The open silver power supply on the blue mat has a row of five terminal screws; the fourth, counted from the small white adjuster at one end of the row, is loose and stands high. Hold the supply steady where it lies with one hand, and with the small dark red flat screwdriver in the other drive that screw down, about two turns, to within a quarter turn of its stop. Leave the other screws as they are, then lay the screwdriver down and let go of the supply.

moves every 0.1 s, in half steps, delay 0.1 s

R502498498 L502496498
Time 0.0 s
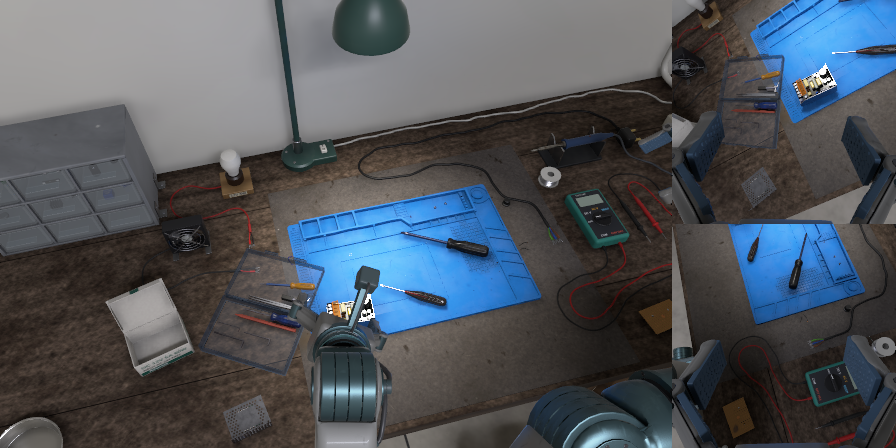C554 R622671396427568502504502600096e717687374 L496677340493567574591535477096e504688235

B499503498
B498512495
R502496498 B496525490
B494537484
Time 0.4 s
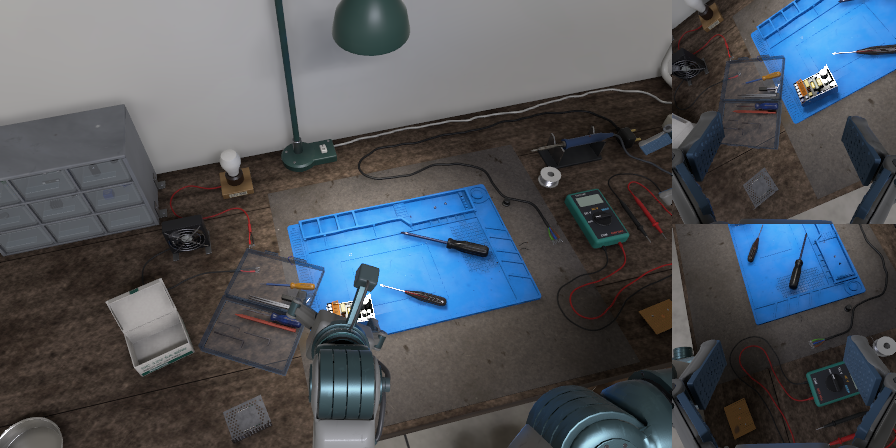C554 R621671394426567503505502600096e714687371 L495675341493568573590535476096e498688235

L485506495 B492547479
B491555476
B490560474
B490563472
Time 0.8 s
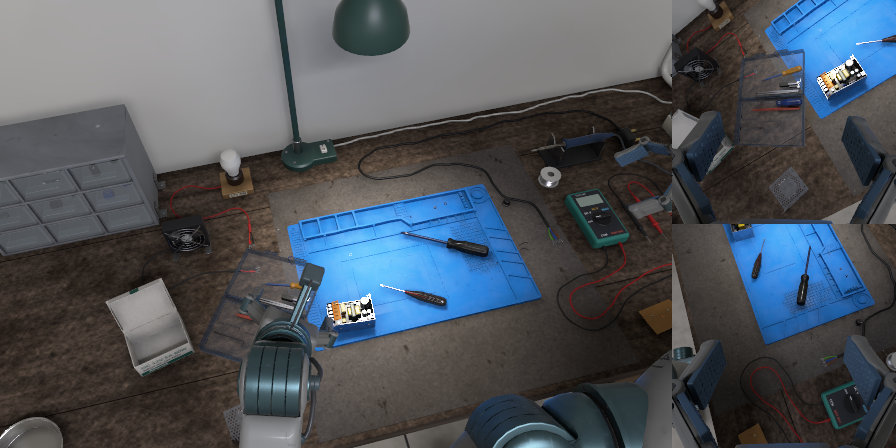C554 R604671387427568508512502599096e696687359 L474677342499567574589534470096e473689237

B490563471
B491561472
B491556475
B492550478
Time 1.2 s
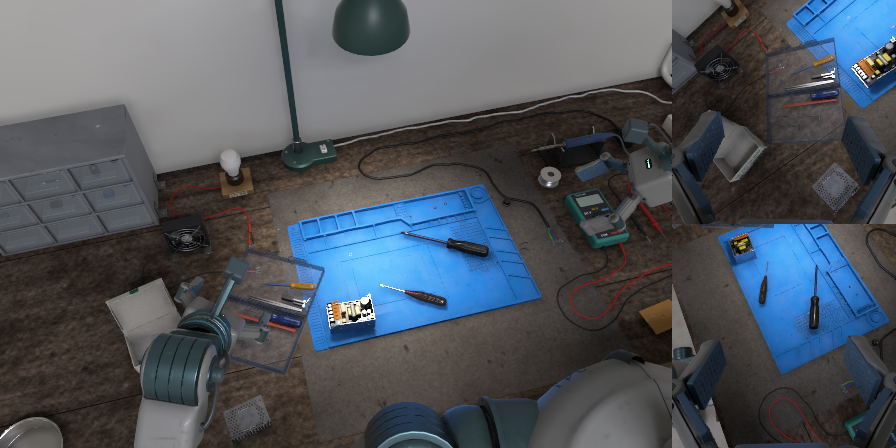C554 R584671380428568515521502598096e677687344 L451677347506567574586534462096e444688242

B493542481
B495531486
B497519492
hold
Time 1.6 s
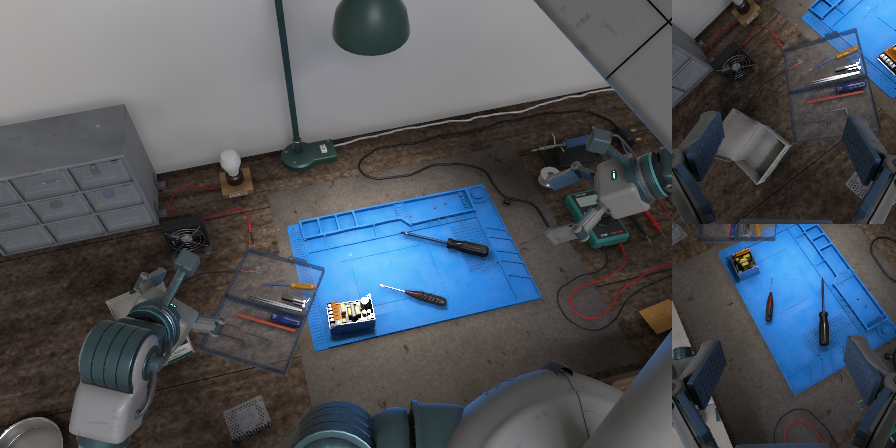C554 R576671378429568517525502597096e667687336 L442677350509567573584534459096e428688246

hold
hold
hold
hold
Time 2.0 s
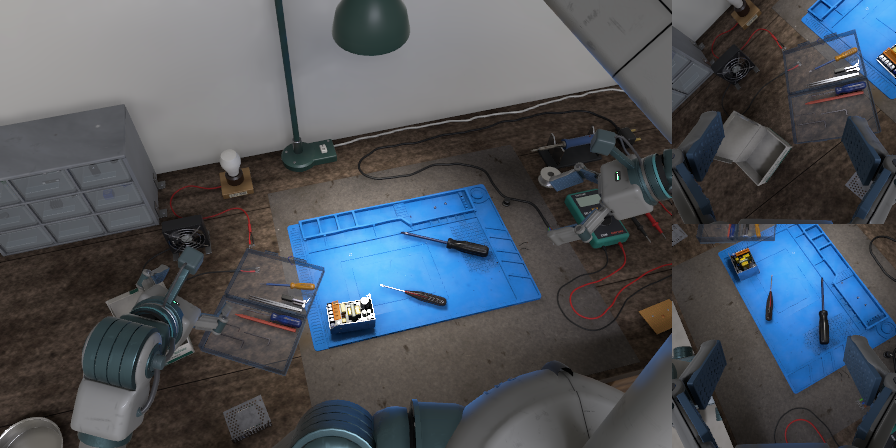C554 R579671378428568517525502597096e667687336 L444676350508567573584535459096e428688246

hold
hold
hold
hold
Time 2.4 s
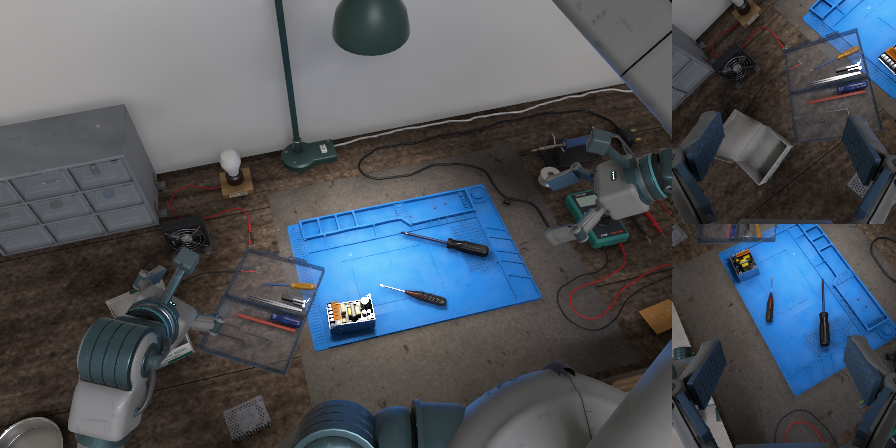C554 R577671378429568517525502597096e666687337 L442677350509567573584534459096e428688246

hold
hold
Le500520518
Le504540534
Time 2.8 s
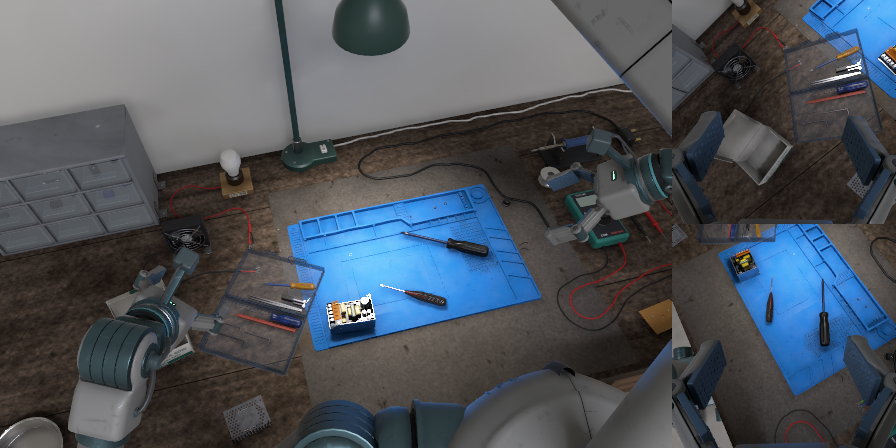C554 R577671378429568517525502597096e666687337 L443677350508567573584535459096e428690247

L502498500e505546542
Le506542544
Le506540544
Le505534542
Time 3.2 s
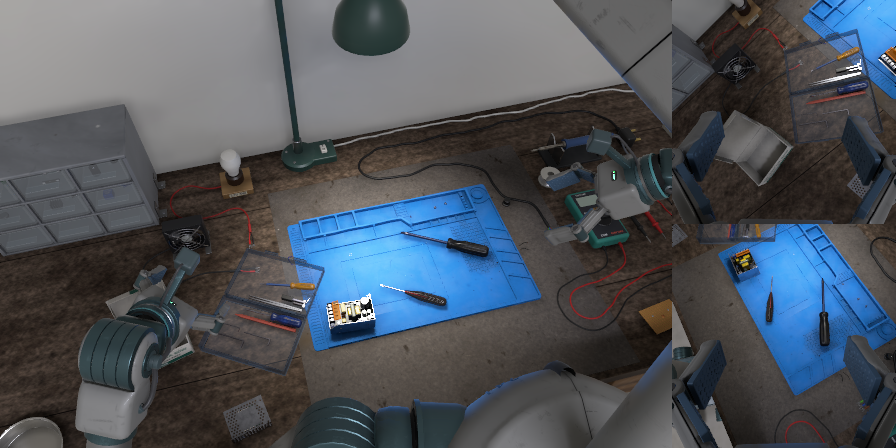C554 R577671378429568517525502597096e666687337 L443677350508567574584535459096e430700256

L504496499
hold
hold
hold
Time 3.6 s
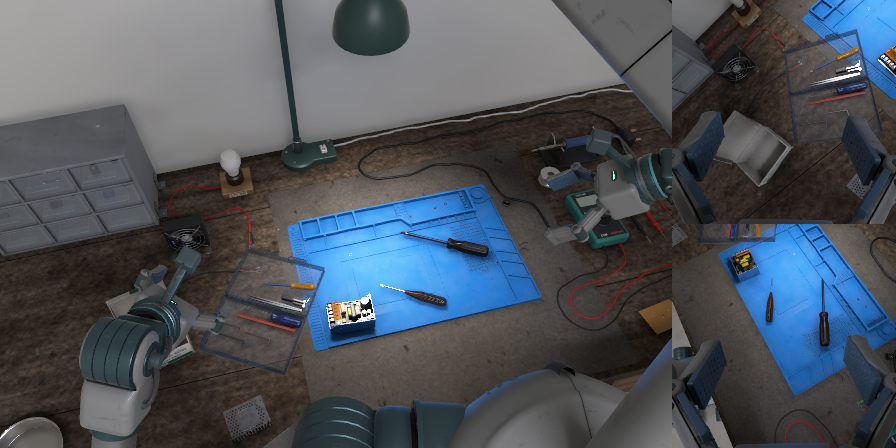C554 R577671378429568517525502597096e666687337 L443677350508567573584535459096e430702259

hold
R485512499499500496495 L520504506499510496496
R467530501498502490487 L538510514498518492488
R451544503497504486500 L554514523495524489500
R441552503497504484490 L565516526495530487492
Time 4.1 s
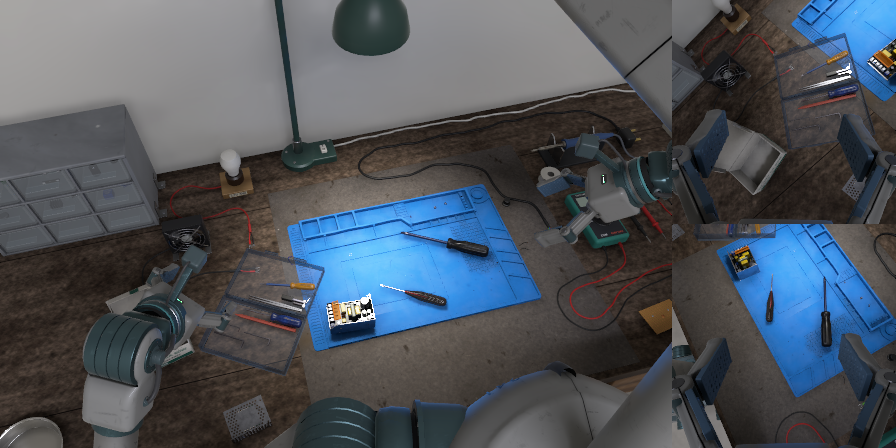C554 R572676378432571517526502597083e661688340 L448679352517568571582531451084e429701261

R439558503497502484500 L572518527495534485500
R439558501497502484490 L572518527497534484492
R439558501496504482500 L572518527497532484500
R439556501496504482490 L572518527495532485491
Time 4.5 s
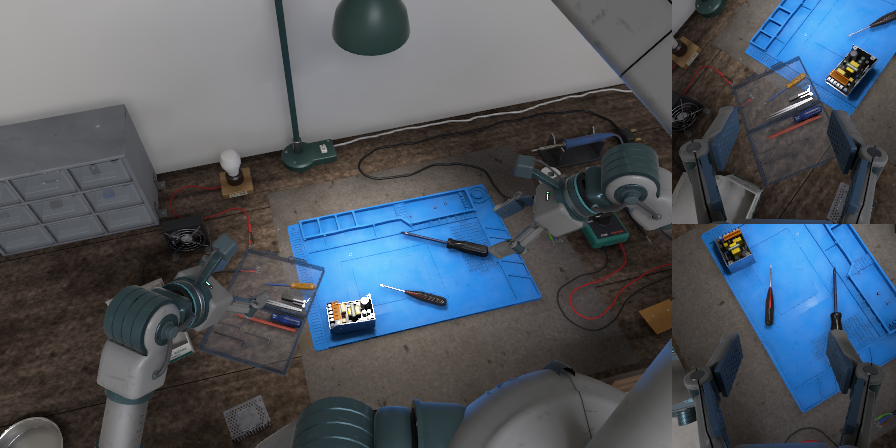C554 R558689379442580515527502596066e650689347 L463683359540568561570520432070e426699267

R439556501497504484500 L572518527495534485500
R439558503497504484490 L572518527497534484492
R439558503496504482500 L574516527497532484500e477468546
R439556501496504482490 L574516527497532484492e477460552
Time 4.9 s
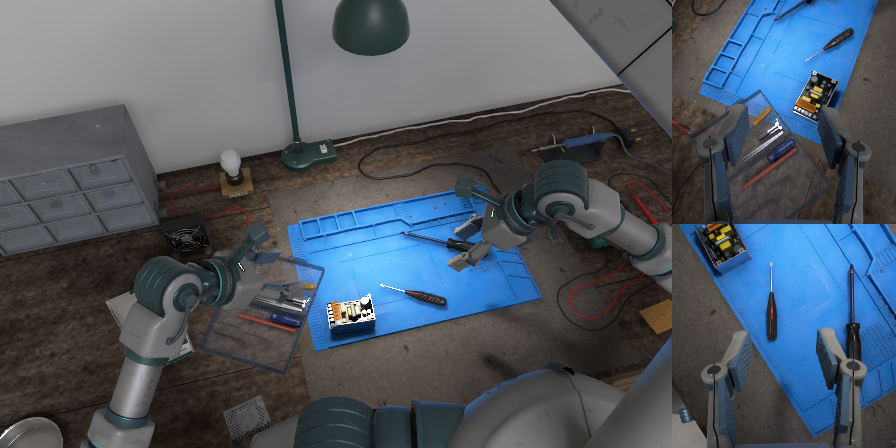C554 R544702380453587514530501595049e636691352 L478688365561565545553510415056e421693277

R439556501497504484500 L572516527497532484500e478458558
R441554503497504484494 L569516526497532484495e479452564
R451544503497502488500 L558514522497526488500
R465532500500502492500 L542508515498520490500
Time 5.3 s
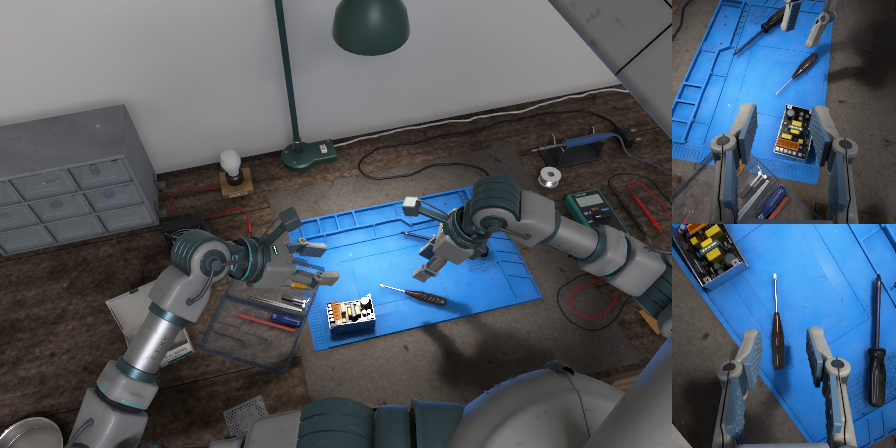C554 R531715381465593511532501595036e621691354 L493693371576560526532501405044e417683290

R483516498501502496500 L524502507
hold
R502494498500500500500 L503496497502500500500
hold
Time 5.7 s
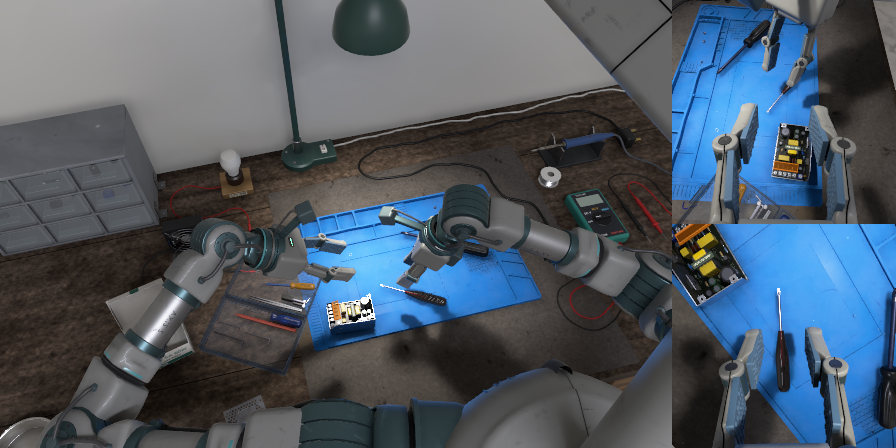C554 R527718381468594511533500594036e618691354 L497694373579557521526500403044e416681293

L502496498
hold
hold
L501494496
R503496497 L501492496
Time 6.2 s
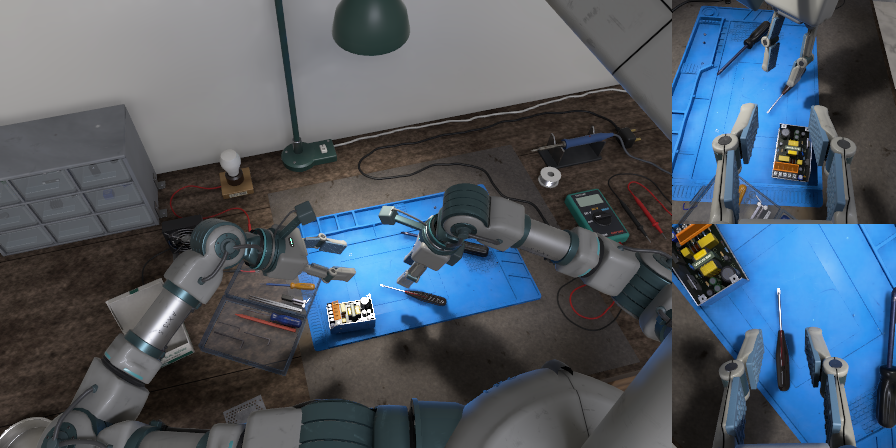C554 R527718381468594511533500594036e618691354 L497694373579557521525500403044e416682293

hold
R502496498
hold
hold
R492522500500498500486
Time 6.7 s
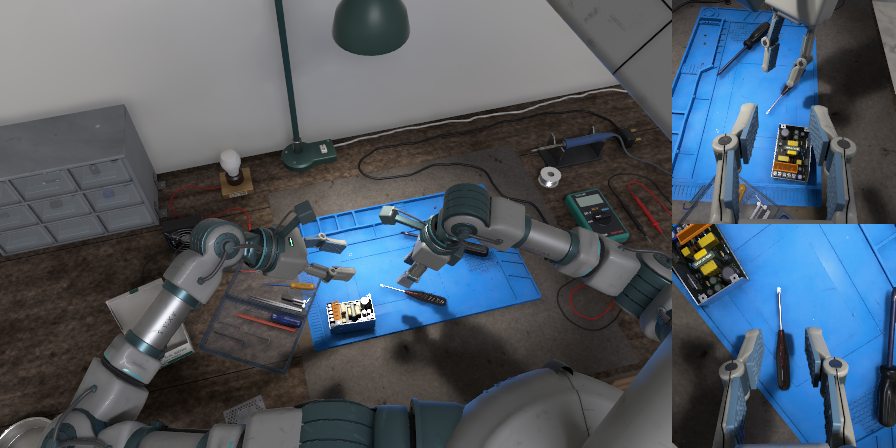C554 R527718381468594511533500594036e618691354 L497694373579557521525500403044e416681293

R482550502500498500478
R480558504
R486546503
R494526499
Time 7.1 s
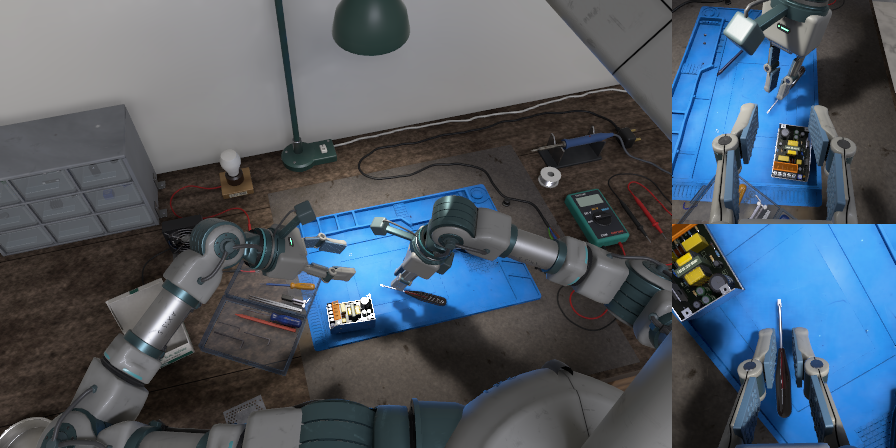C554 R523729382468594511532500595014e615695353 L496694373579557521525500403044e416681293

hold
hold
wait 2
R502500498
R502504498
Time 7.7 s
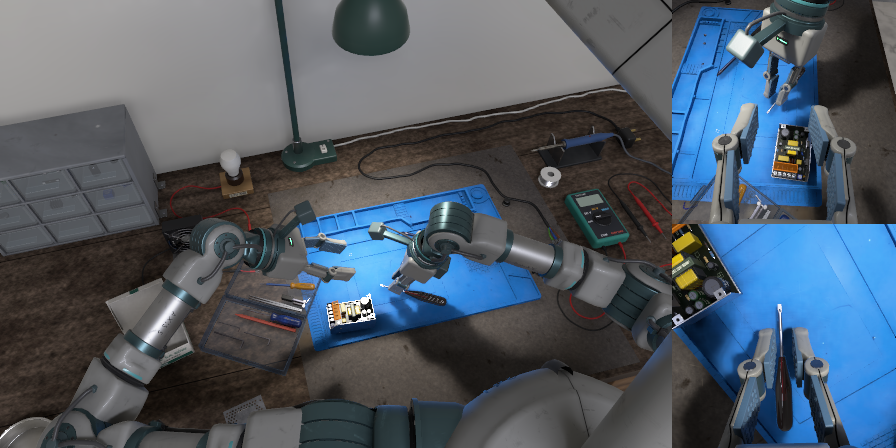C554 R523731382468594511532500595014e615696352 L497694373579557521525500403044e416681293

R502506500
R502504500e495510495
R502504498
R502506498
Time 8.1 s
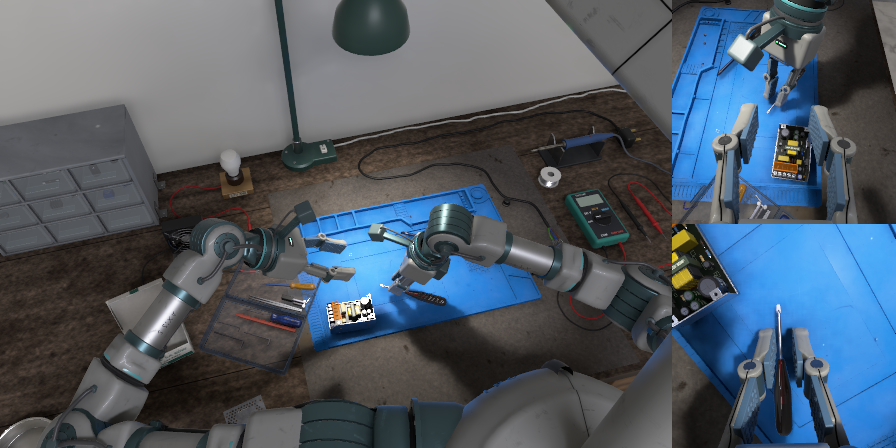C554 R523732382468594511532500595014e615698351 L497694373579557521526500403044e416682293

R502504498
R503504497
R502504498
R502506500
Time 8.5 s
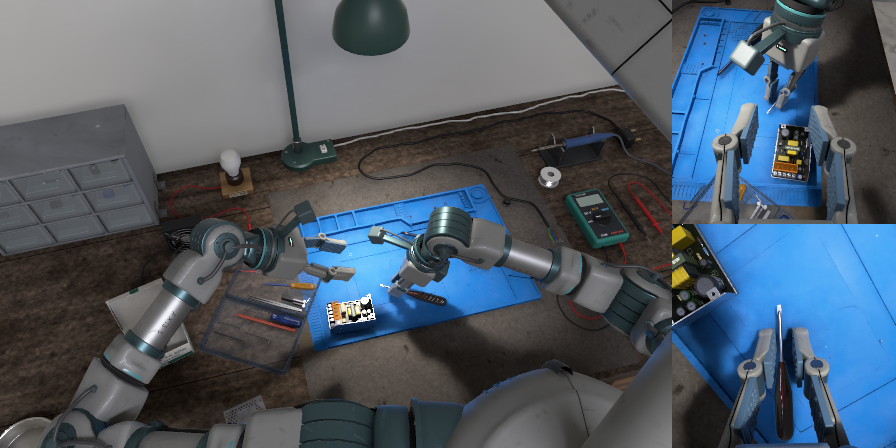C554 R523734382468594511532500595014e615698351 L497694373579557521525500403044e416682293

R502506498
R502496498
hold
hold
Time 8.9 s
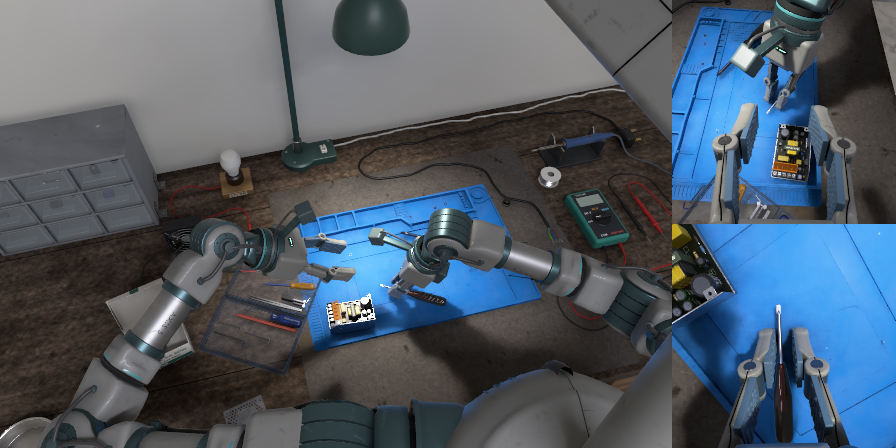C554 R523734382468594511532500595014e615698351 L497694373579557521525500403044e416682293

hold
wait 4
R500496498500500502486
hold
R502496498500500500500
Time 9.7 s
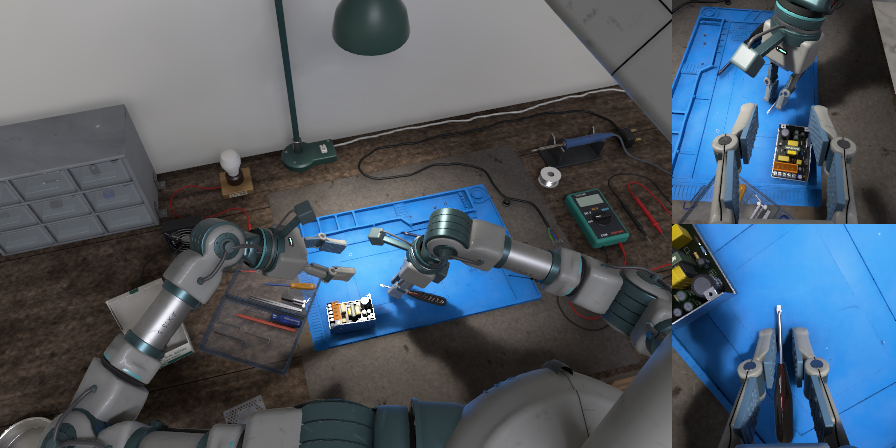C554 R523734382467594511532500595006e615699351 L497694373579557521525500403044e416682293

hold
hold
hold
R502480500500502500500
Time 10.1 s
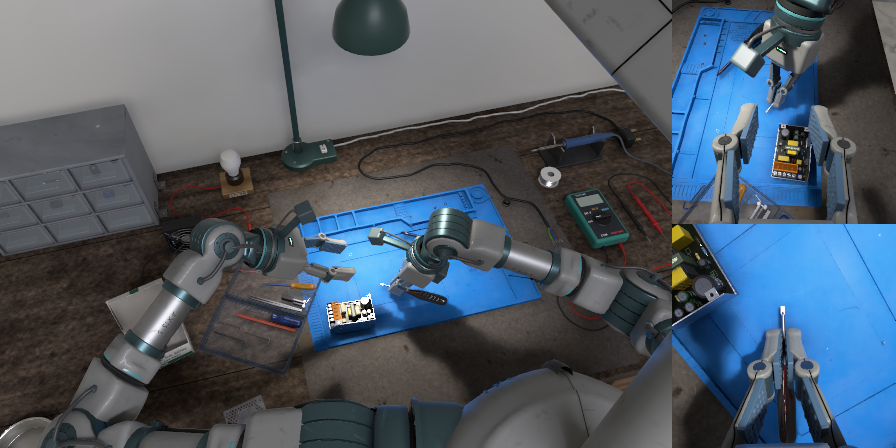C554 R523734382468594511532500595002e615698351 L497694373579557521525500403044e416682293

R502464500498506500500
R502462498496514499500
R503472497492524500500
R503480497490532500500
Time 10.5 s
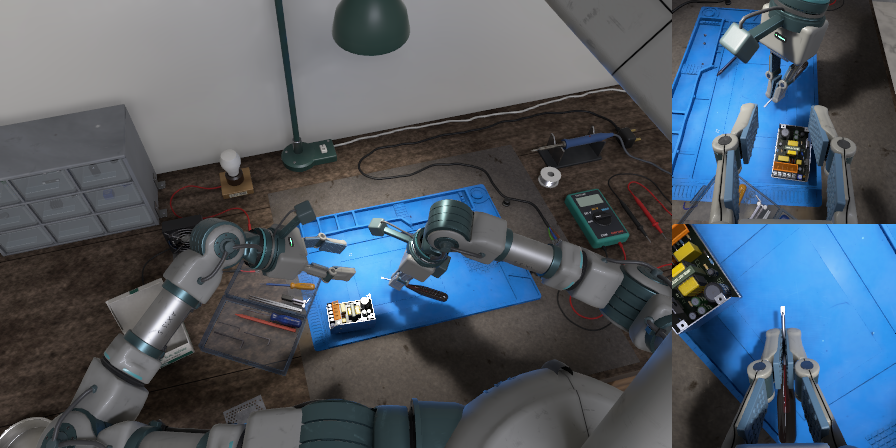C554 R523728382469594511542503591002e614696352 L497694373579557521525500403044e416682293

R502484498488536501500
R502488498488536501500
R502488498490536500500
R502488498490536500500
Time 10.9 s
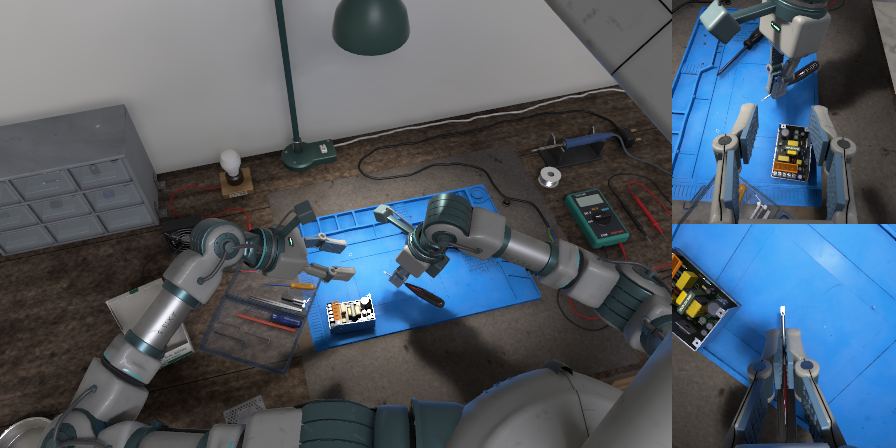C554 R523726382471595511565511575002e612697352 L497694373579557521525500403044e416682293

R502488498487538499500
R502490498488538501500
R502488498490536500500
R503488497490536500500e480508494
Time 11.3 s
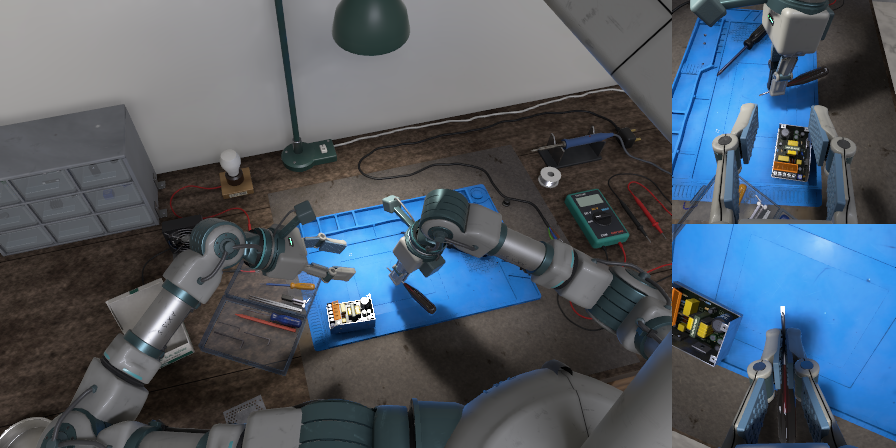C554 R523723382474596509585518550002e609697351 L497694373579557521525500403044e416682293

R503488497488536501500
R502490498488536501500
R502488498489538498500e492482510
R502488498489538498500e494480512
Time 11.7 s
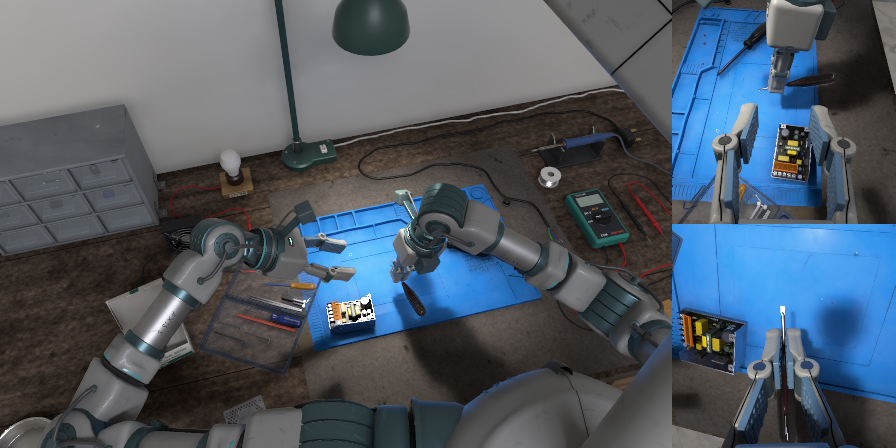C554 R523722382476597508594521526002e606697351 L497694373579557521525500403044e416682293

R502488500488536501500e496482509
R502488498488536503500e498482509
R502488498488536501500e495484507
R501488496488536501500e496482509
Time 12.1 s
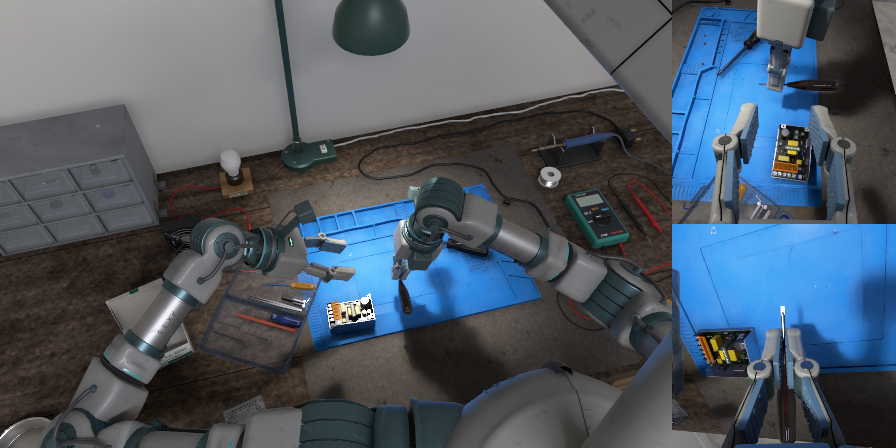C554 R523720382478597505597522497002e606694353 L497694373579557521525500403044e416681293

R502488498488536501500e498482509
R503488497488536501500e497484507
R503488497488536501500e498482509
R502488498488538501500e495486507
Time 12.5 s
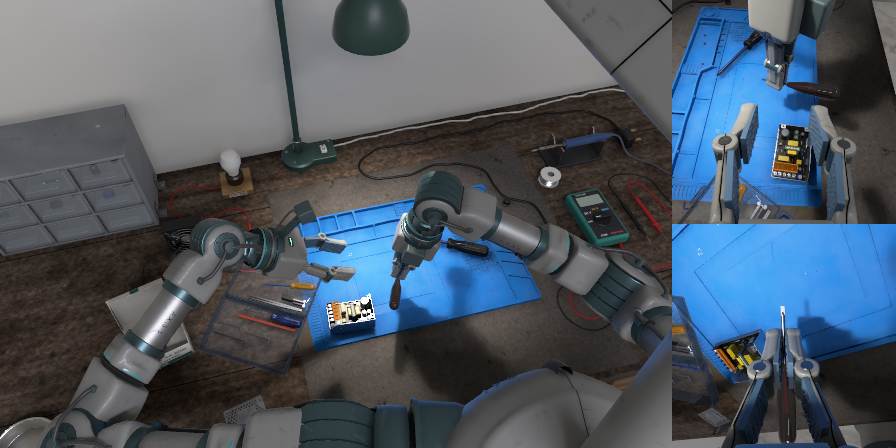C554 R523718382479598502593521469002e607690355 L497694373579557521525500403044e416681293

R502488498488538501500e493492504
R502488498488536501500e497484507
R502488498488536501500e499482506
R503488497488536501500
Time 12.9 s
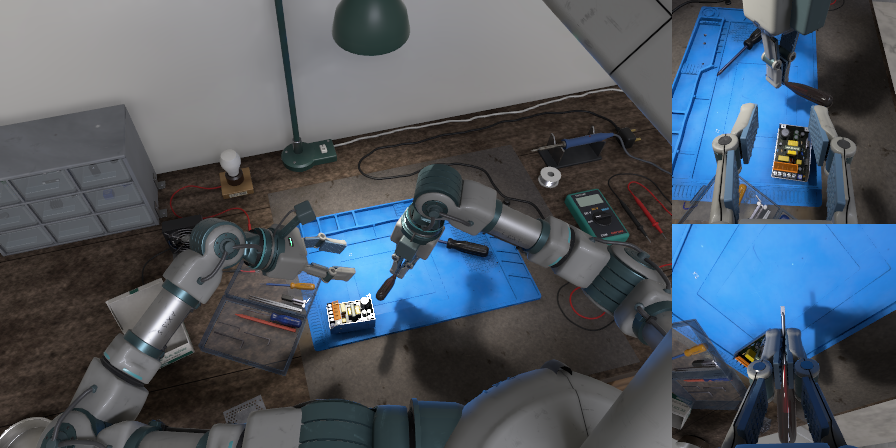C554 R523717382479598499580517442002e607688356 L497694373579557521525500403044e416681293

R502488498488536501500
R502488498490536500500e497488505
R502488498490536500500e502482508
R502488498488536501500
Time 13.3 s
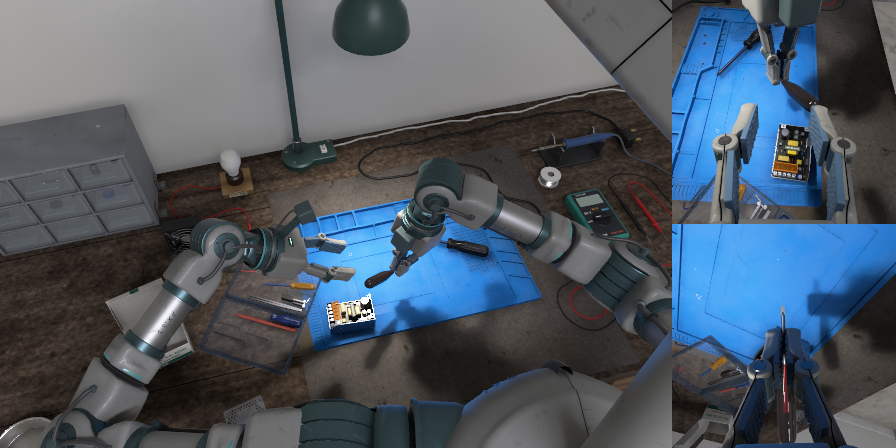C554 R523714381478597496558510419002e607686357 L497694373579557521525500403044e416681293

R502488498488538501500
R502488498488538501500
R502488498488534501500
R502490498490528500500
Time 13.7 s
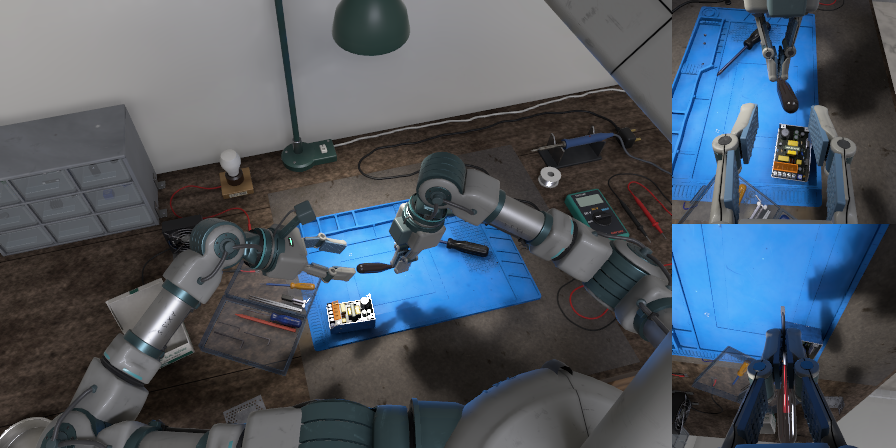C554 R523713381476597493536503407002e606687356 L497694373579557521525500403044e416681293

R502492498494522499500
R502494498498512500500
hold
hold
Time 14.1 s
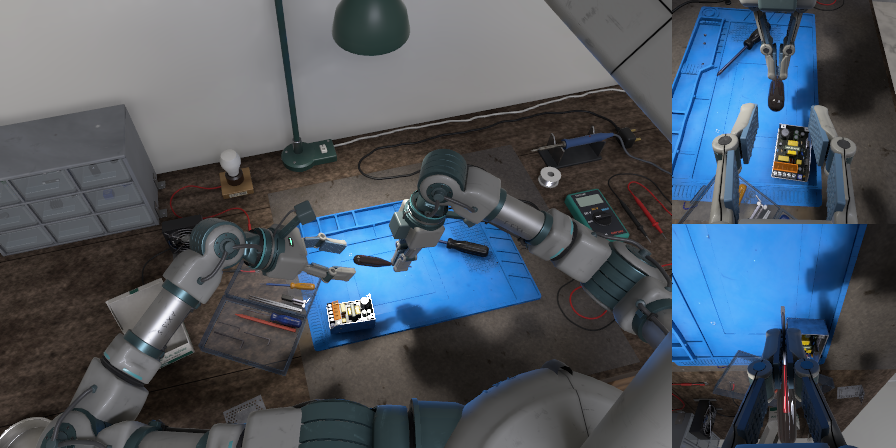C554 R523712381475597493527500404002e606687356 L497694373579557521525500403044e416681293

R502496498500500500500
hold
L515506503500500500494
L539524512500498500500
L555538516500496500493
L559538516
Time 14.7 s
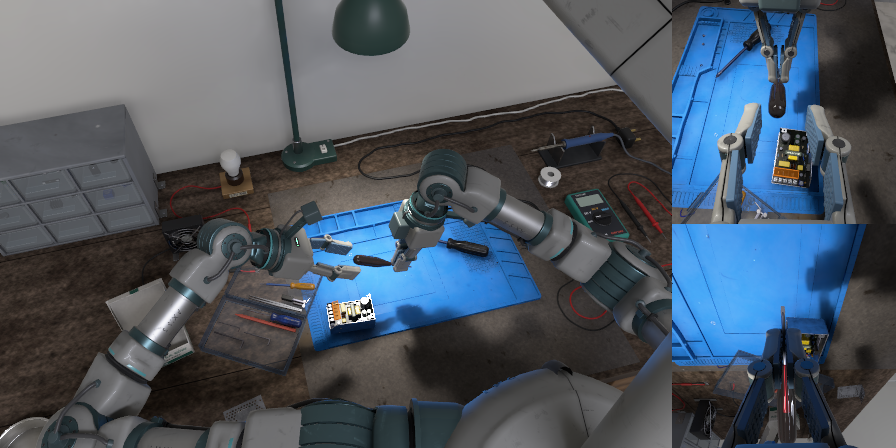C554 R523712381476597493527500404002e606687356 L501698375579557521526500404036e417683298

L545526510
L523510503
hold
hold
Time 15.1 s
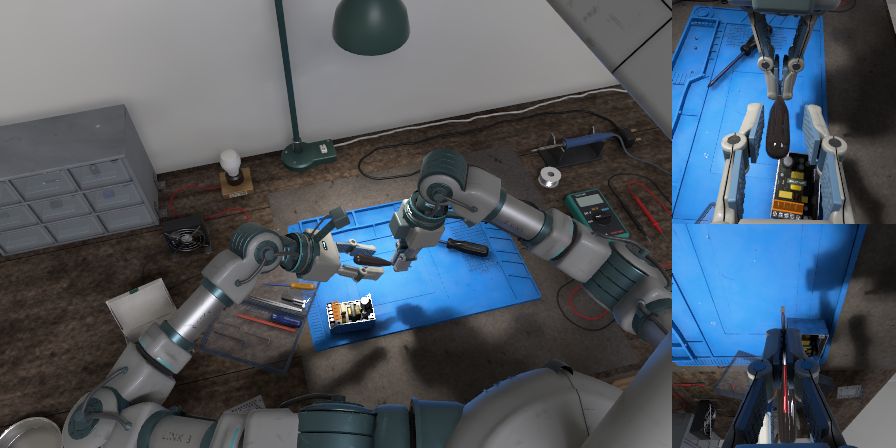C554 R523712381475597493527500404002e606687356 L509703377579557522528500404034e420687301

L502498498500500500466
hold
hold
hold
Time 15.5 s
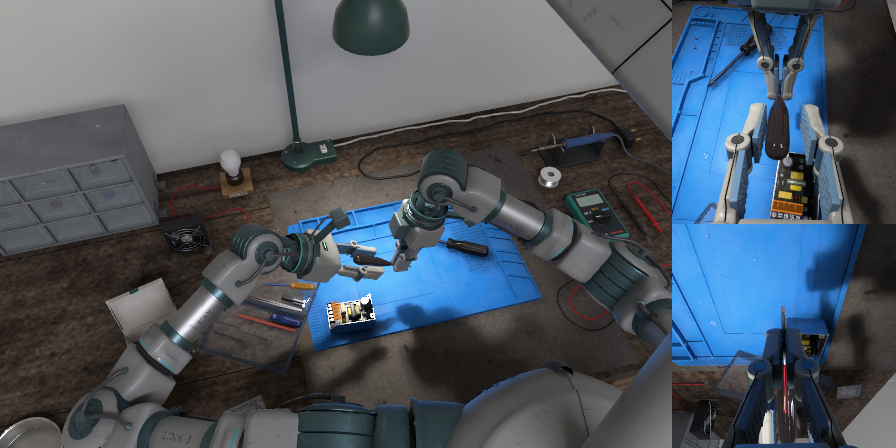C554 R523712381476597493527500404002e606687356 L508703378579557523528500404018e420687301

hold
hold
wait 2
R502498500500502500522
hold
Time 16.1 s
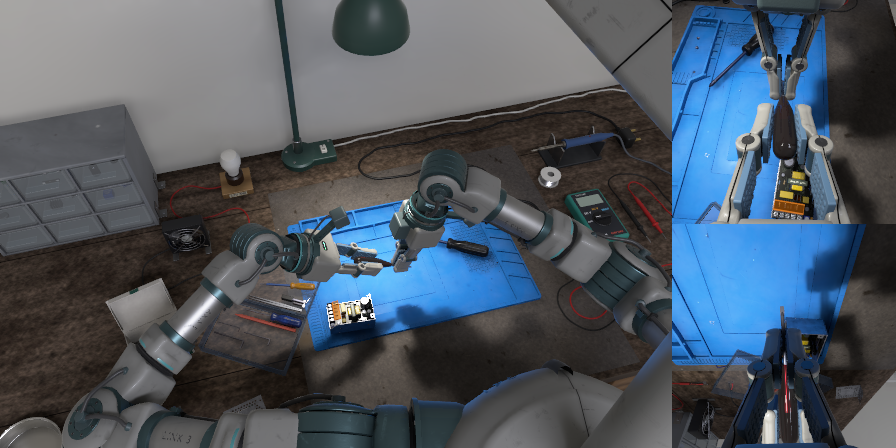C554 R523712381475597493527500404005e606687356 L508703378579557523528500404018e420687301

L503496495
hold
hold
hold
R506484499502496502510 L502490498501502506500
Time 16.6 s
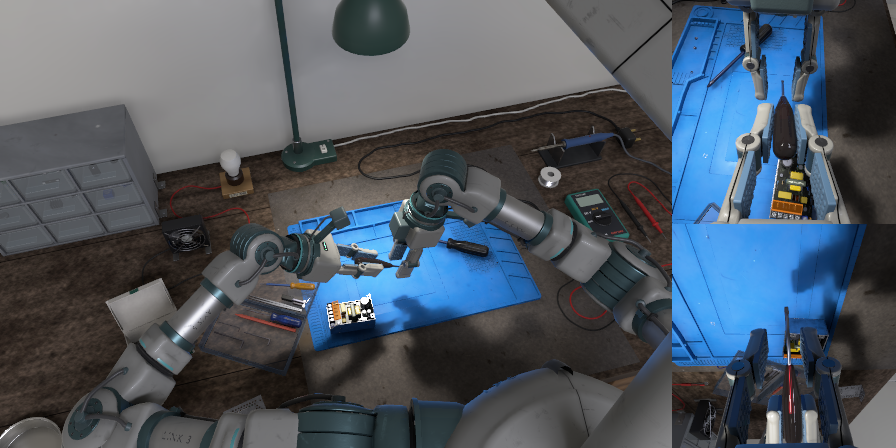C554 R523712381476597493527500404028e606687356 L509703377579557522527499404018e420687301

R510460500509488502500 L500480498503508514500
R512450499513480503517e513466513 L497474497502514520500
R510458498517472504500 L492480494502518526500
R506474499519468504503 L490488490501520531500
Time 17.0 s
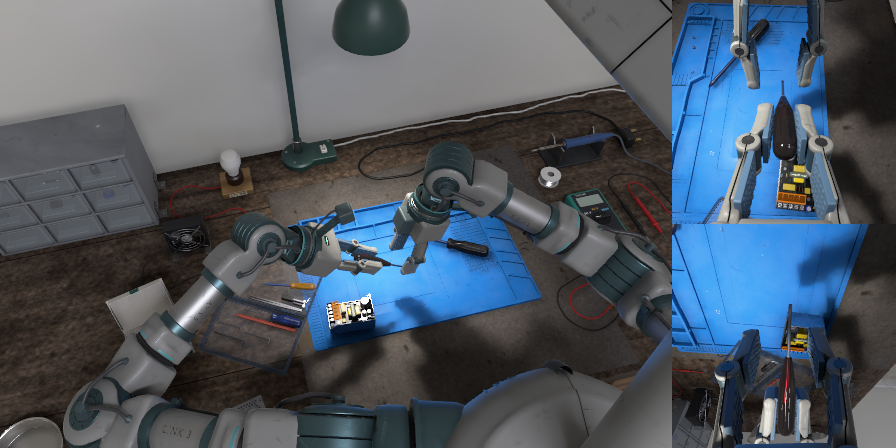C554 R524705382474597497537507407046e609682358 L508700377574565518521504402018e421685308

R501486496519468504500 L488494490501520533500
R499494494519468504500 L486496491503520532500
R497500495519468504500 L483498489503520532500
R497504495519468504504 L483500487501520533500
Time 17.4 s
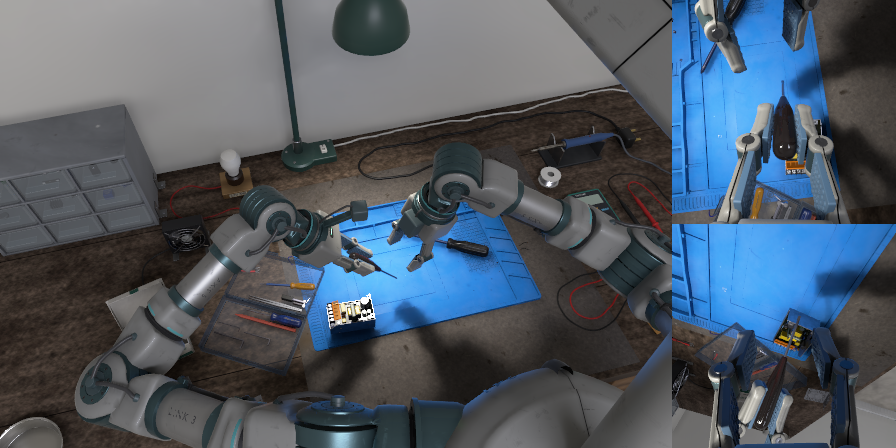C554 R524703381471596505558522421048e612681359 L504699375558581509505508400018e423683316

R496504493520466506500 L483500489501520533500
R496506493522468505500 L484500491501520533500
R496506493521468503500 L484500491503520532500
R496504493519468504503 L481500490503520532500
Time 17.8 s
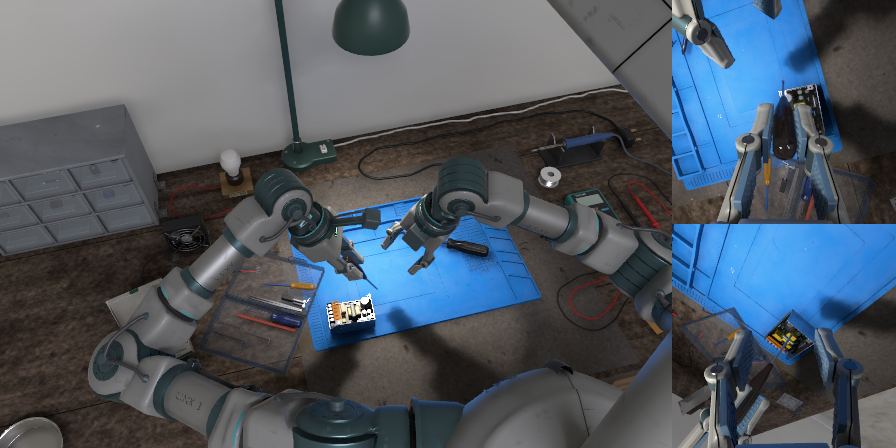C554 R523705380466593512574535442052e615682358 L500700373538593503488508401017e427682324

R497504495519468504500 L483500489501522533500e511484532
R497504495520468506500 L483498489501522533500e507470531
R494504493520468506500 L483498489503520532500e504462526
R496504493519468504504 L484498491502518528500e502462520
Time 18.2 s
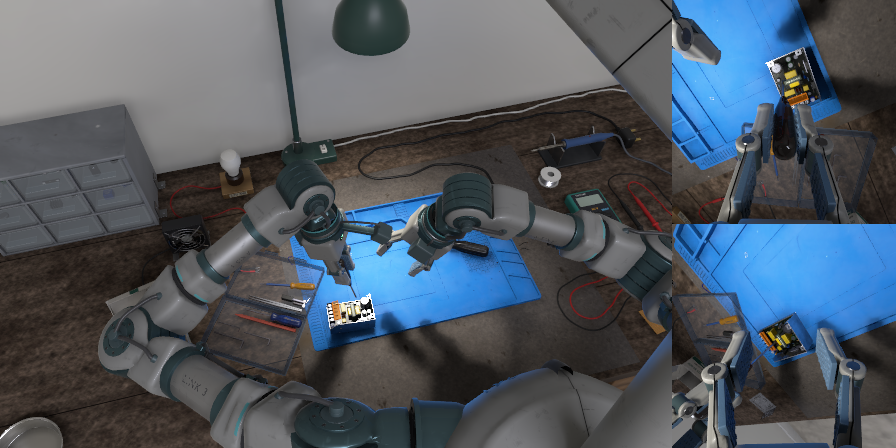C554 R522706379459590517584544468055e619684358 L495700372515599500471504404017e428676330

R496504491519466504500 L486498493501514522500e501470514
R494504493520466506500 L490498494501508514500e502480510
R494506493522468505500 L497496497502504508500e501492506
R496504493521468503504
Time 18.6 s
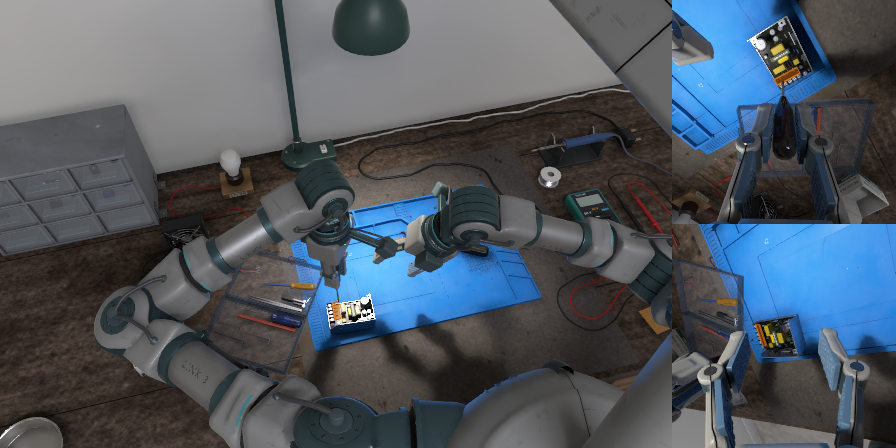C554 R520708378452586519587549497059e623685357 L493701371500600500463500407017e428671332

R496504493519468504500 L503496497500500500500
R496504493519468504500
R496504493520468506500
R496504493520468506504
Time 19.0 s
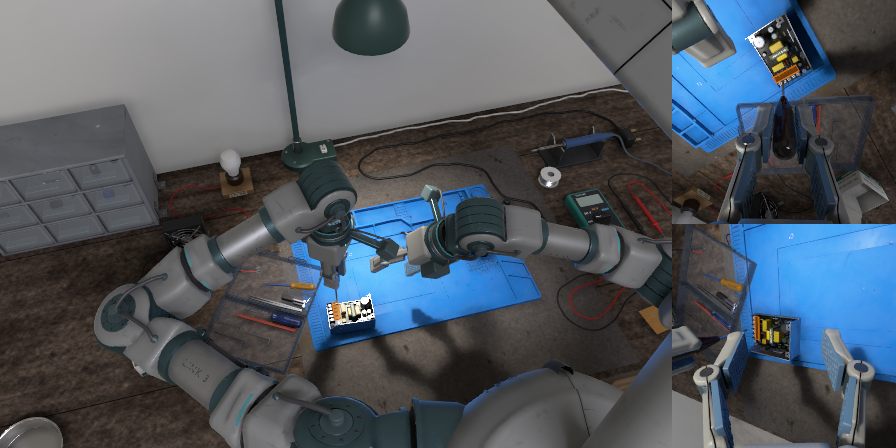C554 R519709377445581520583550525063e626686356 L493701371500600500462500407017e429671333

R496506493519468504500
R494504493519468504500
R496504493520468506500
R496504493520466506503
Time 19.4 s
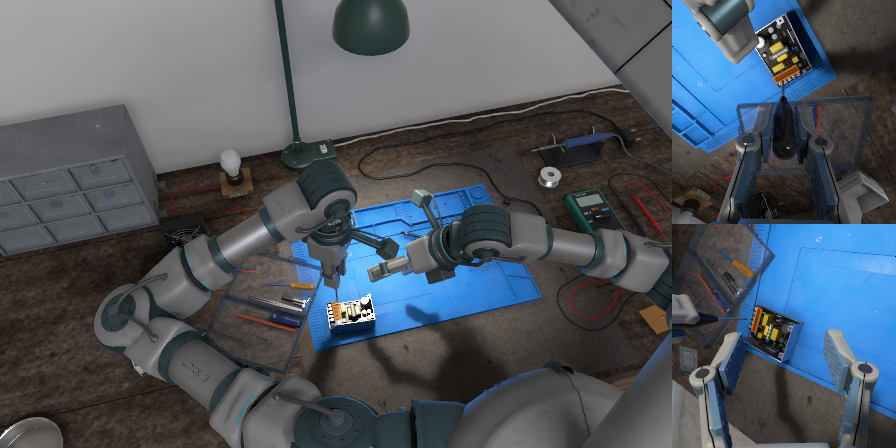C554 R517711376438576517572547552067e629687355 L493701371500600500462500407017e429671333

R496504491519466504500
R496504493521468503500
R496506493521468503500
R496506491519468504504e508496500
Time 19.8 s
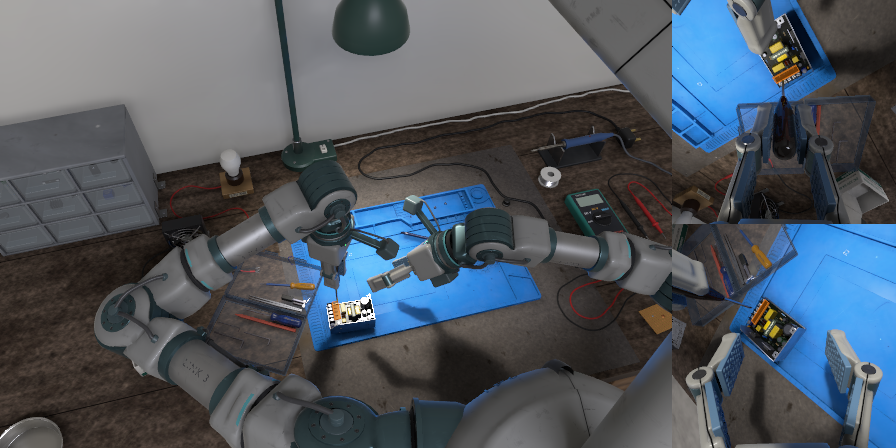C554 R516713374432572512554539574070e632688354 L493701371500600500462500407017e429671333

R496504491520468506500
R496504493520468506500
R496504493519468504500
R496504491519466504504
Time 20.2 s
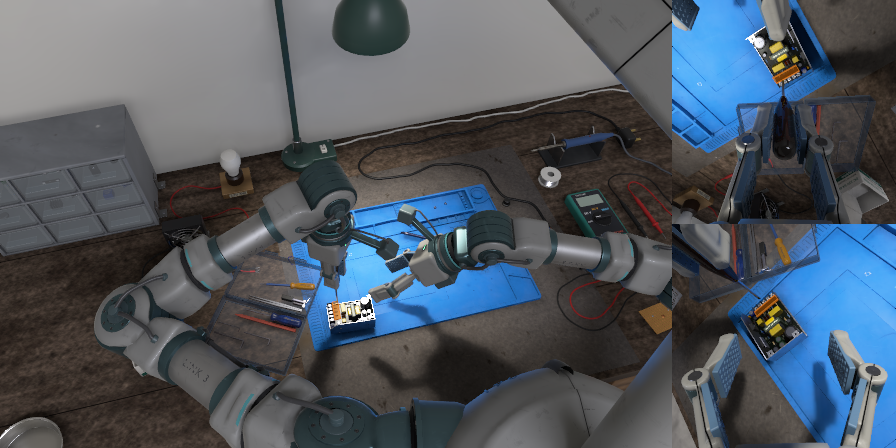C554 R515714373427568505530526592074e633687354 L493701371500600500463500407017e429671333

R496504491519466504500
R496504493519468504500
R496504491520468506500
R496506491520468506504
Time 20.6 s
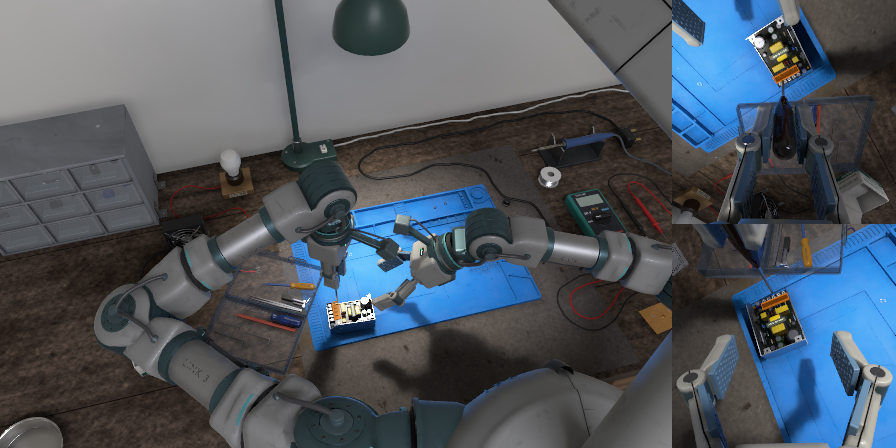C554 R514716372425566497509514599078e633687354 L493701371500600500462500407017e429671333

R498510490519468504500
R498518492515474503500
R499528494511484502500
R501524496
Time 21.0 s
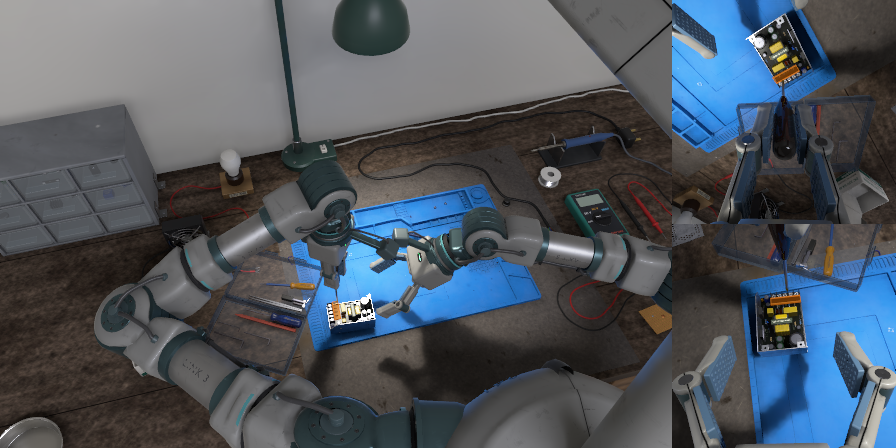C554 R513720370424564490488501599082e631690354 L493701371500600500463500407017e429671333

R502510498502498502500
L502496498
hold
hold
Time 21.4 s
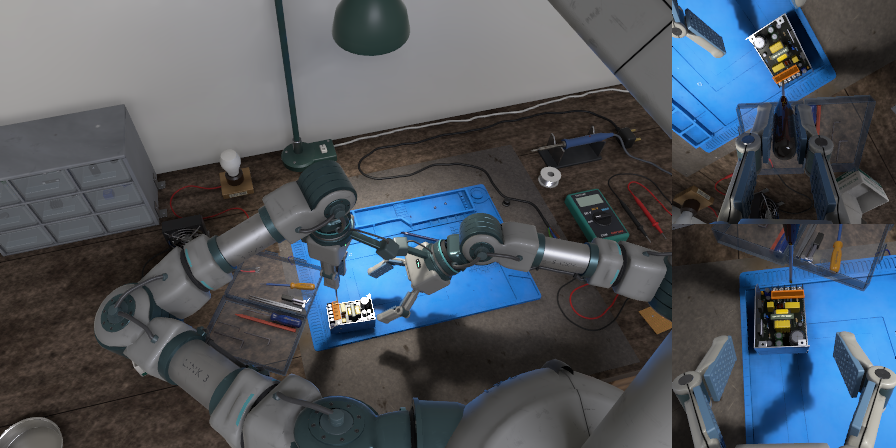C554 R513722370424564490486500599082e631691353 L493701371500600500463500407017e429671332

hold
hold
hold
L504498499
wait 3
R487518497 L491502498
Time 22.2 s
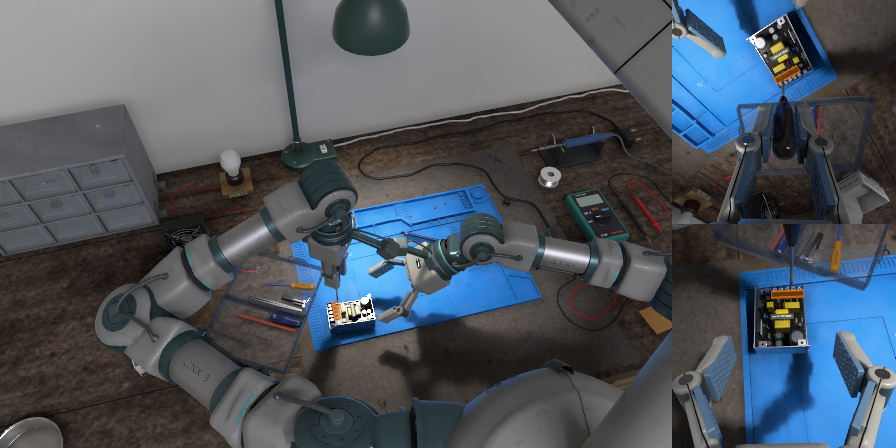C554 R513722370424564490486500599082e631691353 L493701371500600500463500407017e429671333

R473540498 L484510500e486490483
R473542498500498500500 L484512500e486486483
R483530498 L488510501e489488486
R491522498 L494510499
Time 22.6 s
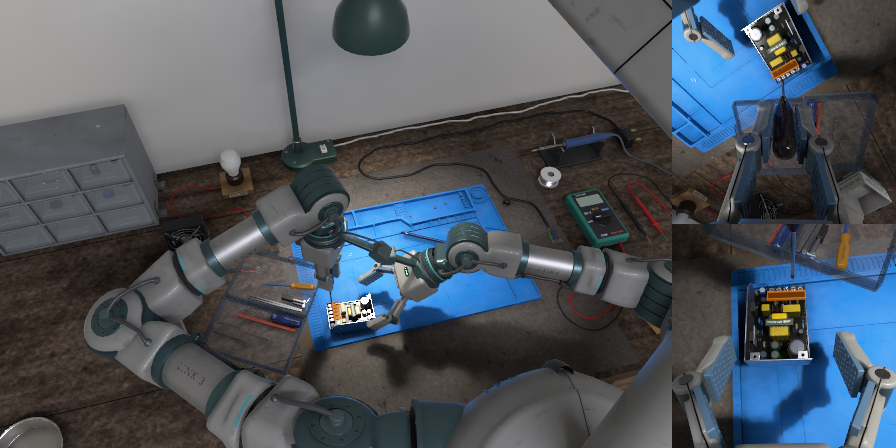C554 R507731370424564489485500599082e626695352 L489704371500600500462500407017e426669329

R498516498 L500508498
hold
R502500498
R502496498500500500467 L502496498
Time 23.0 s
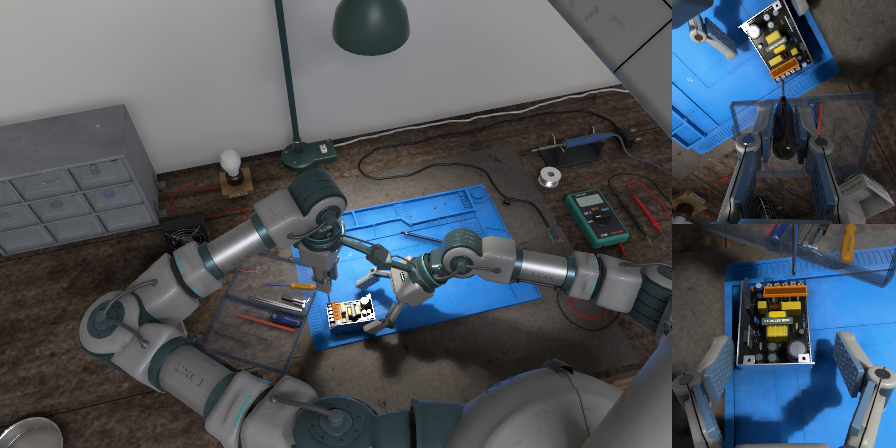C554 R507733370424564489485500599082e625696351 L489705371500600500463500407017e426669329

hold
hold
hold
hold
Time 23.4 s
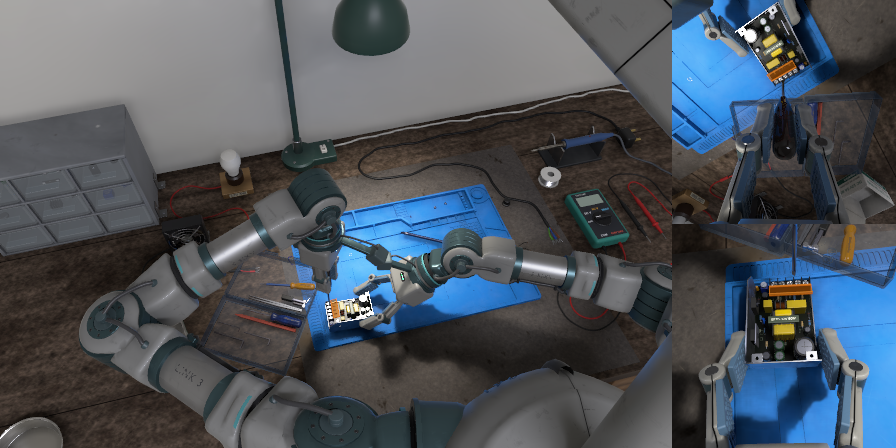C554 R507733370424564489485500599057e625696352 L489705371500600500463500407017e425669328

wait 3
L502498498500460500500
L502498498500420500500
L502496498498406500500
L502494498498406500500
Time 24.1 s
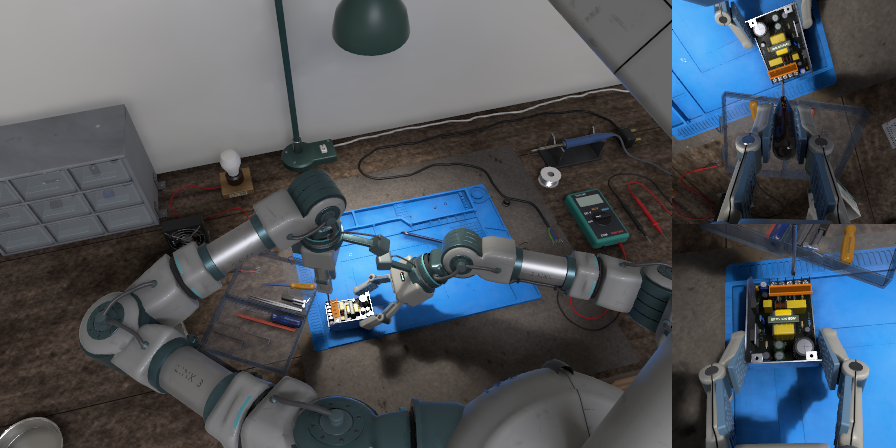C554 R507733370424564489485500599057e625696352 L489705371500600500509500400017e425670328

L504496499500406502500
L504498499500406502500
L502496498498404500500
L502496498498404500500
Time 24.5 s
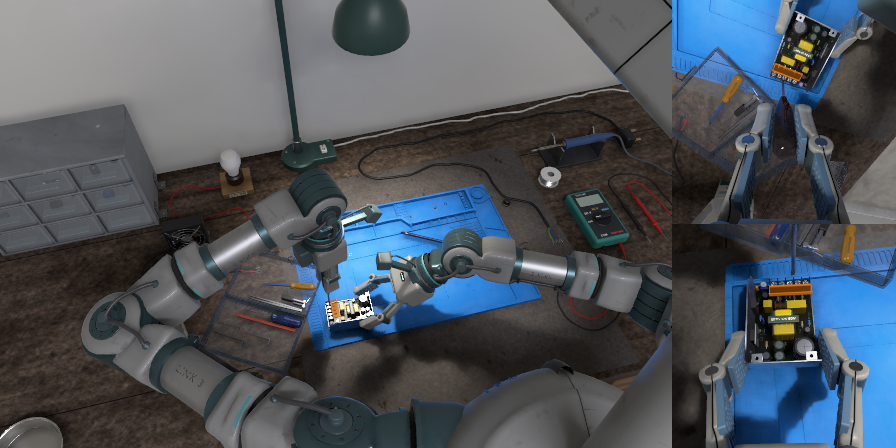C554 R507733370424564489485500599057e625696352 L489705371500600500565500424017e426670329

L502496498500404502500e500494502
L502496498500406502500
L502496498500406500500
L502496498498410500500
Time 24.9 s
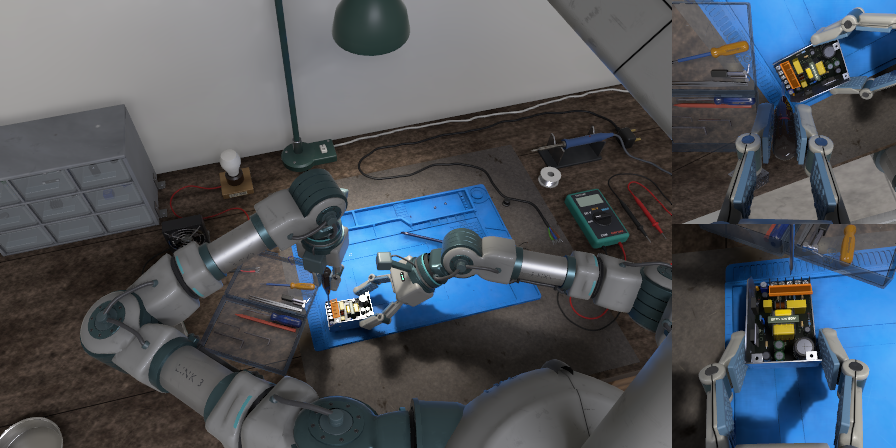C554 R507733370424564489485500599057e625696352 L489705371500600500599500486017e426670328

L502496498498444500500
hold
hold
L502498498500500502500
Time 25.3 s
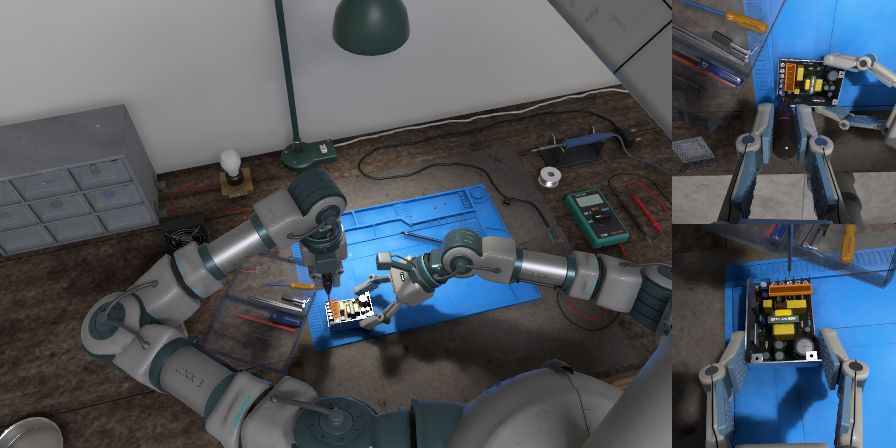C554 R507733370424564489485500599057e625696352 L489705371500600500598500519017e426670329

hold
hold
L501500506
L499504513
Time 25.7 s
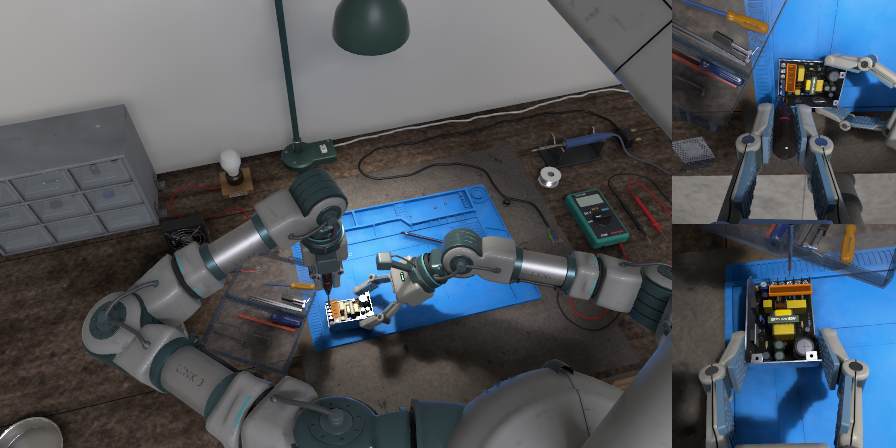C554 R507733370424564489485500599057e625696352 L489706372500600500598500520017e426670329

L500508508
L502510502502500500500
L502506498
L502502498
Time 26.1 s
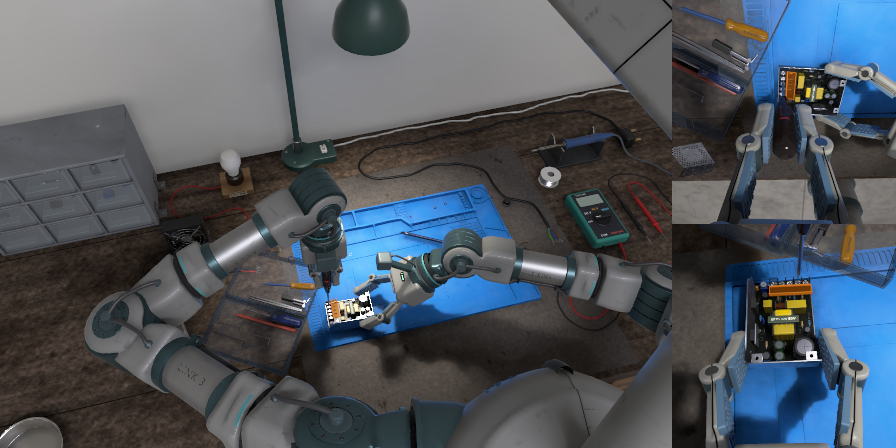C554 R507733370424564489485500599057e625696352 L489708373500600500598500520017e426671329

L502502498
L502502498
L502502498
hold
hold
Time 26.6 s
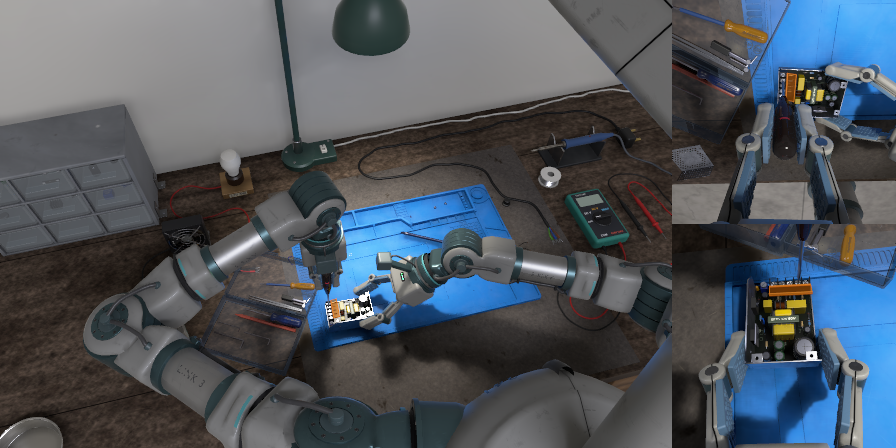C554 R507733370424564489485500599057e625696352 L489708373500600500598500520017e426671329

L502502498500544500500
L503502497500588500500
L503502497500606500500
L503502495502608500500
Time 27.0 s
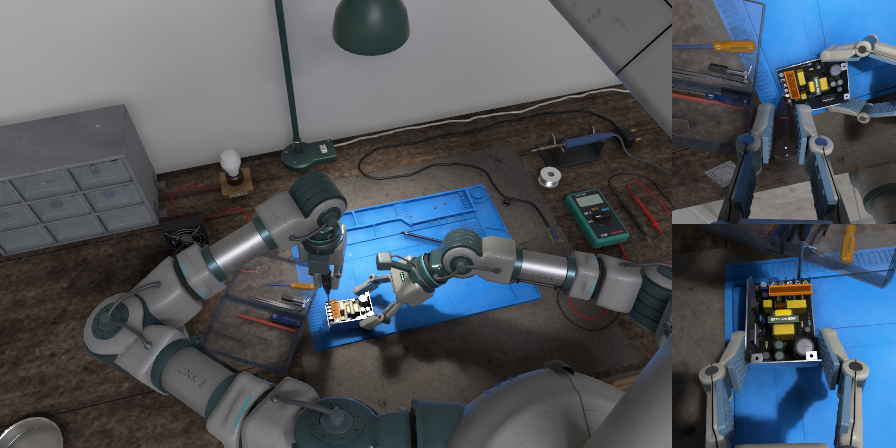C554 R507733370424564489485500599057e625696352 L489708373500600500591500459017e426671329

L501502496502608498500
L501502496500608498500
L501502496500608500500
L501502496502604500500
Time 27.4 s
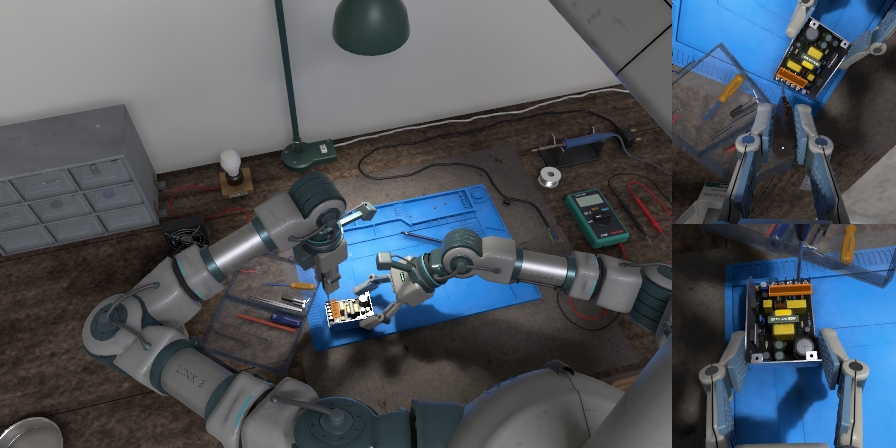C554 R507733370424564489485500599057e625696352 L489708372500600500534500406017e426671328

L501502496500578500500
L502502498500552500500
L502502498500540500500
L502496498500490500500
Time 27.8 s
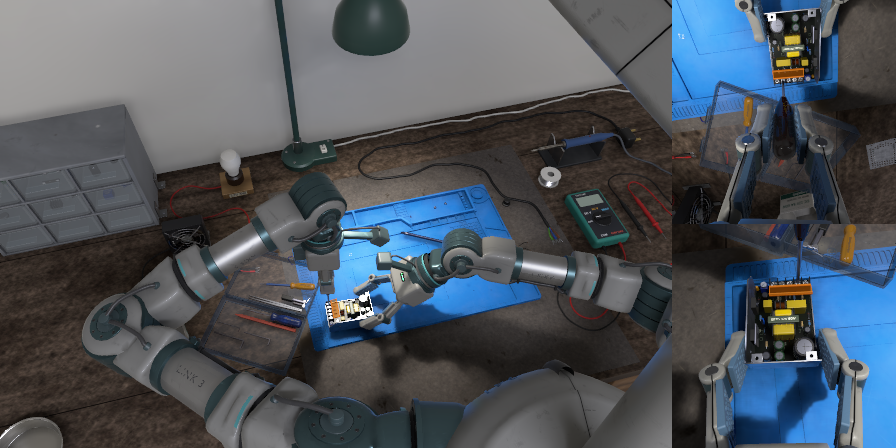C554 R507733370424564489485500599057e625696352 L489709372500600500499500400017e426671328

hold
hold
hold
hold
L502496498500510500500
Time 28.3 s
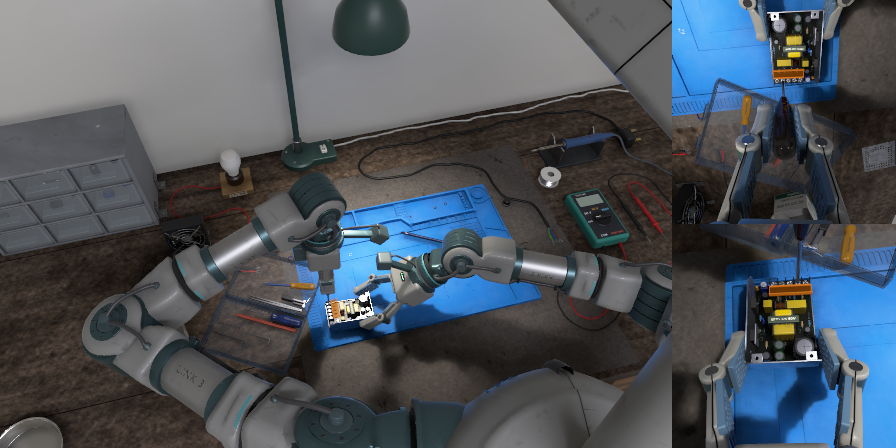C554 R507733370424564489485500599057e625696352 L489708372500600500510500401017e426671328

L500496498500518500500
L500498500
L502500500
L503502497
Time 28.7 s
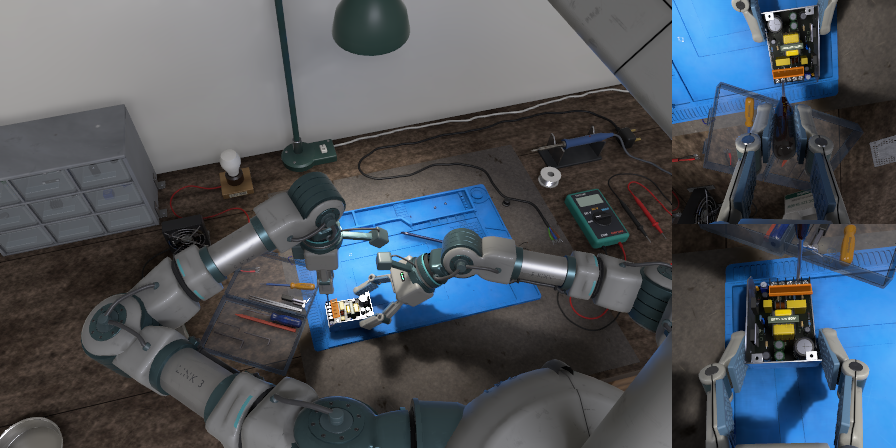C554 R507733370424564489485500599057e625696352 L489708372500600500502500400017e426671328

L503504497
hold
L502504498500502500500
hold
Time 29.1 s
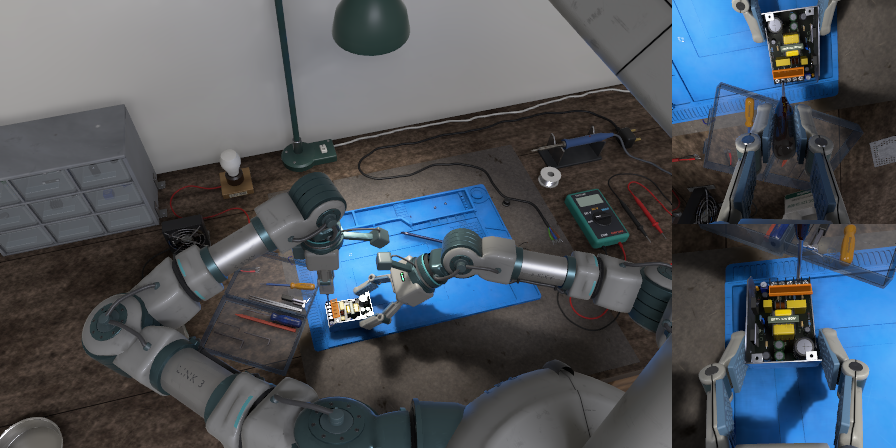C554 R507733370424564489485500599057e625696352 L489709372500600500502500400017e426671328

hold
L502504498500538500500
L502504498502576500500
L502504498502592500500
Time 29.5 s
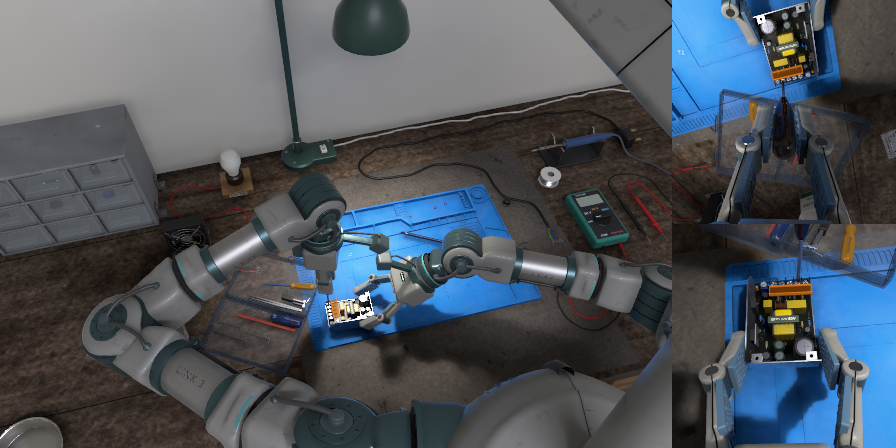C554 R507733370424564489485500599057e625696352 L489709372500600500474500403017e426671328

L502504498502588500500
L502504498500554500500
L502504498500520500500
hold
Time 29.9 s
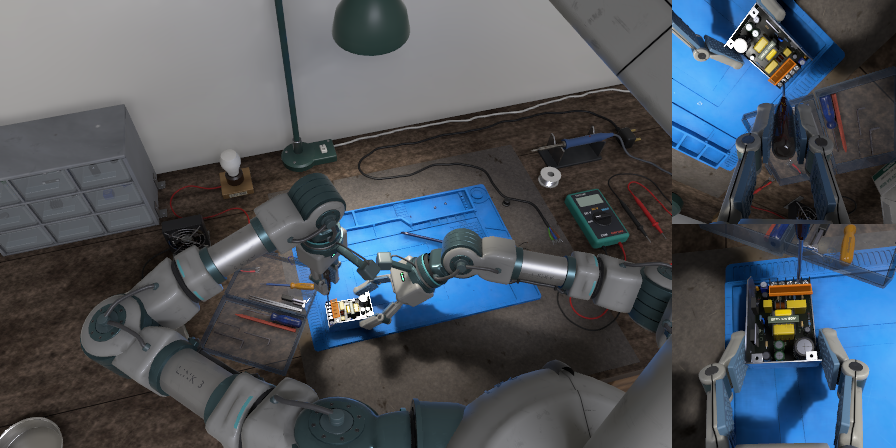C554 R507733370424564489485500599057e625696352 L489709372500600500437500422017e425671328

hold
hold
L502502498500506500500
L502502498500534500500
L500502498500566500500
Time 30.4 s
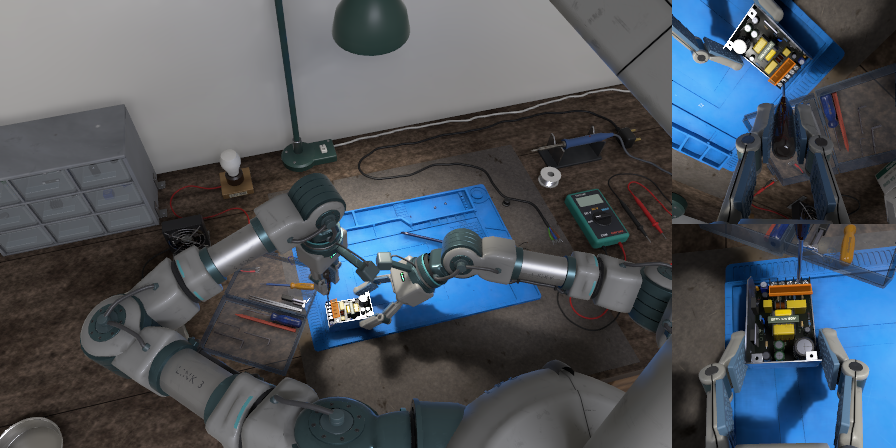C554 R507733370424564489485500599057e625696352 L489709372500600501433501425017e425671328

L500502498500582500500
L500502498502584500500
L502502498502584500500
L502502498502584500500
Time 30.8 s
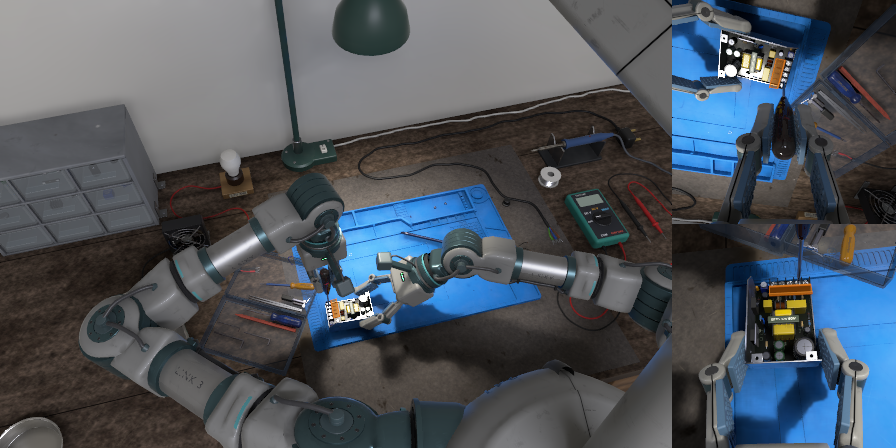C554 R507733370424564489485500599057e625696352 L488709372501600501403501476017e425670327

L502502500500584500500
L502502500500578500500e500494502
L502494498500550500500
L502486498502512500500
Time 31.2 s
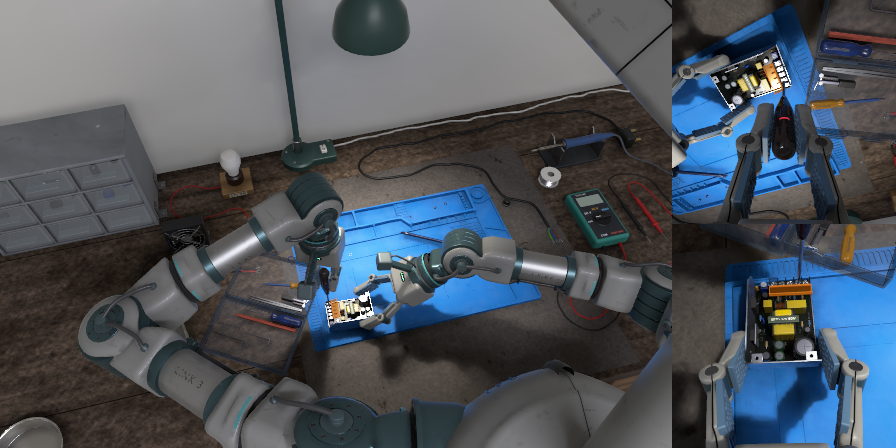C554 R507733370424564489485500599057e625696351 L488709372501600500405501532017e425669327

L502486498500460502500
L503492497498418502500
L503496497498400500500
L503498497500398500500
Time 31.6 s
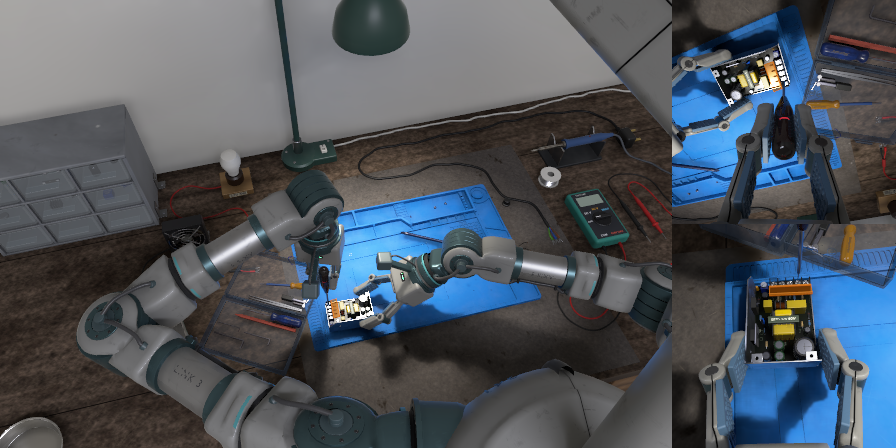C554 R507733370424564489485500599057e625696351 L488707372500600500400500495017e425669328

L503498497500398500500
L504496499498398500500
L504496499498396500500
L503498497498396500500
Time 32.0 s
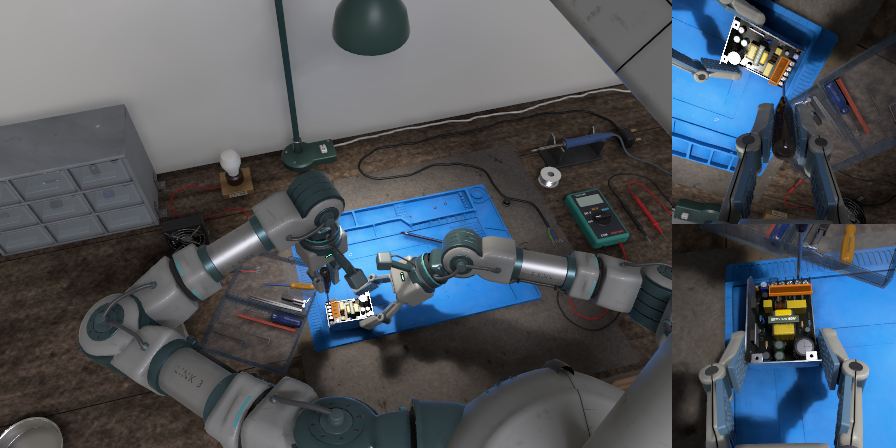C554 R507733370424564489485500599057e625696351 L489707372501600500432500427017e426670328

L503498497500396502500
L502496500500396502500e501496504
L502496500500396500500
L502496500498398500500
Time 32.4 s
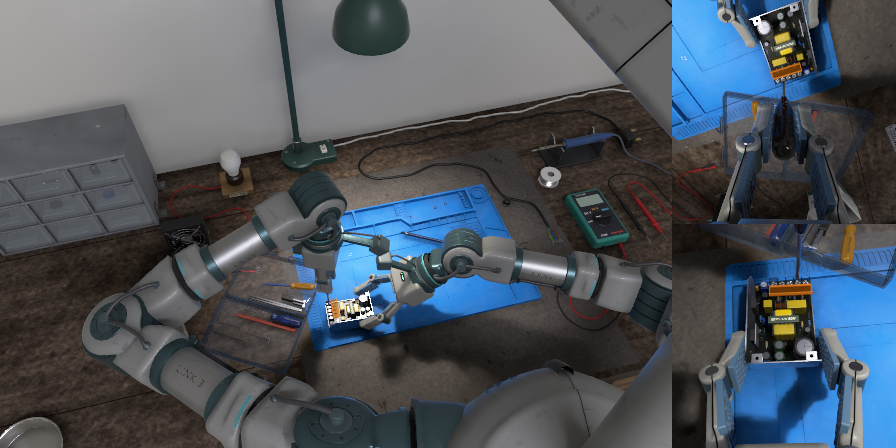C554 R507733370424564489485500599057e625696352 L489707372500600501504501400017e426670328

L502496500498398500500
L502496500498396500500
L502496500500396500500
L502498500500396502500
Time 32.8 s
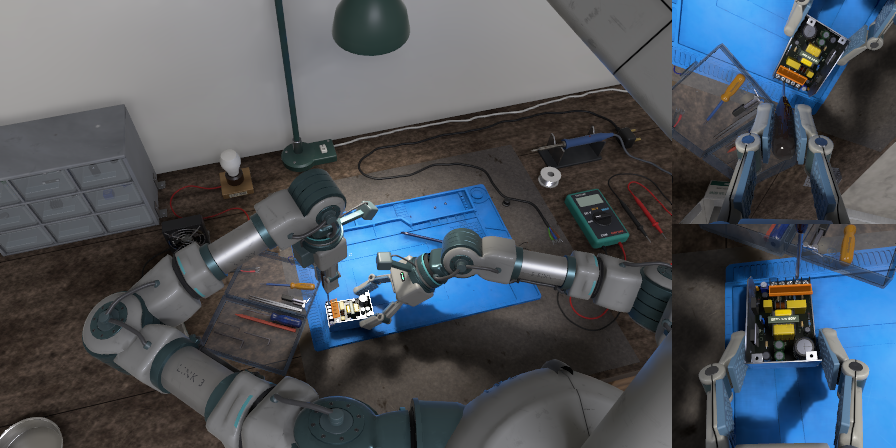C554 R507733370424564489485500599057e625696352 L489707373500600500573500431017e426671329

L502498500498396502500
L502496500498398500500
L500496500500398500500
L500496498500396500500
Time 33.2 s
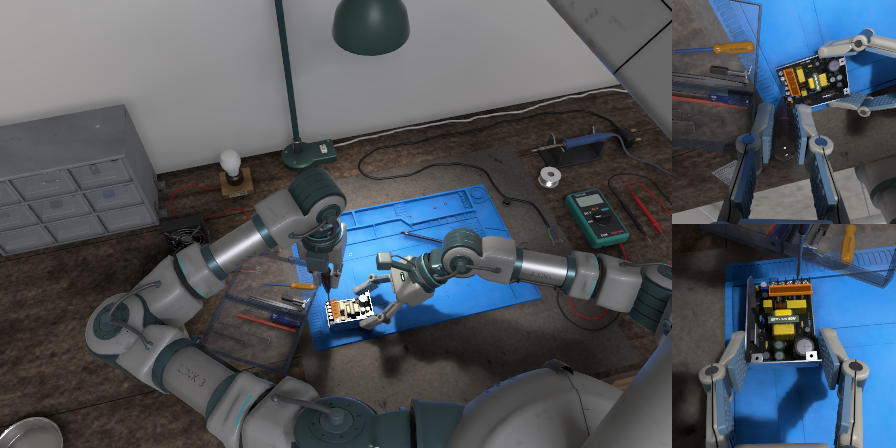C554 R507733370424564489485500599057e625696352 L489707373500600500600500502017e426672329

L500496498498396500500e500498500
L500498498498396500500
L500498498498396502500
L502496498498404500500
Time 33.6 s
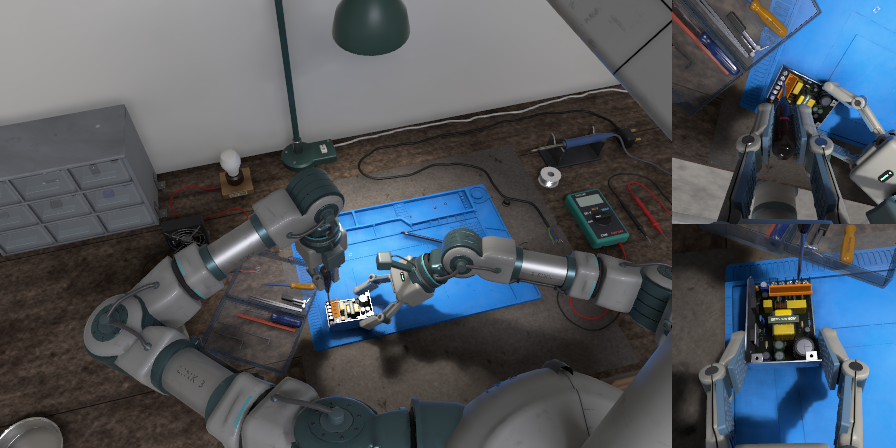C554 R507733370424564489485500599057e625696352 L488707373501600500569500572017e426672328

L502496498500440500500
hold
hold
L502496498500500500500
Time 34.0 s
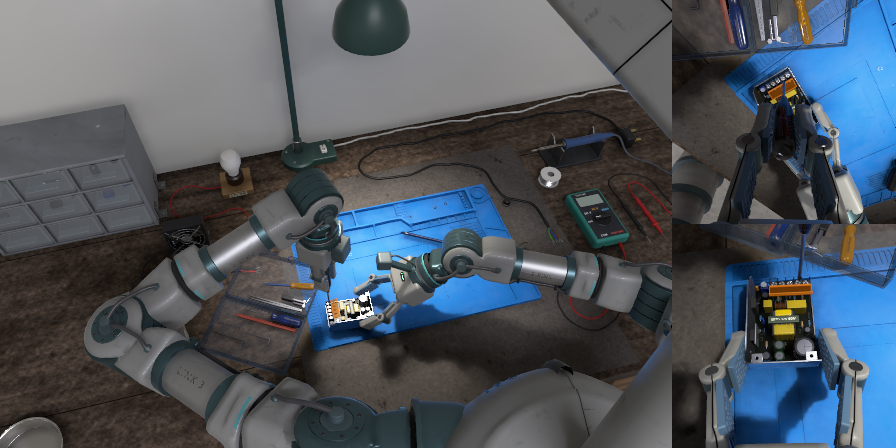C554 R507733370424564489485500599057e625696352 L488707373501600500539500592017e426672328

hold
L502500498
L500504498
hold
hold
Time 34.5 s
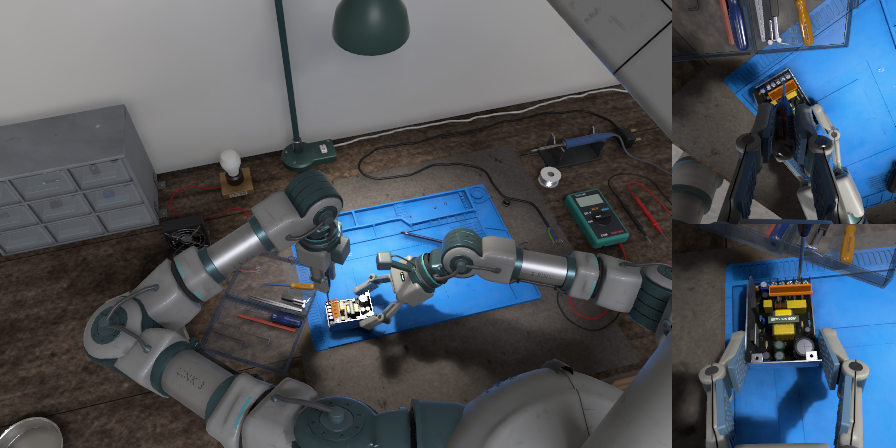C554 R507733370424564489485500599057e625696352 L488708373501600500539500592017e426672328

L502498498
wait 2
L501498496
L501500496
L503502497
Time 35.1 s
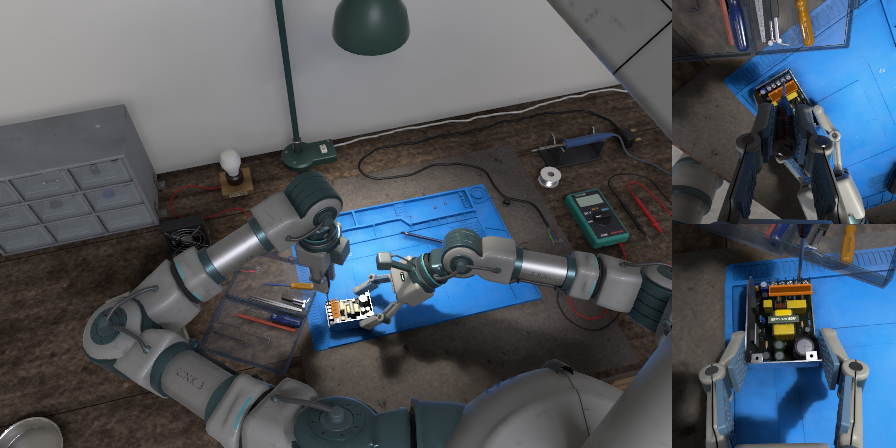C554 R507733370424564489485500599057e625696352 L488709373501600500539499592017e425672327

L503504497
hold
L502504498
hold
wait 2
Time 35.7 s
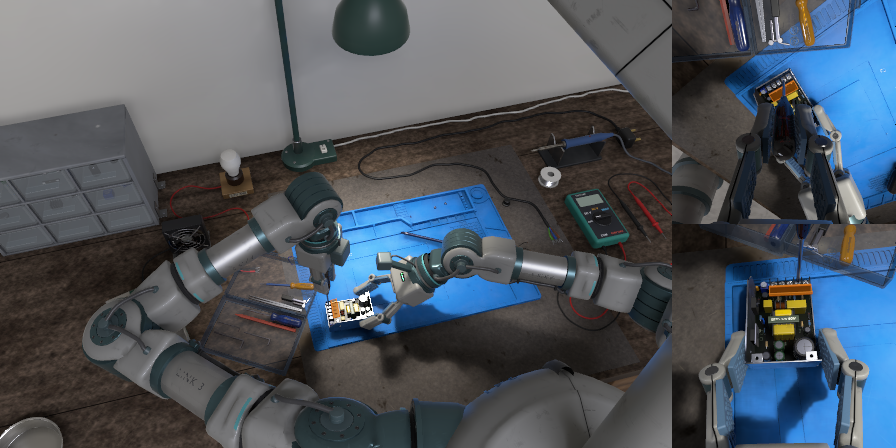C554 R507733370424564489485500599057e625696352 L488709373501600500539499592017e425673327

L502502498498506500500
L502502500500544500500
L502502500500584500500
L503502497502602500500
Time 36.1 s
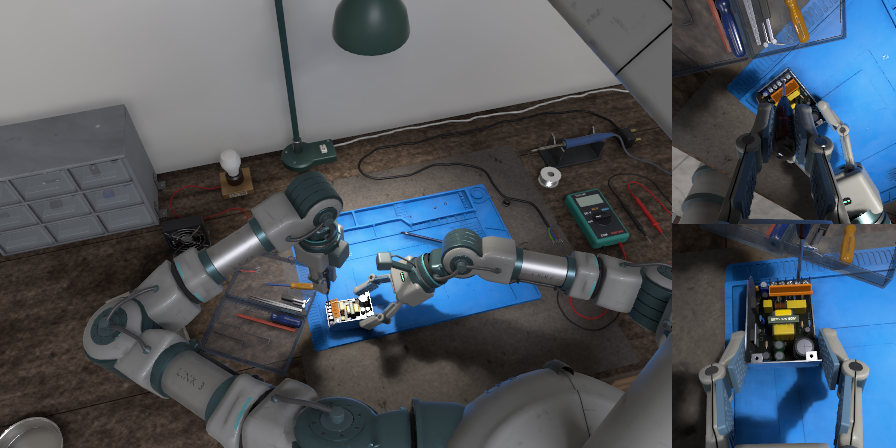C554 R507733370424564489485500599057e625696352 L488709373501600500566500575017e426673328

L503502497502606500500
L503502497502608500500e500494502
L503502497500608500500
L503502497500608500500
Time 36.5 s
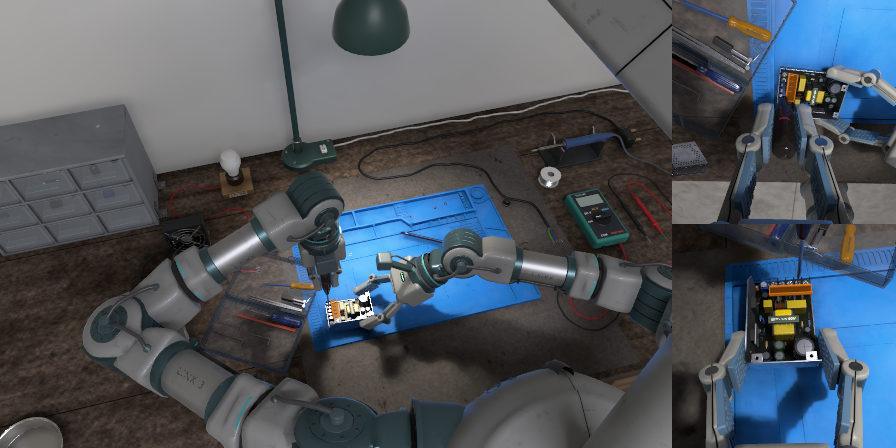C554 R507733370424564489485500599057e625696352 L488709373500600500600500505017e426671328

L503502497502608500500
L503502497502606500500
L503502497500608500500
L503502497500608500500
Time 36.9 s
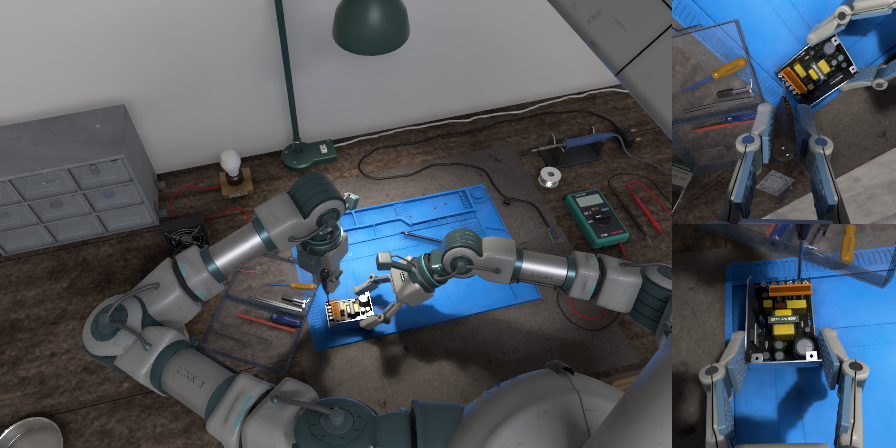C554 R507733370424564489485500599057e625696352 L489709373500600500573501432017e426671329

L501502496502608498500
L501502496502608498500
L501502496500606500500
L501502496500606500500e500494500
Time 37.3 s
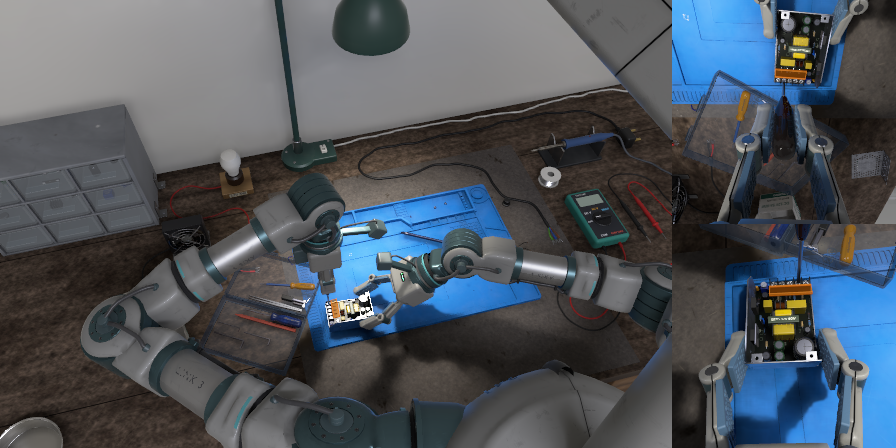C554 R507733370424564489485500599057e625696352 L489709372500600501503501400017e425671328

L501502496500608500500
L501502496500608500500
L501502496500608500500
L501502496500608500500
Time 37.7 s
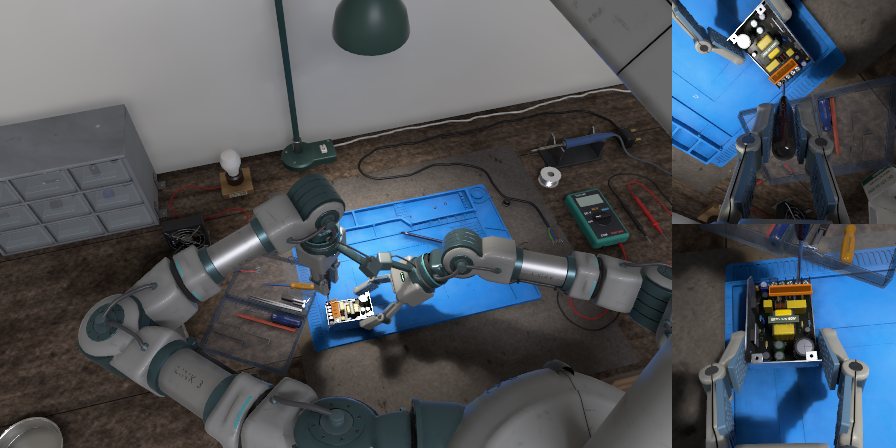C554 R507733370424564489485500599057e625696352 L488709372501600501430501429017e425670327

L501502496500608500500
L500502498500608500500
L500502498500600500500
L500498498502562500500
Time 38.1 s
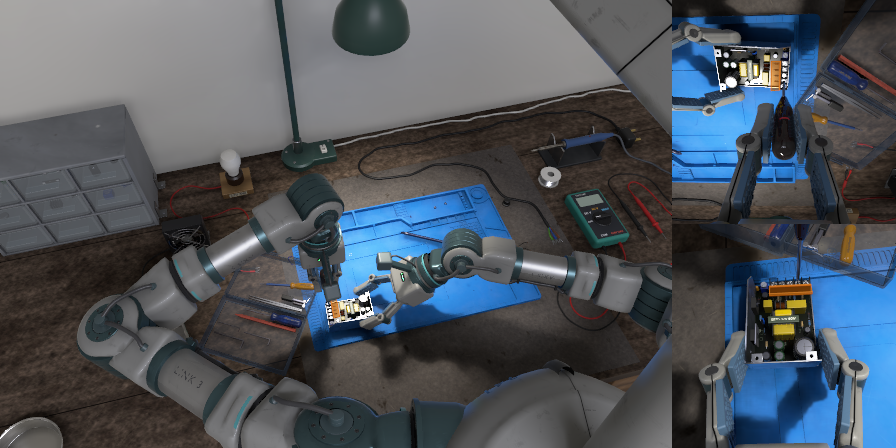C554 R507733370424564489485500599057e625696352 L488709372501600500400501498017e425670327

L502496498
L502494498500504500500
L502490498
L502488498
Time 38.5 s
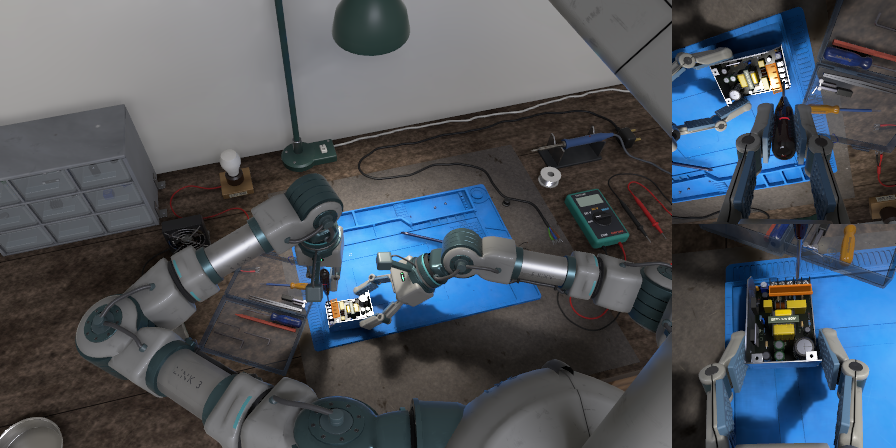C554 R507733370424564489485500599057e625696352 L488708372501600500400501508017e425669327

L502490500500492502500
L504492499500456502500
L504496499498418500500e501496504
L503498497498400500500
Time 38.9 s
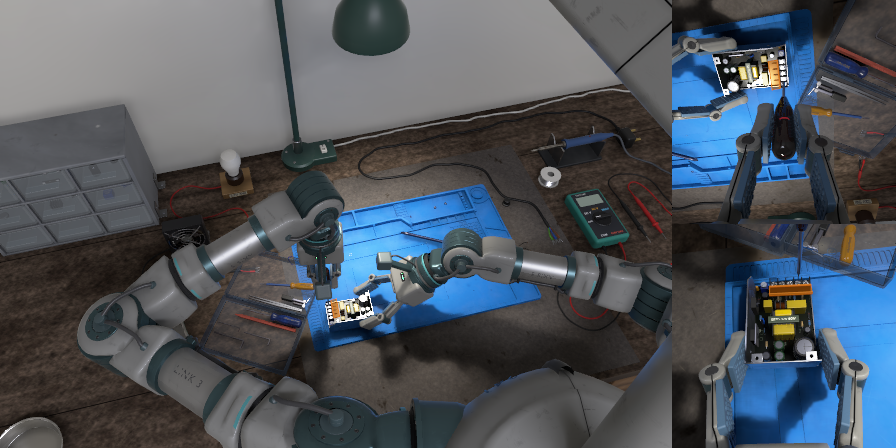C554 R507733370424564489485500599057e625696352 L488707372500600500403500477017e425669328

L503496497500400500500
L503496497500424500500
L502496500500450500500
L502498500500464500500
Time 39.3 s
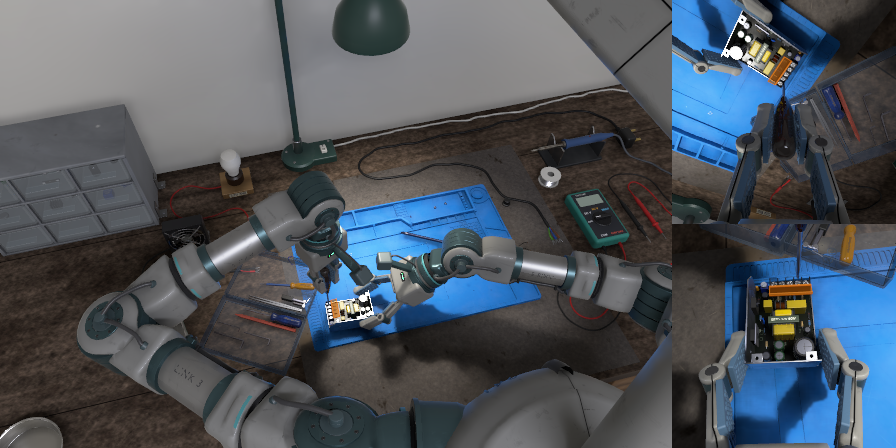C554 R507733370424564489485500599057e625696352 L488707372500600501434501425017e425669328

L502498498500466500500
L502496498500466500500
L502496500500460500500
L504496499498436500500
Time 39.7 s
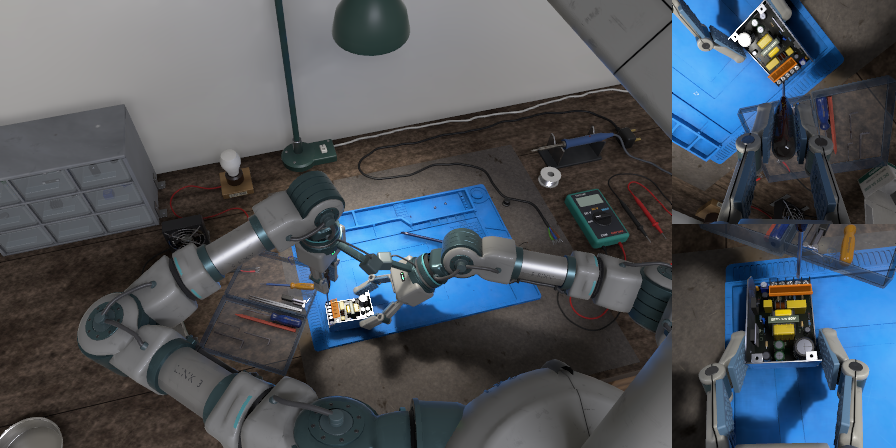C554 R507733370424564489485500599057e625696352 L489707372500600501460501408017e425669328

L504496499498410500500
L502496500498398500500
L500498500498396502500
L500498500498394502500
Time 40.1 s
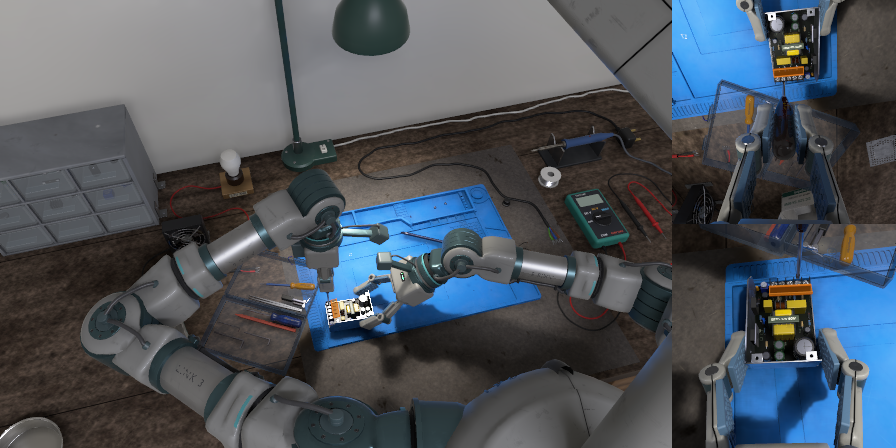C554 R507733370424564489485500599057e625696352 L489707373500600500524500403017e426670329

L502496500500394500500e500498500
L502496500500396500500
L500496498500396500500
L500498498498394502500
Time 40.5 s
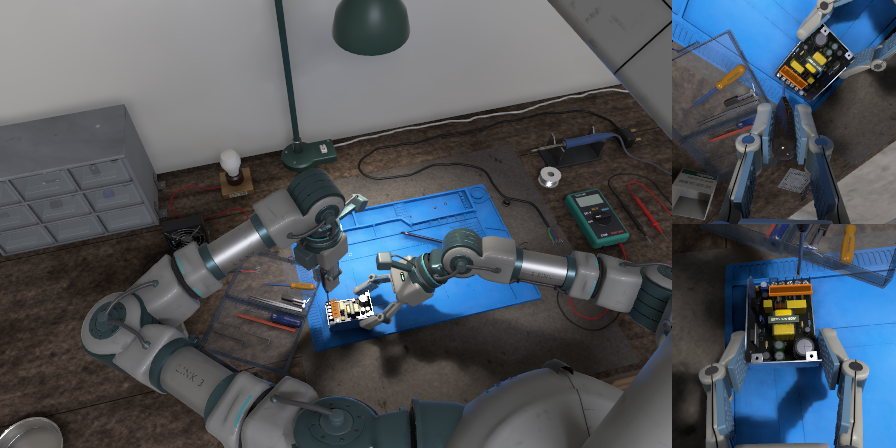C554 R507733370424564489485500599057e625696352 L488707373501600500586500449017e426670328

L500496498498394502500
L500496500498396500500
L500496498500396500500
L502498498498394500500e500498500
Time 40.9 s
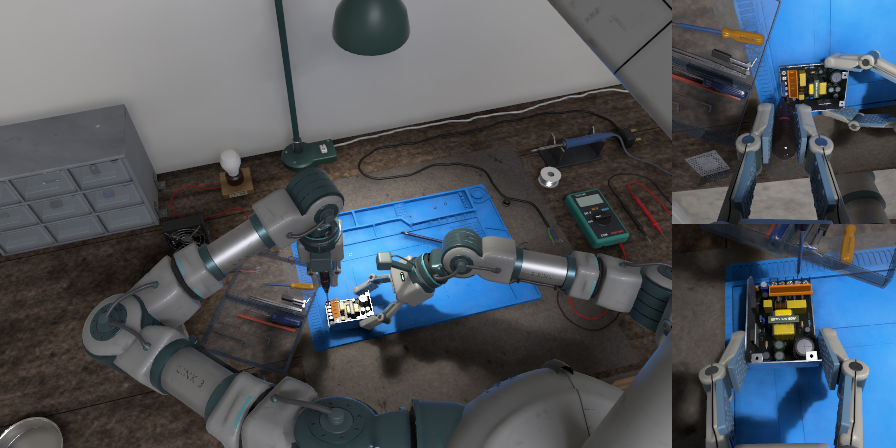C554 R507733370424564489485500599057e625696352 L488707373500600500597500526017e426671328

L502496498498394500500
L500496498498396502500
L499496496498396502500
L501496496500394500500
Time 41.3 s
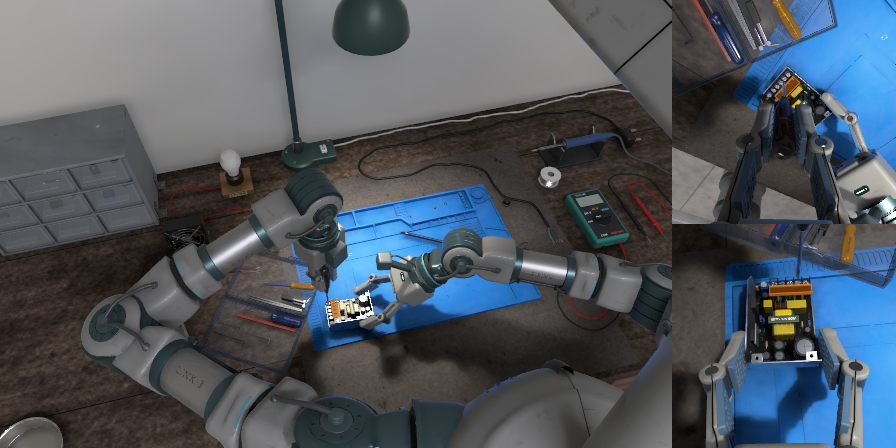C554 R507733370424564489485500599057e625696352 L488707373500600500550500587017e426671328

L501496496500402500500
L502498498498440500500
L503498497498478500500
hold
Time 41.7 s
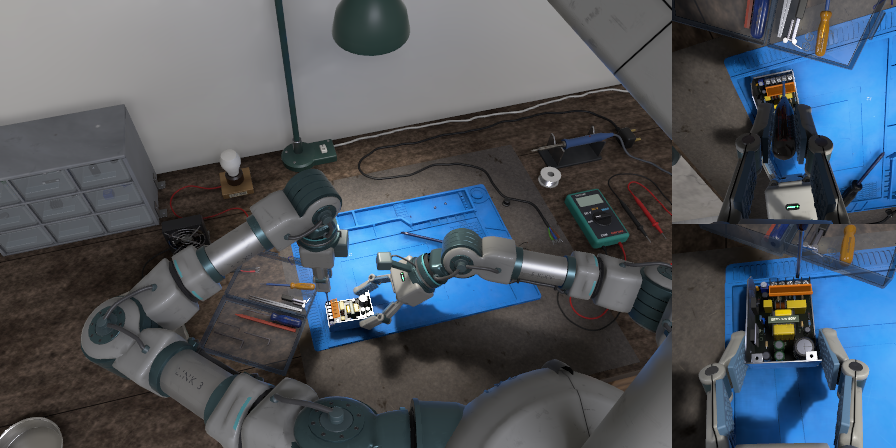C554 R507733370424564489485500599057e625696352 L488707373501600500505500600017e426672328

L502496498
hold
L502500500
L502504500
L502504500
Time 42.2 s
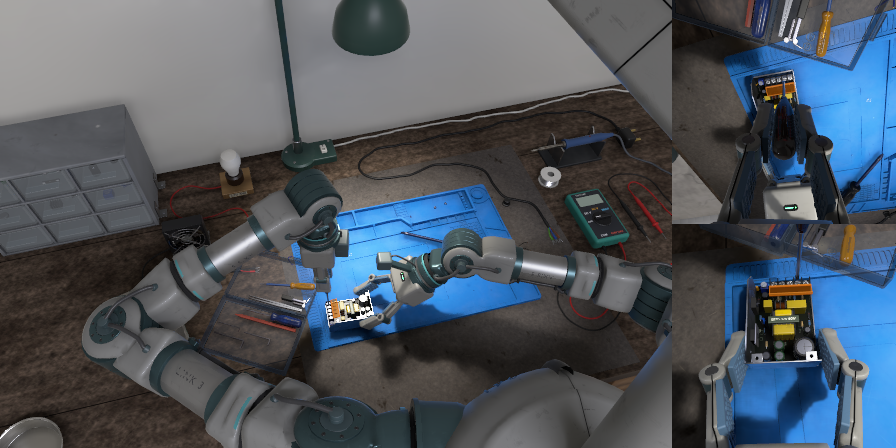C554 R507733370424564489485500599057e625696352 L488708373501600499505500600017e426672328

L502502500
L502502498
L502502498
L502502498
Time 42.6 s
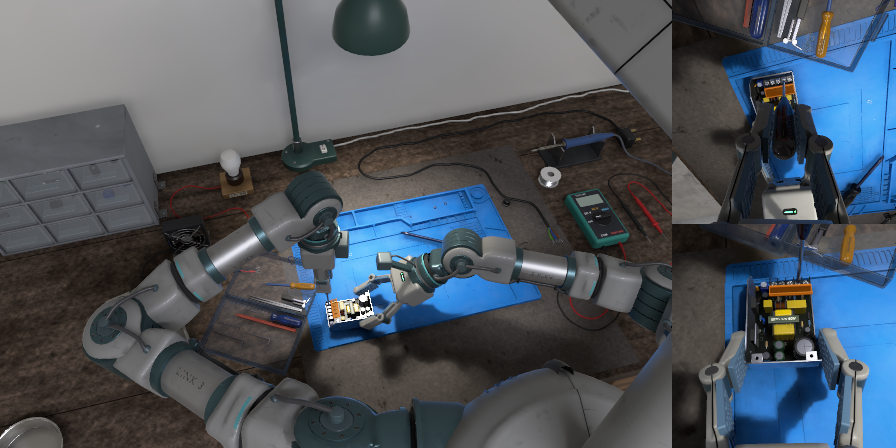C554 R507733370424564489485499599057e625696352 L488709373501600500505500600017e426672328

hold
hold
L502502498502544500500
L502502500502592500500
L502502500502610500500
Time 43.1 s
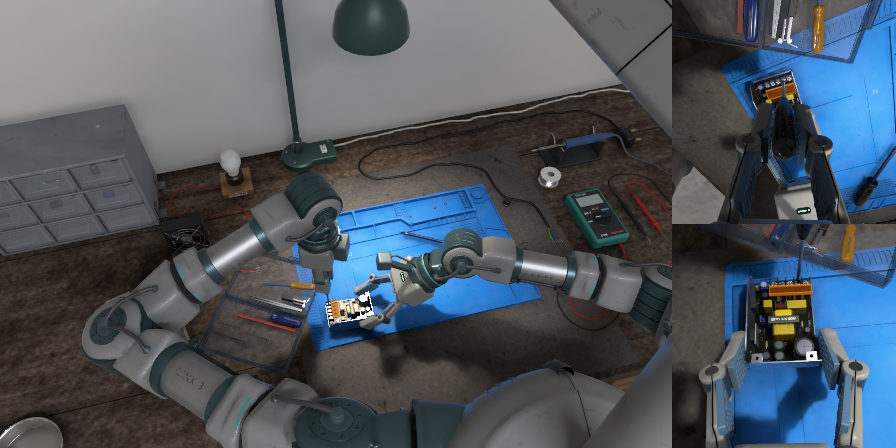C554 R507733370424564489485500599057e625696352 L488709373501600500537500593017e426672328

L502502500502610500500e500494502
L504502499502610500500
L504502499502612500500
L503502497502612500500
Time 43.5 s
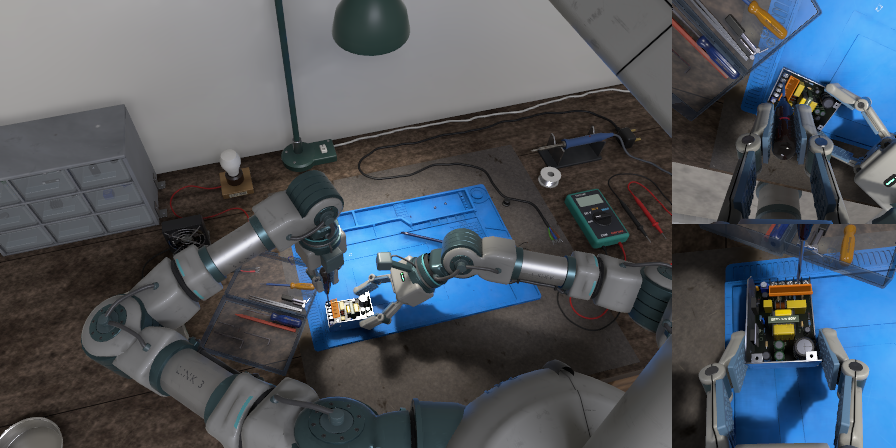C554 R507733370424564489485500599057e625696352 L488709373500600500593500536017e426671328

L503502497502612500500
L503502497502612500500
L502502498502612500500
L502502498502612500500
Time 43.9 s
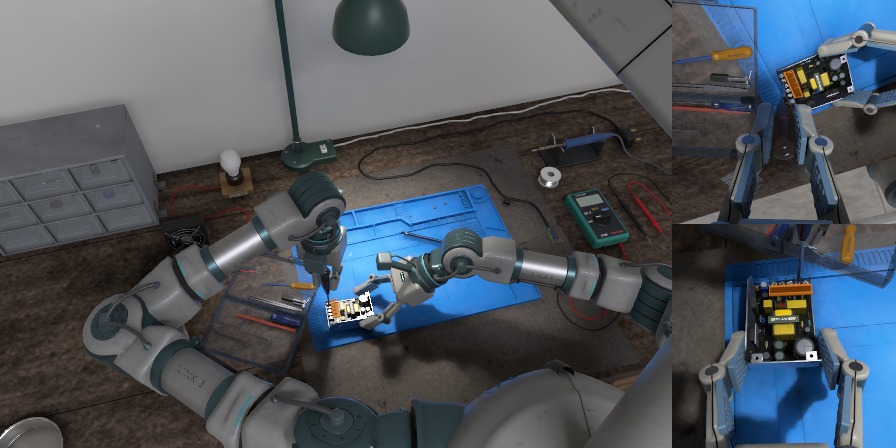C554 R507733370424564489485500599057e625696352 L489709373500600500590500456017e426671328

L501502496502612500500
L501502496502612500500e500494500
L501502496500612502500
L501502496502612502500
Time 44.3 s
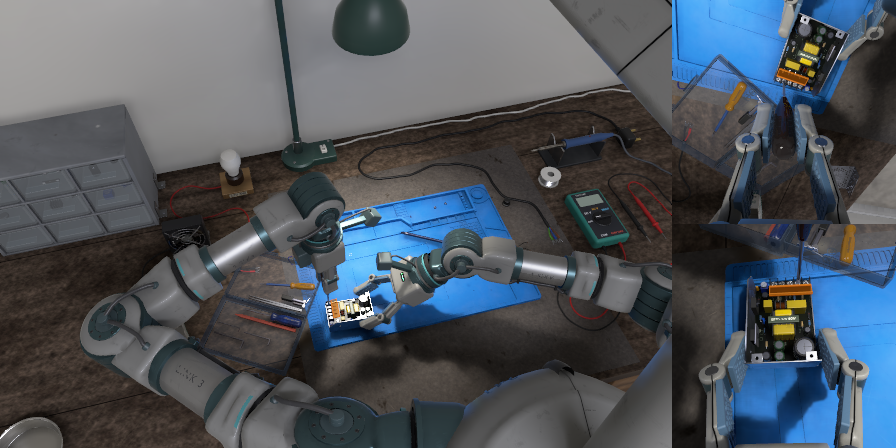C554 R507733370424564489485500599057e625696352 L489709373500600500528500404017e425670328

L501502496502612500500
L501502496500612500500
L501502496500604500500
L502502498500566500500
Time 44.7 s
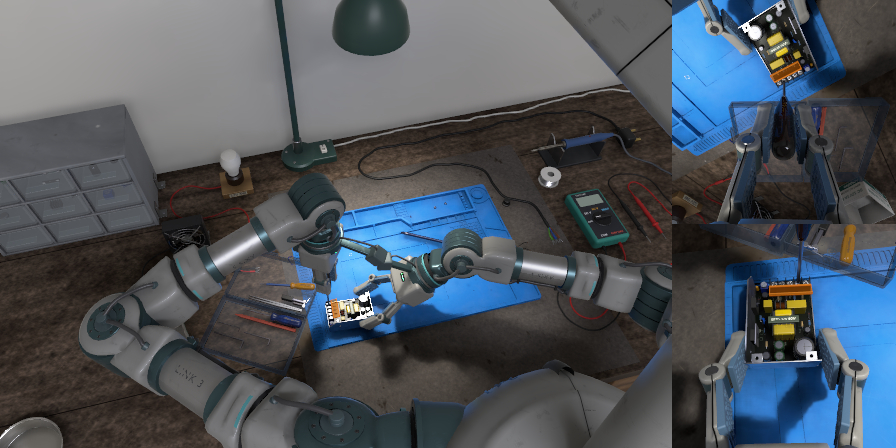C554 R507733370424564489485500599057e625696352 L489709372501600500444501417017e425670328

hold
L502502498
hold
L502502498500504502500
L501502496500520502500
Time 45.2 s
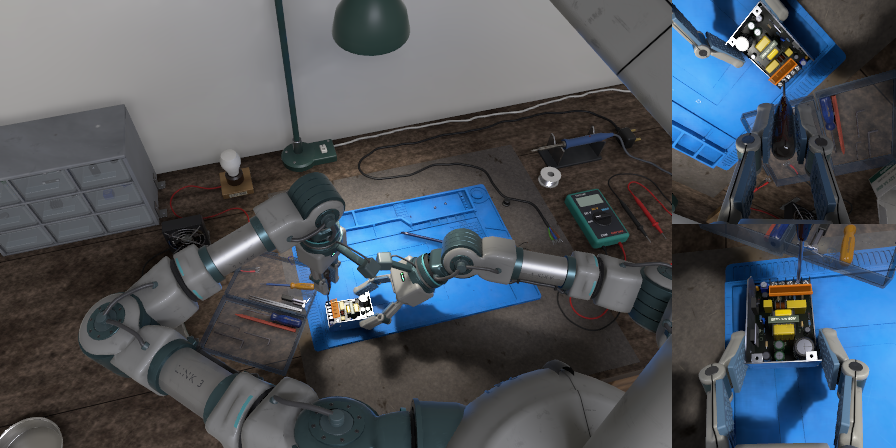C554 R507733370424564489485500599057e625696352 L489709372500600500440500420017e425670328

L501502496500536500500
L499502496500544500500
L500502498500546500500
L502502498500546500500
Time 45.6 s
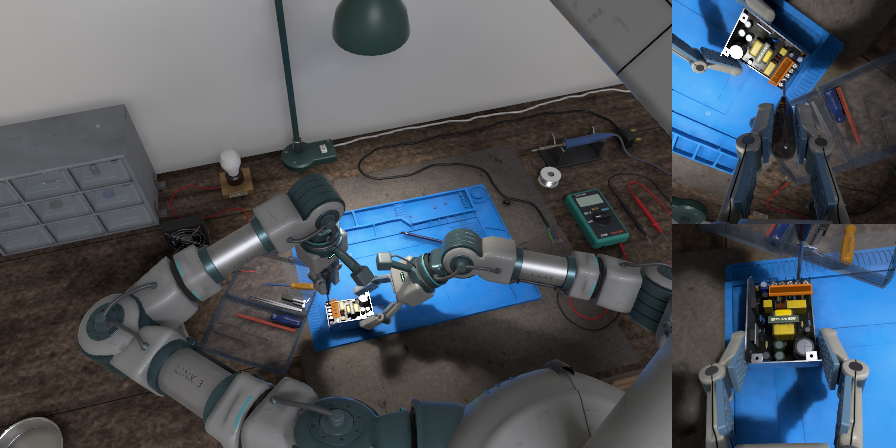C554 R507733370424564489485500599057e625696352 L488709372501600501422501438017e425670327

L502502498500546500500
L501502496500548500500
L501502496500546500500e498494498
L502502498500546502500
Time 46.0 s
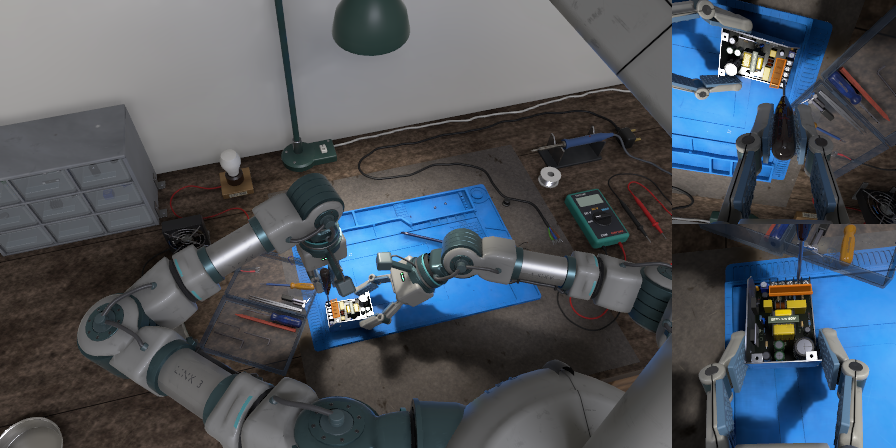C554 R507733370424564489485500599057e625696352 L488709372501600501405501468017e425669327

L502502498500546502500
L500502498500546500500
L500502498500546500500
L500502498500546500500
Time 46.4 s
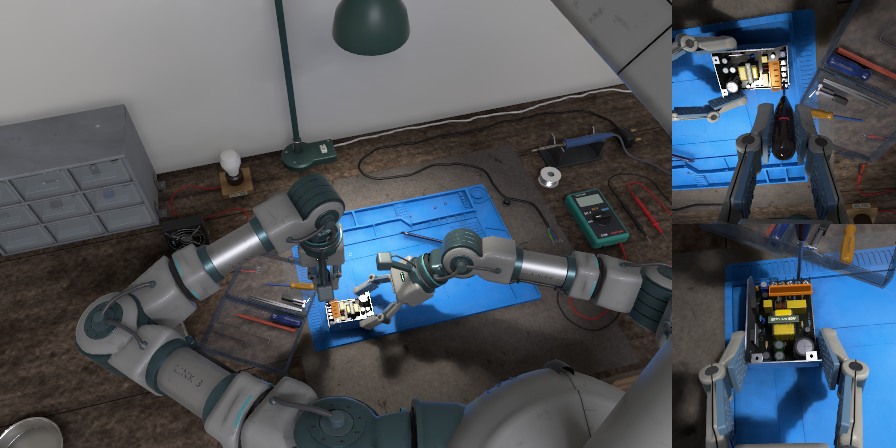C554 R507733370424564489485500599057e625696352 L488709372501600500400501501017e425669327

L502502498500546500500
L502496498500482500500
hold
hold
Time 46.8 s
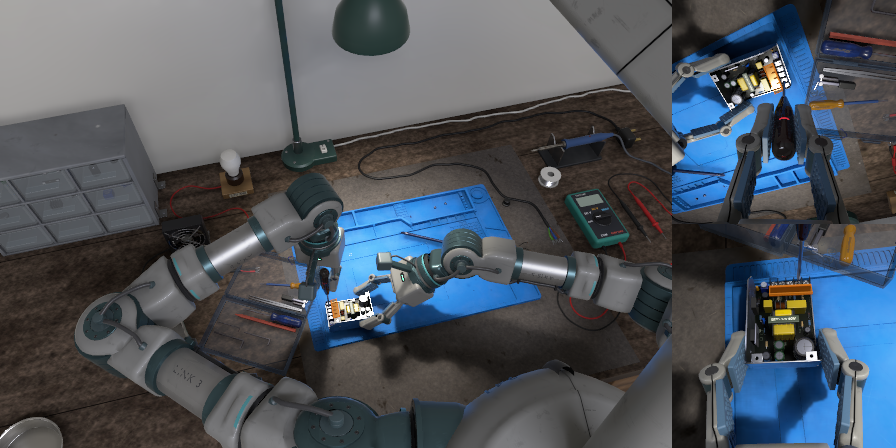C554 R507733370424564489485500599057e625696352 L488709372501600500400501505017e425669327

hold
hold
R502498498500500500524 L502484500
R503490497 L502472500500494500500
R518458496 L502476498500462500500
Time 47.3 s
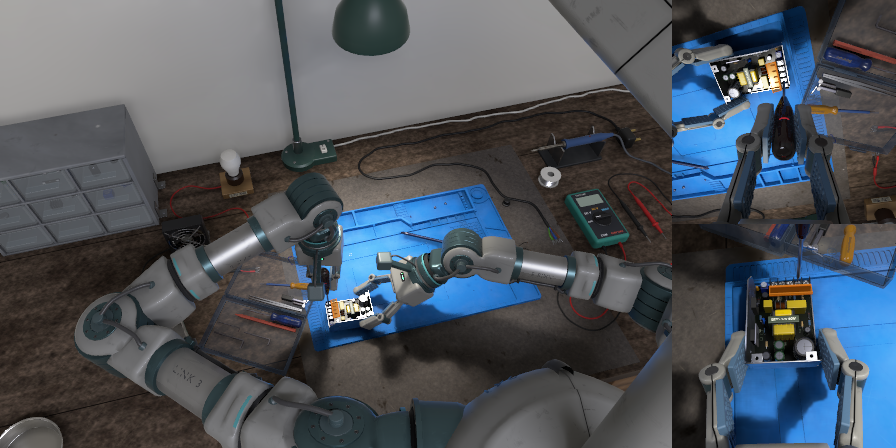C554 R507733370424564489485500599065e625696352 L488707372501600500400501505017e425668328

R536426494 L503486497498426500500
R550414487 L503492497498410500500
R557416481500500500500 L503490497498412500500
R562420476 L504480499495440495500
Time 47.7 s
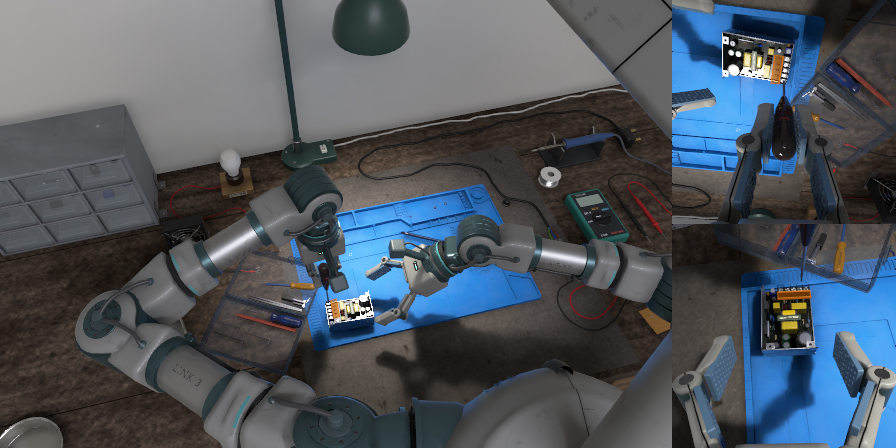C554 R516717368424564489486499599082e635688353 L488704372501600500416501446017e425668328

R560426476 L509472502491470488500
R539454483 L525480509488480482500
L541490518485480477500
R502498498 L553500525484478475500
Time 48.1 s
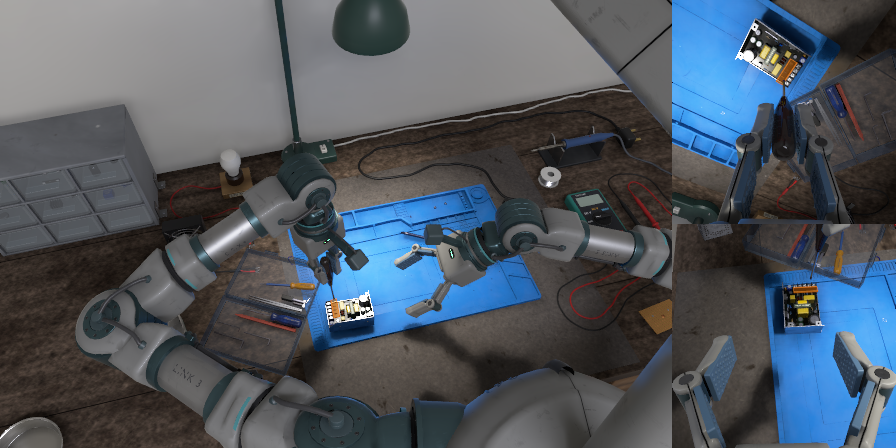C554 R525707365424564489486499599082e643683352 L492701374512599494427505431017e427669330

L558506530486478474500e523516528
L564508529486478474500
L564510531486476474500
L564512531486476474500
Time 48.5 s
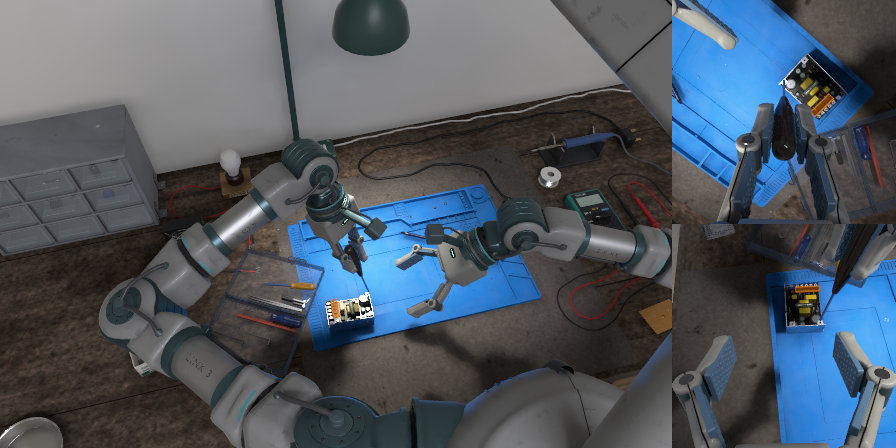C554 R525707365424564489485500599082e643683352 L504703381532594486441508420017e432673337

L564512531486476472500
L567510532488478472500
L567512532486478474500
L565512533486476474500
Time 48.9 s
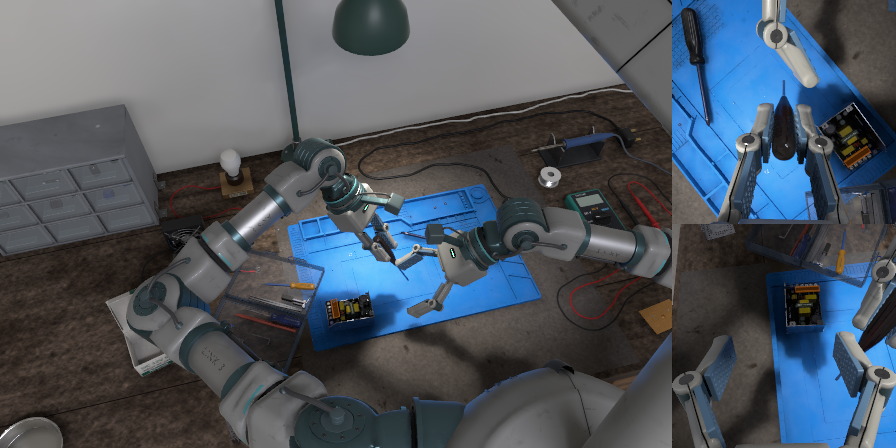C554 R525707365424564489485500599082e643683352 L518706388553583483457509410017e439680341

L564512531486476474500
L562512531488476474500
L560514530488478476500
L553522527489480478500
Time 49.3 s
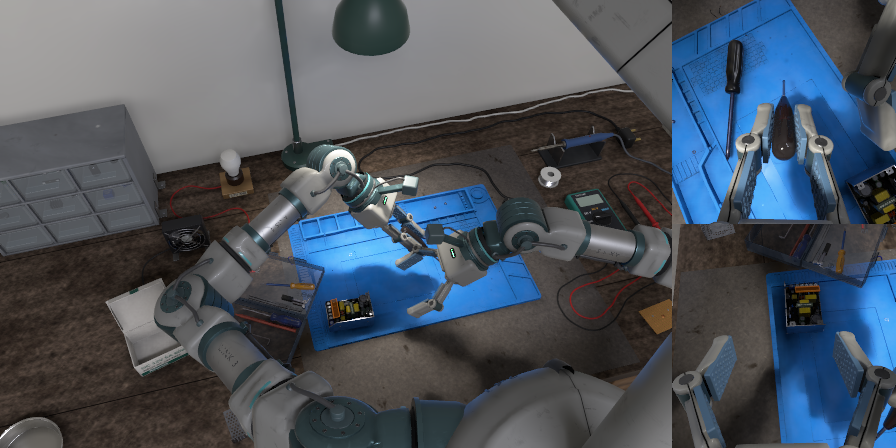C554 R525707365424564489485500599082e643683352 L531709396570570485475505403017e445687344

L546532521490484482500
L532544513493488487500
L516548509498492492500
L503550503499494496500
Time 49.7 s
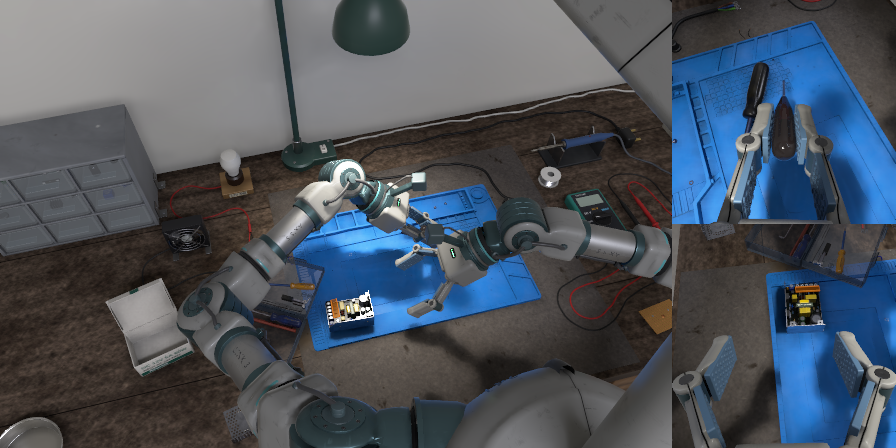C554 R525707365424564489485500599082e643683352 L540718401579560488485500401017e450694343

L494552501
L490548500
L487542499
L489532498
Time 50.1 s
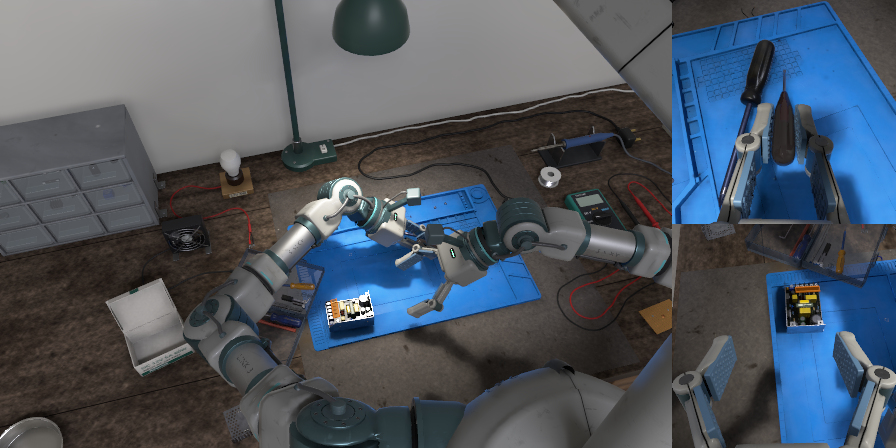C554 R525707365424564489485500599082e643683352 L538729402580559489487500401018e450698341

L491522498
L496510499
L498502498
hold
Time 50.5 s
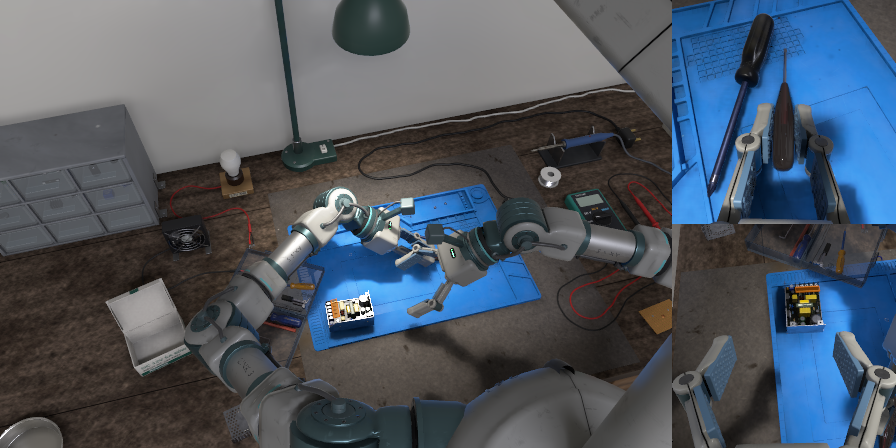C554 R525707365424564489485500599082e643683352 L536733402580559489487500401018e450699340

hold
L502498498500500500514
hold
hold
hold
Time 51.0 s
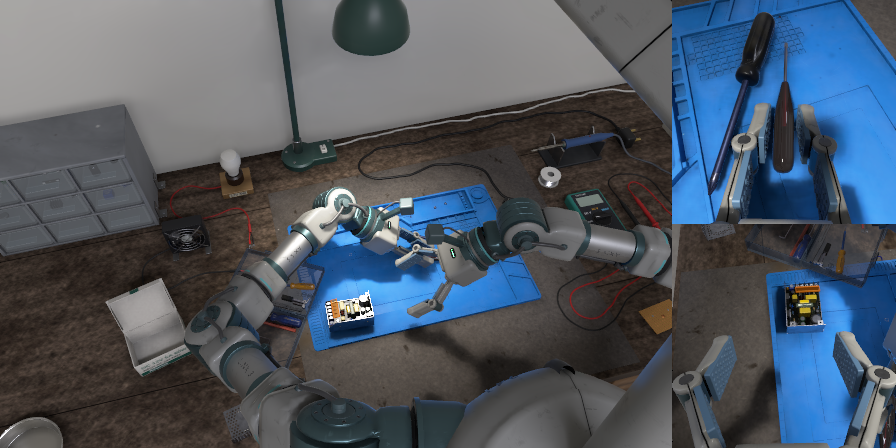C554 R525707365424564489485500599082e643683352 L536733402580558490487500401031e450700340

hold
hold
L496478499500500500504
L484446500
L474422502502500502509
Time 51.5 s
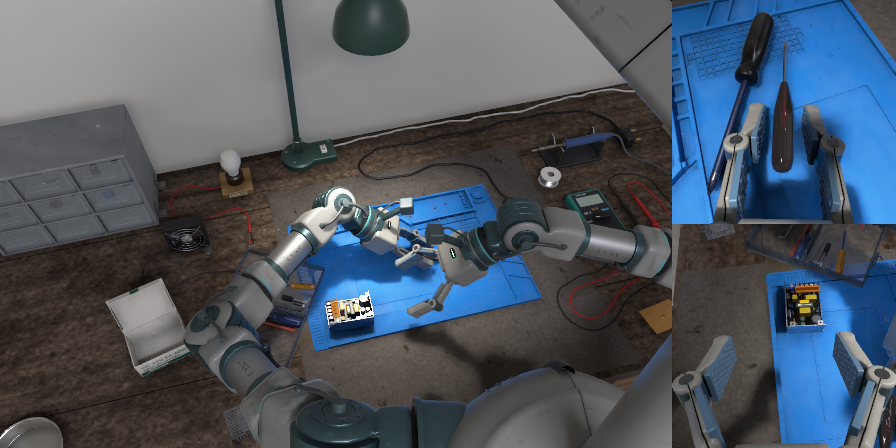C554 R525707365424564489485500599082e643683352 L535730402580559489487500401035e448697340

L472416502
L470416505500502500508
L470418505
L476436503
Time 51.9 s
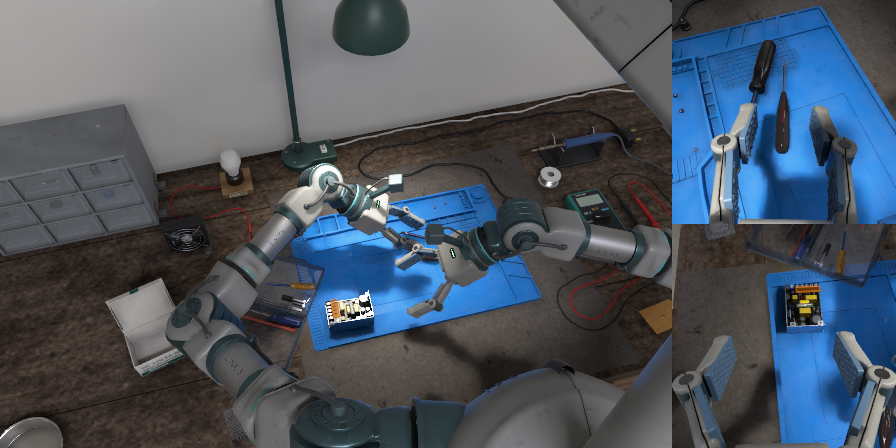C554 R525707365424564489485500599082e643683352 L528713403580559490487501401050e444690341

L489468498
hold
hold
hold
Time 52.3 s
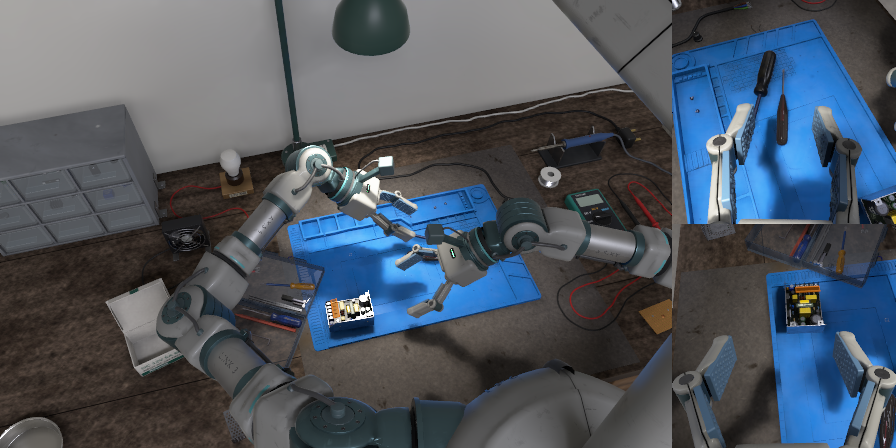C554 R525707365424564489485500599082e643683352 L526707403580559489487500401050e443688341

hold
hold
hold
hold
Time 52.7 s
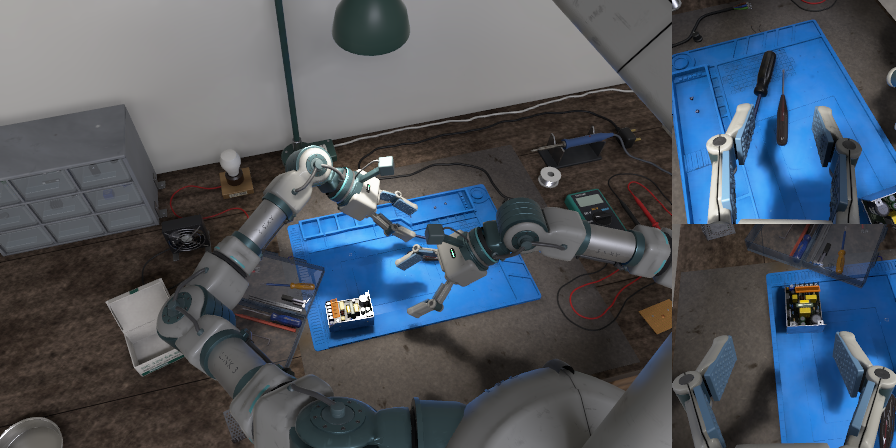C554 R525707365424564489485500599082e643683352 L526707403580559489487500401050e443688341

hold
hold
hold
hold
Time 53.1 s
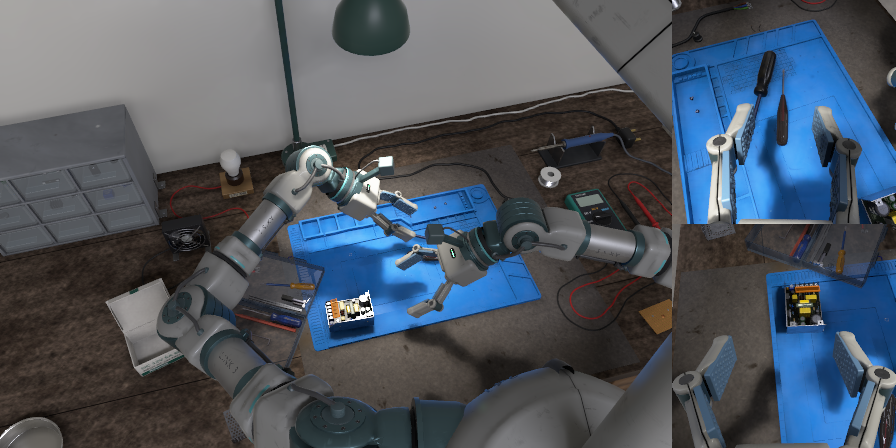C554 R525707365424564489485500599082e643683352 L526707403580559489487500401050e443688341

done
